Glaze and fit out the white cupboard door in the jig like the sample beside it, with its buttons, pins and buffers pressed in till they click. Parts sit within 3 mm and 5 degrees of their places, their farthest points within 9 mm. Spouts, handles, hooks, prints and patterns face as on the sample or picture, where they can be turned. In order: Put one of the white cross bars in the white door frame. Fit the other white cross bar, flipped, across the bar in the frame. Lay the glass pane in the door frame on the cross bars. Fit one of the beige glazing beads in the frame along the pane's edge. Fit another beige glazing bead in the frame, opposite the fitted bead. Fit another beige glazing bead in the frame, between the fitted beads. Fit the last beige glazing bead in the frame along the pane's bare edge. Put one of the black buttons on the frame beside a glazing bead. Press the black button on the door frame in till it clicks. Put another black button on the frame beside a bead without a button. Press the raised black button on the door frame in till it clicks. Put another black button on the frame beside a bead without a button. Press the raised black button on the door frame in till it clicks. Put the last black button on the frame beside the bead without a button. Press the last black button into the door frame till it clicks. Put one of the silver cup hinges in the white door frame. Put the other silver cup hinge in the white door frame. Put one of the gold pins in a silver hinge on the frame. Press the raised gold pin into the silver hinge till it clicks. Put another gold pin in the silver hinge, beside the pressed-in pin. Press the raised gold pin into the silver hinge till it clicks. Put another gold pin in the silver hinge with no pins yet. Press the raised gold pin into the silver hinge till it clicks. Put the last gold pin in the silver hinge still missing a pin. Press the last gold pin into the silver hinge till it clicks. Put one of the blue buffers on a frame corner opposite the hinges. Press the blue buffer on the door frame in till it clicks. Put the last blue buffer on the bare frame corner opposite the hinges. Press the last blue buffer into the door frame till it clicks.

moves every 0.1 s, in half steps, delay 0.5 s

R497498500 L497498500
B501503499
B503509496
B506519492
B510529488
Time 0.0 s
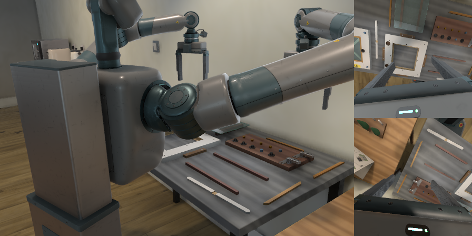C517 R604566492500600500420500560128e606512407 L519562596500600500580500440128e434506593

B513537485
B515545482
B517551479
B520556476
B522560474
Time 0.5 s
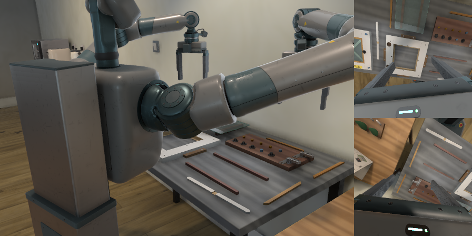C517 R603566492499600500421499561128e604512409 L519561598500600500579501439128e434506596

B522563473
B522564473
B523564474
B522563474
B521559475
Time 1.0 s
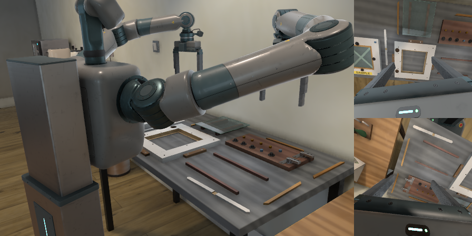C517 R590566505500600500426500567128e586512420 L514561618500600500574500433128e430506619

B519555477
B517549479
B515543482
B512535485
B509526489
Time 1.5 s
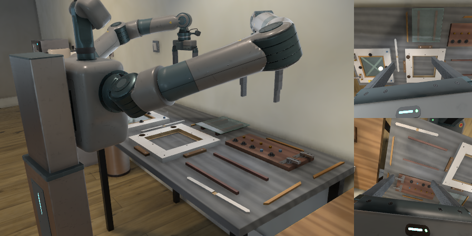C517 R577566520500600500433500574128e563512437 L512562639500600500568500426128e428506651

B505517493
B502508497
hold
hold
hold
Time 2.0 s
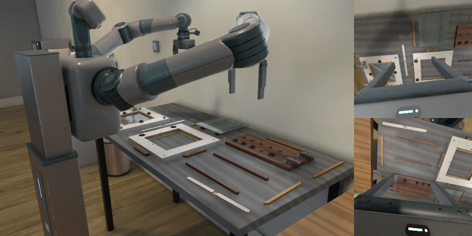C517 R566566534500600500439500579128e547512451 L511562658500600500561500421128e429506675

hold
hold
hold
L496498500
hold
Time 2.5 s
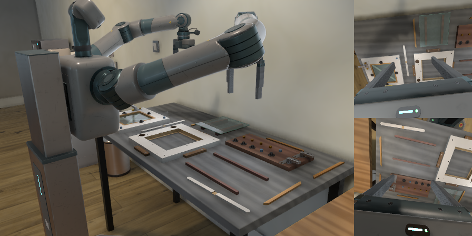C517 R566566535500600500439500579128e545512454 L511561659500600500561500421128e429506679

hold
hold
hold
hold
hold
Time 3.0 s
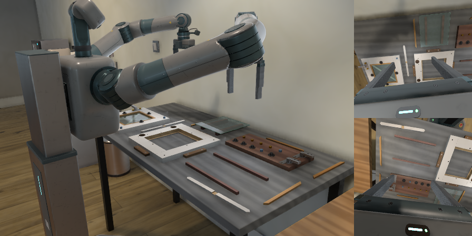C517 R565566535500600500439500579128e545512454 L511562659500600500561500421128e429506679

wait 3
R494496501
hold
hold
R496496500
hold
hold
L484516499500500500460
L468536498500502500460
L449564498500502500460
L436582496500502500460
L425596494500502500465
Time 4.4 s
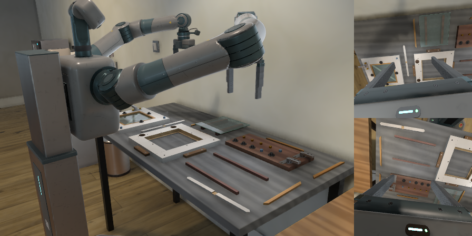C517 R565566535500600500439500579128e545512454 L511562659500600500561500421128e429506679

L421600494498502499500e442548541
L419604493498502499500e442550538
L421604494498504499500e444550535
L420604491
L422602492
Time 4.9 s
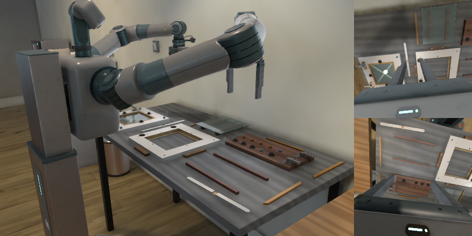C517 R565566535499600500439500579128e545512454 L503573659500600500560501420038e424511684

L426596493499502502500
L435584494
L453564496500502500500
L469546499500502500500
L486526500
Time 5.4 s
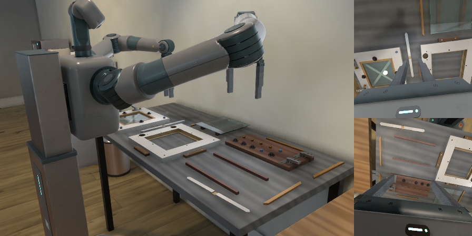C517 R565566535500600500439500579128e545512454 L487595657500600500558500419038e410521692

hold
hold
L498498499
hold
hold
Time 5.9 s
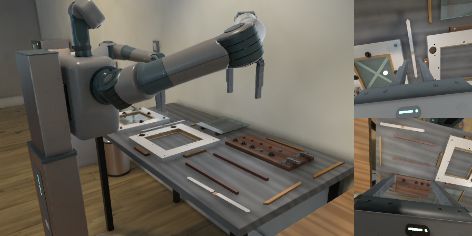C517 R565566535500600500439500579128e545512454 L476611657500600500557500418038e402531696

hold
hold
L496496500
hold
hold
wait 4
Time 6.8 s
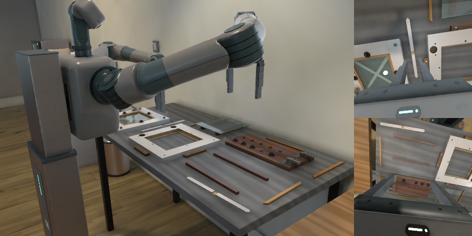C517 R565566535500600500439500579128e545512454 L476612656500600500557500418038e402532696

hold
L493522496500500500488e504510500
L488548490e503518502
L481578485
L478594483
L478596483
L483586486
L489564491
L493542496
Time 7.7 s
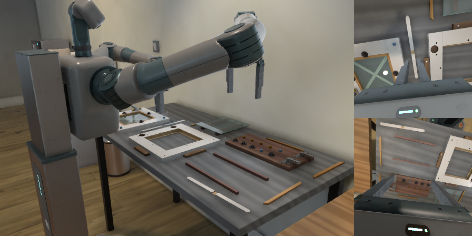C517 R565566535500600500439500579128e545512454 L475615656500600500557500418026e402533697

L497522498
hold
hold
hold
L497498501500500500474
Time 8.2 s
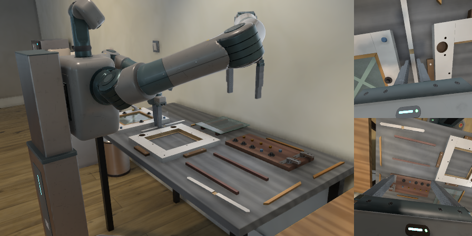C517 R565566535500600500439500579128e545512454 L471635653500600500557500418026e403543697

hold
hold
hold
hold
hold
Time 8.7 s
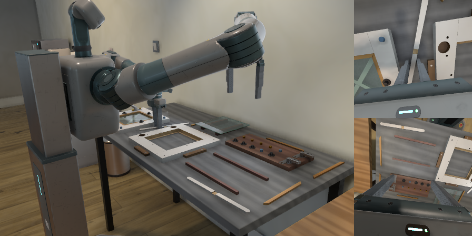C517 R565566535500600500439500579128e545512454 L471637653500600500557500418026e403545697

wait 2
L498484499
L498466499
L498436499e493462500
L500416493500502500500e497448498
L505414474500510500500
L512426448500522500500
L521454416501534498500
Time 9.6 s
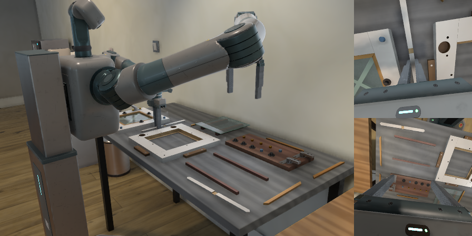C517 R565566535500600500439500579128e545512454 L471636653500600500557500418014e403545697

L530476391501544498500
L534492374499550497500e609490464
L535496368499554497500
L534498367499554497500
L534498367499554497500
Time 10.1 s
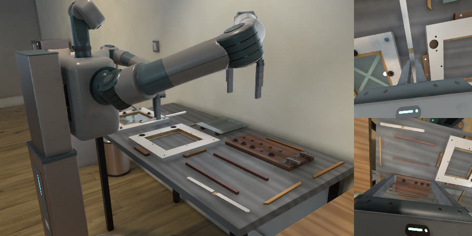C517 R565566535500600500439500579128e545512454 L472621649500600500553500415014e404536696

L533500369498554496500e617502430
L532502373498552496500e609502428
L526520398499542497500
L518538428499530497500
L508546462
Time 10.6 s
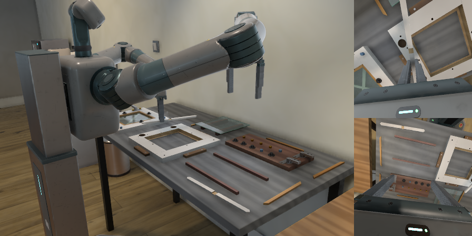C517 R565566535500600500439500579128e545512454 L479618624502600501519500402014e427533688

L501544484
L498528496
hold
hold
hold
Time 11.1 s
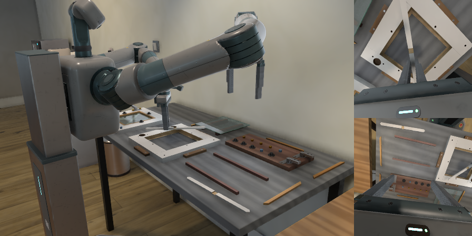C517 R565566535500600500439500579128e545512454 L486621599503600500485500401014e449534674

hold
hold
hold
hold
hold
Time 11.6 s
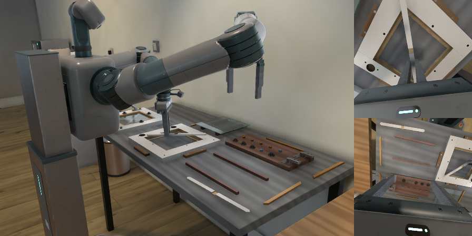C517 R565566535500600500439500579128e545512454 L487627597504600499482500402014e451539673

L496500502
hold
hold
L497498501
hold
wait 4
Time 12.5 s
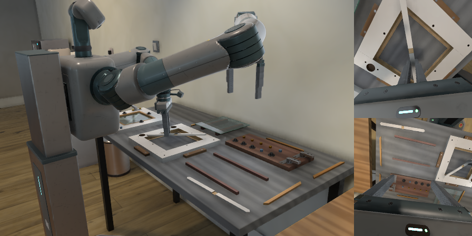C517 R565566535500600500439500579128e545512454 L486627598504600499482500402014e450539673

L490504501500502500500
L482510502
L479518503
L482518502
L484514502
L487508501
L490504501502502501500
L494504501501502503500
L497504501501500506500
L497504501501500506500
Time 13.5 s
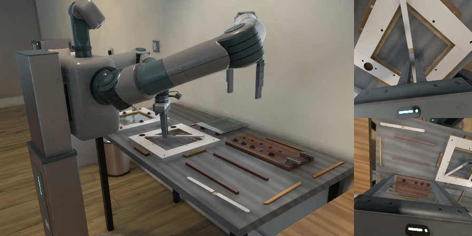C517 R565566535500600500439500579128e545512454 L484630598504600499481500402014e450541674

L497504501
L498506499
L500508500
L500512500
L497512501
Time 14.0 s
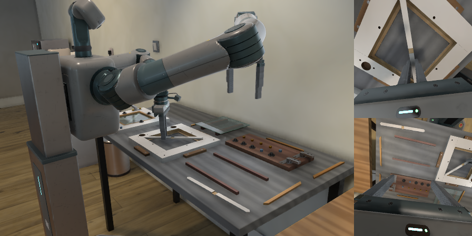C517 R565566535500600500439500579128e545512454 L483632598502600500481500402014e450542674

L497512501
L497508501
hold
hold
hold
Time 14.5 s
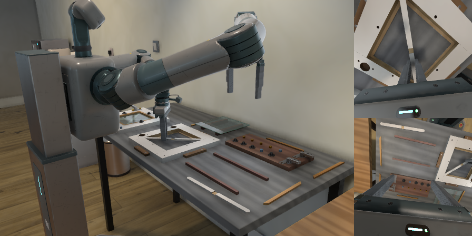C517 R565566535500600500439500579128e545512454 L483633598500600500481500402014e451543673

L498498499500500500514
hold
hold
hold
R496498500500502500460 L497496501
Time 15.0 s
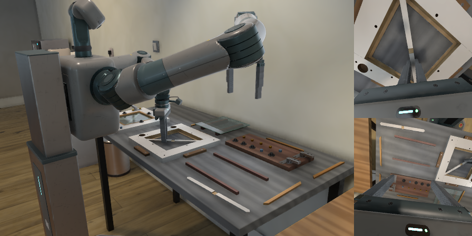C517 R565566535500600500439500579128e545512454 L483635598500600500481500402014e451545673

R493502496500514500460 L497482501
R489506488500530500460 L497464501
R485514476500550500460 L497438501
R480518468500566500460 L497420501e491442503
R477522461500580500485 L497412501e489434502
R476524460500588500500 L497412501e488434500
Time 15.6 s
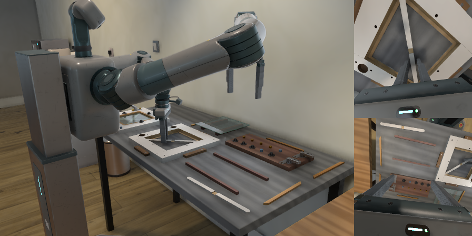C517 R565566535500600500439500580123e545512454 L483635598500600500481500402028e451545673

R475528458500590500500 L497426501
R477528459500592500500e481520459 L497444501
R477526459500592500500 L497466501
R475526458500592500500
R475526458500592500500
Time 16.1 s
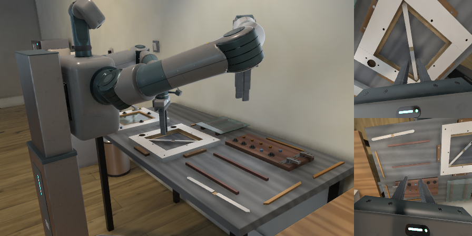C517 R563569530500600500473500596038e543514449 L483623598500600500481500402028e449535674

R475526458500592500500
R475526458500592500500
R475526458500592500500e479530463
R475526458500592500500
R475526458500592500500
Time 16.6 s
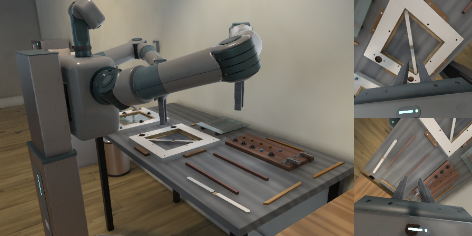C517 R558575521500600500539500592038e539519439 L483612598500600500481500402028e448528674

R475526458500592500500
R477526459500592500500
R477526459499592502500
R476526456499592502500
R475526458500592500500
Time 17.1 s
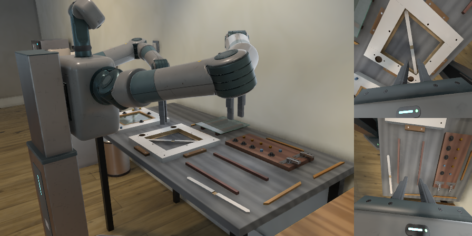C517 R553582512500600501588499547038e534527430 L483612598500600500481500402028e448527674

R475526458500592500500
R475526458500592500500
R475526458500592500500
R475526458500592500500
R477526459500592500500
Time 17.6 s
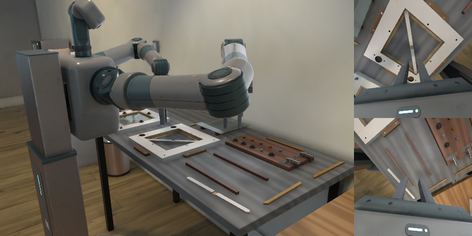C517 R549588503500600500598500480038e529537422 L483612598500600500481500402028e447528674

R477526459500592500500
R475526458499592502500
R475526458500590500500
R475526458500590500500
R475526458500592500500
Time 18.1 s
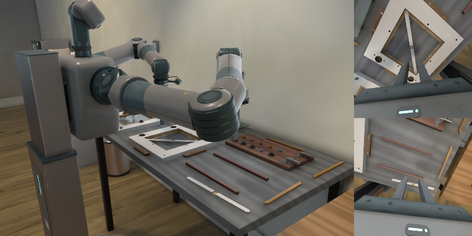C517 R544594494500600500563500423038e522548415 L483612598500600500481500402028e447528674

R477526459499592502500e449514469
R478526457499592502500e444496466
R477526459499590502500e440484464
R477522461498582499500e444490469
R480520468498570499500e453492474
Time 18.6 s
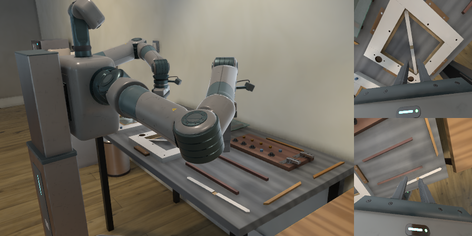C517 R539600485500600501501501400038e512558408 L483612598500600500481500402028e447528674

R486518477498550499500e468490484
R491518485500532500500e478488490
hold
R497506498500506500500
R497500501
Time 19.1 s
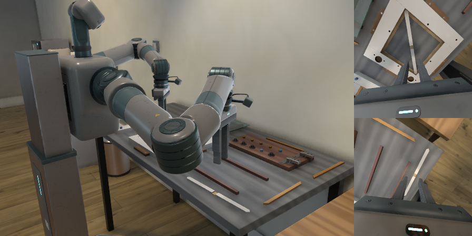C517 R535606476500600500443500418038e500559401 L483612598500600500481500402028e447528674

hold
hold
hold
hold
hold
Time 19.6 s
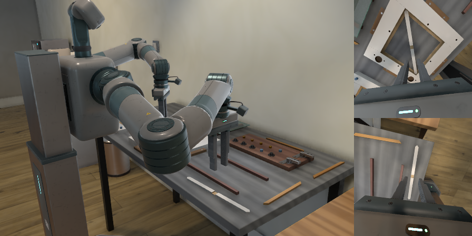C517 R533609472500600500421500438038e494558399 L483612598500600500481500402028e447528674

R500516496500500500488
R504536493
R508562488
R510576485
R511586483e484508495
R511586483
R508576488
R503560492
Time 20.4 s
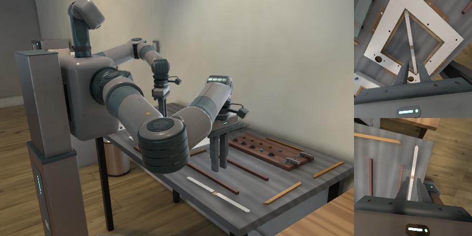C517 R534612472500600500421500439026e494558398 L483612598500600500481500402028e447528674

R500542496
R500526500
R500514500
hold
R497500501
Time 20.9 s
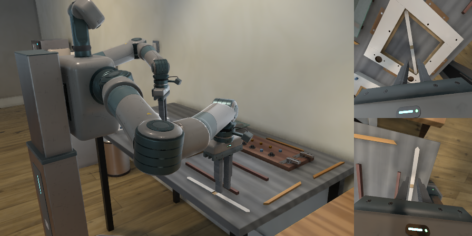C517 R536628469499600500421499439026e491558397 L483612598500600500481500402028e447528674

hold
R497498501501500498474
hold
hold
hold
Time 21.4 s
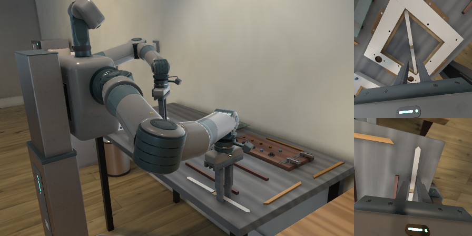C517 R537636468500600500421500439026e491557397 L483612598500600500481500402028e447528674

R497498501
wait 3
R497482501 L501488506489490495512
R497462501 L506476513479480489500
R496430502e499506502 L507462522468470484500
R496408509501498503500e506508502 L510456525463464481500
R495404533508492505500 L513452528460462481500
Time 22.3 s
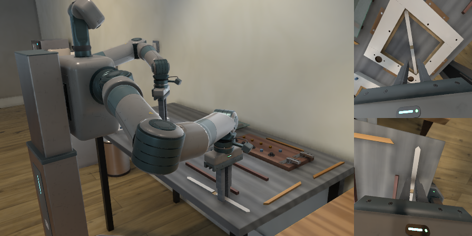C517 R537637468500600500421500439014e491558397 L483612598500600500481500402028e447528674

R493412562515486510500 L515450529457462482500
R491430599525480516500 L515448529456462483500
R489444627532476521500 L515448529453462484500
R489454643536472521500 L513446528452464486500e387538539
R486458646539472521500 L512446529451466487500
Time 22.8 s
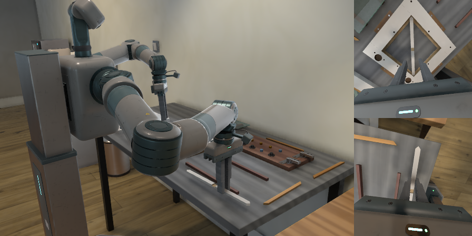C517 R537627469500600501421501439014e490558397 L484607601509598485495486401040e435530683

R485460648542472520500 L512446529449468491500
R485462648545474519500 L512444529448470492500
R487466649546474518500 L514444530447472494500
R489468650547476516500 L513444532446472496500
R489468650548476514500 L511444531444474497500
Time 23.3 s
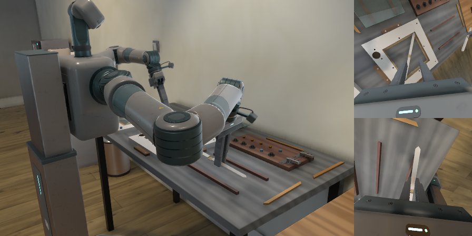C517 R536613486490598515429503430014e504555403 L488597607527589462516457411040e410539695

R489466650547478512500 L510442533444476497500
R488462647548478510500e571476575 L510440533443480499500
R489458645549480508500e570478579 L512440534442482501500
R490452644551482509500e566482578 L512440534442484501500
R492448640549484508500 L510442535441486502500
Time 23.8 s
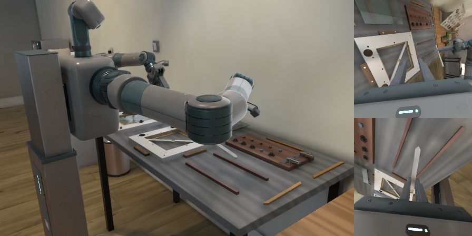C517 R533605521469585541445519419014e521548414 L491584613544565438532424443040e389548699

R492444640551486507500 L510442533441488502500
R493442639551488507500 L511444526444490502500
R493440639552490505500 L517452514451494502500e503546492
R495438637552490505500 L523460498460496500500
R493436636552492505500 L532470476471496500500
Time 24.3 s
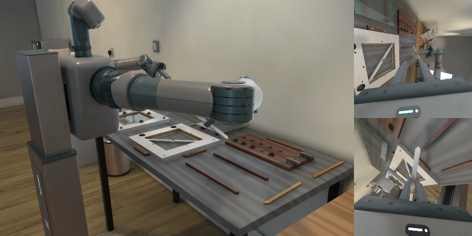C517 R531597552453564561456543421014e537543430 L494572621555536424538409484040e377559699

R494436634552494505500 L541478460480498501500
R494434630552496505500 L546486444488498500500
R496436624550496504500 L550492434
R496446602543498504500 L545496434
R498460577532500502500 L539498444
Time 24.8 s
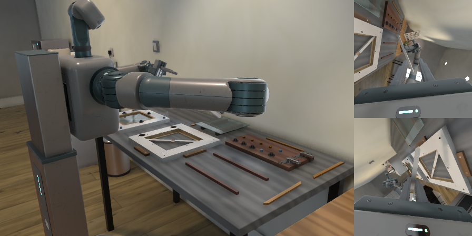C517 R530586579445540573461565435014e550546450 L497562626559509420540410519040e375569697

R498476544521500501500 L524498463
hold
L500498493
hold
hold
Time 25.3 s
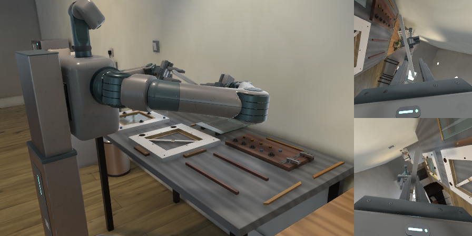C517 R529572608439510579461583460014e557559472 L506559616560500420540413530040e388573696

hold
R498498499
hold
L498498499
R499498497
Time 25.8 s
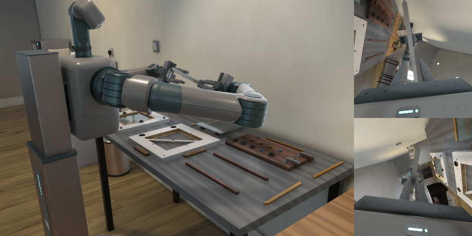C517 R528569615439500579461587470014e557564478 L511559610560500420539413530040e392572696

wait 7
L506498487
L515498477
L520498470502498501500
L520498470
L517498473e530484498
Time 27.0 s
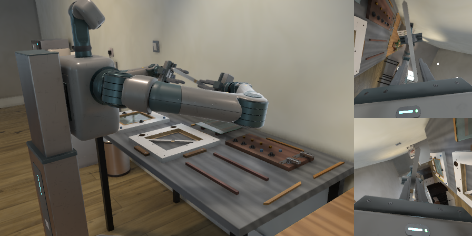C517 R529569615439500579461587470014e557564478 L511559610560500420539413530040e392572696

L512498477e525490497
L507498485e518494498
L503498492e511500498
Le506502499
hold
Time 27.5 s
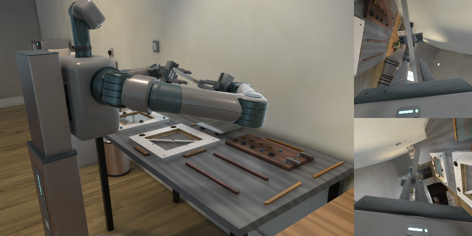C517 R529569615439500579461587470014e557564478 L514559605561500421540413530040e397571696

L498498499500500500460
hold
hold
hold
hold
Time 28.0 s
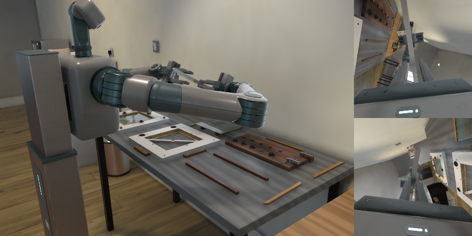C517 R529569615439500579461587470014e557564478 L516559603561500421540413530040e400569696

hold
hold
hold
R497498501500500500526
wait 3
R505498489 L492500505
R517498473e498492482 L482504517503500502500
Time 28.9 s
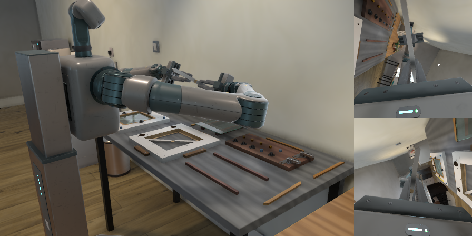C517 R529569615439500579461587470014e557564477 L516559603561500421540413530014e400569696

R535500449498500499500 L474518519509500508500
R550502427495500497500 L469536511520500520500
R556510417489500491500 L468558494530500531500
R552520419479500484500 L471574479539498539500e514352511
R545530427469500478500 L472584473546496544500e535336497
R540540428459500468500 L469592470551496547500e558326480
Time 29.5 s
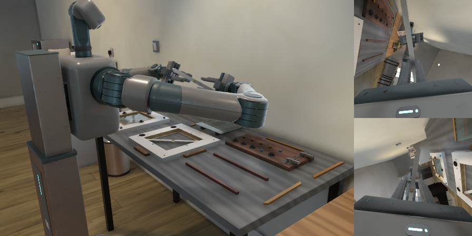C517 R530569614439500579461587470040e557563476 L515559604561501421540413530014e399569696

R539548425450500463500 L466598471554494552500e578332465
R543554416443500456500 L463604469560492555500e604336443
R547558409436500451500 L460610469565490559500
R554560402433500449500 L457612470569490559500
R556560398432500447500 L456612472572488558500
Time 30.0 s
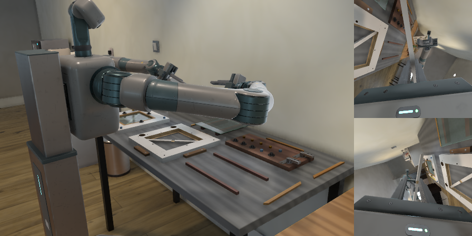C517 R541572598440513579467586461040e555556464 L509571602558530425558419513014e398546698

R557560397432500447500e495426511 L455608473573488560500e682420351
R557556397431500445500 L454602475573486557500e685482351
R557552397431500448500 L456596476566488550500e667542375
R557546401433500449500 L464594482548492536500e630570406
R550538411439500454500 L476584489529496521500
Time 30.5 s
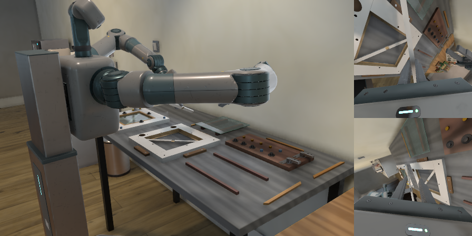C517 R550584580451560563492569428040e553539458 L502594595539578451585449487014e420512686

R540528428451500461500 L486570496
R524518449465498473500 L491548499
hold
R502502489 L498508499
L498500499500500500500
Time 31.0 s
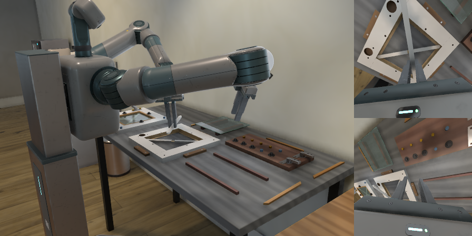C517 R563596558482595524510526404040e552525461 L493617590505600498598495481014e456507657

hold
hold
hold
hold
R494498501
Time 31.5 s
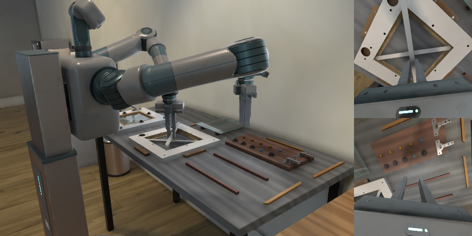C517 R569600547500600500513500401040e552521465 L492627589501600504598500481014e463515653

hold
R494498501
hold
hold
R497498501
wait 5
L498506496
L497514491501498498500
L496520488
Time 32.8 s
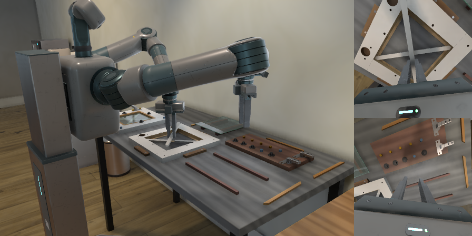C517 R569601548500600500513500401040e552521465 L492627589500600504598500481014e463515653

R497498501 L496520488
L497516491
L495510492498500499500
L494504494497500501500
L495502497494500501500
L498504499494500501500
L497504501494500501500
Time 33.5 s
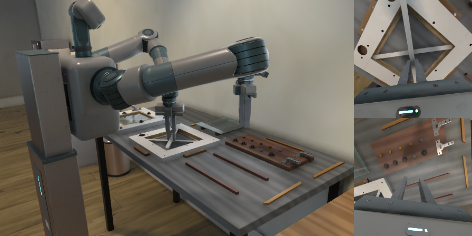C517 R569601548500600500513500401040e552521465 L492629588501600504598500482014e465517651

L497506501
L497506501
hold
hold
L497500501
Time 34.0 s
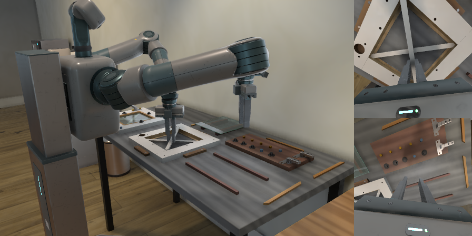C517 R569601548500600500513500401040e552521465 L491632586500600502598500482014e465519652

hold
hold
hold
hold
hold
L496498502
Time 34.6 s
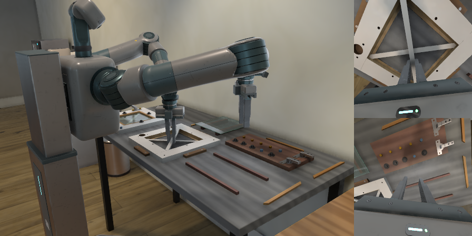C517 R569601548500600500513500401040e552521465 L492633587500600501598500482014e465520653

hold
hold
L497498501
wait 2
L497500501
L497502501
L497504501
L497506501
L497508501
L497508501
hold
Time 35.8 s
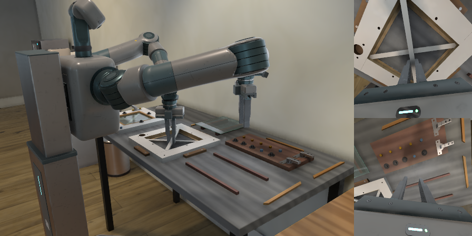C517 R569601548500600500513500401040e552521465 L491633587500600501598500482014e465520653

L497504501498500499512
hold
hold
hold
L497494498500500500500
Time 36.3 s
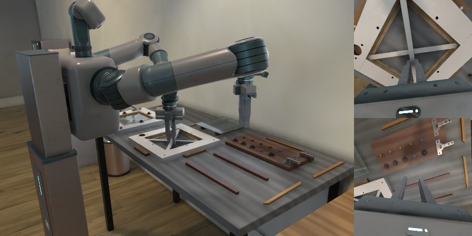C517 R569601548500600500513500401040e552521465 L491634587500600501598500482014e465521653

L497478498
L498464503
L501468520e482476512
L506482539
L507492552
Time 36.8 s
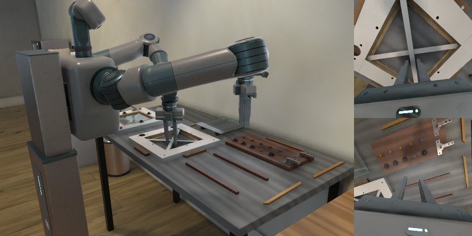C517 R569601548500600500513500401040e552521465 L491635587500600500598500482026e465522653

L508498553500500500474
L506502539
L501506520
L498512506
L497518501
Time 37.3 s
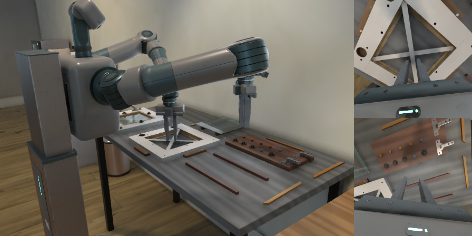C517 R569601548500600500513500401040e552521465 L492631589500600500598500482026e462518655

L498522499
L497524501
L497530501
L497538501
L497540501
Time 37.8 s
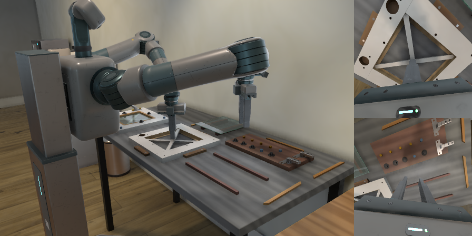C517 R569601548500600500513500401040e552521465 L493632597500600500598500482000e459519660

hold
hold
hold
hold
L492526502
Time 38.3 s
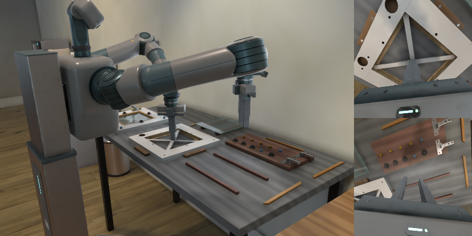C517 R569600548500600500513500401040e552521465 L493633597500600500598500482000e459521660

L488514504
L486508503e501498498
L483506504
hold
hold
L492514502
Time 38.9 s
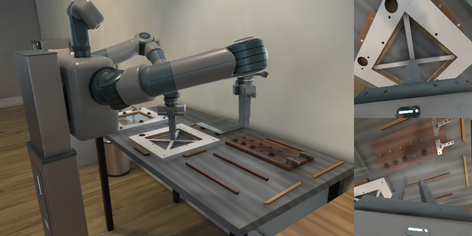C517 R569601548500600500513500401040e552521465 L493633597500600500598500482000e459521660

L494522501
L497532501
L497538501
L497540501
hold
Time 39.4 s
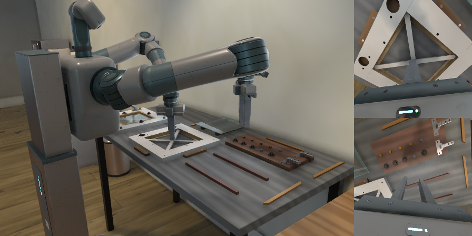C517 R569601548500600500513500401040e552521465 L492633597501600500598499482000e458520661

hold
hold
hold
L502524501
L506510499
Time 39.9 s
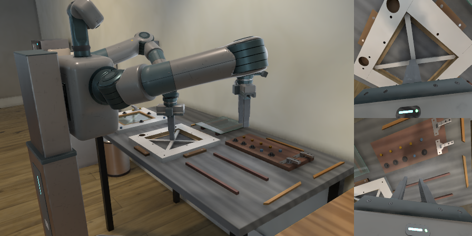C517 R569600548500600500513500401040e552521465 L492633597501600500598499482000e459520661

L511510498
L517512496
L512510496
L508506498
L506506499
hold
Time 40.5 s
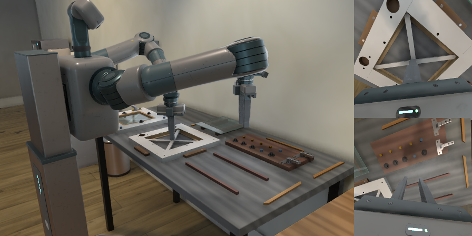C517 R569601548500600500513500401040e552521465 L492633597500600500598500482000e459521661

L500514500
L497522501
L496532500
L494538501
L494540501
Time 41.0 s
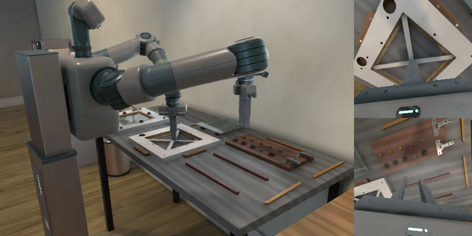C517 R569601548500600500513500401040e552521465 L495633596499600500598501481000e460521660

hold
hold
hold
hold
L492524497e510510492
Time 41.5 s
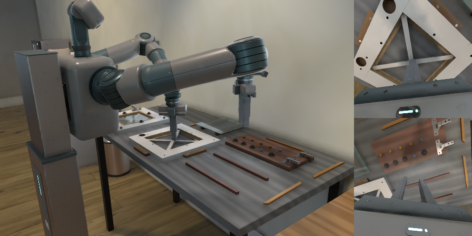C517 R569600548500600500513500401040e552521465 L495633596500600500598500482000e460521660

L491510496e506502494
L488512492e508502491
L485514490
L483510489
L485506490
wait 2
L496510500
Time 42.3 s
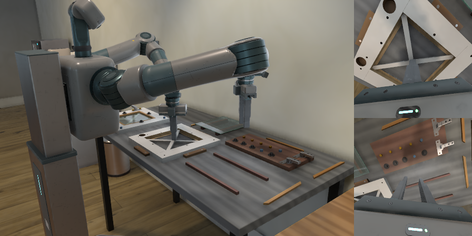C517 R569601548500600500513500401040e552521465 L495633596500600500598500482000e460520659

L496518502
L495526504
L495530504
L495532504
hold
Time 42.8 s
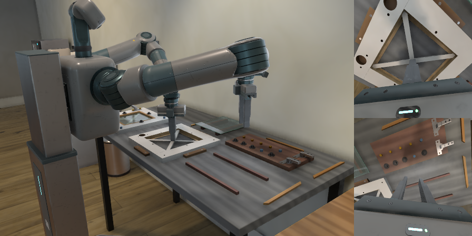C517 R569601548500600500513500401040e552521465 L493633595500600501598500482000e460520659

hold
hold
hold
R501502517500488500540 L497494508
R504506534501472498540 L498458511500500500540
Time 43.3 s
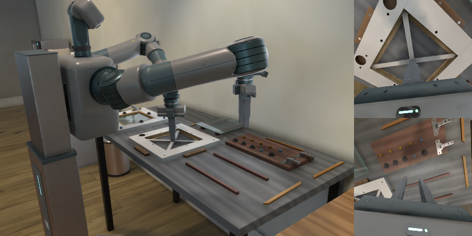C517 R569600547500600500513500401040e552521465 L493634595501600500598500482000e460521659

R507512559502452497539 L499422516500498500540e471442508
R506514575503436495500 L506400520498496499540e461430513
R507518588504424493500 L526420548498486499540e457460529
R512524596505416492500 L550452580494474498535e453496546
R514526604505414492500 L571480611492466497500e454524556
R512528606506412494500 L582494627492462497500e458532554
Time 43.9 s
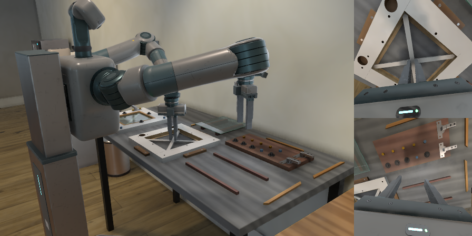C517 R570602551500600500522500403080e553521467 L494631596500600500598500482028e459520660

R511526605506412494500 L584498631492460497500e466538545
R510524602508412495500 L583498630492458497500e474538536
R510524602509412497500 L584498628492458497500e484544528
R509524604510412499500 L585498629492460497500e494546520
R507526603510412499500 L586498632491460496500e504548512
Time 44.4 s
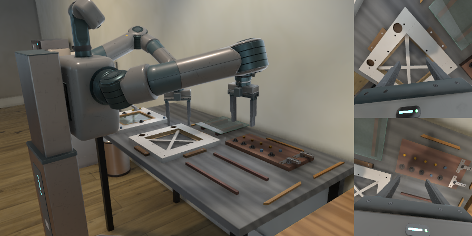C517 R573606570503600504572501431087e557523483 L503618611501600497600499497087e450513667

R507524603510412499500 L586498632492460495500
R509524601510412499500 L584498631493460496500
R506524597508414498500 L583500625493460496500
R505532580508428498500 L570510605495466497500
R504538560506446499500 L552522579497474498500
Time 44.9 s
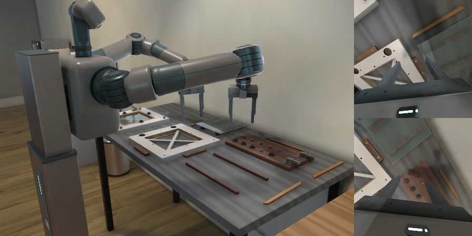C517 R575612593499599511599502489087e559529501 L522618639504599491596499527087e444521674

R502542534503468499500 L531532544
R500538514 L514534516
R498526503 L503526502501498498500
hold
hold
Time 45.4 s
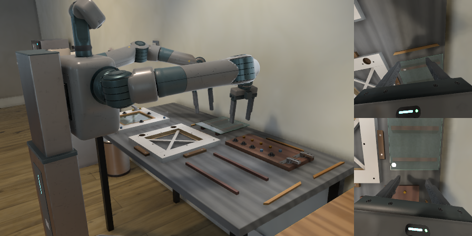C517 R577618613491599514588501548087e557538521 L539619665508599486585500553087e449532674

hold
hold
hold
R499498497
R500496496 L499496497
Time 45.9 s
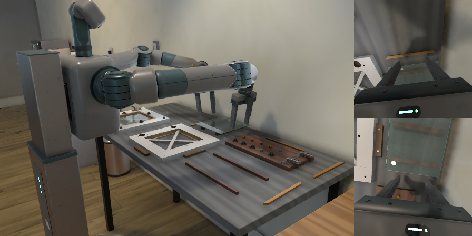C517 R578625616490599514583501556087e556544527 L542624669509599486582500557087e452538672

hold
hold
R497498498 L497498498
hold
hold
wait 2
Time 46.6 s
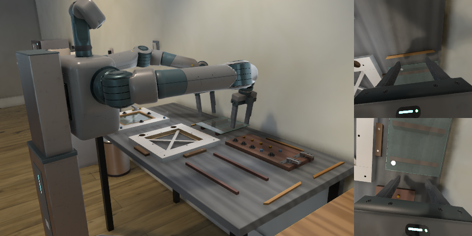C517 R578625616490599514583501556087e556544527 L542624669510599486582500557087e452538672

R498498499
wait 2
R493516500503500499500 L497518493
R489534502 L499536487
R489544502 L499546487
R493540503 L498542492
R496528500 L497530498
R497514501 L497516498
R493506503 L499506494
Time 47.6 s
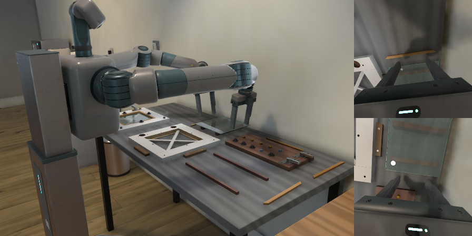C517 R578626616490598514583500556087e556544527 L542626668510599486582500557087e452538672

R491502506 L502502489
R490500508 L505500489
R491498511 L506498487
R490498512 L506498487
R490496512 L506496487
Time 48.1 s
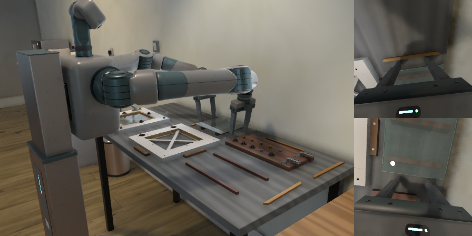C517 R577633616490598515583500556087e556548527 L542633667510599486582500557087e453543671

R490486512 L506486487
R488472511 L504472486
R489450510e497472508 L505450484e503472492
R484432506 L500434481
R471430500 L487432475
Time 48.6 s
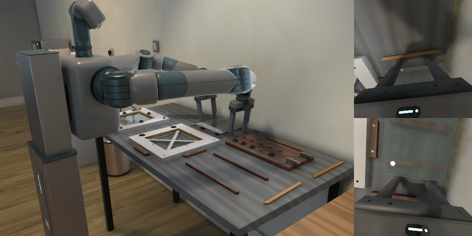C517 R576634618490599514583500556088e556549528 L543634666509599486582500557087e454543670

R455442492 L471442467
R434464484505500503500 L449462457
R418480476 L433476449498500499500
R406492468507500504500 L423488443
R404494464 L420490439498500499500
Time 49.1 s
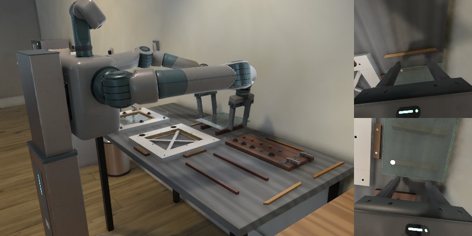C517 R576626618491599513583500556088e556544528 L543626665509599487582500557087e454539670

R404496464 L420492439
R403496466506500506500 L419492441498500499500e454468523
R403496466 L419492441e460468517
R401496465506500506500 L419492441497500501500
R402496463506500506500e502494471 L418492439
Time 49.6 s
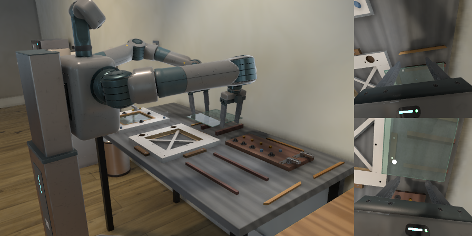C517 R563621611491599514583499556088e558538519 L530621659509599489582499557087e444529676

R401496465 L419492441498500499500
R403496466 L419494441
R403496466507500504500 L419494441498500499500
R403496466 L419494441
R403496466506500506500e501502484 L419494441e472480506
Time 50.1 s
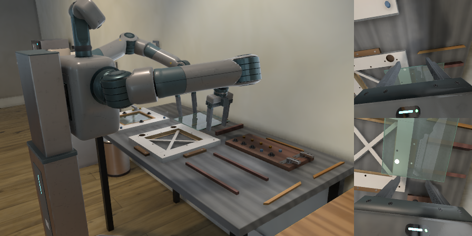C517 R545622601490598515582499557088e559537509 L512620649508599490582499557087e434521682

R404496464506500506500e500500488 L419494441496500500500
R404496464e501502491 L419494441497500501500
R403498466507500507500e501504491 L419494441
R407500466 L424496444
R424512477 L441510452
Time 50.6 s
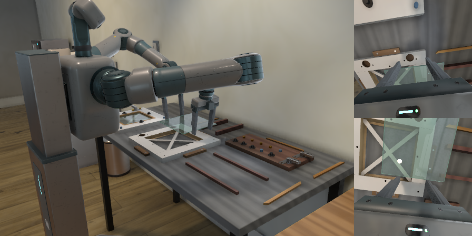C517 R527622592490598517582499557088e560535503 L494620640507599492582499557087e425515684

R445524489 L462524463e500532512
R467534500 L483534475497500498500e504552519
R480534506 L498536482e507554519
R487522508 L503524485
hold
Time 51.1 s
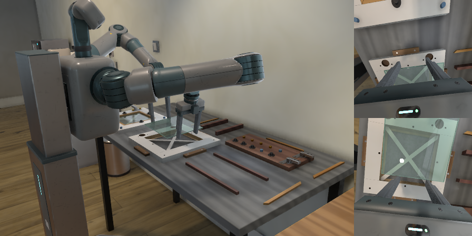C517 R509623582488598518582500557088e560535500 L476619630505600493582499557087e420510685

hold
hold
hold
L508498488
hold
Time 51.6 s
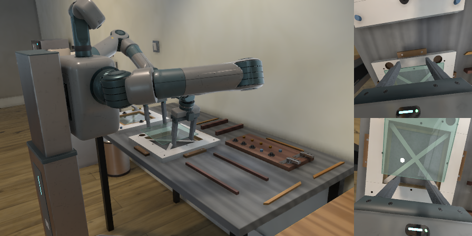C517 R505630580488598518582500557088e560539502 L472626628505600494582500557087e420516687

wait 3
R489498510 L507502485494502498500
R487504508501502506500 L507510485491502499500
R487508508 L507516485
R491510511501500506500 L506516487491500499500
R493506515504500505500 L509510489
R495502516 L511504490
R496500514507500500500 L512500489497500493500
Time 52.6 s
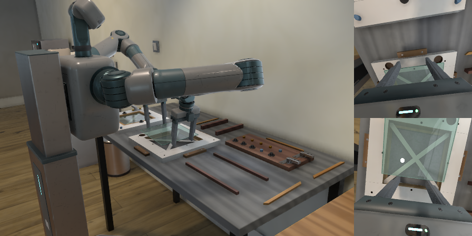C517 R504630580487598518582500557088e560540502 L472627628504600493582500557087e420517687

R494500513508500498500 L510502488498500492500
R492502512 L509504487
R490504512509500501500 L506506487499500494500
R488504511
R489504510
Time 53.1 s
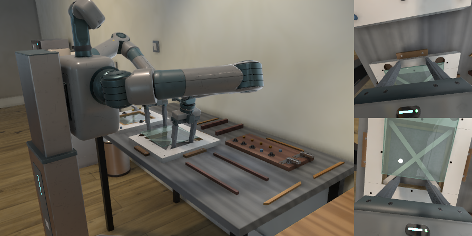C517 R504633580486598516583503556088e560542503 L472630628503600491582503556087e421520688

R489500510507500504500 L506502487497500498500
hold
R493496507 L504502491
R496496502 L502502494
R498496499 L498502499
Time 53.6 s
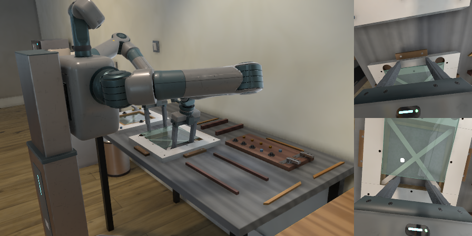C517 R505635580488598518583500556088e560543503 L472631628505600493583500556087e421521688

R500496496 L496502502
R502496494
hold
L494502501
hold
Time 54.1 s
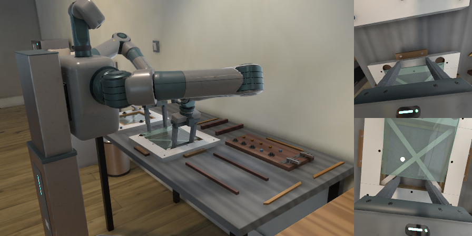C517 R505636580487597519583500556088e560544502 L472631628505600493583500556087e422521688

hold
hold
R498476499 L496502500507500504500
R498450499e499464494 L496502500512500508500
R499420497e497444486 L497502498513500509500
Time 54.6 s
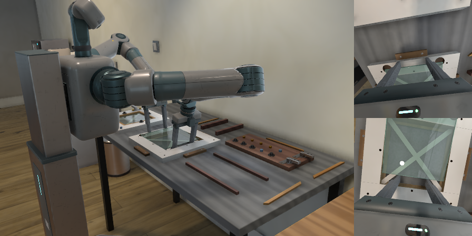C517 R505635579486597520583500556087e560545499 L472631628506599492583500556087e420521689

R507410490500504500460e495436475 L499502494513500509500e548486474
R530426457497518501460e492452435 L504502486
R559450424494532501461e489472388 L510502480
R582476391492544502500e481492352 L515502474
R598492375492550502500e469506335 L518502471
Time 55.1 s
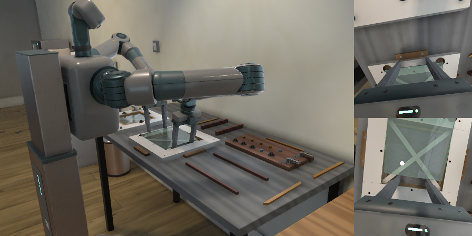C517 R505632579486597520583500556087e560542499 L472631628504600494583500556087e422521688

R602498368490552501500 L519502471
R603500367490552501500 L516502475
R602500368489554502500 L511502479
R602500368489554502500e435524365 L508502484
R603500367487554501500e433524378 L505502489
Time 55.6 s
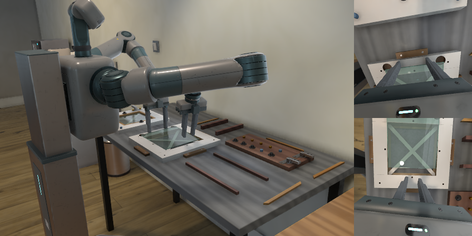C517 R513619569489597520590502543034e558533482 L473631626500600500582500557087e430518683

R603500367488554500500e433524394
R603500367488554500500
R603500367488554500500
R601500366488554500500
R603498364487554501500
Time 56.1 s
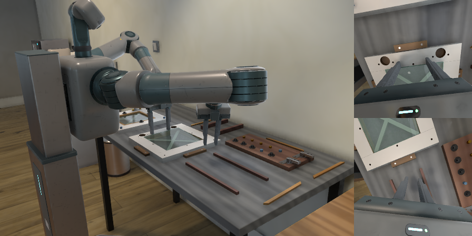C517 R534619544494598518599505509034e547538446 L476631621500600500583500556087e435519680

R604498365487554501500
R604498365487554501500
R603498367488554500500
R600500372488552500500
R585512391489544498500
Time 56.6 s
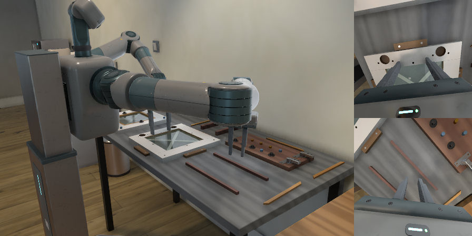C517 R556619515498599512595506469034e532544425 L477631620500600500583500556087e436519680

R566524416491534499500
R539536451494520498500
R517538478
R504526493
hold
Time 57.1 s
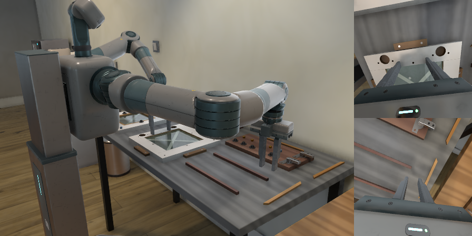C517 R580619484499600505573504431034e524548417 L477631620500600500583500556087e436519680

hold
R499498502
hold
hold
hold
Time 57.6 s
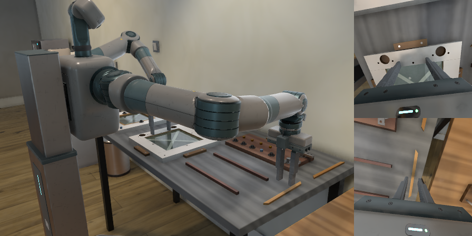C517 R588625473499600501561501421034e524548417 L477631620500600500583500556087e436519680

hold
R498496503
hold
hold
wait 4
R497514501500500500488 L494484506
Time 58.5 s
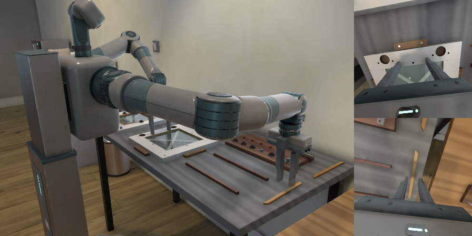C517 R589626473500600501561501421034e525548417 L477631620500600500583500556087e436519680

R496530500 L492464509
R494540498 L489438514
R496540500498502499500 L484424518e455446507
R496532500 L467432540e430454519
R496524502 L449450564e407470533
L433466585e382488545
R496502502 L426474592e372496546
L427478591e371512545
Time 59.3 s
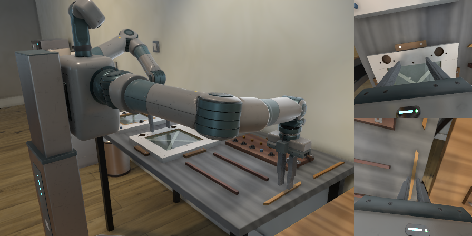C517 R588631473500600501561501421022e525548418 L477626621500600500583500556087e433516681

R498498499500500500478 L432480582e375532543
L444482568e396536532
L456488553e422526521
L472492532
hold
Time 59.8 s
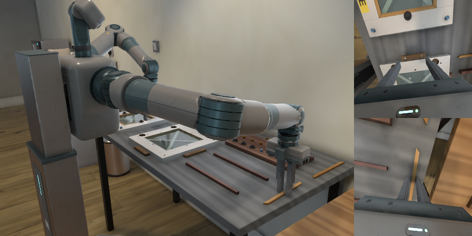C517 R588636473500600500561500420022e526549418 L466616635501600500583500556087e412509688

L495498504
hold
hold
hold
L497500501
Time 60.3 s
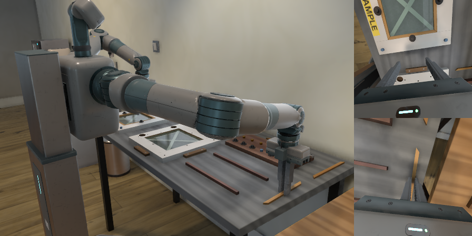C517 R588636473500600500561500420010e526549418 L455612648501600500583500556087e390514694

hold
L496500502
hold
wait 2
R497484501
R497464501
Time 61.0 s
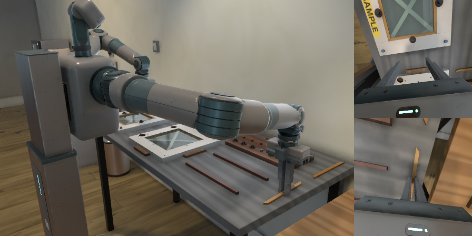C517 R588636473500600500561500420010e526549418 L455612649500600500583500556087e390514694

R496434502
R491414506500498500500
R473414523500490500500
R453430543500482500500
R429458566500472500500
R412480584499466502500
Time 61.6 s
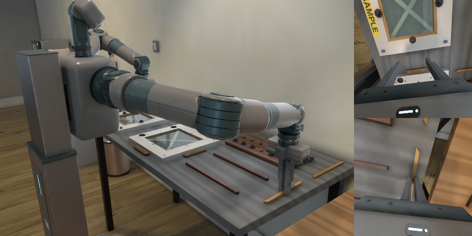C517 R588634473500600500561500420010e526549418 L455612649500600500583500556087e390515694

R401492593499462502500
R398496596499462502500
R396498597501460503500
R396498597501460503500
R395498599501460503500e548484550 Le502504501
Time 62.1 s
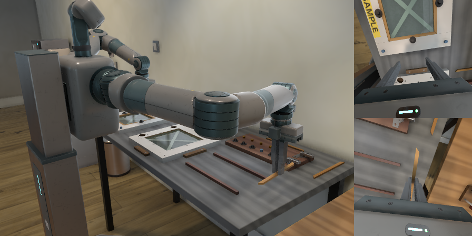C517 R583620478500600500566500425010e524548417 L455612649500600500583500556087e389515694

R396500597501462503500e553478561
R398498598499462502500
R398498598499462502500
R400498599499460502500
R402500603501460503500
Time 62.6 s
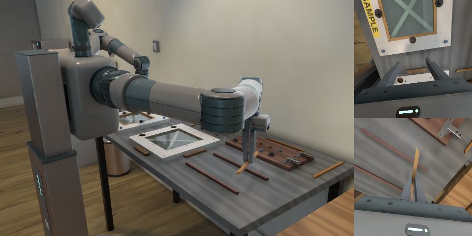C517 R563618498501600499584499446010e529546422 L455612649500600500583500556087e390515694

R405500606502462501500e571476634
R410498609502462501500
R414498611502462501500
R415498612499462502500
R414498611499462502500
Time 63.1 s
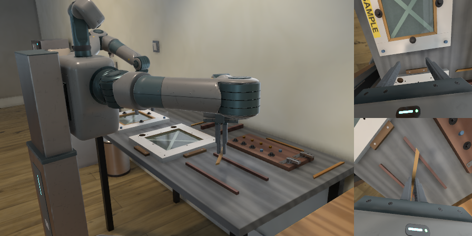C517 R540618521501600498597499475010e542542438 L455612649500600500583500556087e390515694

R412498607500462500500e528484678
R406498601502462501500
R399498594502462501500
R391500587502462501500
R388500580500460500500e475496675
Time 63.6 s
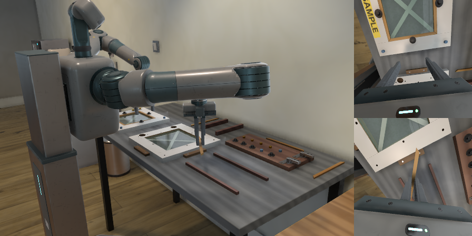C517 R521618544501600498600499503010e556537470 L455612649500600500583500556087e389515694

R385498578500460500500e462494673
R387500575500462500500e455498661
R404514559500470500500e457514632
R427532543499478502500e462530599
R459542523501486503500e476538556
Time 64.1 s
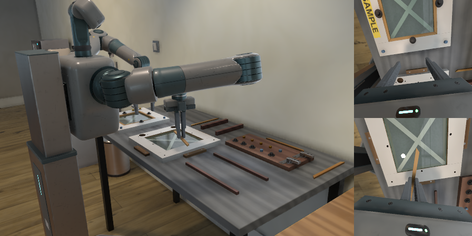C517 R501618566501600497595500531010e559535509 L455612649500600500583500556087e389515694

R482542510
R496528500
hold
hold
hold
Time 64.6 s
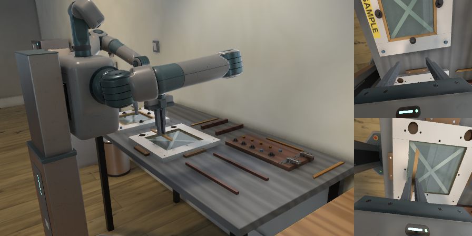C517 R481619580503600497585499553010e550536542 L455612650500600500583500556087e389515694

hold
hold
hold
hold
R500500496
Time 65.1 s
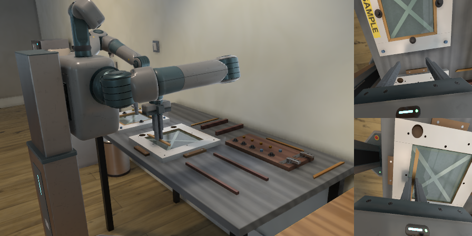C517 R477626582501600497582500557010e549541545 L455612649500600500583500556087e389515694

R502500494
hold
hold
hold
hold
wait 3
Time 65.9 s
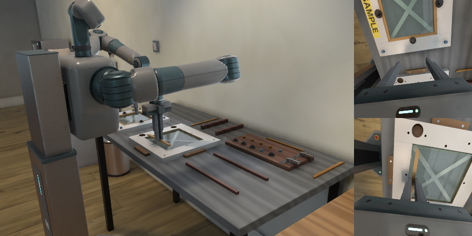C517 R477626582501600497582500557010e549541545 L455613650500600500583500556087e389515694

R487506499501500498500
R478514498
R478520498
R484518499
R487512501
R489506502
R491502503502500501500
R494502501503500502500
R498502499505500503500
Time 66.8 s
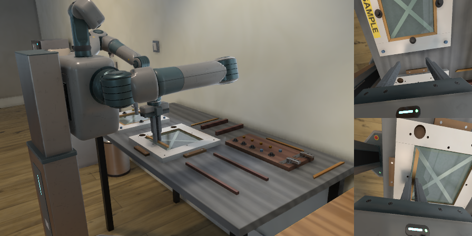C517 R475628582502600497582500557010e548543548 L455612650500600500583500556087e389515694

R498502499505500503500
R499502497
R499502497
hold
hold
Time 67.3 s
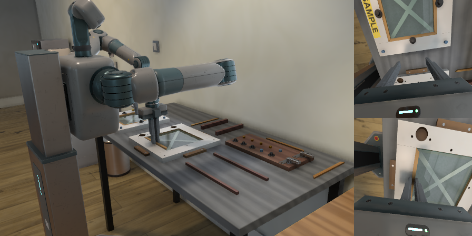C517 R473630582502600498582500557010e547545550 L455612650500600500583500556087e389515694

hold
R499500497500500500512
hold
hold
R499500497
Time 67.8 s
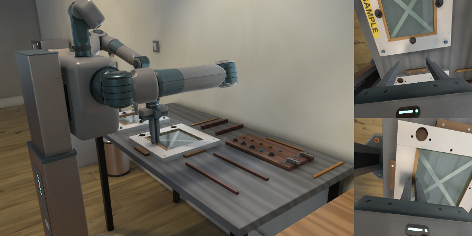C517 R473631582500600500582500557010e548546548 L455612650500600500583500556087e389515694

R499486497 L512498500500506500460
R499462497 L533500505500516500460
R510438492 L563502512500532500460e554500494
R527424484 L593504522500550500487e576502490
R556430469 L617506528501564498500e594508484
R588452452 L634508532501572498500
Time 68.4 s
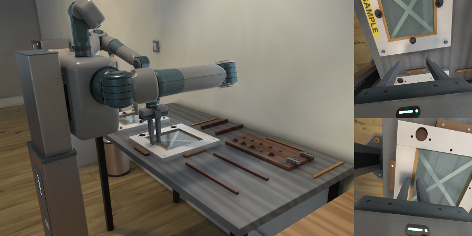C517 R473631582500600500583500556022e548546548 L455613650500600500583500556087e389515694

R610472438e551476345 L643508533501576498500
R621482428e547486325 L646508535501578498500
R621486424e535494320 L646508535501580498500
R616486420e523496317 L646508535501580498500
R610486411 L646508535501580498500
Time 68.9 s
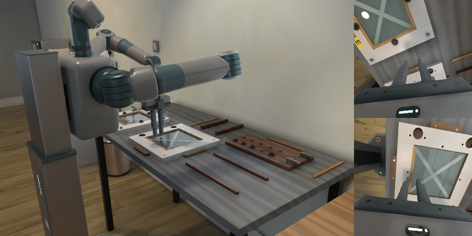C517 R479619579501600500582500557022e550537542 L472614654500600500596500528034e401515693

R606486407 L645510537501580498500
R603486404 L645508537502580497500
R597486406e475512333 L644508536502580497500
R586488415e469506361 L624516533502570497500
R569490430 L594530525502552497500
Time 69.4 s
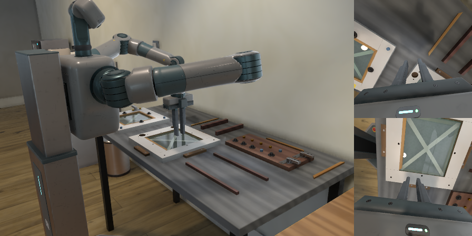C517 R504615564500600500582500557022e559534506 L503616662499600499596501471034e423521687

R547492454 L557540518502532497500
L526542512502516497500
R507496493 L507532507
hold
L497506501
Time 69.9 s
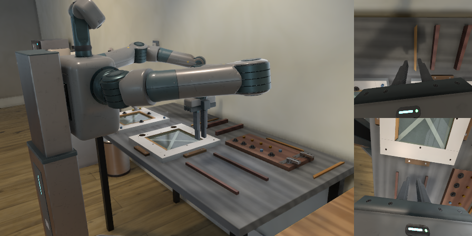C517 R526613545500600501582500557022e556535468 L533619669499600499565500424034e447533675

L498500499
hold
hold
hold
hold
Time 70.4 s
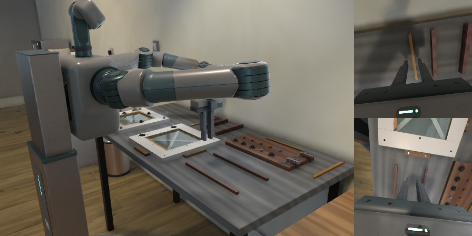C517 R530612540500600500582500557022e553536459 L538626671500600500557500418034e454540670

R496498502
R495496504
hold
hold
hold
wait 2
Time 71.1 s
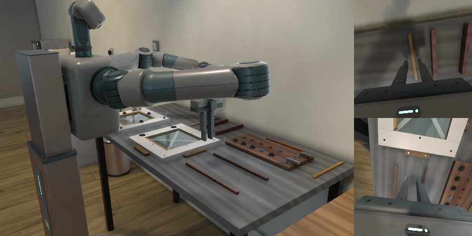C517 R530612540500600500583500557022e553536459 L539626671501600500557500418034e454541670

hold
L497514498500500500488
L495532497
L493544496501502503500
L495544497
L497536498
L497526501
hold
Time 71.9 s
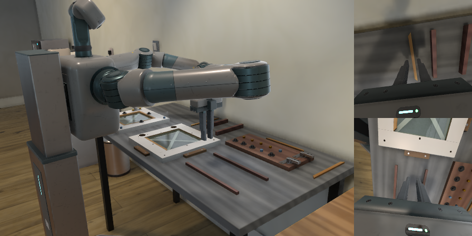C517 R530612541500600500582500557022e553536460 L539627671501600500557500418022e454541670

hold
hold
L496498500501500498478
hold
L497498501
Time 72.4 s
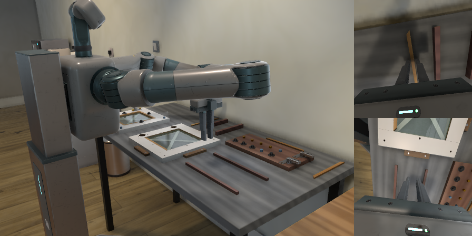C517 R530612541500600500582500557022e553536460 L538635670499600500556501417022e456546669

hold
hold
hold
hold
hold
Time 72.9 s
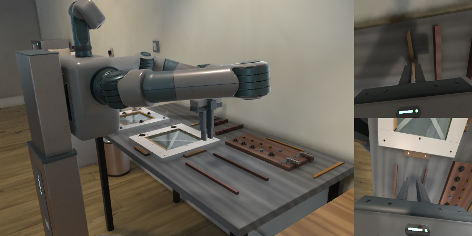C517 R530612541500600500582500557022e553536460 L538636670500600501556501417010e455546669

L498484499
L498466499e499480497
L497436498498498499500e501460498
L494416494498496499500e497450501
L485414476500482500500
L474428455500464500500
L461456425502444501500
L450478404500426500500
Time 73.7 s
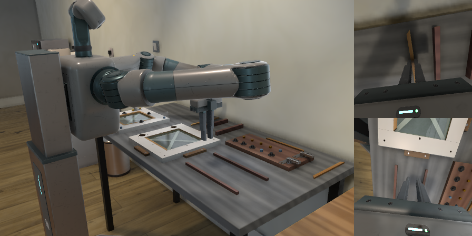C517 R530612541500600500582500557022e553536460 L538634670500600501556501417010e455545669

L443492389500416500500
L439496384500412500500
L440498383500410500500e501456487
L440500383500410500500e509456479
L440500383500410500500e516456472
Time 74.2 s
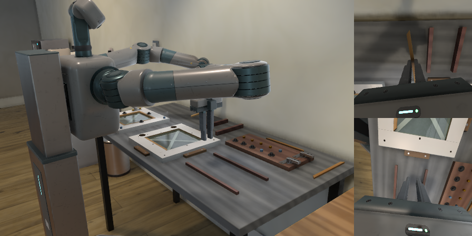C517 R530612541500600500582500557022e553536460 L536620665500600501567500426010e452533671

L439500382500410500500e519458467
L440498383500410500500
L441502388500414500500
R497498501 L453516410500430500500
L468532436500450500500
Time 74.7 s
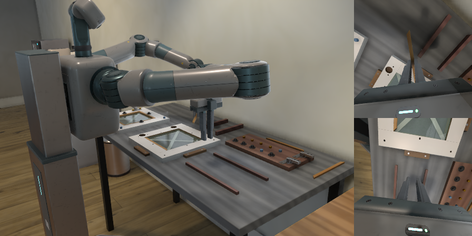C517 R530612541500600500583500556022e553536460 L524618639500600503599500485010e450522670

L481542466499472502500
L490542486
L495526497
hold
hold
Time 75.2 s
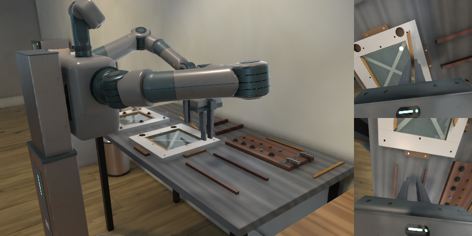C517 R530612541500600500582500557022e553536460 L512619615499600503589500546010e454513662

hold
L497500501
hold
hold
hold
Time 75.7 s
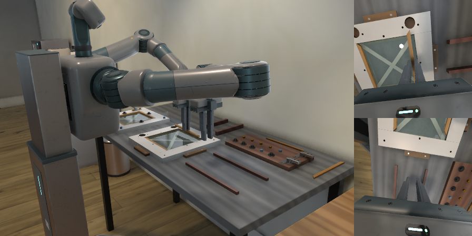C517 R530612541500600500582500557022e553536460 L510626611497600503583501556010e458517660

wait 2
L510506499501500498500
L519512500
R497498501 L520518499
L513518499e513514492
L509512497499498497500e510510492
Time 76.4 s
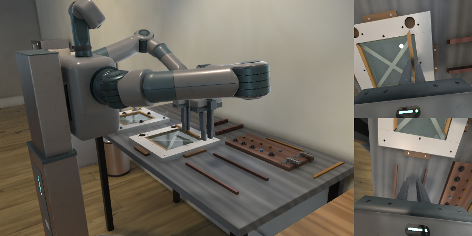C517 R530612541500600500583500557022e553536460 L510626611497600503583501556010e458517660

L508506495e506504494
L506502494497500498500
L504500498497500498500
L500502500495500497500
hold
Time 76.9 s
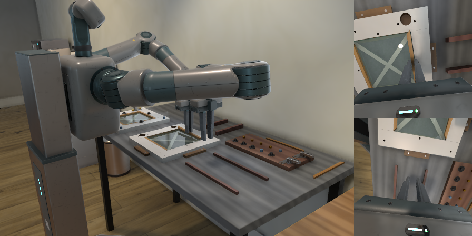C517 R530612541500600500583500556022e553536460 L513630611498600503583500556010e460519659

L497502501
hold
hold
L497500501
hold
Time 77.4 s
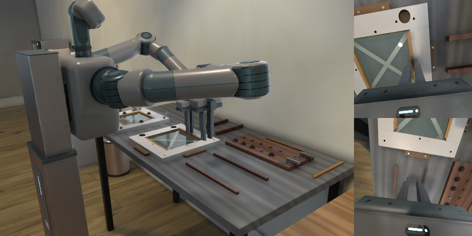C517 R530612541500600500582500557022e553536460 L514630610499600501582500557010e460520659

hold
L497500501500500500512
hold
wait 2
L497492501
L497476501
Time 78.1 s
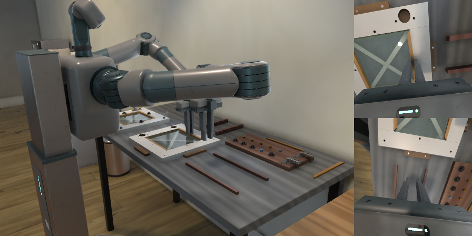C517 R530612541500600500583500556022e553536460 L514631610500600500583500557010e460521660

L497458501
L497442501
L497438501
L497444501
L496462500
L497478501
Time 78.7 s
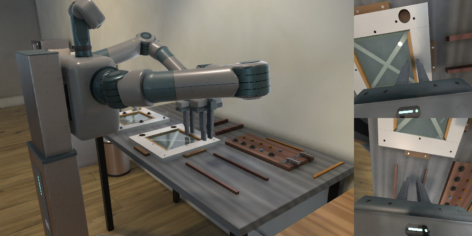C517 R530612541500600500583500557022e553536460 L514630610500600500582500557022e459520660

hold
hold
hold
B500499501
B498493504
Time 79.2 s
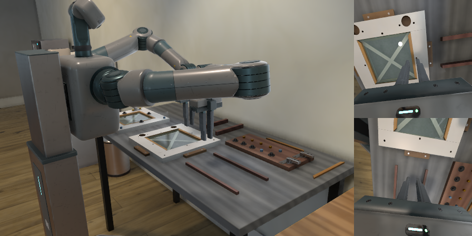C517 R530612541500600500582500557022e553536460 L514620610500600500583500556022e456514660

B495482511
B492468519
B490456526
B488447532
B487442535
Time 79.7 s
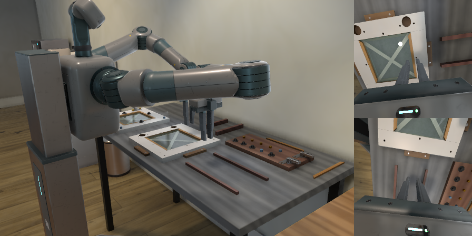C517 R530612541500600500582500557022e553536460 L514618610500600500582500557022e456513660

B487440536
B487442536
B488446533
B490454528
B492464522
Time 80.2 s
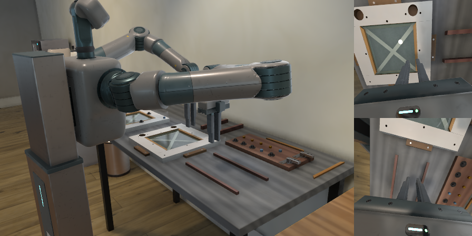C517 R538612532500600500577500564022e567536455 L516618600500600500577500564022e454513647

B494476516
B497489508
hold
hold
hold
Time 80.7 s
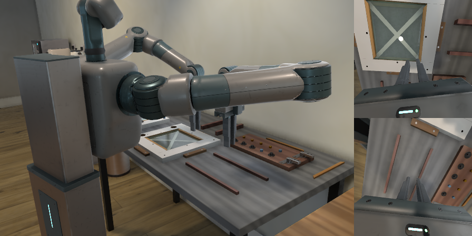C517 R550612523500600500569500572022e589536449 L520618587500600501569500572022e453513625

hold
hold
hold
hold
hold
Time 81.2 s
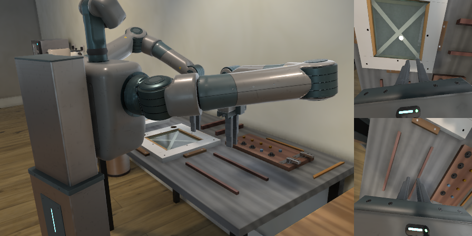C517 R552612522500600500567500574022e594536449 L521618586500600500567500574022e453513621

R497498500 L497498500
hold
hold
hold
R520500498500514500512 L478498515
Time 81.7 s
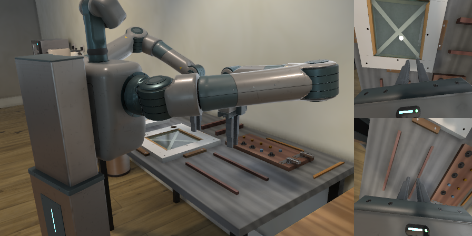C517 R553612521500600500567500574022e594536448 L521618585500600500567500574022e453513620

R547502494500528500500 L455496534
R587504489500550500500 L424494559
R614504486500566500500 L402492577
R636506484500580500500 L385492590e377492556
R646508482501586499500 L376492599e363492553
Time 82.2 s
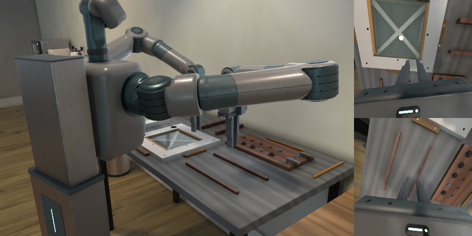C517 R553612521500600500567500574022e594536448 L521618585500600500567500574022e453513620

R653508481500588497500 L372492600e357496547
R656508481500590497500 L370492601e353502540
R657508483500590497500 L370492601e351508532
R657508483500590497500 L370492601e342528529
R657508483500590497500 L369492603e337546523
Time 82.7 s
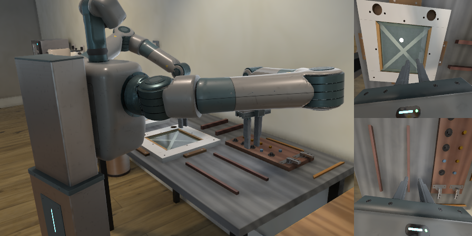C517 R571613519499600500589501545034e593539438 L506617598500600500567500574022e436512629

R657508483500590497500 L369492603e343544512
R656508484500590497500 L369494603e349544500
R650510484500588497500 L372492603e354552492
R625520486500572497500 L370492601e363552484
R591534491500554497500 L370492601e375542476
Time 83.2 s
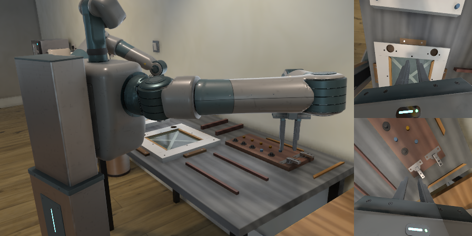C517 R608616515499600500597501474034e591541432 L476615622501600500567500574022e403512638

R551540496499530496500 L370492601e389532470
R523538498 L372492600e405530469
R506526500500504497500 L376492599e414526468
L385492590e433526473
L408492574e452518479
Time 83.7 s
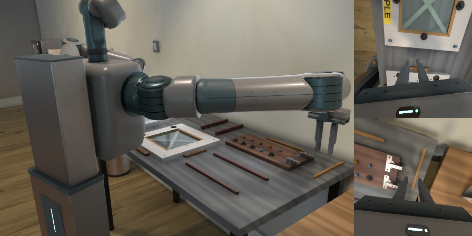C517 R639619511498600500564501423034e593542439 L449614644500600500567500574022e369523638

L432494553e471512487
L462496530e490504496
L483498514
L494498503
L497498500500500500500
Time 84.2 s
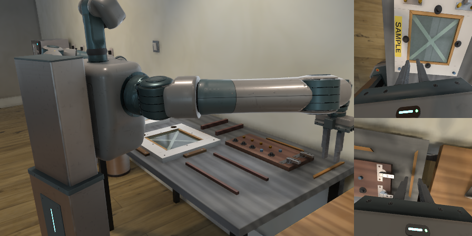C517 R643625511500600500556500417034e594544443 L423612665501600500567500574022e347530631

L499498499
hold
hold
hold
L500498497
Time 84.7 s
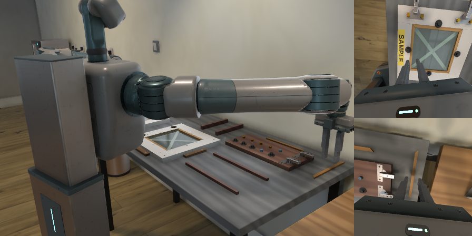C517 R643626511500600500556500417034e594544443 L416612670500600500567500574022e343532629

R500498497 L502498496
hold
R499498496
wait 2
R499498499
hold
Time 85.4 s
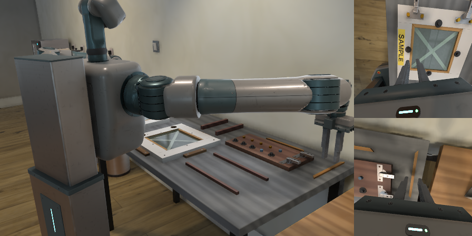C517 R643626511500600500557500418034e594544443 L416612670500600500567500574022e343532629

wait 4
R497516500500500500488
R497534500
R499546501
R499546501
R497536500
R499524499
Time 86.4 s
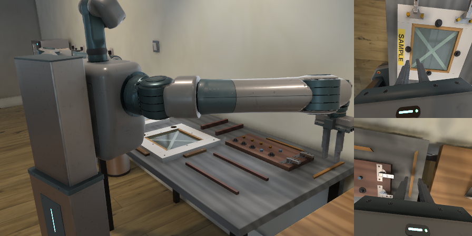C517 R643626511500600500556500417033e594544443 L417612670500600500567500574022e343532629

R499512499 L499498499
hold
R499500499
hold
R499498499500500500478
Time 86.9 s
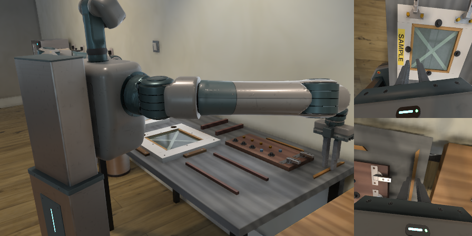C517 R643634511500600500557500418022e594547444 L417612670500600500567500574022e343532629

R499498499
hold
hold
hold
hold
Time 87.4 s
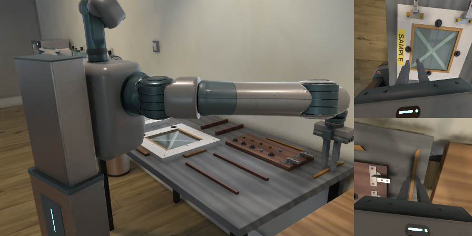C517 R643636511500600500557500417022e594548444 L417612670500600500567500574022e343532629

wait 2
R499482499
R499464499
R497434500e499472499
R490414501
R464414515
R433430528
R397458546
R373480558
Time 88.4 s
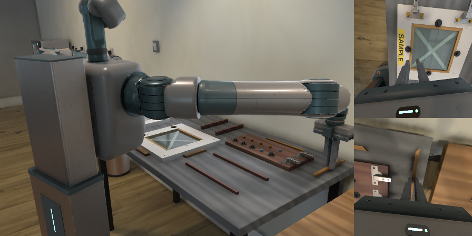C517 R643633511500600500556500417010e594547444 L417612670500600500567500574022e343532629

R357492564e502490517
R351498567500500503500e505490531
R348500567e506486544
R350500568
R350500568500500503500
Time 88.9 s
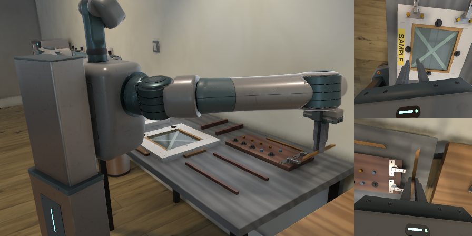C517 R631618517501600500557500418010e593541441 L417612670500600500567500574022e343532629

R350500568
R348500567
R348498567500500503500e502490598
R350498566e497488607
R351500567e491486619
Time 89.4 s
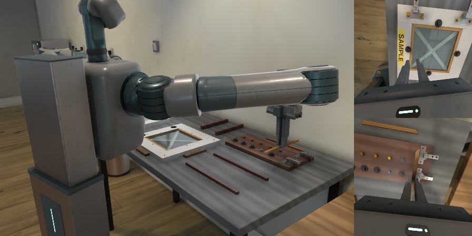C517 R600618532500600499556499417010e594539446 L417612670500600500567500574022e343532629

R351500567500500503500
R351498567
R351498567500500503500
R353500566e460492640
R353500566500500503500
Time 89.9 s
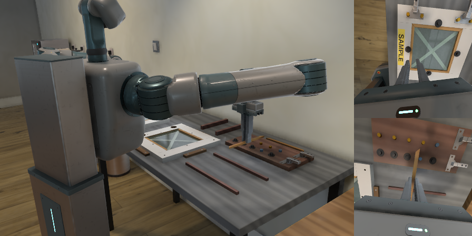C517 R571618545500600499556499417010e595537465 L417612670500600500567500574022e343532629

R353498566
R351498567
R356502563
R383516551
R416532536
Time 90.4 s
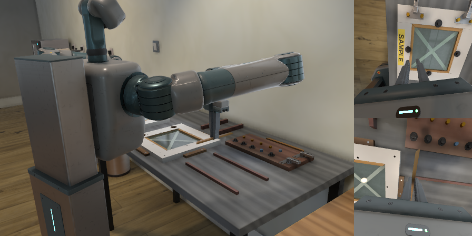C517 R537618561499600498556499417010e590535493 L416612670500600500567500574022e343532629

R454542519e472530543
R481542507e485526522
R494528500501500501500
hold
hold
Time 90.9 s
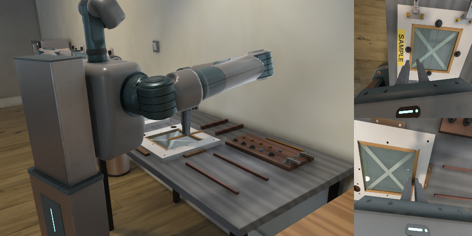C517 R507620575499600498556499417010e575535523 L416612671500600500567500574022e343532629

hold
hold
hold
hold
hold
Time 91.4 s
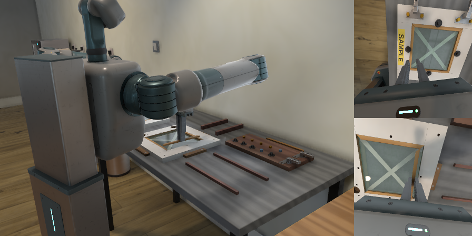C517 R503627577498600498556500417010e571540529 L416612670500600500567500574022e343532629

R503498497
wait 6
R510506493
R520512489
R520518489
R514516492
R511512497
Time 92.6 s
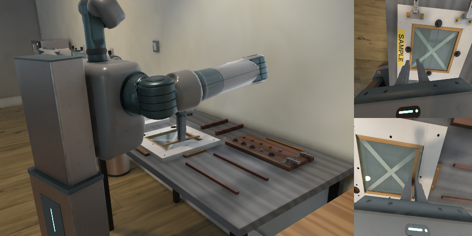C517 R504627577498600498556500417010e571540528 L416612670500600500567500574022e343532629

R513506499
R510502499501500499500
R506502497503500497500
R503502497504500496500
R500502497
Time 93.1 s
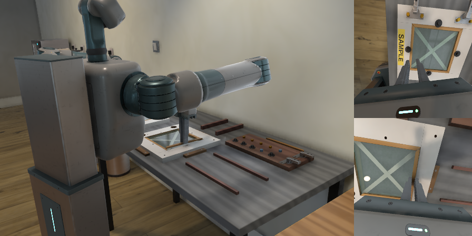C517 R507629576498600498556500417010e573541526 L416612670500600500567500574022e343532629

R500502497502500496500
R500502497
hold
hold
R500500497
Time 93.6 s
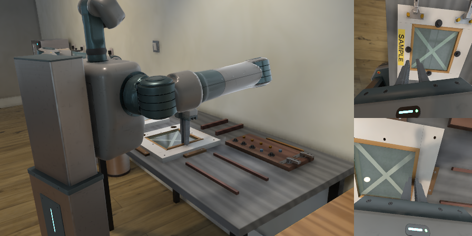C517 R508631576499600500556501417010e574542525 L416612670500600500567500574022e343532629

hold
hold
R500500497499500501512
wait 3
R500486497
R500464497
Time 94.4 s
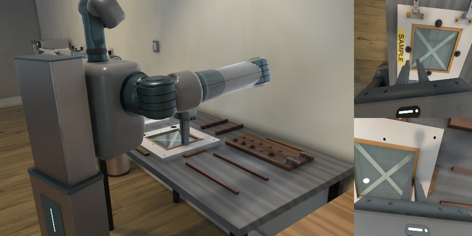C517 R508631576501600500556500417010e573542526 L416612670500600500567500574022e343532629

R509440497501496499512
R523426498501490499500
R557432499500478500500
R598458498500462500500e543474432
R633480498500450500500
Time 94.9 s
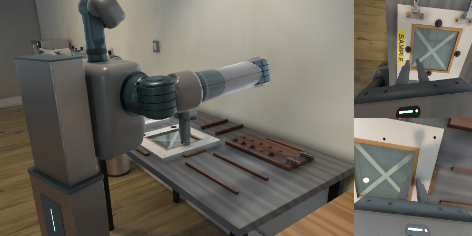C517 R508630576500600499556500417022e573542526 L416612670500600500567500574022e343532629

R650494498500442500500
R656498498500440500500
R656500498500438500500
R656498498500438500500
R656498498501438499500
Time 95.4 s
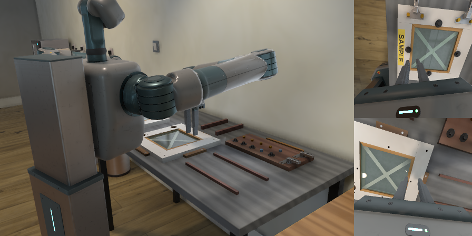C517 R519618576500600500568500427034e577534519 L416612670500600500567500574022e343532629

R654498497501438499500e520510451
R654500497501438499500e515508458
R656498498501438499500
R656498498500438497500
R654498500500438497500
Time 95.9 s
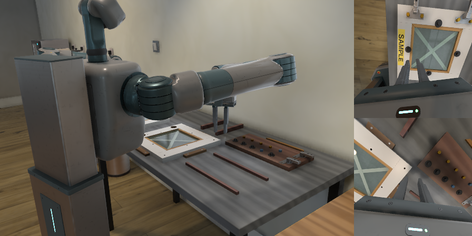C517 R552618576499600500593501464034e587537501 L416612670500600500567500574022e343532629

R654498500501440499500
R654498500501440499500
R656498498501440499500
R637506499500444497500
R605520500500456497500
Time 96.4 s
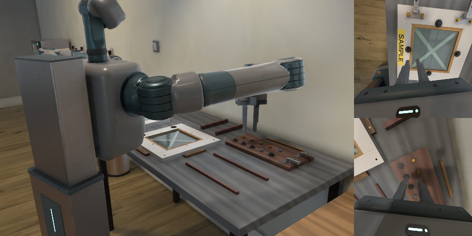C517 R582618576499600500600501504034e591539492 L416612670500600500567500574022e343532629

R565534499500472497500
R533540499
R511532500
hold
hold
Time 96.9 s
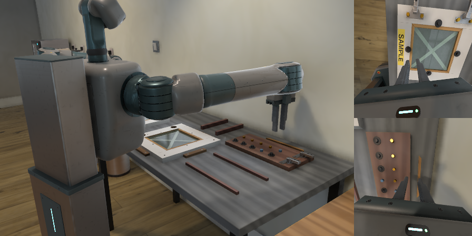C517 R617619576499600500587501549034e590542495 L417612670500600500567500574022e343532629

R499500499
hold
hold
hold
hold
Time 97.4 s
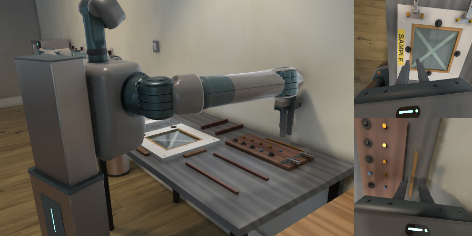C517 R623625576499600500583501556034e588547499 L416612670500600500567500574022e342532629

hold
R497498497
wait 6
R499516496501498499488
R499534496
R499548496
R500548497
R500538497
R499526499
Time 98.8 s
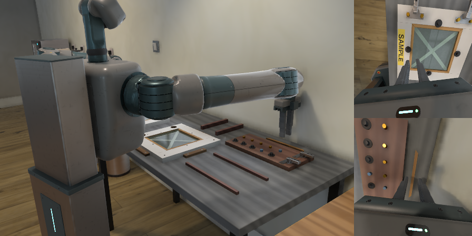C517 R623625577500600500583500556034e589547499 L416612670500600500567500574022e343532629

R499514499
hold
R500500497
R500498497500500500478
hold
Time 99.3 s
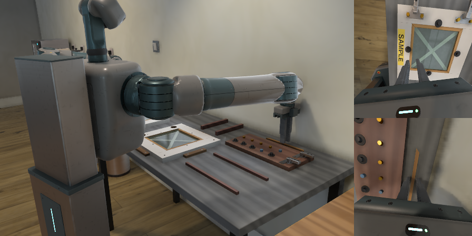C517 R623634576500600500582500557022e588552499 L416612670500600500567500574022e343532629

hold
hold
hold
hold
hold
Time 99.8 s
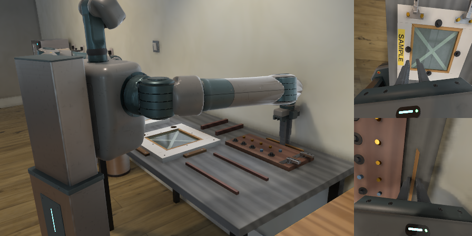C517 R623636576500600500582500557021e588553499 L416612670500600500567500574022e343532629

hold
R499484499
R499466499
R497436497
R492418497500502500500
R469416502500510500500e502452496
R439428511500520500500e500454497
R399454522499532501500
R371478529500540503500
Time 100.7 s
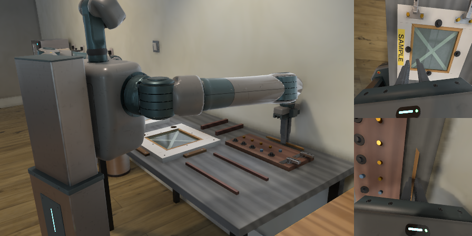C517 R623634577500600500582500557010e588552499 L416612670500600500567500574022e343532629

R352494533500546503500
R348498534500548503500
R345498534499548501500
R343498536499548501500e477488552
R343498536499548501500e473488559
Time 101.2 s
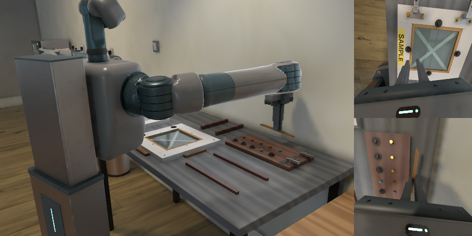C517 R611618579501600500589499546010e589542497 L416612670500600500567500574022e343532629

R345498534500548503500e469488566
R345498534500548503500
R346498536500548503500
R346498536499550501500
R346498536499550501500
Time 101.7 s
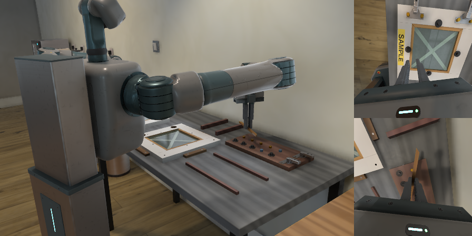C517 R582618586501600499599500516010e587539502 L416612670500600500567500574022e343532629

R345498534500550500500
R345498534501548501500
R345498534501548501500
R348498534500548503500
R348500534499548501500e410496588
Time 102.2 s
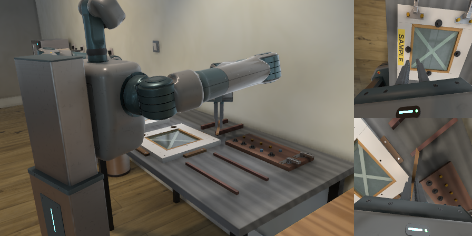C517 R546618596499600498597500477010e579537517 L416612670500600500567500574022e343532629

R346500536499548501500e403496587
R346498536500548500500e396492582
R352500533500546500500e393500577
R381516525501538501500
R415532518501528501500
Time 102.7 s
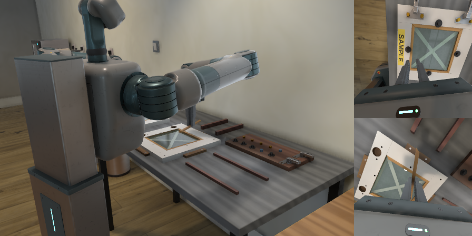C517 R513618604498600498583500444010e565536535 L416612670500600500567500574022e343532629

R455542507
R480540502
R496526498
hold
hold
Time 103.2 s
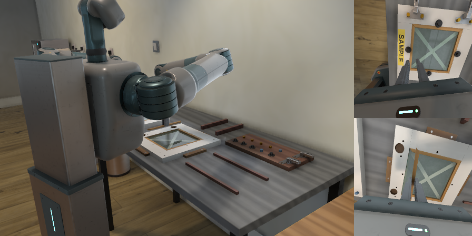C517 R484619611498600498562499422010e544535552 L416612670500600500567500574022e343532629

hold
hold
hold
hold
hold
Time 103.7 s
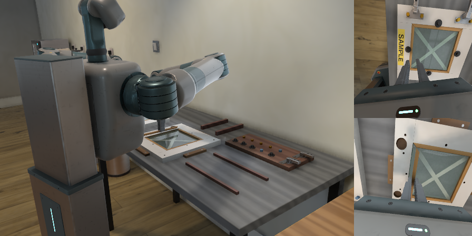C517 R478626612497600498557500418010e540540555 L416612670500600500567500574022e343532629

R501498499
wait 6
R503506509500502500500
R504514518
R504520521
R502518514
R504512510
R505504509
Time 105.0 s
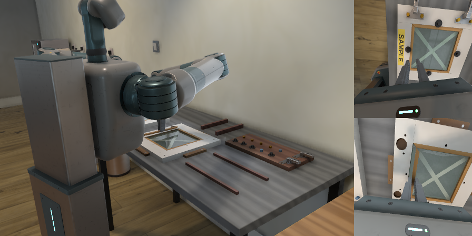C517 R479626612497600498557500418010e540540555 L416612670500600500567500574022e343532629

R506502506501500499500
R503502503503500497500
R500502500504500496500
R500502497504500496500
hold
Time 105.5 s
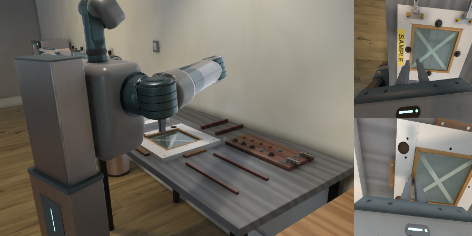C517 R479630616497600498556500417010e538543556 L416612670500600500567500574022e343532629

R502502496
hold
hold
hold
R500498497499500499512
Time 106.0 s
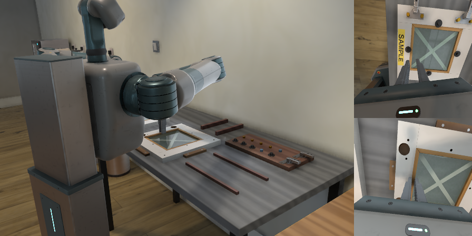C517 R480631617499600500556500417010e537543557 L416612670500600500567500574022e343532629

hold
hold
hold
R500494497
R500476497
R502452496501500501512
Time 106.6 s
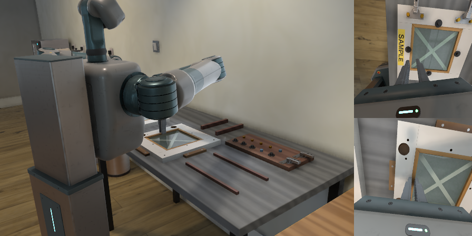C517 R480631617500600500556500417019e537543557 L416612670500600500567500574022e343532629

R514432489
R534424481
R573444464
R609468449
R633490437
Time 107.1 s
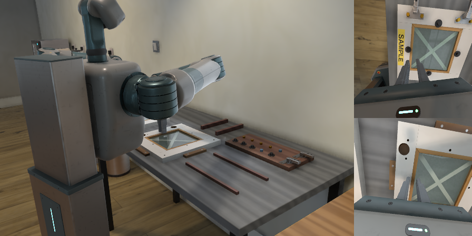C517 R480629617500600500556499417022e537542557 L416612670500600500567500574022e343532629

R642496431
R642498431
R640498430
R640498430
R642498431e579498403
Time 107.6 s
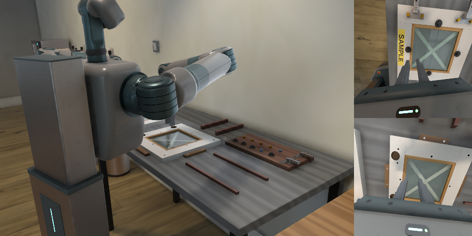C517 R493618611500600501556500417034e547534550 L416612670500600500567500574022e343532629

R642498431e572498401
R642498431e566502398
R642500431e559506400
R642500431e552506401
R642498431
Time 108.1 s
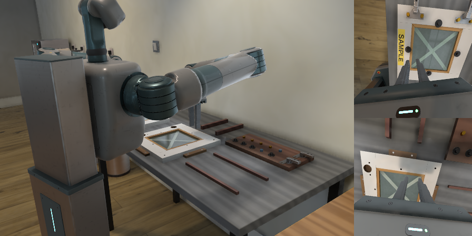C517 R523618596500600501556501417034e570534530 L416612670500600500567500574022e343532629

R636500434
R615510443
R586522457
R552530473
R524532488
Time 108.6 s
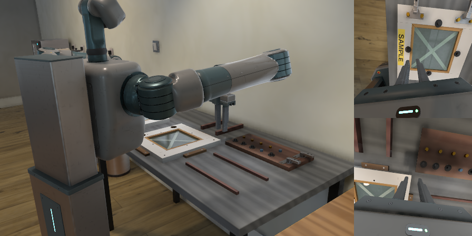C517 R551618584499600500556501417034e584533507 L416612670500600500567500574022e343532629

R507524496
hold
hold
hold
hold
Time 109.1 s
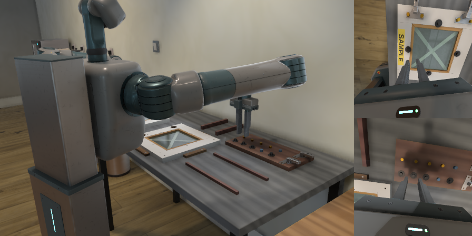C517 R574622573499600500556501417034e591537491 L416612670500600500567500574022e343532629

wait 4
R501516499
R503534500
R503540500
R501532499
R500518497
R500508497500500500466
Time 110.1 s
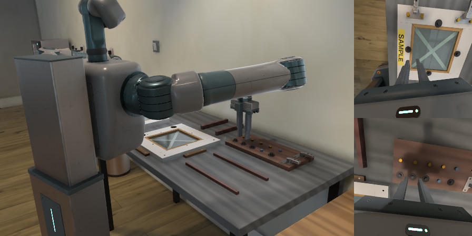C517 R574624573500600500556500417034e591538491 L416612670500600500567500574022e343532629

hold
hold
hold
hold
hold
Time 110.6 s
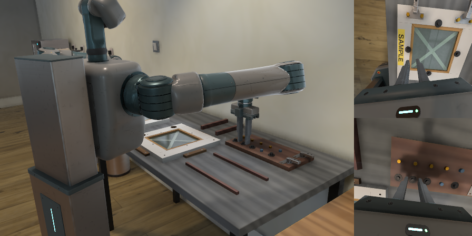C517 R575631573500600500556500417034e591542492 L416612670500600500567500574022e343532629

hold
R500498497
R500494497
R500480497
R499462499
R497442500e497468503
R487430507e494460508
R457440524e485464536
R424460548
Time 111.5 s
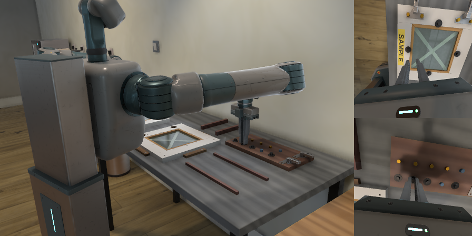C517 R575631573500600500556500417011e591542492 L416612670500600500567500574022e343532629

R394482568
R382492579
R375498583
R373498582
R372500580
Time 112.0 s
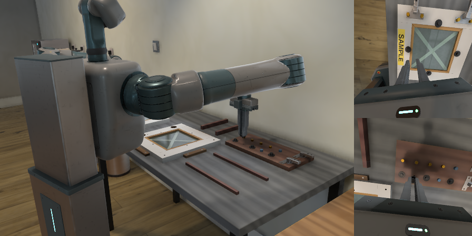C517 R574622574500600500556500417011e590536493 L416612670500600500567500574022e343532629

R375498580e424500611
R375498580
R381500578
R401510564
R427524545
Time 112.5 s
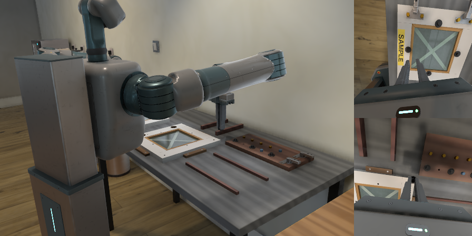C517 R548618591500600499556499417011e580534514 L416612670500600500567500574022e343532629

R460534524
R481534509
R496522501
hold
R500502497
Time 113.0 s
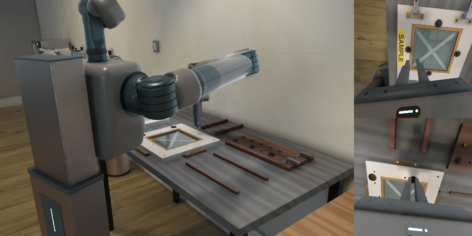C517 R522619609500600499556499417011e564535536 L416612670500600500567500574022e343532629

hold
hold
hold
hold
hold
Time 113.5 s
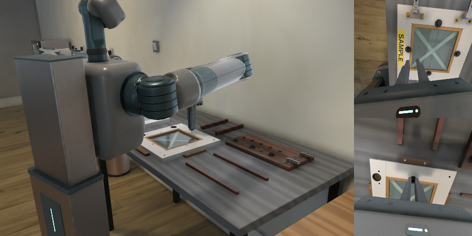C517 R517625612500600500556500417011e560539540 L417612670500600500567500574022e343532629

hold
R500506497
R500512497501500499500
R500518497
R500516500
R501516499
R500514497
R500510497
hold
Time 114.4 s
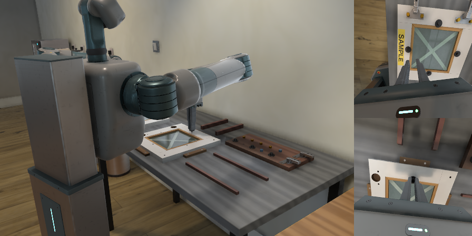C517 R517626612500600500556500417011e560540540 L416612670500600500567500574022e343532629

hold
hold
hold
R500500497500500500511
hold
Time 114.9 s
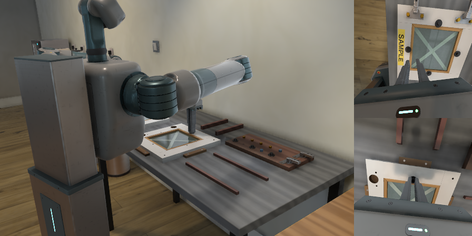C517 R517630612500600500556500417011e560542541 L416612670500600500567500574022e343532629

R500500497
hold
R500490497
R500478497
R496474504
R485480517
R482492522
R488500517
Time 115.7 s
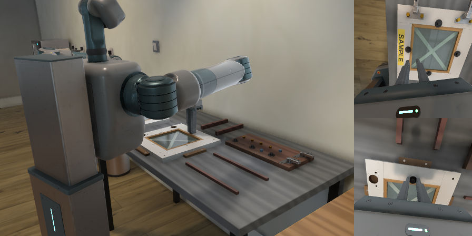C517 R517630612500600500556500417022e560542541 L416612670500600500567500574022e343532629

R497508506
R500514500
R502520496
R500524497
R500532497
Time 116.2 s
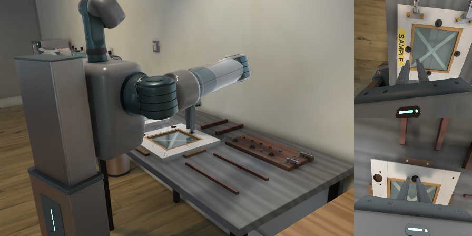C517 R515627615500600500556500417022e558540543 L416612670500600500567500574022e343532629

R500542497
R502550496
R502556496
R502560496
hold
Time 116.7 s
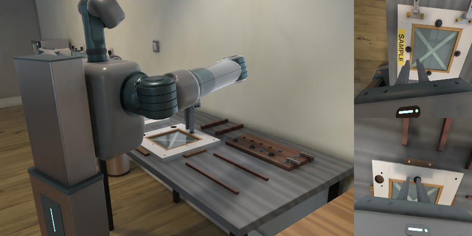C517 R515628616501600500556500417023e556542544 L416612670500600500567500574022e343532629

hold
R502506496
R504460493501500504511
R524436482
R549424464
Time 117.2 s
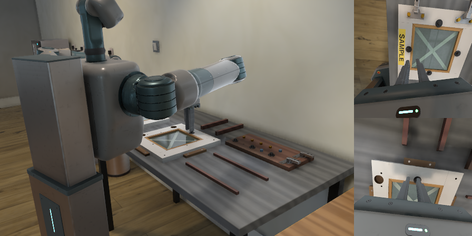C517 R515629616502600500556499417023e555542545 L416612670500600500567500574022e343532629

R576444444504500502500
R598474432e571482427
R613492431e573492420
R618500429e570494414
R618500429
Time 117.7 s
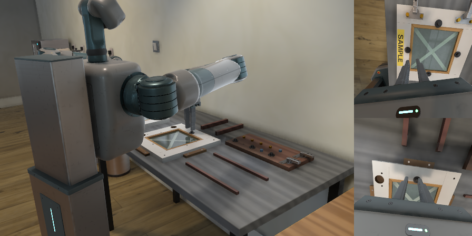C517 R515627616501600498556498417034e557540543 L417613671500600499567500574022e343532629

R618498427
R616496425
R615498427
R601508437
R582520450
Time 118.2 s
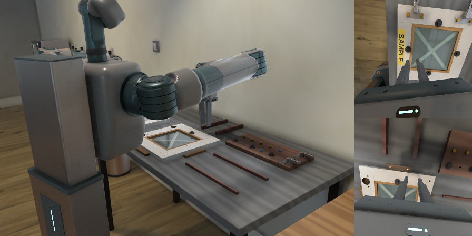C517 R536618603500600500556500417034e572535527 L417612670500600500567500574022e343532629

R552530467
R524534482
R507526493
hold
hold
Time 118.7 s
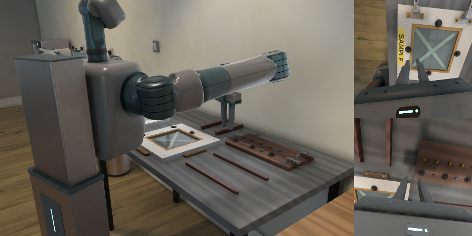C517 R559618589500600500556500417034e584535507 L416612670500600500567500574022e343532629

hold
hold
hold
hold
R500518497
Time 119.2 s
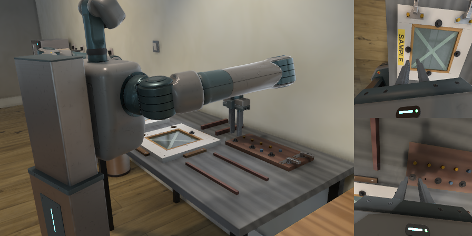C517 R567624584500600500556500417034e587539503 L416612670500600500567500574022e343532629

R500534497
R500542497
R500534497
hold
R500508497501498499466
hold
R500500497500500500500
hold
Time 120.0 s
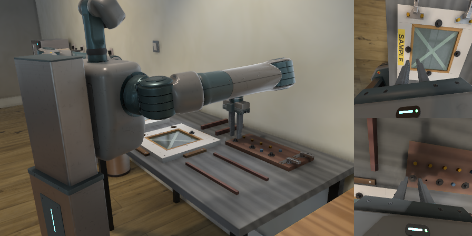C517 R567629584500600500556500417034e587541503 L416612670500600500567500574022e343532629

hold
hold
hold
hold
hold
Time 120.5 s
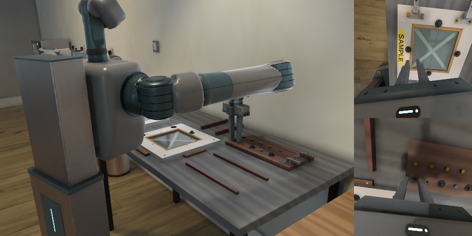C517 R567631584501600500557500418034e587543504 L416612670500600500567500574022e343532629

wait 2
R500498497
R500494497
R500480497
R500462497e497474503
R496442498e497464500
R484430504
R450440517
R411460532
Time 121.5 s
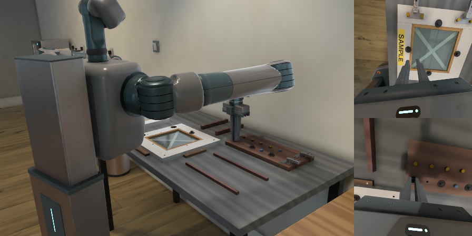C517 R567631584500600500556500417011e587543504 L416612670500600500567500574022e343532629

R380482545
R364492552
R359498552
R359500552
R359498552e430496594
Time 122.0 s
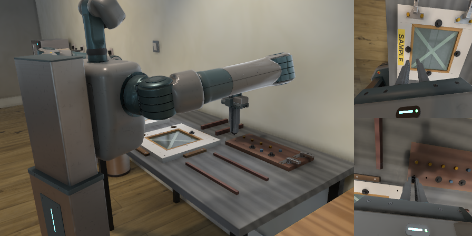C517 R566622585500600500556500417011e586536504 L416612670500600500567500574022e343532629

R357498553
R357498553
R357500553
R357498553
R357498553
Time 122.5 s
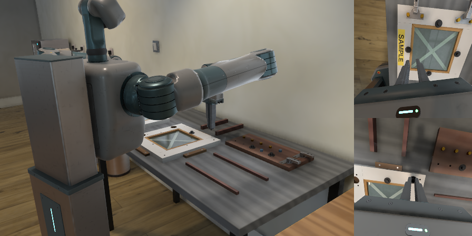C517 R537619596501600500556499417011e575534522 L416612670500600500567500574022e343532629

R359498552
R364500552
R387512541
R417524529
R454534516
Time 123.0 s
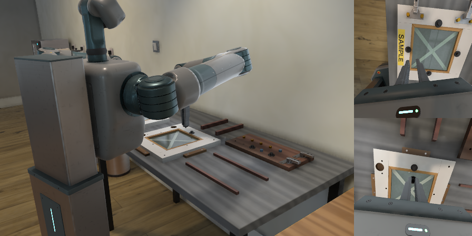C517 R509619607501600499556499417011e557534542 L416612670500600500567500574022e343532629

R480534505
R494524500
hold
hold
hold
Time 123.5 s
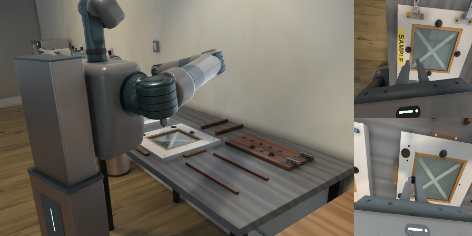C517 R481620618501600499556499417011e536537557 L416612670500600500567500574022e343532629

hold
hold
hold
R503502497
R503508497
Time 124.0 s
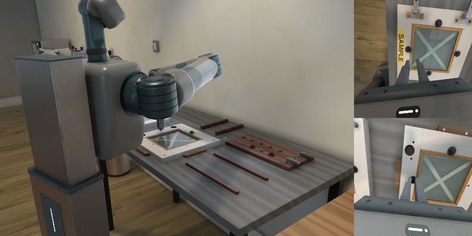C517 R477625620500600500556500417011e534540558 L416612670500600500567500574022e343532629

R503514497
R502516496
R500516497
R500516497
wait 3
R500500497501500501511
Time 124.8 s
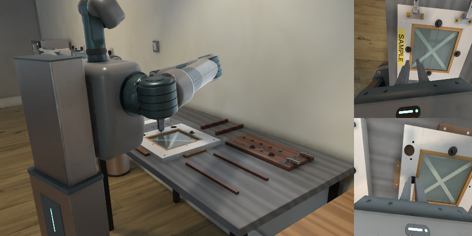C517 R478627620500600500556500417011e534541558 L416612670500600500567500574022e343532629

hold
hold
hold
R500494497
R500484497
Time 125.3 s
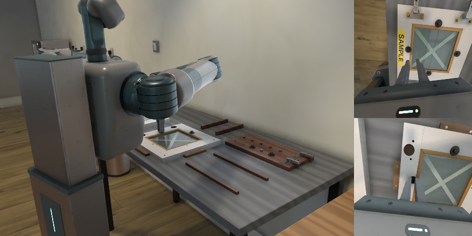C517 R478630620500600500556500417011e533543558 L416612670500600500567500574022e343532629

R502474496
R509476483
R516486474
R518496475
R510504485
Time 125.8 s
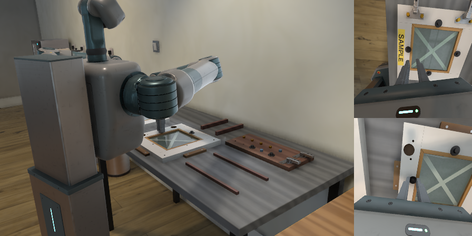C517 R478630620500600500556500417022e534543558 L416612670500600500567500574022e343532629

R504514493
R499524496
R499528499
R499536496
R500546497
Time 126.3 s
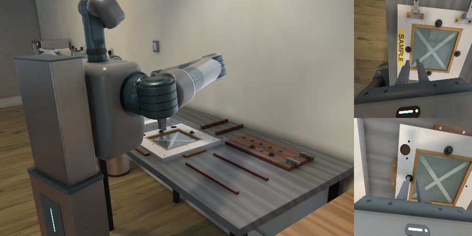C517 R479627617500600501556501417022e537540556 L416612670500600500567500574022e343532629

R500554497
R500554497
hold
hold
hold
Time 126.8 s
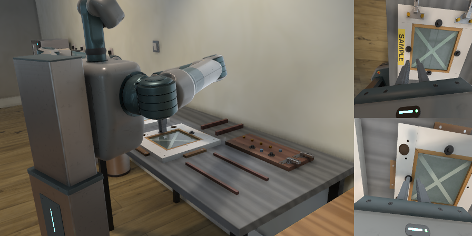C517 R480628616499600502556502417022e538542556 L416612670500600500567500574022e343532629

hold
hold
R502502496
R504456493493500496513
R530434480
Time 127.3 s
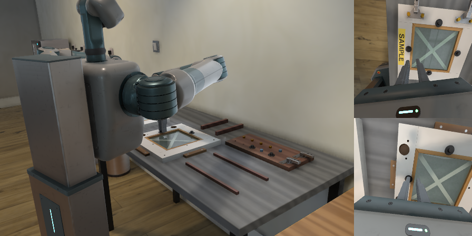C517 R480629616498600503556504417021e539542556 L416612670500600500567500574022e343532629

R560424462
R601448438e586454440
R626474427e605476425
R642492423e611486411
R648498423
R646500422
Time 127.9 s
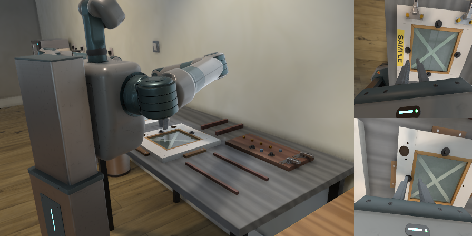C517 R482623616500600500557500417034e539539555 L416613671500600499567500574022e343532629

R645498420
R645500420
R646500419
R648500420e572502384
R648500420e564502384
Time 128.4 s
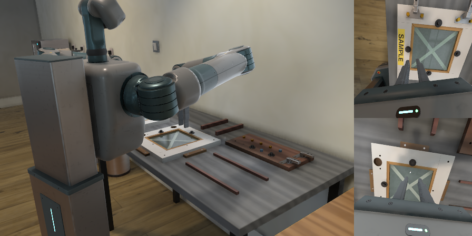C517 R507618602500600501556501417034e561533538 L417612670500600500567500574022e343532629

R645500420e557506383
R645500420e548508385
R645498420e540508391
R642500423e532508395
R623508432
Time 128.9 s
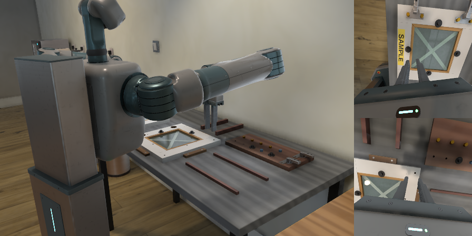C517 R541618584500600501556500417034e581533513 L416612670500600500567500574022e343532629

R598518446
R560528468
R529534484
R509528495
hold
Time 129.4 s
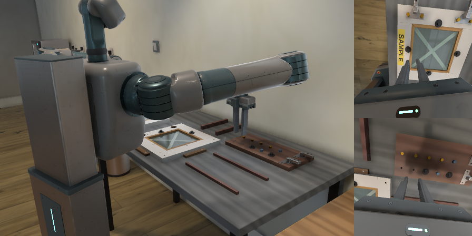C517 R572618568500600500556500417034e591534488 L416612670500600500567500574022e343532629

hold
hold
hold
hold
hold
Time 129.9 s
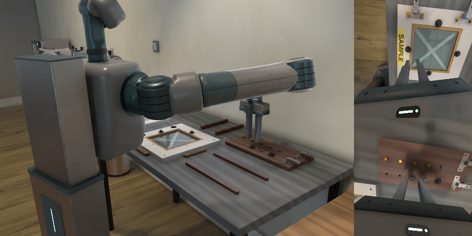C517 R583624563500600500556500417034e593538480 L416612670500600500567500574022e343532629

hold
R497498497
hold
hold
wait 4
R500518497
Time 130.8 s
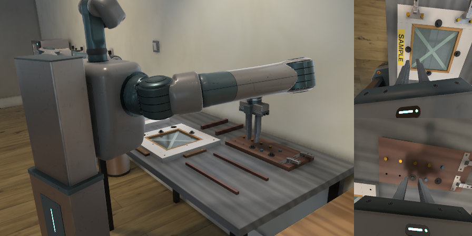C517 R582624562500600500556500417034e593538480 L416612670500600500567500574022e343532629

R499536499
R499542499
R499534499
R500518497501500501500
R500508497501500501466
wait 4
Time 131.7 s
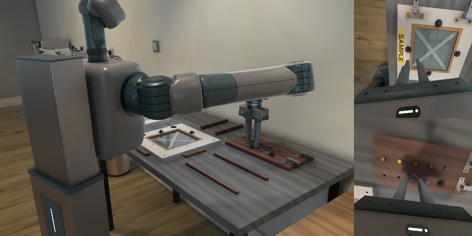C517 R582630563500600500556500417034e594541481 L416612670500600500567500574022e343532629

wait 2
R500498497
R500494497
R500480497
R499462499
R493440498
R480428500e496460504
R442438506
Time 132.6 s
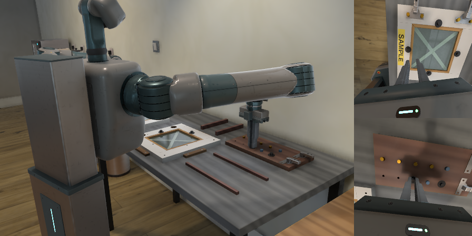C517 R582631563500600500556501417011e594542480 L416612670500600500567500574022e343532629

R401462512
R367484516
R352492519
R347498519e475490584
R344498519e469488593
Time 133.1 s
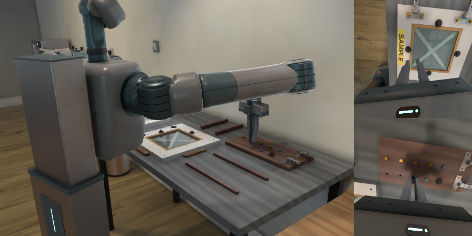C517 R581623563500600501556501417011e594538479 L416612670500600500567500574022e343532629

R343498517e464488598
R344498516e455494606
R345500517e448498610
R351502518e442500610
R375510514e445504593
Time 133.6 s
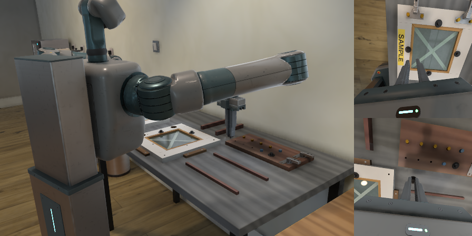C517 R555618567500600500556500417011e590533491 L416612670500600500567500574022e343532629

R406522509
R446532504
R475534499
R493524498
hold
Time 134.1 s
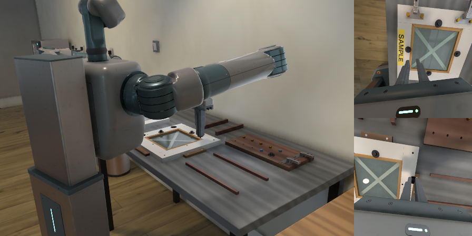C517 R525618571500600500556500417011e581531513 L416612670500600500567500574022e343532629

hold
R500500497
hold
hold
hold
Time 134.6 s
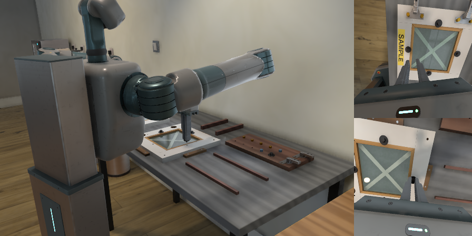C517 R509624572500600500556500417011e575534523 L416612670500600500567500574022e343532629

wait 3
R501504499
R501512499499500499500
R501518499
R500518497
R500516497
R500514497
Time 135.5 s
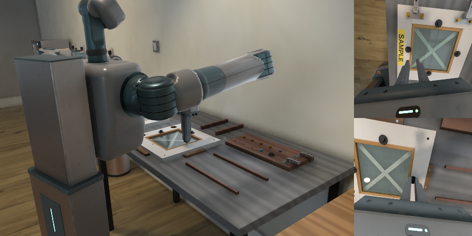C517 R509625573500600500556501417011e575535523 L416612670500600500567500574022e343532629

R500510497
hold
hold
hold
R501498499501500501511
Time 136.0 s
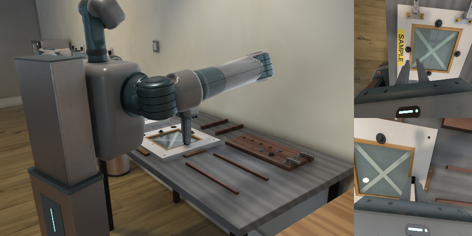C517 R510629573500600500556499417011e575537524 L416612670500600500567500574022e343532629

hold
hold
R500498497500500500500
R500492497
R500482497
R496476504
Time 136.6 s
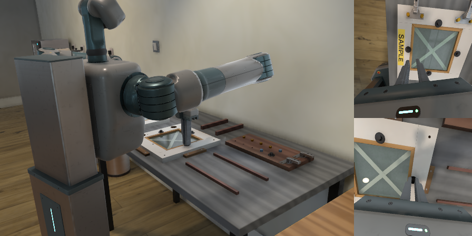C517 R510630573500600500556500417022e575538524 L416612670500600500567500574022e343532629

R487482515
R482492522
R487502515
R494510506
R499516499
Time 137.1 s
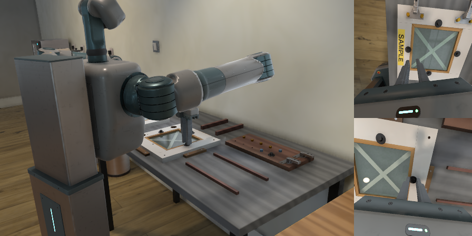C517 R510628573500600500556500417022e575537523 L416612670500600500567500574022e343532629

R500522497
R500526497
R500534497
R500544497
R500546497
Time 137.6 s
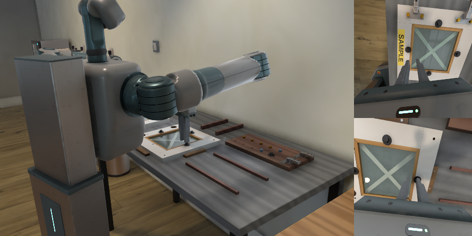C517 R507628576500600500556500417022e573537526 L416612670500600500567500574022e343532629

hold
hold
R500546497
hold
hold
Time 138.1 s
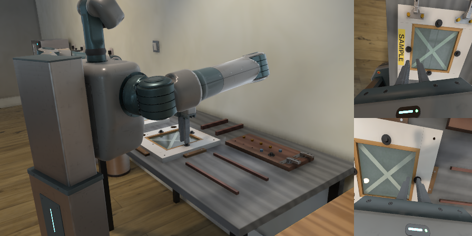C517 R507628576501600500556499417023e572538527 L416612670500600500567500574022e343532629

R500500497e504494493
R506458494504500504511
R529434487
R559426472
R596448456
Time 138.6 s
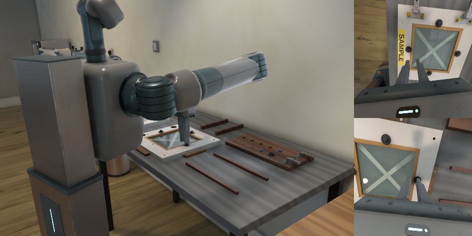C517 R507629576502600498556498417023e572538528 L416612670500600500567500574022e343532629

R624476445
R641494443
R647500440e557506374
R647500440e548504374
R647498440e540504377
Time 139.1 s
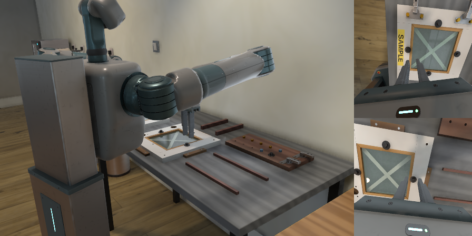C517 R512621575500600500556499417034e575532522 L416612671500600500567500574022e343532629

R647498437e531510382
R649500439e526512385
R649500439e518514394
R649498439e512512403
R647498440
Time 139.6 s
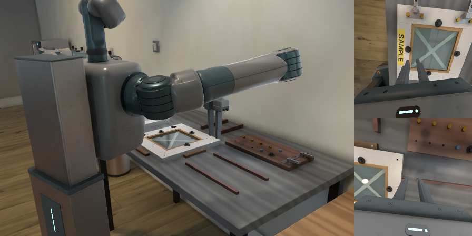C517 R540618563499600500556501417034e589532495 L417612670500600500567500574022e343532629

R643500441
R623510449
R594520460
R557532476
R524534488
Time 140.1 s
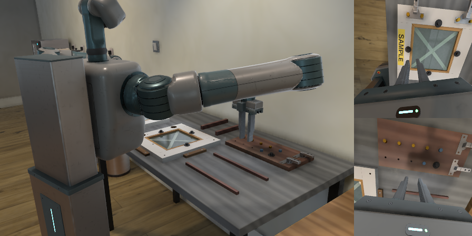C517 R575618549499600500556501417034e594534470 L416612670500600500567500574022e343532629

R507526496
hold
R499504499
hold
hold
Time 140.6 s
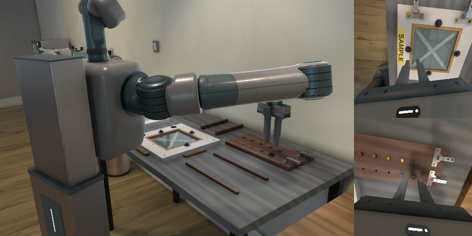C517 R597622541499600500556501417034e595538457 L417612670500600500567500574022e343532629

hold
hold
hold
hold
R499516499
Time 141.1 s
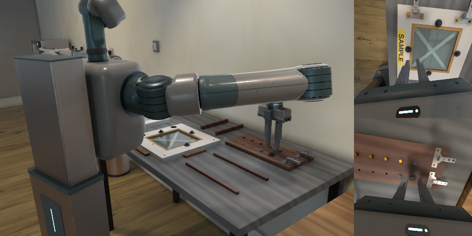C517 R597624541500600500556500417034e595539457 L417612670500600500567500574022e343532629

R497534500
R497540500e501512516
R499532499
R499518499
R500508497500500500466
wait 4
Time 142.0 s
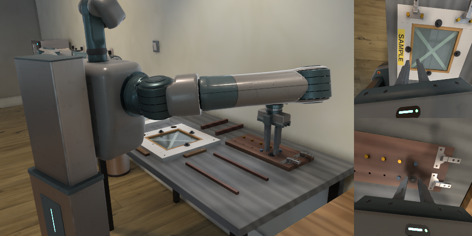C517 R597630541500600500556500417034e595541458 L417612670500600500567500574022e343532629

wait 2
R499498499
R499494499
R499480499
R499460499
R492438500
R479426504
R439440517
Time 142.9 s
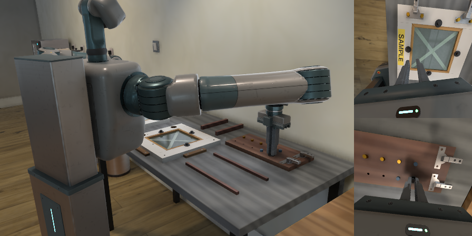C517 R597631541500600500556500417011e595541459 L416612670500600500567500574022e343532629

R396464530e497476547
R363486539e497480566
R349494544e495484582
R345496546e492488593
R343498544e488490603
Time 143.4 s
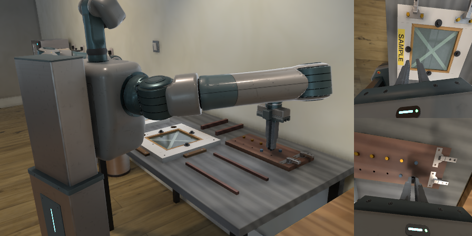C517 R596624541500600500556500417011e595538457 L417612670500600500567500574022e343532629

R343500544e480492616
R345500546e474492621
R345500546e464492631
R345500546
R345500543
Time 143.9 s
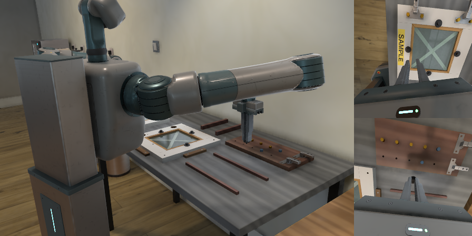C517 R573618549501600500556499417011e594534470 L416612670500600500567500574022e343532629

R345500543
R345498543e423494640
R343498544
R345498546
R345500546
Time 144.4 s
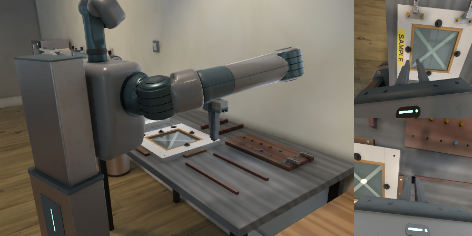C517 R539618559500600500556499417011e588531496 L416612670500600500567500574022e343532629

R346498544
R349500542
R372510534
R402522527
R443532516e451520538
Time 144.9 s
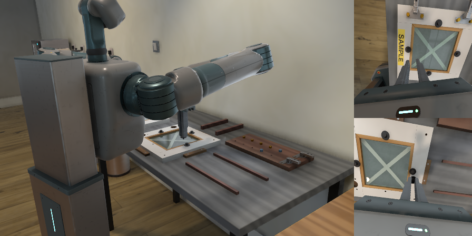C517 R506618569500600499556499417011e572530526 L416612670500600500567500574022e343532629

R474536505e471520522
R494526500e487516510
Re497510503
hold
hold
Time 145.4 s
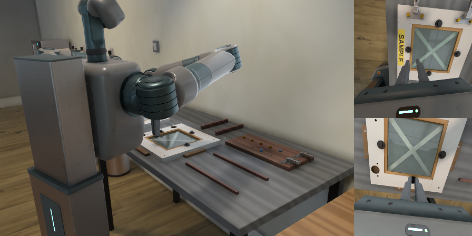C517 R473620579500600499556499417011e549532548 L416612670500600500567500574022e343532629

hold
hold
hold
R500498497
hold
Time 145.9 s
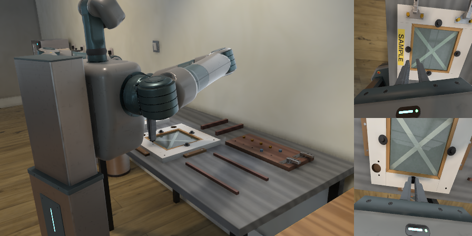C517 R470625580500600500556500417011e546535551 L416612670500600500567500574022e343532629

hold
R500504497
R501512499501500499500
R501516499
R501518499
R500516497
R500514497
R500510497
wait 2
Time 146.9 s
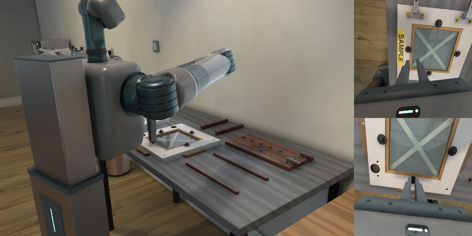C517 R470627580500600500556500417011e546536551 L416612670500600500567500574022e343532629

R500502497500500500511
hold
hold
hold
R502494496
R502484496
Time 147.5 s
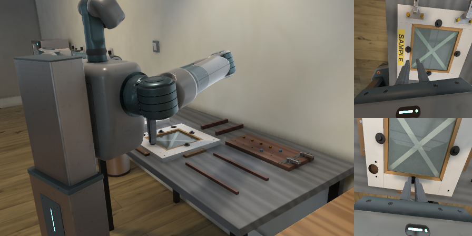C517 R470629580500600500556500417011e546538551 L416612670500600500567500574022e343532629

R500474500
R491476511
R484486521
R483496519
R491504511
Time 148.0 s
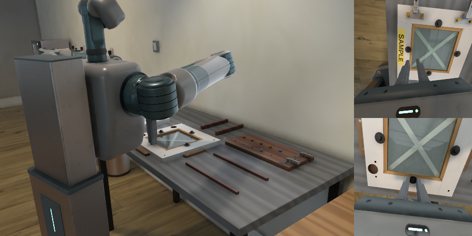C517 R470630580500600500556500417022e546538551 L416612670500600500567500574022e343532629

R497512503
R501520499
R500526497
R500530497
R500540497
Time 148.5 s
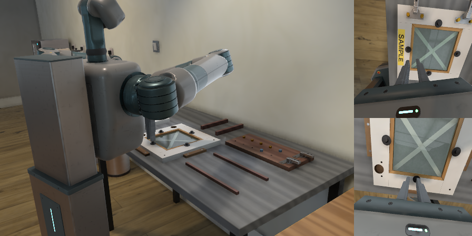C517 R468627583500600500556500417022e544536552 L416612670500600500567500574022e343532629

R501546499
R501548499
hold
R501500501500500500500
hold
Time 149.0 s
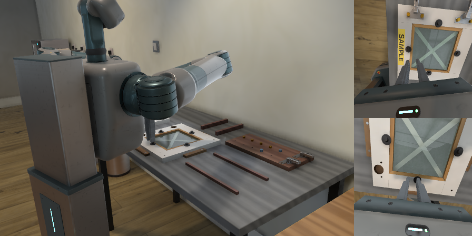C517 R468628583501600500556500417023e543538553 L416612670500600500567500574022e343532629

hold
hold
hold
hold
R502478496
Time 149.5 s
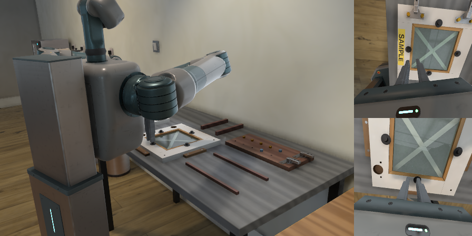C517 R468628583502600498557497418023e542538554 L416613670500600500567500574022e343532629

R507454493501502501515
R533442482501510501500
R563448468501520501500
R602466453501530501500
R627484442501540501500
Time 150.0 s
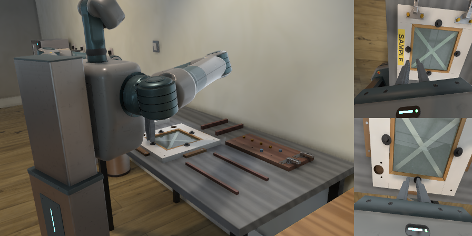C517 R468628584502600499556498417023e542538553 L416612670500600500567500574022e343532629

R643496436500544500500e617492394
R646500433500546500500e609492385
R645500434500546500500e605494375
R646502433499548501500e598498365
R646502433499548501500
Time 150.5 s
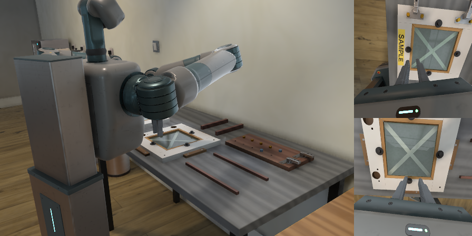C517 R479619579501600500546500411038e552531546 L416612670500600500567500574022e343532629

R647502432499548501500
R646502433500546500500
R647502434500546500500
R647502434500546500500e546508351
R647500434500548500500
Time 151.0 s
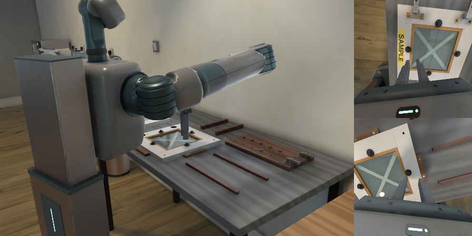C517 R511619565499600500513500401038e576530520 L416612670500600500567500574022e343532629

R647500434499548499500
R646502433499546499500
R647502434500546497500e509514379
R647502434501546499500e501510388
R647500434501548499500
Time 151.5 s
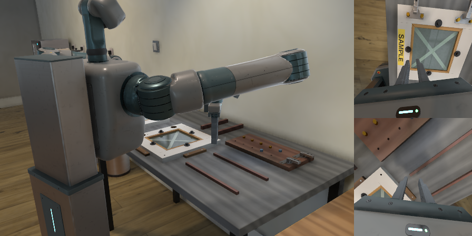C517 R542620552498600501478500402038e591532487 L416612670500600500567500574022e343532629

R646500433500548500500
R647500434500546500500
R643502436499546499500
R626506444500540497500e494512456
R603512454500532497500e496506476
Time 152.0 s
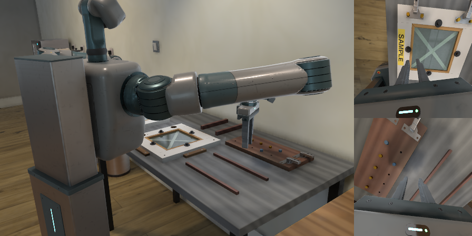C517 R571620539498600501449500414038e595535458 L416612670500600500567500574022e343532629

R564522472500520497500
R530530485
R507524496
hold
hold
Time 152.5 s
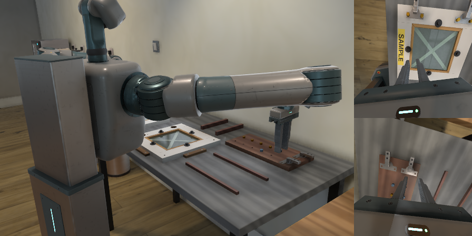C517 R604621525498600502421500438038e593538441 L417612670500600500567500574022e343532629

hold
hold
hold
hold
hold
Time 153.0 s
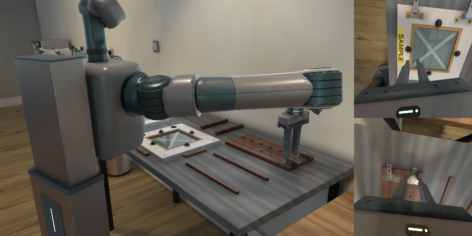C517 R610626522499600502417500444038e593540439 L417612670500600500567500574022e343532629

R500498500
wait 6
R496512498
R494524500497500500500
R494530500
R497526500
R499516499
R500506497500500500462
hold
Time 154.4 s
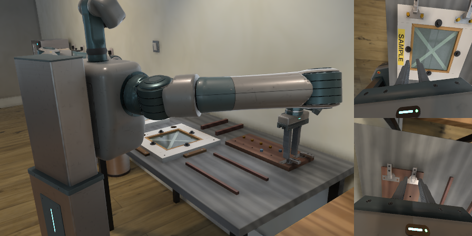C517 R610627523499600502418500443038e593540440 L417612670500600500567500574022e343532629

hold
hold
hold
hold
hold
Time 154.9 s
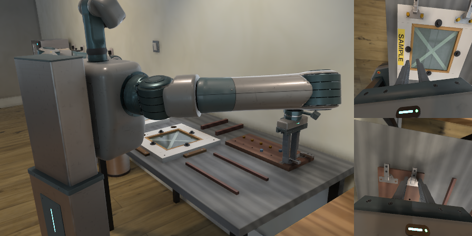C517 R609631523499600500418500443020e594541442 L417612670500600500567500574022e343532629

R499498499
R499494499
R499478499
R497458500
R491436503501496499500
R477426511501486499500
R440442532500464500500e502474526
R401464556500444500500e506474552
R371484573500428500500
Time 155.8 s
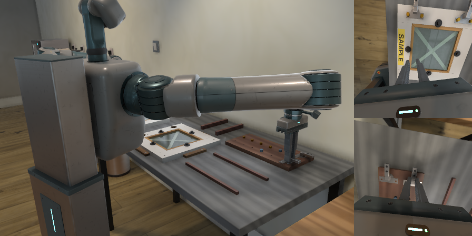C517 R609629523499600500418500443014e594541441 L417612670500600500567500574022e343532629

R358494580500420500500
R354496581500418500500
R355498580500416500500e503486613
R355498580501416501500e495484626
R355498580501418501500
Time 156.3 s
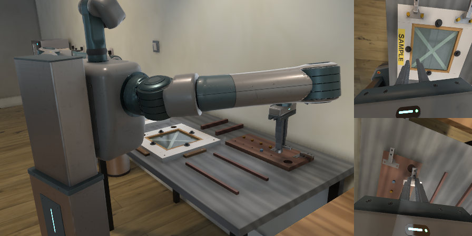C517 R601619528500600501428501430014e594536443 L417612670500600500567500574022e343532629

R354498581501418501500
R355496580501418501500
R355496580500418500500e464492648
R355496580500418500500e454490649
R355496580501418501500e443492649
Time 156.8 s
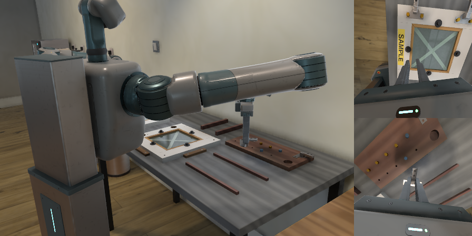C517 R571618545501600500481500402014e594533465 L417612670500600500567500574022e343532629

R357498581501418501500
R358498580501418501500 L500498497
R358498580501418501500
R357496578501418501500
R355496580503418500500
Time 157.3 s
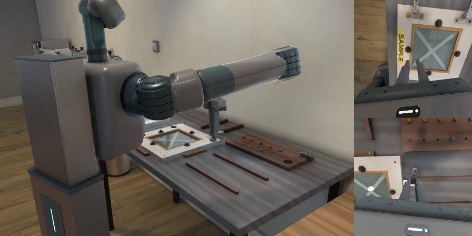C517 R537617565500600500547500412014e588531496 L416612670500600500567500574022e343532629

R355496580503418500500e390508619
R355498580503418500500
R358496580503418500500
R358498580501418501500
R358496580501418501500
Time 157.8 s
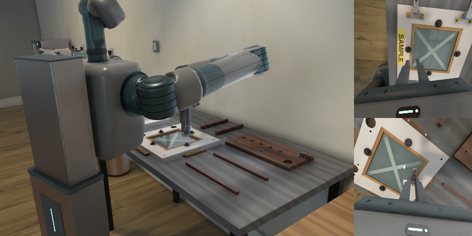C517 R506617583500600500589500455014e572531526 L416612670500600500567500574022e343532629

R361498577503420500500
R377504568503428500500
R402512554503442500500
R441524534503464500500
R474532516
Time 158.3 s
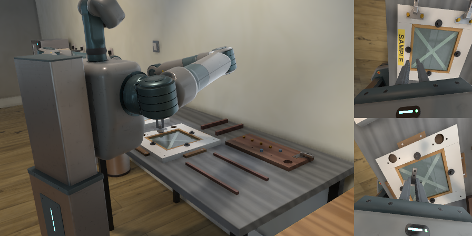C517 R475617601500600500599500515014e547534550 L416612670500600500567500574022e343532629

R496526504
hold
hold
R500498497
hold
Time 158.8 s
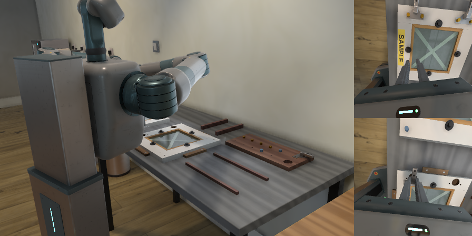C517 R454619613500600500584500555014e522539563 L416612670500600500567500574022e343532629

hold
hold
hold
R502496496
R503496494
hold
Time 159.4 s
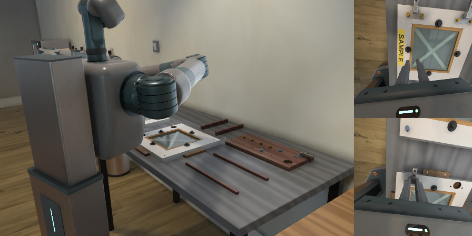C517 R453623613500600501583500556014e521541563 L416612670500600500567500574022e343532629

hold
R500498497
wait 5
R500512497
R500524497500498500500
R500528497
R500522497
R500514497500500500500
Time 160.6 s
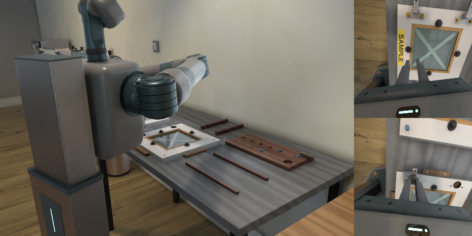C517 R453623613500600501583500556014e521541563 L416612670500600500567500574022e343532629

R500514497
R500514497
R500512497
R500508497
hold
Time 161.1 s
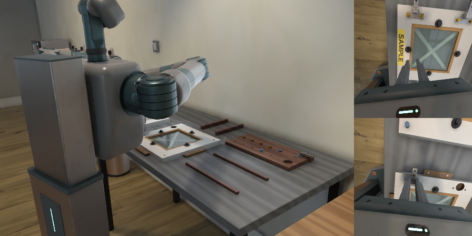C517 R453627613500600500582500557014e521543563 L416612670500600500567500574022e343532629

hold
R500504497500500500514
hold
hold
hold
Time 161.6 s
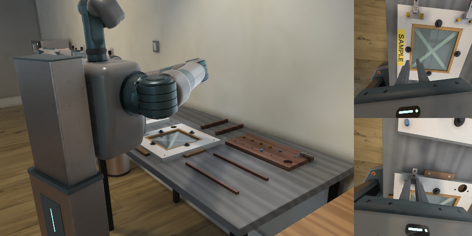C517 R453630613500600500582500557014e521545563 L416612670500600500567500574022e343532629

R500484497
R500462497
R510442493500504500510
R526432486500512500500
R557440473500530500500
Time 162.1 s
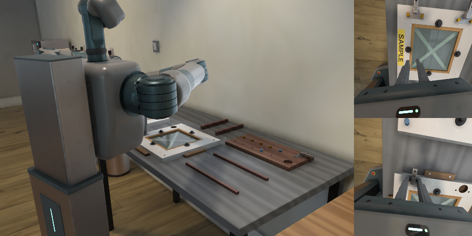C517 R453631613500600500582500557028e520546564 L416612671500600500567500574022e343532629

R595464454500550500500
R626484441500564500500
R643496433500572500500
R646498430499576501500e625482422
R646498430499576501500
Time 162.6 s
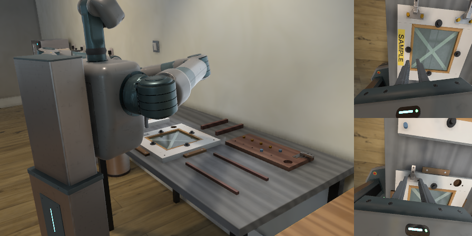C517 R455621612500600500585500553038e523541563 L416612670500600500567500574022e343532629

R645498431499576501500
R645498431500576500500
R646500433499576499500
R647500432499574499500
R646498433497574500500
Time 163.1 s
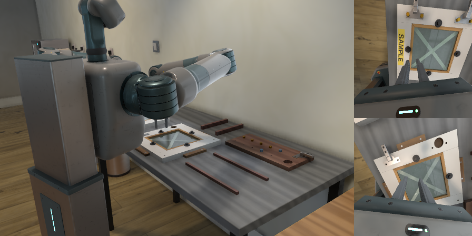C517 R480618601500600501599500513038e547535550 L417612670500600500567500574022e343532629

R646498430497574500500e581494382
R645498431500576500500e569496384
R645500431500576500500e564496379
R645500431499576499500
R646500433499576499500
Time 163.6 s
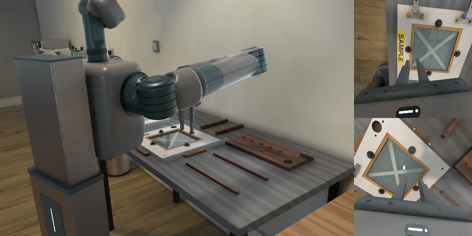C517 R514619586500600501588501453038e571533528 L416612670500600500567500574022e343532629

R646498433499574499500
R647498432500574500500
R646498430500574500500e525508396
R647500432500576500500e518504406
R646500433499576499500
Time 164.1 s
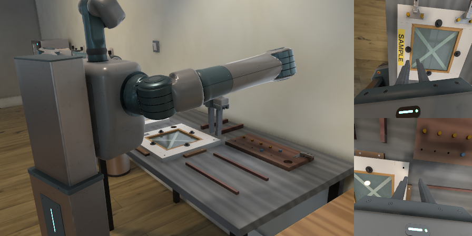C517 R545619572499600500549501413038e586532502 L416612670500600500567500574022e343532629

R645500431499576499500
R645498431499574499500
R645498431500574500500
R646498433500574500500e503508453
R646498433499576499500e501506463
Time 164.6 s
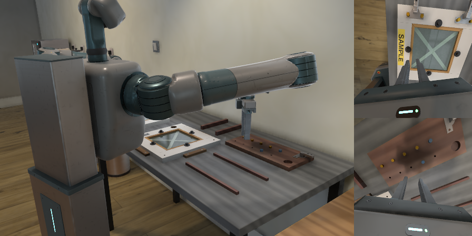C517 R577619558499600501495501400038e593534477 L416612670500600500567500574022e343532629

R635502438500570497500e501506475
R615508446500560497500
R582516461500542497500
R544526477499524499500
R517526489
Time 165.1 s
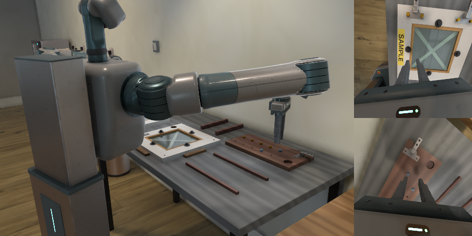C517 R608619544498600500443499418038e595536461 L417612670500600500567500574022e343532629

R503518497
hold
hold
hold
hold
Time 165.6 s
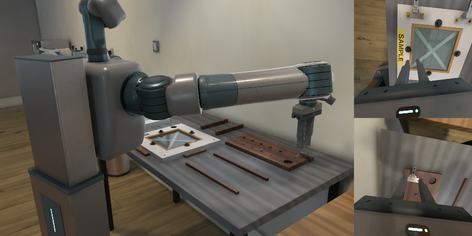C517 R627622535499600500418499443038e595538457 L417612670500600500567500574022e343532629

hold
R497498500
hold
hold
hold
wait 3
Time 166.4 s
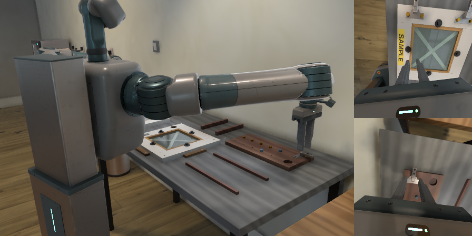C517 R628624535499600500418499443038e595539458 L417612670500600500567500574022e343532629

R499518499501500499500
R497536500
R496542498
R499534499
R499518499
R499508499500500500462
R499500499
hold
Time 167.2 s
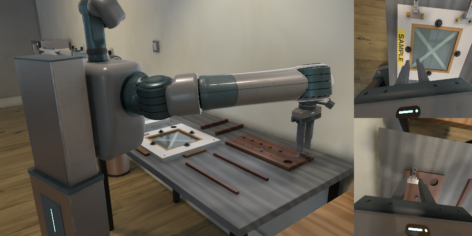C517 R627626535500600500418500443038e595540458 L416612670500600500567500574022e343532629

hold
hold
hold
hold
hold
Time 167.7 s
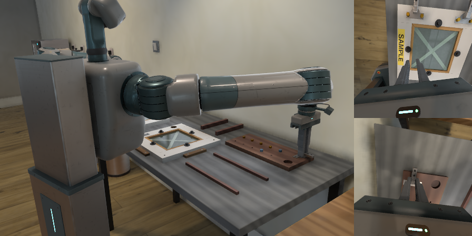C517 R627631535500600500418500443015e595542458 L417612670500600500567500574022e343532629

R499494499
R499478499
R499460499
R493440501500496500500
R481428509500490500500
R451440536500468500500e498472521
R416464563500446500500e499478545
R390484582499428499500e498484565
R377494592499420499500e497490578
R375496594500418500500e494490583
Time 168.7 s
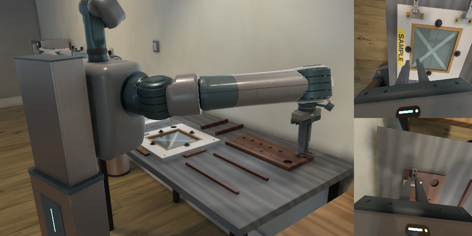C517 R627626535500600500418500443014e595540457 L417612670500600500567500574022e343532629

R372498594501416501500
R372498594501416501500
R375498594501416501500
R375498594500416500500
R375498594500416500500
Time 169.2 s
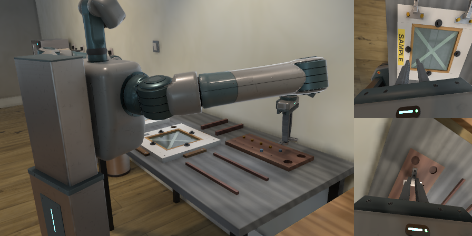C517 R613618546501600500440500420014e595535465 L417612670500600500567500574022e343532629

R373498596500418500500e463500618
R375498594500418500500e456498619
R375498594501418501500e449500620
R375498594501416501500
R375498594501416501500
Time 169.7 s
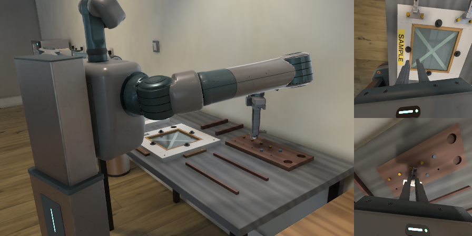C517 R584618569500600500505500400014e592534485 L416612670500600500567500574022e343532629

R375498594501416501500
R375498594500416500500
R373496593501416499500
R373496593503418500500
R376496593503418500500
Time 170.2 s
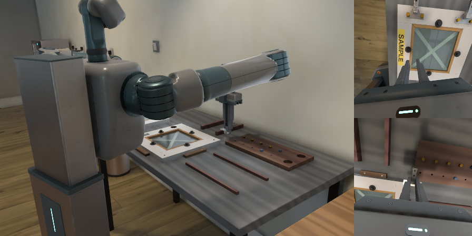C517 R559618588500600500557499418014e583534510 L416612670500600500567500574022e343532629

R376498593501416501500
R376498593500416500500
R375498594503416500500
R377498592503420500500
R396506577503430500500
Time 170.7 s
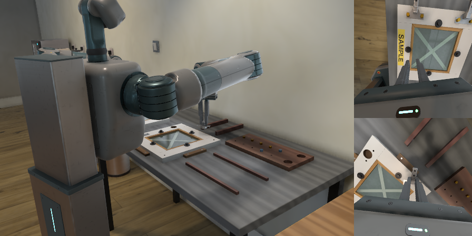C517 R530618611500600499596499473014e565537535 L416612670500600500567500574022e343532629

R418514559503446500500
R452526534503466500500
R480530516
R497524503
hold
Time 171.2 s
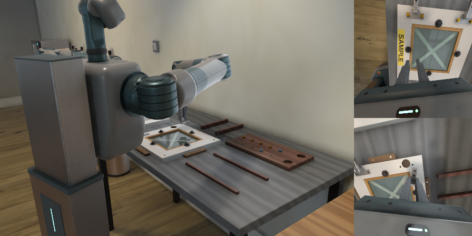C517 R503618632500600499594500534014e540541555 L416612670500600500567500574022e343532629

hold
hold
hold
hold
hold
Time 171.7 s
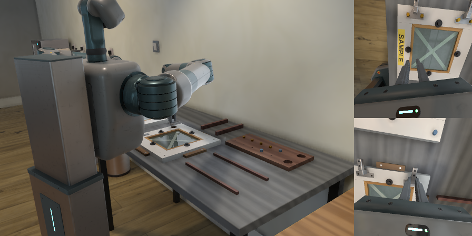C517 R492623640500600500583500556014e526546562 L416612670500600500567500574022e343532629

R502496496
hold
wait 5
R502506496
R504512496500498500500
R504518496
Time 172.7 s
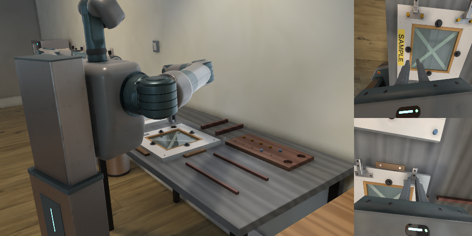C517 R492624640500600500583500556014e526546561 L416612670500600500567500574022e343532629

R502516496
R499514496
R499514496
R500514497
R500512497
R500508497
hold
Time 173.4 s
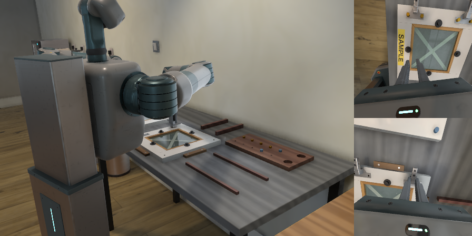C517 R493627640500600500582500557014e526548561 L416612670500600500567500574022e343532629

hold
R500500497501500499514
hold
hold
hold
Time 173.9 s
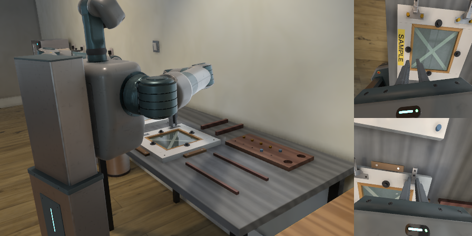C517 R493630640500600500582500557014e526550562 L416612670500600500567500574022e343532629

R500484497500500500500
R500462497
R510442490500494500505
R529432478500484500500
R565442461500468500500
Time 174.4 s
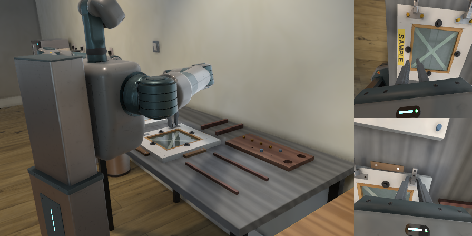C517 R493630640500600500582500557028e526550562 L416612670500600500567500574022e343532629

R602462442500450500500
R629484427500434500500
R642494420499428501500
R645498417497424500500
R644498416497424500500e604496418
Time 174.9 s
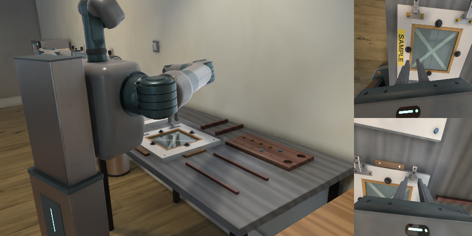C517 R494623639500600500580499560033e528545561 L416612670500600500567500574022e343532629

R644498416499424499500
R645498417500424500500
R646498416500424500500
R646498416497424500500
R645498417497424500500
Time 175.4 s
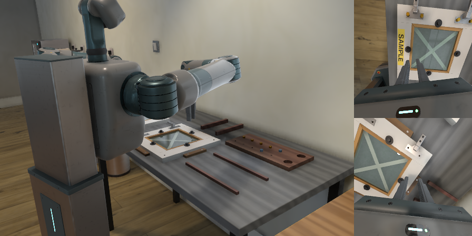C517 R520618625500600501546499589033e553542546 L417612670500600500567500574022e343532629

R642498417499424499500
R632504424499430499500
R609514435499442499500
R576526455499460499500
R540536476
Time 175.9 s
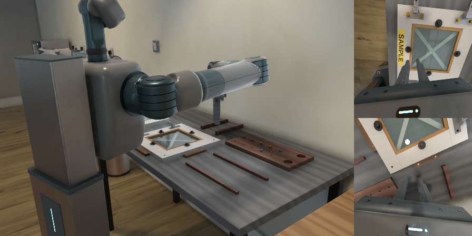C517 R551618608500600501491499600033e574541525 L416612670500600500567500574022e343532629

R516534490
R504522496500498500500
hold
hold
hold
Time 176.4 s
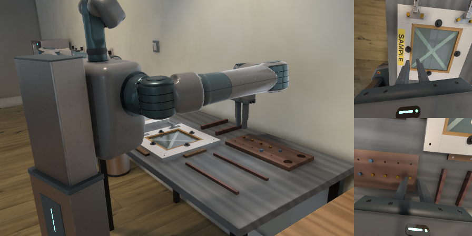C517 R577620593500600500447500585033e584544508 L416612670500600500567500574022e343532629

hold
hold
hold
hold
R499516499
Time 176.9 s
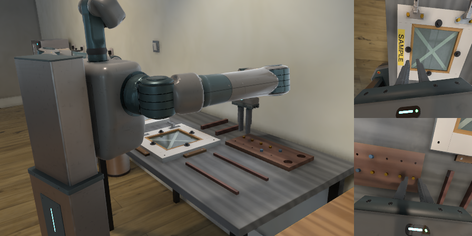C517 R579625592500600500444500583033e585546507 L416612670500600500567500574022e343532629

R499534499
R499540499
R499532499
R499518499
R500508497501500499467
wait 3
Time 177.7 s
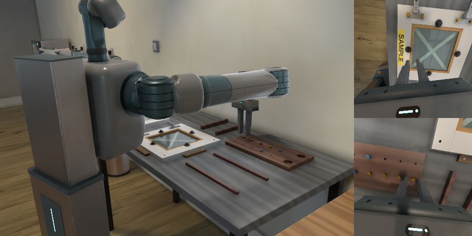C517 R579628592500600500444500583033e585549508 L416612670500600500567500574022e343532629

hold
hold
hold
R500498497
R500494497
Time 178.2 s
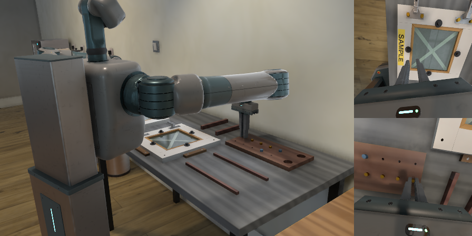C517 R579632592501600500444500583011e585550508 L416612670500600500567500574022e343532629

R500478497e498484504
R499458499
R493436501
R481424507
R446438530
R408462551
R378484572
R366492580
R361496583
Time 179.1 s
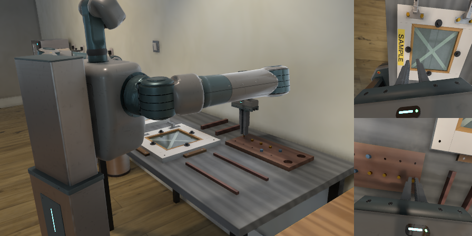C517 R579626593501600500444500583010e585546508 L416612670500600500567500574022e343532629

R359498581
R359500581e411498601
R359498581e401498602
R359498581
R359498581
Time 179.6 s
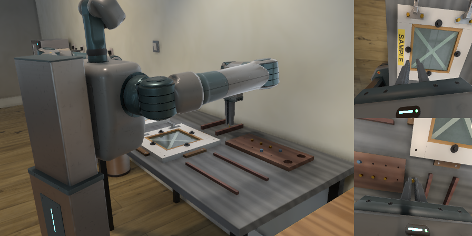C517 R560618604501600500444500583010e577542521 L416612671500600500567500574022e343532629

R361500580
R365500579
R382506568
R407516553
R444526531
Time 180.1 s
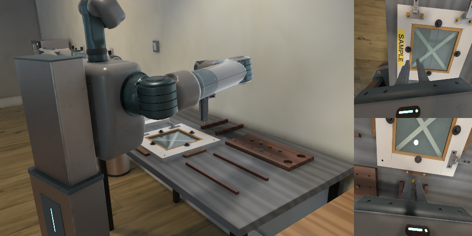C517 R530618622501600500444501583010e558542542 L416612670500600500567500574022e343532629

R474534514
R493524501
R500512497
hold
hold
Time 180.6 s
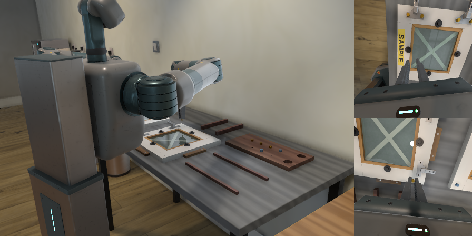C517 R503619638501600499444501583010e533544559 L416612670500600500567500574022e343532629

hold
hold
hold
hold
hold
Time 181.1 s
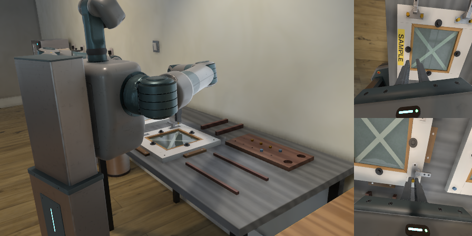C517 R500624640500600500444500583010e529547560 L417612670500600500567500574022e343532629

R503506497
R503514497
R503520497
R502518496
R500516497
R500514497
R500514497
R500514497499500501500
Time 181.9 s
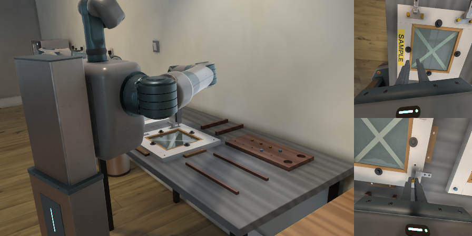C517 R500626640500600500444500583010e529548560 L416612670500600500567500574022e343532629

R502510496
hold
hold
R502502496
R502500496500500500510
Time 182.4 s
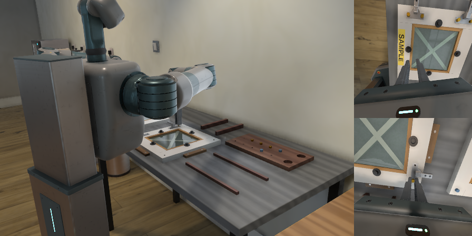C517 R500628641500600500444500583010e529550560 L416612670500600500567500574022e343532629

hold
hold
R499496496
R499494496
R499484496
R500474494
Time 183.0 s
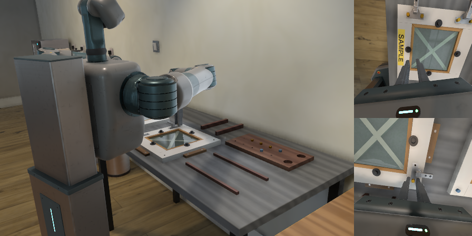C517 R501629641500600500444500583020e529551560 L416612670500600500567500574022e343532629

R507476485
R515484475
R516496476
R510504485
R504514493
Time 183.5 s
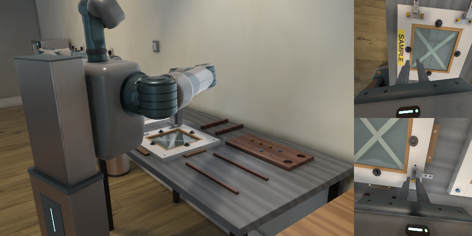C517 R500628640500600500444500583020e529550560 L416612670500600500567500574022e343532629

R500522497
R500526497
R500534497
R502542496
R501546499
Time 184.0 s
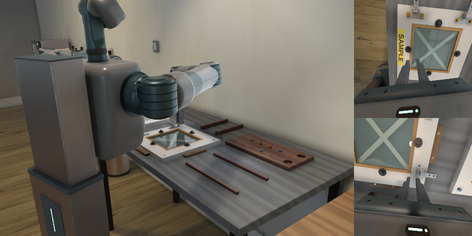C517 R503626637500600500444500583020e534548558 L417612670500600500567500574022e343532629

R501554499
R503562497
hold
R503564497
R503504503500500500500
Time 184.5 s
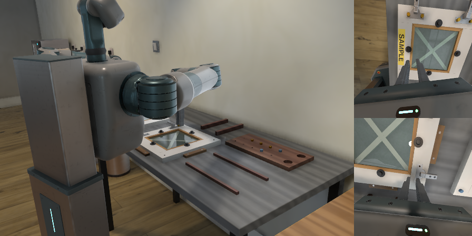C517 R502628637500600501444499583020e534550558 L416612670500600500567500574022e343532629

hold
R501504504 L503500503
hold
hold
R499480493
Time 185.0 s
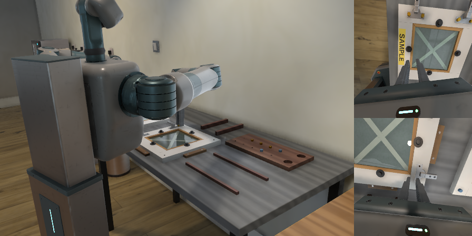C517 R502629637499600503444497583020e534551558 L416612670500600500567500574022e344532629

R503458489500500500513
R528442474
R559444455500500500500
R595462432
R620480417499500499500
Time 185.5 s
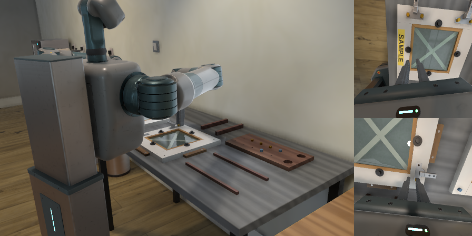C517 R503629638498600503444497583020e535550558 L416612670500600500567500574022e343532629

R631494409
R635498404
R635496404497500500500
R637496406
R637498406
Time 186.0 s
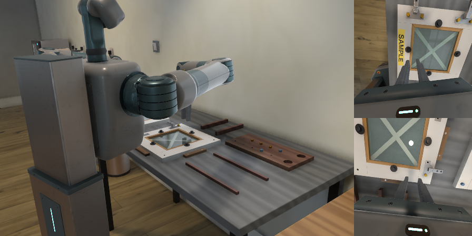C517 R513619630499600503444497582033e545544552 L416612670500600500567500574022e343532629

R637498406496500498500
R638498404e565492403
R637498406
R637498406
R632500407499500499500
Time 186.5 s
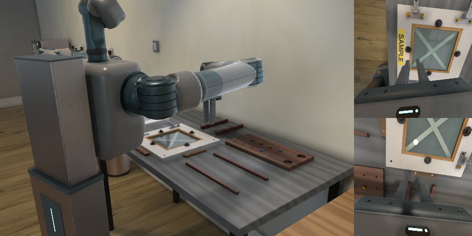C517 R542619611499600502444498583033e569543531 L416612670500600500567500574022e343532629

R615508421
R589520437
R553532460
R526536481
R507526493
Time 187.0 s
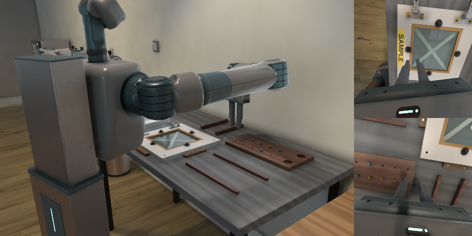C517 R569619593500600501443499582033e584542509 L416612670500600500567500574022e343532629

hold
hold
hold
R500500497
hold
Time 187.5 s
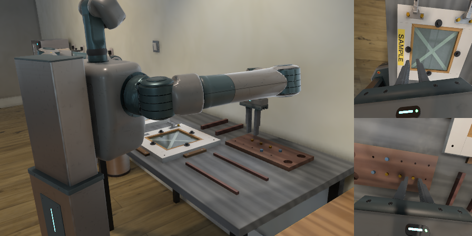C517 R587624581500600500443500582033e589545496 L416612670500600500567500574022e343532629

hold
hold
R499500499
hold
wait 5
R500516497
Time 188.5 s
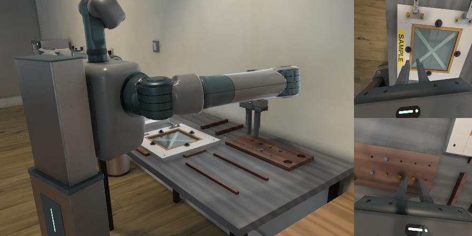C517 R586625581500600500443500582033e589546497 L416612670500600500567500574022e343532629

R500532497
R500538497
R501528499 L500498497
R501516499
R500506497500500500467
R500502497
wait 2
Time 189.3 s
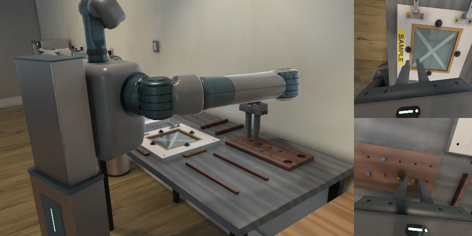C517 R586630581500600500443500582033e589548497 L416612670500600500567500574022e343532629

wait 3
R500498497
R500494497
R500480497
R500462497
R496440498
R487430504
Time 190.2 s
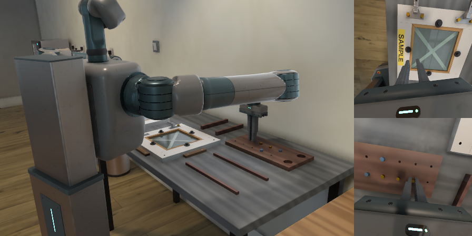C517 R587632581500600500443501582010e589549497 L416612670500600500567500574022e343532629

R454438521e488464531
R420458540
R390480558
R372492566
R367498569
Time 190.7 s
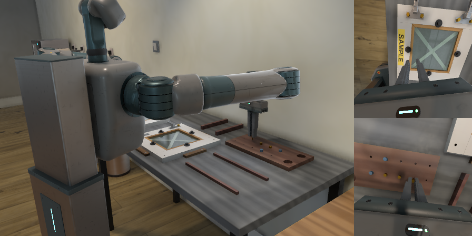C517 R586625581500600500443500582010e589547497 L416612670500600500567500574022e343532629

R364498569
R364498569
R364498569
R364500569e427502597
R367500569e421500594
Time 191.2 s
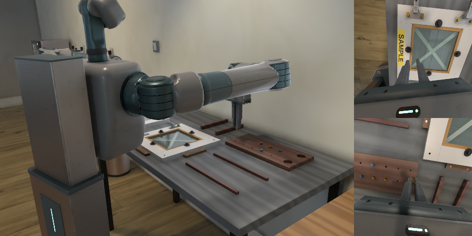C517 R570618590501600499443501582010e585542507 L416613670500600500567500574022e343532629

R365498570e413500594
R367498569e406502592
R364498569
R364498569
R367498569
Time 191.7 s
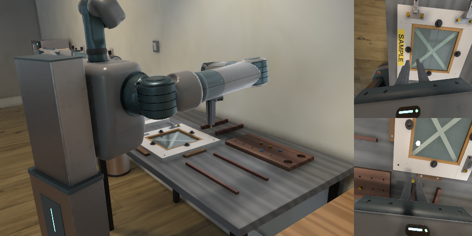C517 R538619607501600499443501582010e572542528 L416612670500600500567500574022e343532629

R372500566
R391508554
R417520540
R453528523
R479532509
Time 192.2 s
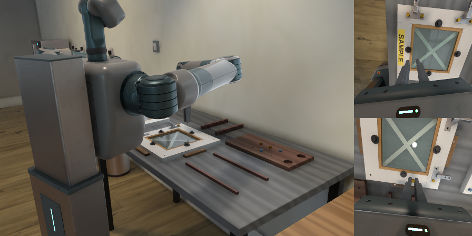C517 R509619623500600499444501583010e552542547 L416613670500600500567500574022e343531629

R496522501
R500512497
hold
hold
hold
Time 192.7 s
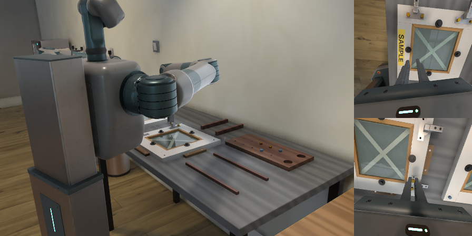C517 R490622633501600499443501582010e532545559 L416613670500600500567500574022e343531629

hold
hold
hold
R500496497
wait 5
R499502496
R499508496501502501500
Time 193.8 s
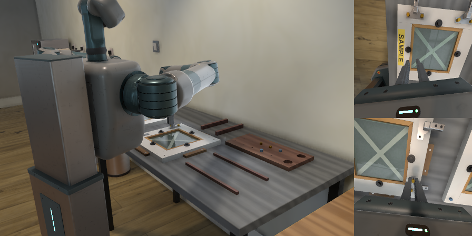C517 R490625633500600500443500582010e531547559 L416612670500600500567500574022e343531629

R499514496
R502516496
R500518497
R500516497
R500512497
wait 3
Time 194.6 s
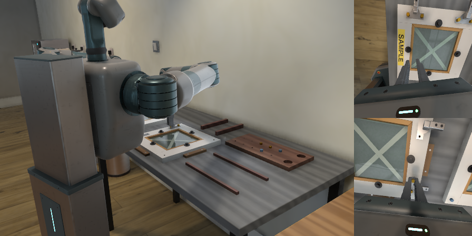C517 R489627633500600500444500583010e532548559 L416612670500600500567500574022e343531629

R502502496
R502500496500500500510
R502498496
R500496497
hold
R500494497
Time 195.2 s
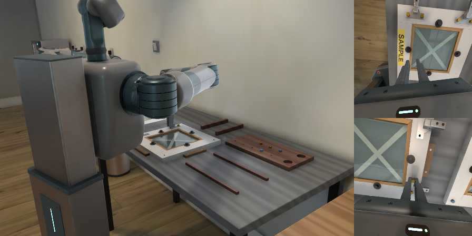C517 R489628633500600500444500583010e531549559 L416612670500600500567500574022e343531629

R500484497
R502474496
R509476486
R515486475
R515498475
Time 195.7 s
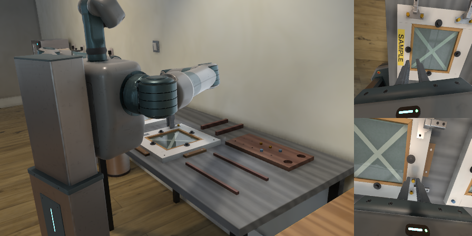C517 R490629633500600500444500583020e532549559 L416612670500600500567500574022e343531629

R510504485
R502512493
R500520497
R500526497
R500528497
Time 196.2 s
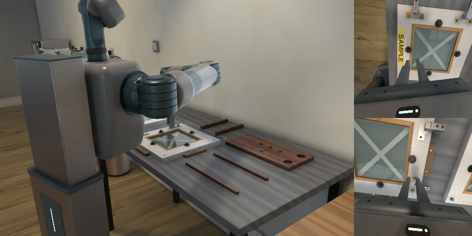C517 R490625632500600500444500583020e534547558 L416612670500600500567500574022e343531629

R502538496
R502546496
R502546496
R502554496
R502556496
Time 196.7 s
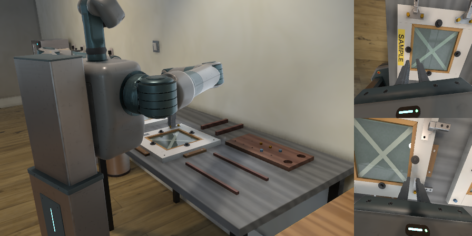C517 R492627630500600501444499583020e536548557 L416612670500600500567500574022e343531629

R502556496494500497500
hold
hold
hold
R502506496
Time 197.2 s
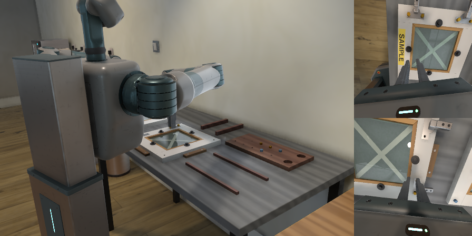C517 R492629630499600503444497583020e536550557 L416612670500600500567500574022e343531629

R506460494493500498513
R524434482
R549422467
R584444440
R609472426
R629492421
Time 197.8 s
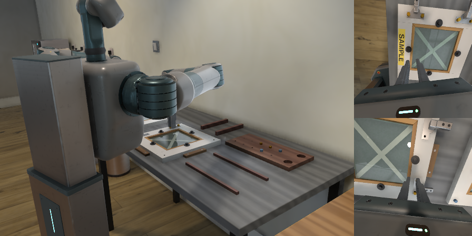C517 R492629630499600502444498583020e536550557 L416613670500600500567500574022e343532629

R634498423
R634498420
R632498418
R632498418
R632498418e576498406
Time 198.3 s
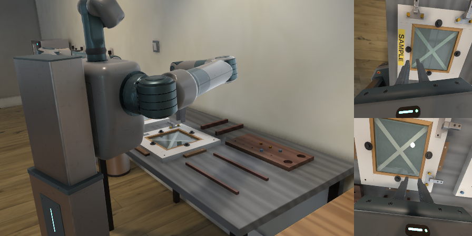C517 R506618621500600501444499583032e548542550 L416612670500600500567500574022e343531629

R634500420e569494404
R634500420
R632500418
R632500418
R632498418
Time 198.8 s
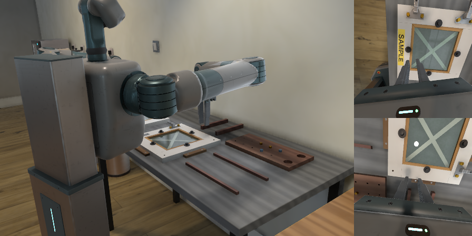C517 R532618606500600501444499583032e571542530 L416612670500600500567500574022e343532629

R634498420
R634498420
R629502421
R605512433e519506435
R579524450
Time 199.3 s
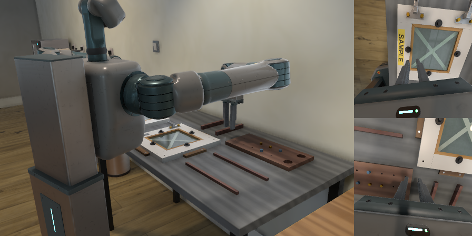C517 R564618588499600500444499583032e585541508 L416612670500600500567500574022e343532629

R545534471
R520536486
R506526494
hold
hold
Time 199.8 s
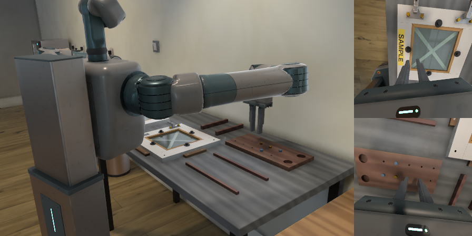C517 R590619572499600500444499583032e592542488 L416612670500600500567500574022e343532629

hold
hold
hold
R497500500
hold
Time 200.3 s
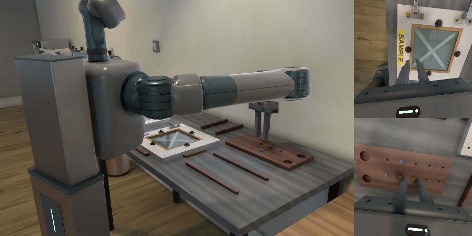C517 R594625570500600500444500583032e593545485 L416612670500600500567500574022e343532629

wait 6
R500518500501498499500
R501534501
R500540500
R500532500
hold
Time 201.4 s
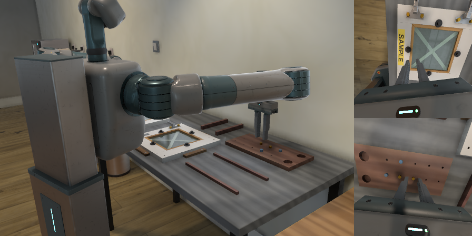C517 R594625570500600500444500583032e593545486 L416612670500600500567500574022e343532629

R499508499500500500467
hold
hold
hold
hold
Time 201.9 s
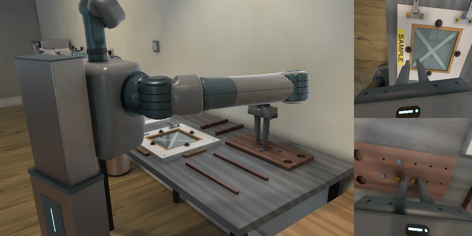C517 R594631571500600500443500582032e593548486 L416612670500600500567500574022e343532629

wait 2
R500498497
R500494497
R500480497
R500462497
R496438498
R484426501
R447436514
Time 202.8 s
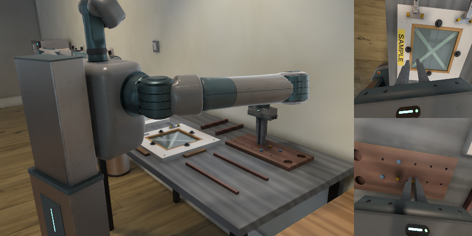C517 R594632571500600500443500582010e592549486 L416612670500600500567500574022e343532629

R409460526e489474538
R375482539
R359492543
R352498544
R352498544
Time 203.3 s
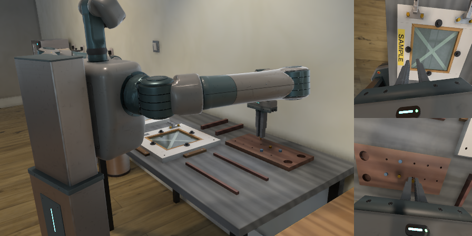C517 R592622571500600500444500583010e593545486 L416612670500600500567500574022e343532629

R350500543
R349498544e455494595
R349500544
R350498546
R352498544
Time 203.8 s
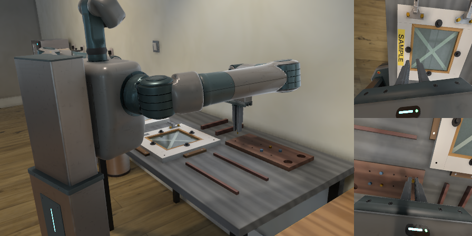C517 R565618580501600500443501582010e589541497 L416613670500600500567500574022e343532629

R352498544
R352500544
R352500544
R352498544
R350498543e400502592
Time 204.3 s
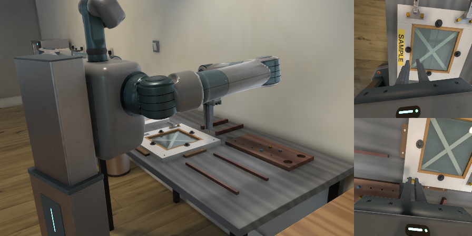C517 R536618589501600500443501583010e580540517 L416613670500600500567500574022e343532629

R350498543e393502588
R350498543e386504583
R352500544e376504579
R357500545e378508569
R377508537
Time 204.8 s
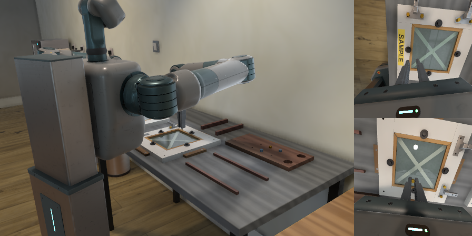C517 R501619600501600500443501582010e563541538 L416613670500600500567500574022e343532629

R406516526
R444528514
R477532505
R494524500
hold
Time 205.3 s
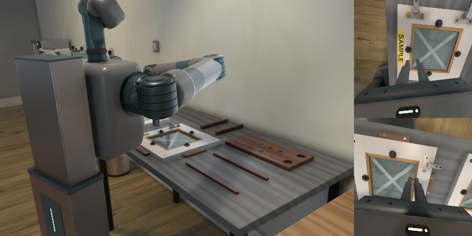C517 R470619610501600499443501582010e538541556 L416613670500600500567500574022e343532629

hold
hold
hold
hold
hold
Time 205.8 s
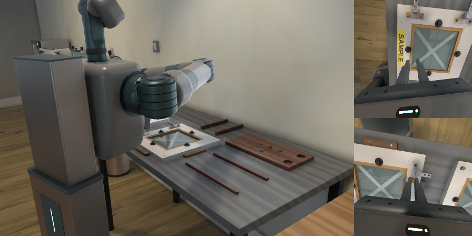C517 R460624613500600500443500582010e527545561 L416612670500600500567500574022e343532629

hold
R503496497
hold
hold
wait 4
R500506497
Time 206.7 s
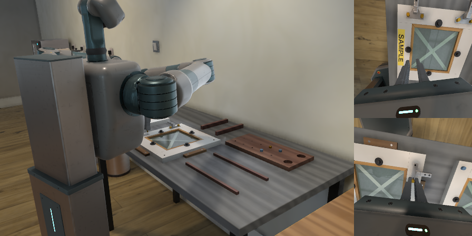C517 R461624613500600500443500582010e527545561 L416612670500600500567500574022e343532629

R499512499
R499518499
R499518499
R500516497
R500514497
R500512497
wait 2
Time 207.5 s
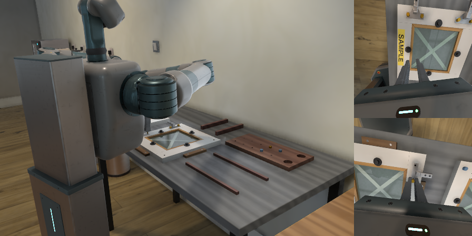C517 R461626613500600500443500582010e527546561 L416612670500600500567500574022e343532629

R500504497
R500502497500500500510
R500500497
hold
hold
R502494496
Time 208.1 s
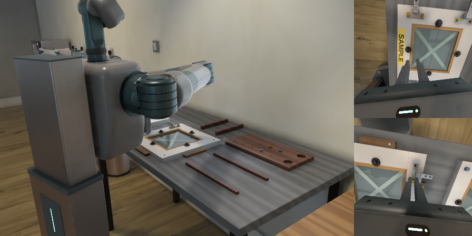C517 R460629613500600500443500582010e526548561 L416612670500600500567500574022e343532629

R500484497
R502476496
R509476486
R516486476
R516496476
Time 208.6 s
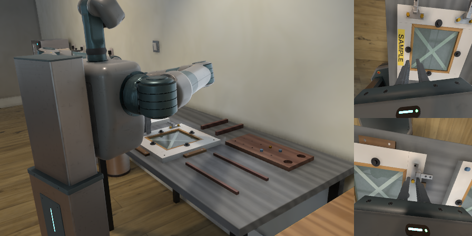C517 R460629613500600500443500582020e526548561 L416613670500600500567500574022e343532629

R507504485
R502512493
R500518497
R500522497
R502528496
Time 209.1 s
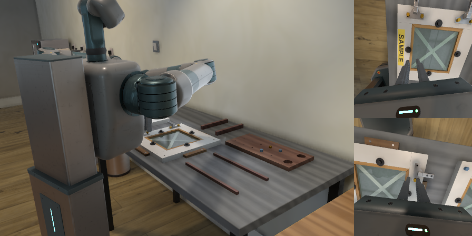C517 R462626611500600500443500582020e529546561 L416612670500600500567500574022e343532629

R502536496
R503542497
R502544496
R502552496
hold
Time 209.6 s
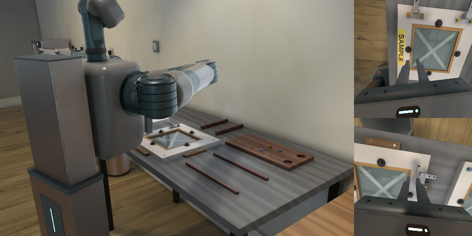C517 R462627610500600501443499582020e530546560 L416612670500600500567500574022e343532629

R502552496
hold
hold
hold
R502504496
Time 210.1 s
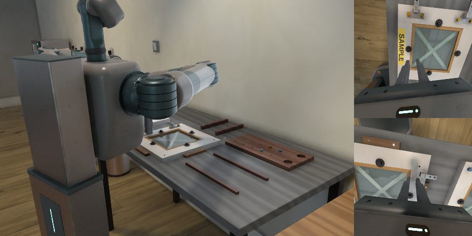C517 R463629610499600503443497582020e531548560 L416612670500600500567500574022e343532629

R506460494493500498513
R529436487494500497500
R557424473
R594446457
R624474448
R643492447
R647500446
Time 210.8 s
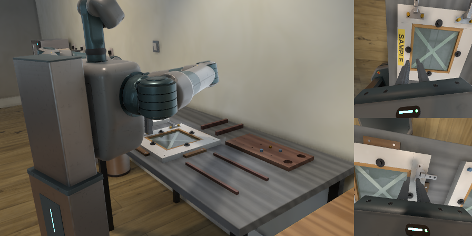C517 R463628610499600501443499582020e531547560 L416613671500600500567500574022e343532629

R646500444
R646498441
R647498443e596498403
R647498443e587496400 Le506500503
R647500443e580494396
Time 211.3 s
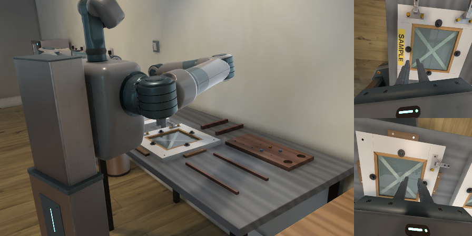C517 R483618603500600501443499583033e548540550 L416612670500600500567500574022e343532629

R647500443e573502394
R647498443e566500393
R649496444
R649498444
R649498444
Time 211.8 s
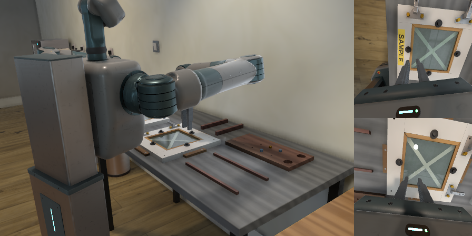C517 R514618592500600501443499582033e571540529 L416612670500600500567500574022e343531629

R647500443
R647500443
R646498444
R646498444e519502427
R646498444e514500437
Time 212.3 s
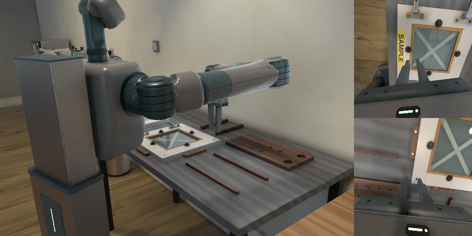C517 R543618581500600500443500582033e586540505 L416612670500600500567500574022e343532629

R643500447e511502442
R619510453
R589524465
R551534479
R523536489
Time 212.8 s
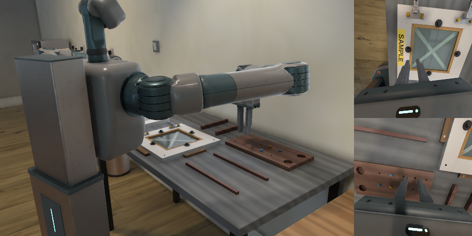C517 R577618569500600500443500582033e593541485 L416612670500600500567500574022e343532629

R506526494
hold
hold
hold
hold
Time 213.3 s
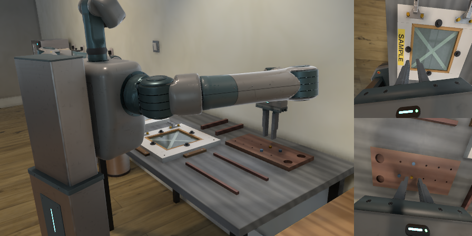C517 R600620560500600500443500582033e594543475 L416612670500600500567500574022e343532629

hold
R499500499
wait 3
R499498499
hold
hold
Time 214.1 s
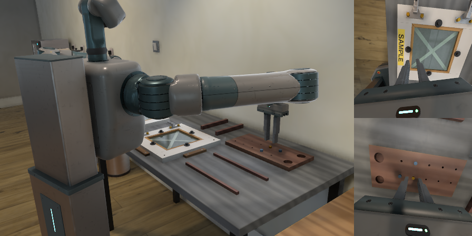C517 R602625560500600500443500583033e595545475 L416612670500600500567500574022e343532629

R499518499
R499534499
R499542499
R501532499
R501518499500500500500
R499508499500500500467
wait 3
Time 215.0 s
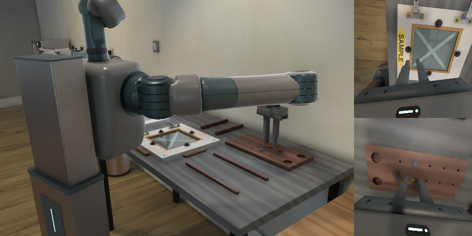C517 R601629560500600500443500582033e595547476 L416612670500600500567500574022e343532629

hold
hold
hold
R500496497
R500492497
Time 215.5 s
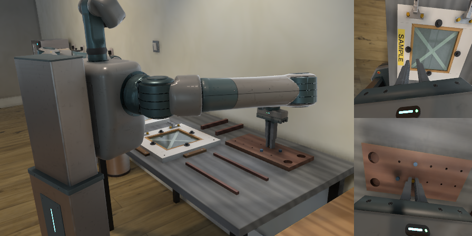C517 R601632560500600500443500582010e594548476 L416612670500600500567500574022e343532629

R500478497
R499462499
R494438500
R482426504
R444436514e497468517
R402460527e493476537
R367482538e490486554
R353494543e487492565
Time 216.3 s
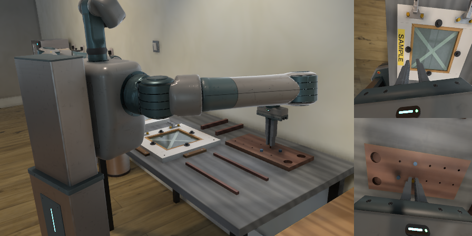C517 R601628560500600500443500582010e594547476 L416612670500600500567500574022e343532629

R349498544e482494577
R346498544e478496584
R345500543e472496593
R345500543
R346498544
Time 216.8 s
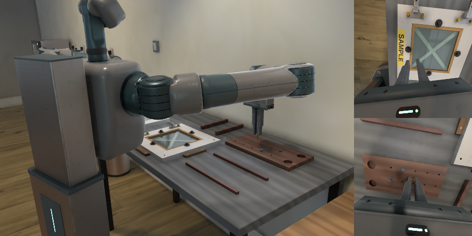C517 R584618565501600500444501583010e594541480 L416612670500600500567500574022e343532629

R346498544
R346498544
R348498543
R348498543e429498611
R348498543e419500613
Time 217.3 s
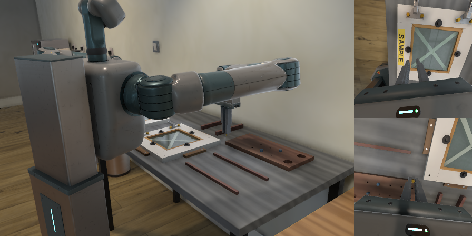C517 R555618574501600500444501583010e589540497 L416613670500600500567500574022e343532629

R346498544e410496611
R346498544
R346498544
R348498543
R348498543
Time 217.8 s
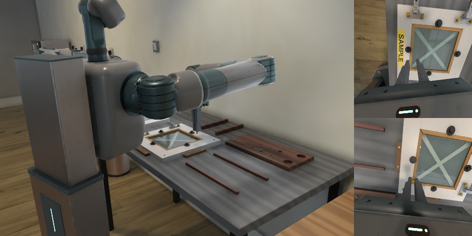C517 R519618585501600500444501583010e577540521 L416613670500600500567500574022e343532629

R348500543
R346498544
R350500543
R372506536
R402518527
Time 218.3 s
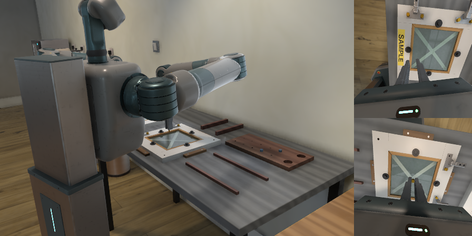C517 R486618595501600499444501583010e556539544 L416613670500600500567500574022e343533629

R443528516
R474534505
R494524500
R499512499
hold
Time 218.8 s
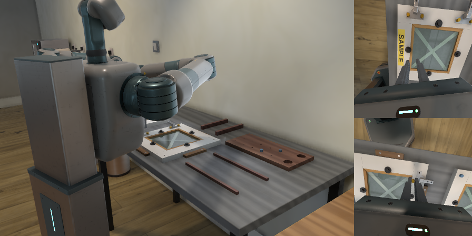C517 R457619604501600499443501582010e529541560 L416613670500600500567500574022e343533629

hold
hold
hold
hold
hold
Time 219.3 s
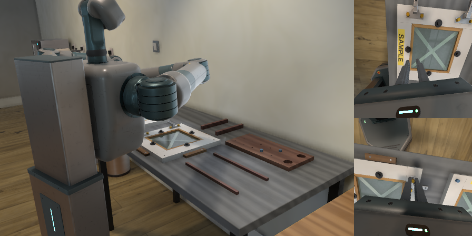C517 R450624607500600500444500583010e522545563 L417612670500600500567500574022e343532629

R502496496
hold
hold
R503498497
hold
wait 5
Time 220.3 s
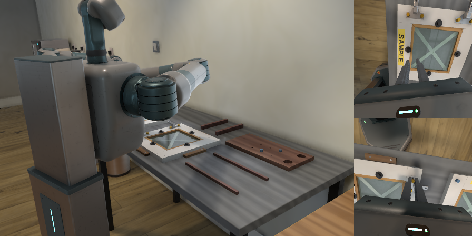C517 R450624606500600500443500582010e522545563 L416612670500600500567500574022e343533629

R499506496
R497514494501502501500
R497518494
R499518496
R500516497500500500500
R500516497
R500512497
hold
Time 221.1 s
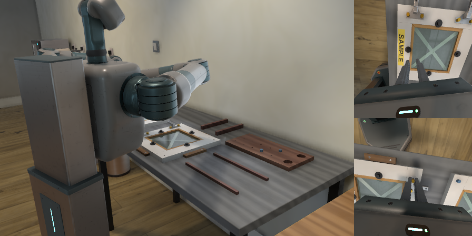C517 R450626606500600500444500583010e522546563 L416612670500600500567500574022e343533629

hold
hold
R500502497
R500500497500500500510
hold
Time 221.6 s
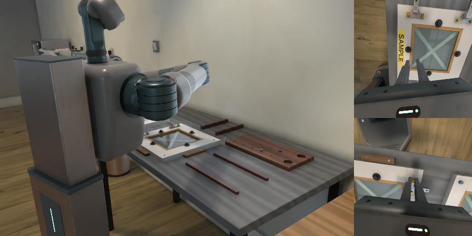C517 R450629606500600500444500583010e522547563 L416612670500600500567500574022e343532629

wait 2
R500494497
R500484497
R502474496
R509476486
R515486475
R515498475
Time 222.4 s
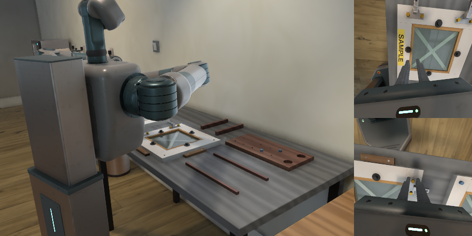C517 R450629606500600500444500583020e522548563 L416613670500600500567500574022e343533629

R510504485
R503514494
R500524497
R499530496
R499538496
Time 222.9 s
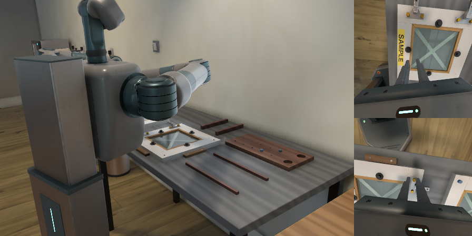C517 R451626605500600500444500583020e524546562 L416612670500600500567500574022e343532629

R499544496
R499546496
R499548496
hold
hold
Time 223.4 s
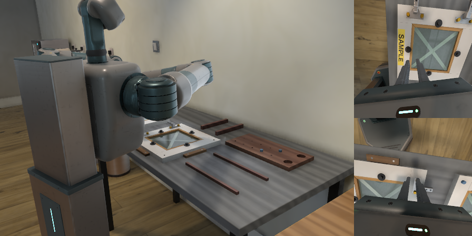C517 R452628603500600501444499583020e525547562 L416612670500600500567500574022e343532629

hold
hold
R499502496
R504460493493500498513
R526436486
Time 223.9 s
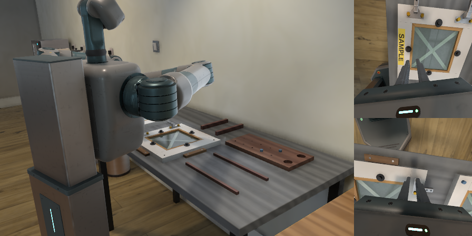C517 R452629603499600503444497583020e526548562 L416612670500600500567500574022e343532629

R554424473
R596448456
R624474448
R641494446
R646498444
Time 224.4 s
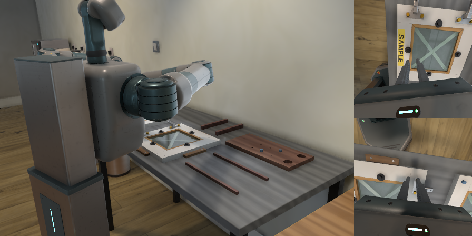C517 R452626603499600501444499583033e526547562 L416613671500600499567500574022e343533629

R646500441
R646498441
R646498441
R646500441e597494394
R646500441
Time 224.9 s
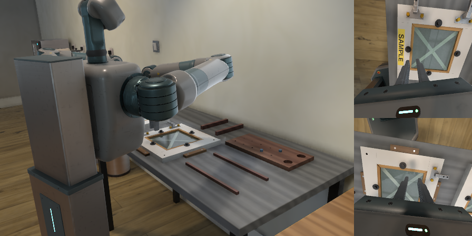C517 R475618594499600501444499583032e545540552 L417612670500600500567500574022e343532629

R646500441
R646498441
R646500441
R646500441
R646500441e548500385
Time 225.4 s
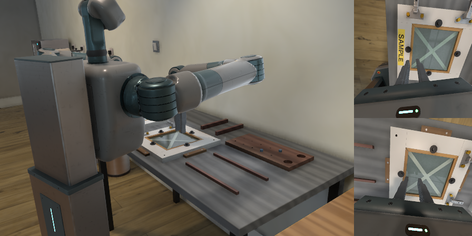C517 R506618583499600500444499583032e569540531 L416612670500600500567500574022e343533629

R646500441
R646498444
R646500441
R647500443
R644500443
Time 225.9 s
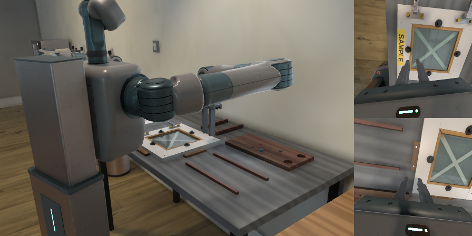C517 R537618571499600500444499583032e586541504 L416612670500600500567500574022e343533629

R640500444e510502421
R616512453
R587522464
R550534480
R524536491
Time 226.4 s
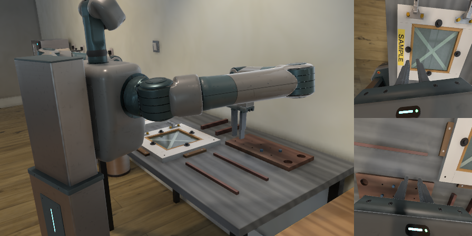C517 R569618559499600500444499583032e594542480 L416612670500600500567500574022e343533629

R506526497
hold
hold
hold
hold
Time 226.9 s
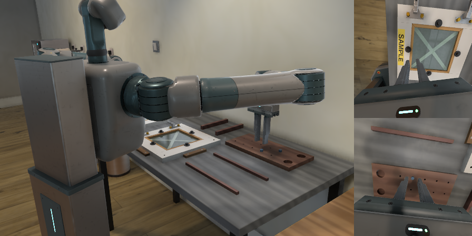C517 R589622551499600500444499583032e595544467 L416612670500600500567500574022e343533629

hold
R499498499
hold
hold
R499498499
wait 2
R500516500500498500500
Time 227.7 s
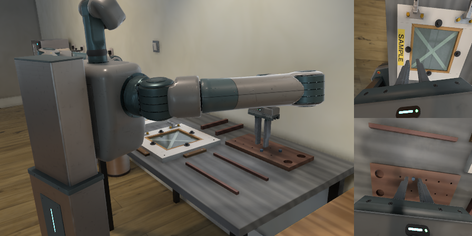C517 R589625551500600500444500583032e595545467 L416612670500600500567500574022e343533629

R501532504
R501538501
R501532501
R500518497501500499500
hold
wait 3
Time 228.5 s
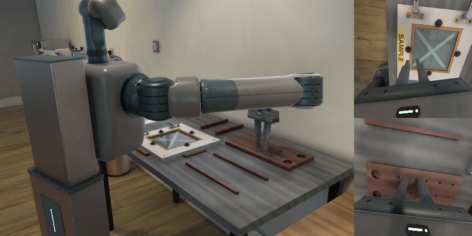C517 R589629552499600500443500582032e595547468 L416612670500600500567500574022e343533629

R500500497500500500467
hold
hold
hold
hold
hold
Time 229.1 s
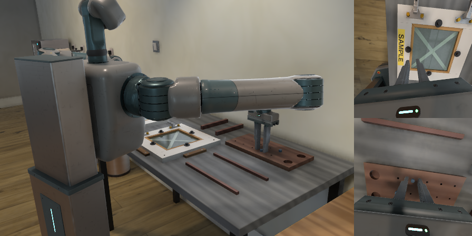C517 R589632552500600500443500582032e595548468 L416612670500600500567500574022e343533629

R500498500
R500496500
R499488499
R499472499
R499452499
R496434501
R478432512e498466516
R453446531e495468544
R427468551
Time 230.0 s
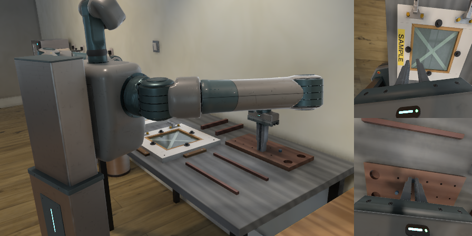C517 R590632552500600500443500582010e595548468 L416612670500600500567500574022e343533629

R408486566
R398494572
R396496574
R396498574
R396498574
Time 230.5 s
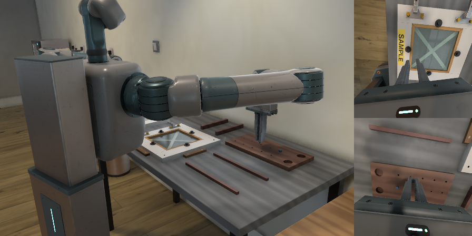C517 R586620554500600501443500582010e595543469 L416612670500600500567500574022e343532629

R395500572e463494607
R395500572
R406506564
R427520551
R454532533
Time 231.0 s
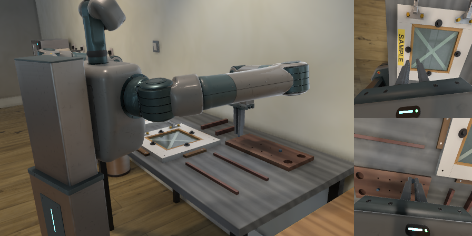C517 R566618569500600500443500582010e592541489 L416612670500600500567500574022e343533629

R478538515
R493530504
R497518497
hold
hold
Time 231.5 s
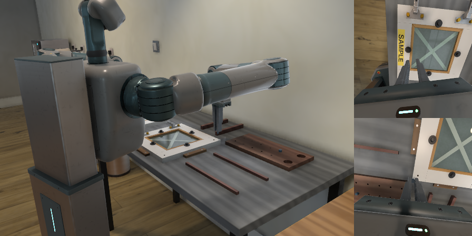C517 R545619584500600500443501582010e584541509 L416613671500600500567500574022e343533629

hold
hold
hold
hold
hold
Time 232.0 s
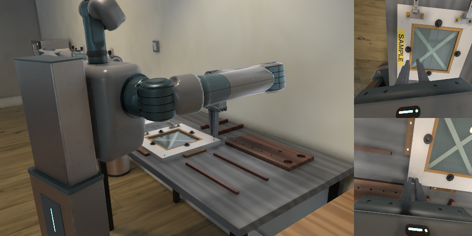C517 R542625587500600500443500582010e582545512 L416612670500600500567500574022e343533629

hold
R503498497
hold
hold
R500498497
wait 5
R499506499
R499514499
R499518499
R500518497
R500516497
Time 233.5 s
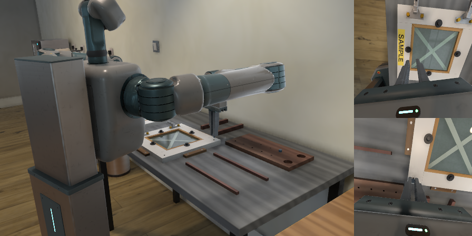C517 R542625586500600500443500582010e582545512 L416612670500600500567500574022e343533629

R499516496
R500510497
hold
hold
hold
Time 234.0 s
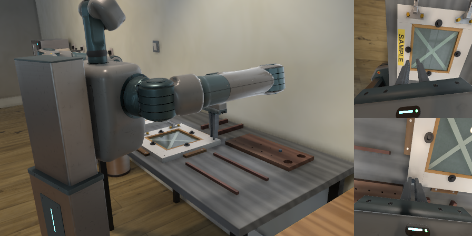C517 R542628587500600500443500582010e582546513 L416613670500600500567500574022e343533629

hold
R500500497500500500510
hold
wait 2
R500490497
R500478497
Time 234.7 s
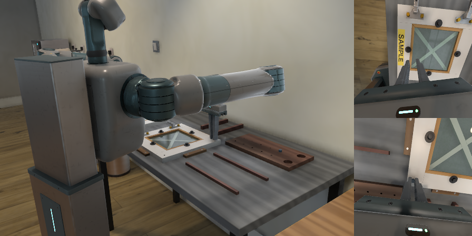C517 R542630586500600500443500582010e582548513 L416612670500600500567500574022e343533629

R496474504
R488482517
R484494521
R488502514
R494510506
R499518499
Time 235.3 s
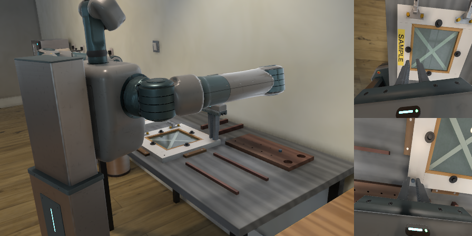C517 R542629586500600500443500582020e582547513 L416612670500600500567500574022e343533629

R500526497
R500532497
R502542496
R502552496
R502556496
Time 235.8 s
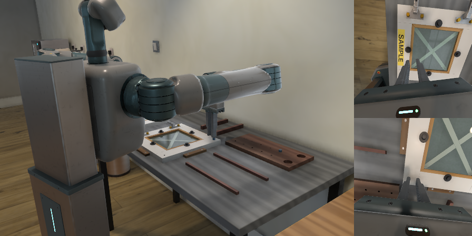C517 R540628590500600500443500582020e580546516 L416613671500600500567500574022e343533629

hold
R500556494
hold
hold
hold
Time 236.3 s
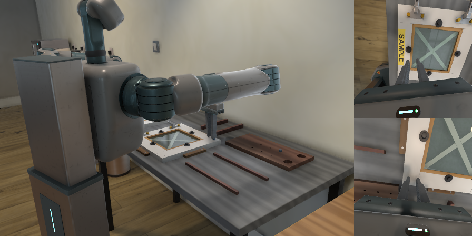C517 R540629590501600500443501582021e580548517 L416612670500600500567500574022e343533629

R500506494
R504460493503500506512e510474482
R522434482e519460465
R548420466e530456444
R581440443e540472420
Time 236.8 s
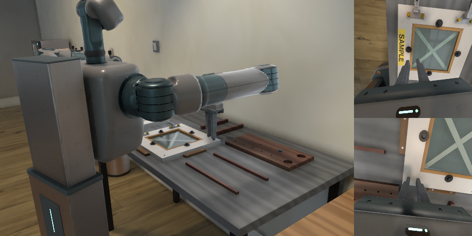C517 R540629590502600499444502583021e579548518 L416612670500600500567500574022e343533629

R608470428e543486406
R629492421
R636500420
R635500418
R635498419
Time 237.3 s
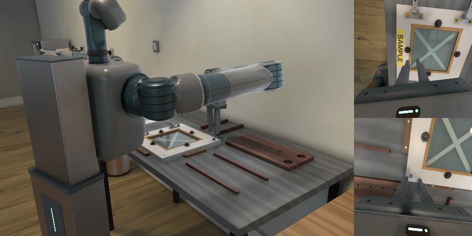C517 R544622588500600500444500583033e582543513 L417613671500600500567500574022e343533629

R635498416
R635500416e516504413
R636500417e512504420
R631502420e507500429
R609512432
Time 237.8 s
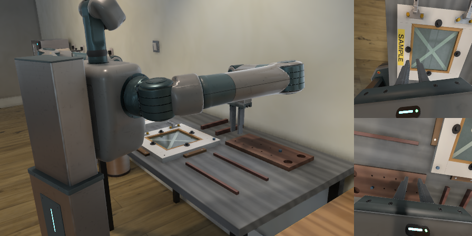C517 R566618574499600500443499582033e591541490 L416612670500600500567500574022e343533629

R581524448
R546534470
R520536486
R507524496
R500512497
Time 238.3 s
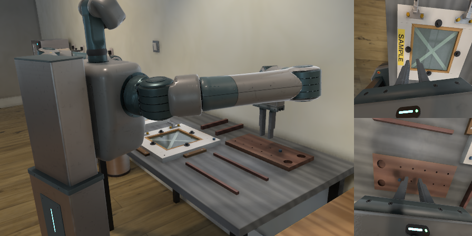C517 R595618557499600500443499582033e595542470 L416612670500600500567500574022e343532629

hold
hold
hold
hold
hold
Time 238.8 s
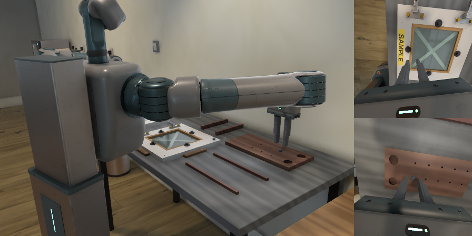C517 R609624549499600500443499582033e595545465 L416612670500600500567500574022e343533629

hold
R497500500
hold
hold
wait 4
R501516499
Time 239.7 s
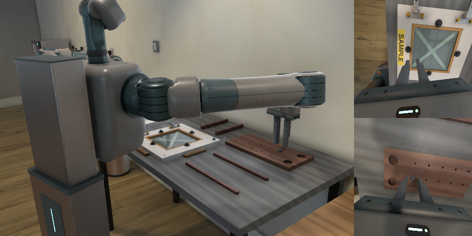C517 R609625549500600500444500583033e595546465 L416612670500600500567500574022e343533629

R501532499
R501538499499500499500
R500530497
R499518499
R499508499500500500467
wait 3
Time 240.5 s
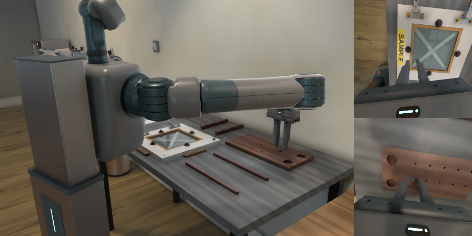C517 R609629549500600500444500583033e595548466 L416612670500600500567500574022e343533629

hold
hold
hold
R499498499
R499494499
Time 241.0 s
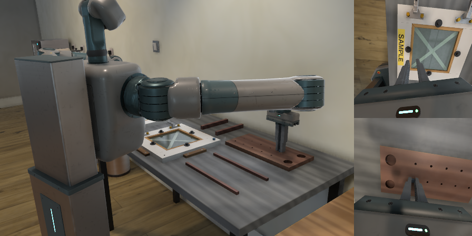C517 R609632549500600499444500583011e595549466 L416612670500600500567500574022e343533629

R500480497
R500462497
R496440498
R484426498
R446438499
R405458496500500500500
R370480494e499482499
R354490495
R346498495
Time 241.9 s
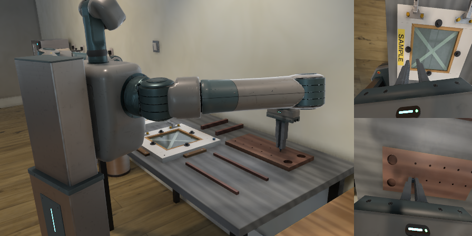C517 R609627549500600500444500583010e595547466 L416612670500600500567500574022e343533629

R342500496
R342500496
R342500496
R342500496
R342500496e491496580
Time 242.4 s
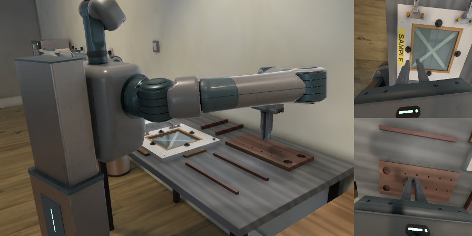C517 R590618549501600500444501583010e595542464 L416613670500600500567500574022e343533629

R343500495e483494596
R343500495e476492608
R342502493e469494618
R342500496
R342500496
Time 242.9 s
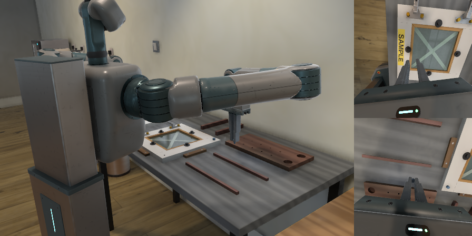C517 R556618548501600500444501583010e594541473 L416612670500600500567500574022e343533629

R343498495
R346500495
R352502495
R377514496
R410526495
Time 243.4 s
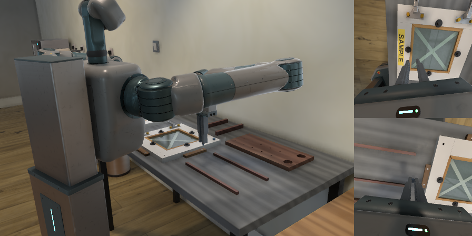C517 R526618548501600500444501583010e589539497 L416613670500600500567500574022e343533629

R449536496e462526547
R477536497e484526521
R494526497
hold
hold
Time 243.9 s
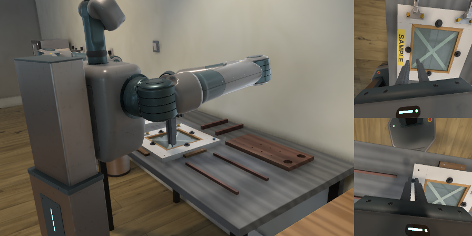C517 R491619548501600499444501583010e572540528 L416613670500600500567500574022e343533629

hold
hold
hold
hold
hold
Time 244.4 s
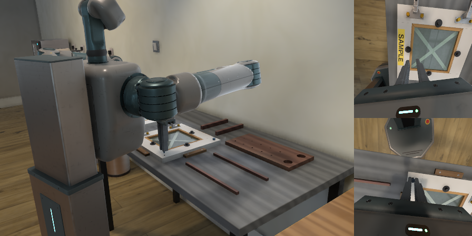C517 R485625547500600500444500583010e567545534 L417613670500600500567500574022e343533629

hold
R502500496
hold
hold
R500498497
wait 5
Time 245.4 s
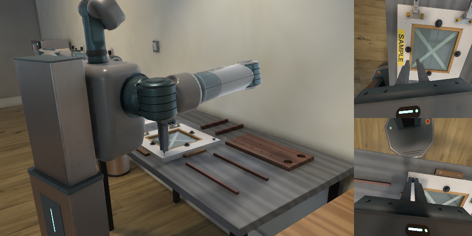C517 R485625547500600500444500583010e567545534 L416612670500600500567500574022e343533629

R501506499
R501512499
R501516499
R500516497
R500516497503502500500
R500516497
hold
R500506497500500500500
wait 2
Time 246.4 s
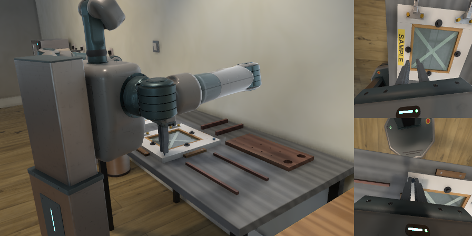C517 R485628547500600499443501582010e567547534 L416612670500600500567500574022e343533629

R500500497500500500510
hold
hold
hold
hold
R500486497
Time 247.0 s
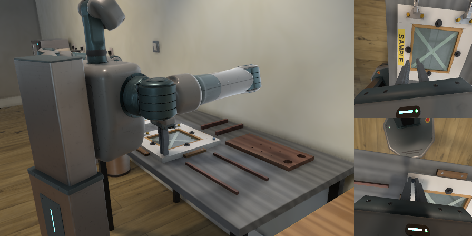C517 R485630547500600500444500583010e567549534 L416612670500600500567500574022e343533629

R500476500
R493476510
R485486519
R485498519
R491504511
R497512503
R500518497
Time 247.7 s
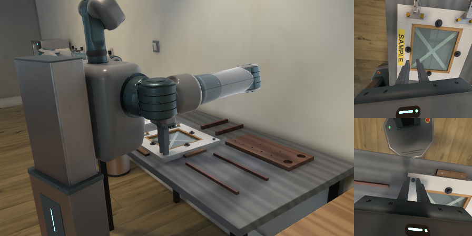C517 R485629547500600500444500583020e567548534 L416612670500600500567500574022e343533629

R500522497
R500524497
R500532497
R500538497
hold
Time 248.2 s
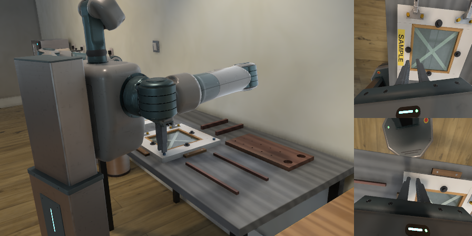C517 R483628551500600500444500583020e565548536 L416613671500600500567500574022e343533629

R500538497
hold
hold
R501500499500500500500 L501498499
hold
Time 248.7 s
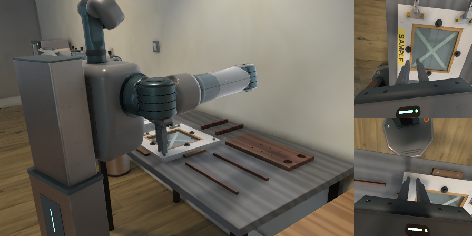C517 R483629551501600500444501583021e565549536 L416612670500600500567500574022e343532629

hold
hold
hold
R501478499503500500540 L500498497
R503454494503500500540
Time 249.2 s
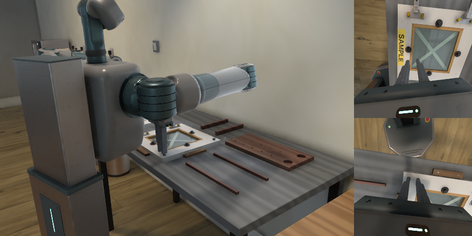C517 R483629551502600498444502583020e564549537 L416613670500600500567500574022e343533629

R510424490501500501540
R522410482500500500540
R545412471500500500535
R563422462
R566442462e559454419
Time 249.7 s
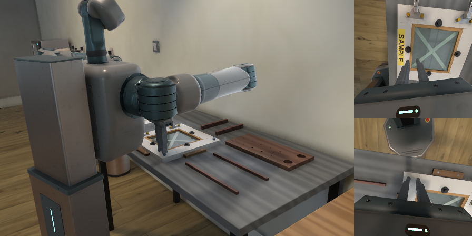C517 R483629551502600498444502583021e564548537 L416612670500600500567500574022e343533629

R555458467
R533476480
hold
hold
hold
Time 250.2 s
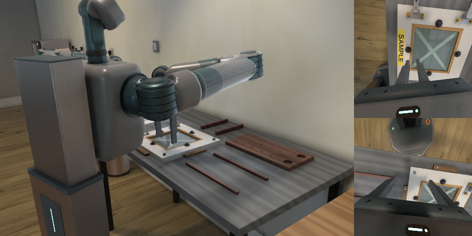C517 R489611547502600499444501583110e570535529 L416613670500600500567500574022e343533629

hold
hold
hold
hold
hold
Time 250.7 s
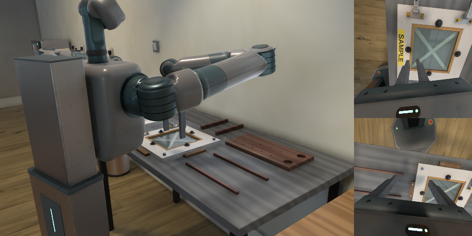C517 R497606543501600499444501583110e576531520 L416613670500600500567500574022e343533629

hold
hold
hold
hold
hold
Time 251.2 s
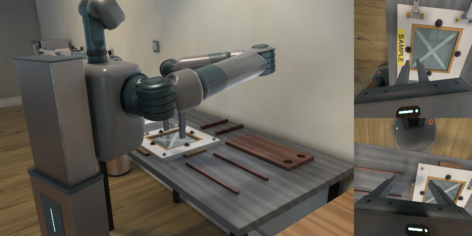C517 R497606543502600499444502583110e576531520 L416613670500600500567500574022e343533629

hold
hold
hold
hold
hold
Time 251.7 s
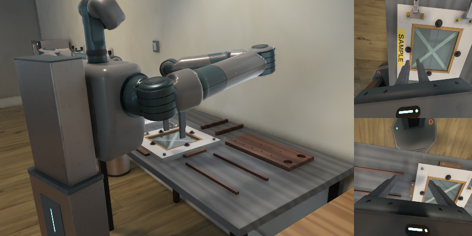C517 R497606543502600499444502583110e576531520 L416613670500600500567500574022e343533629

done
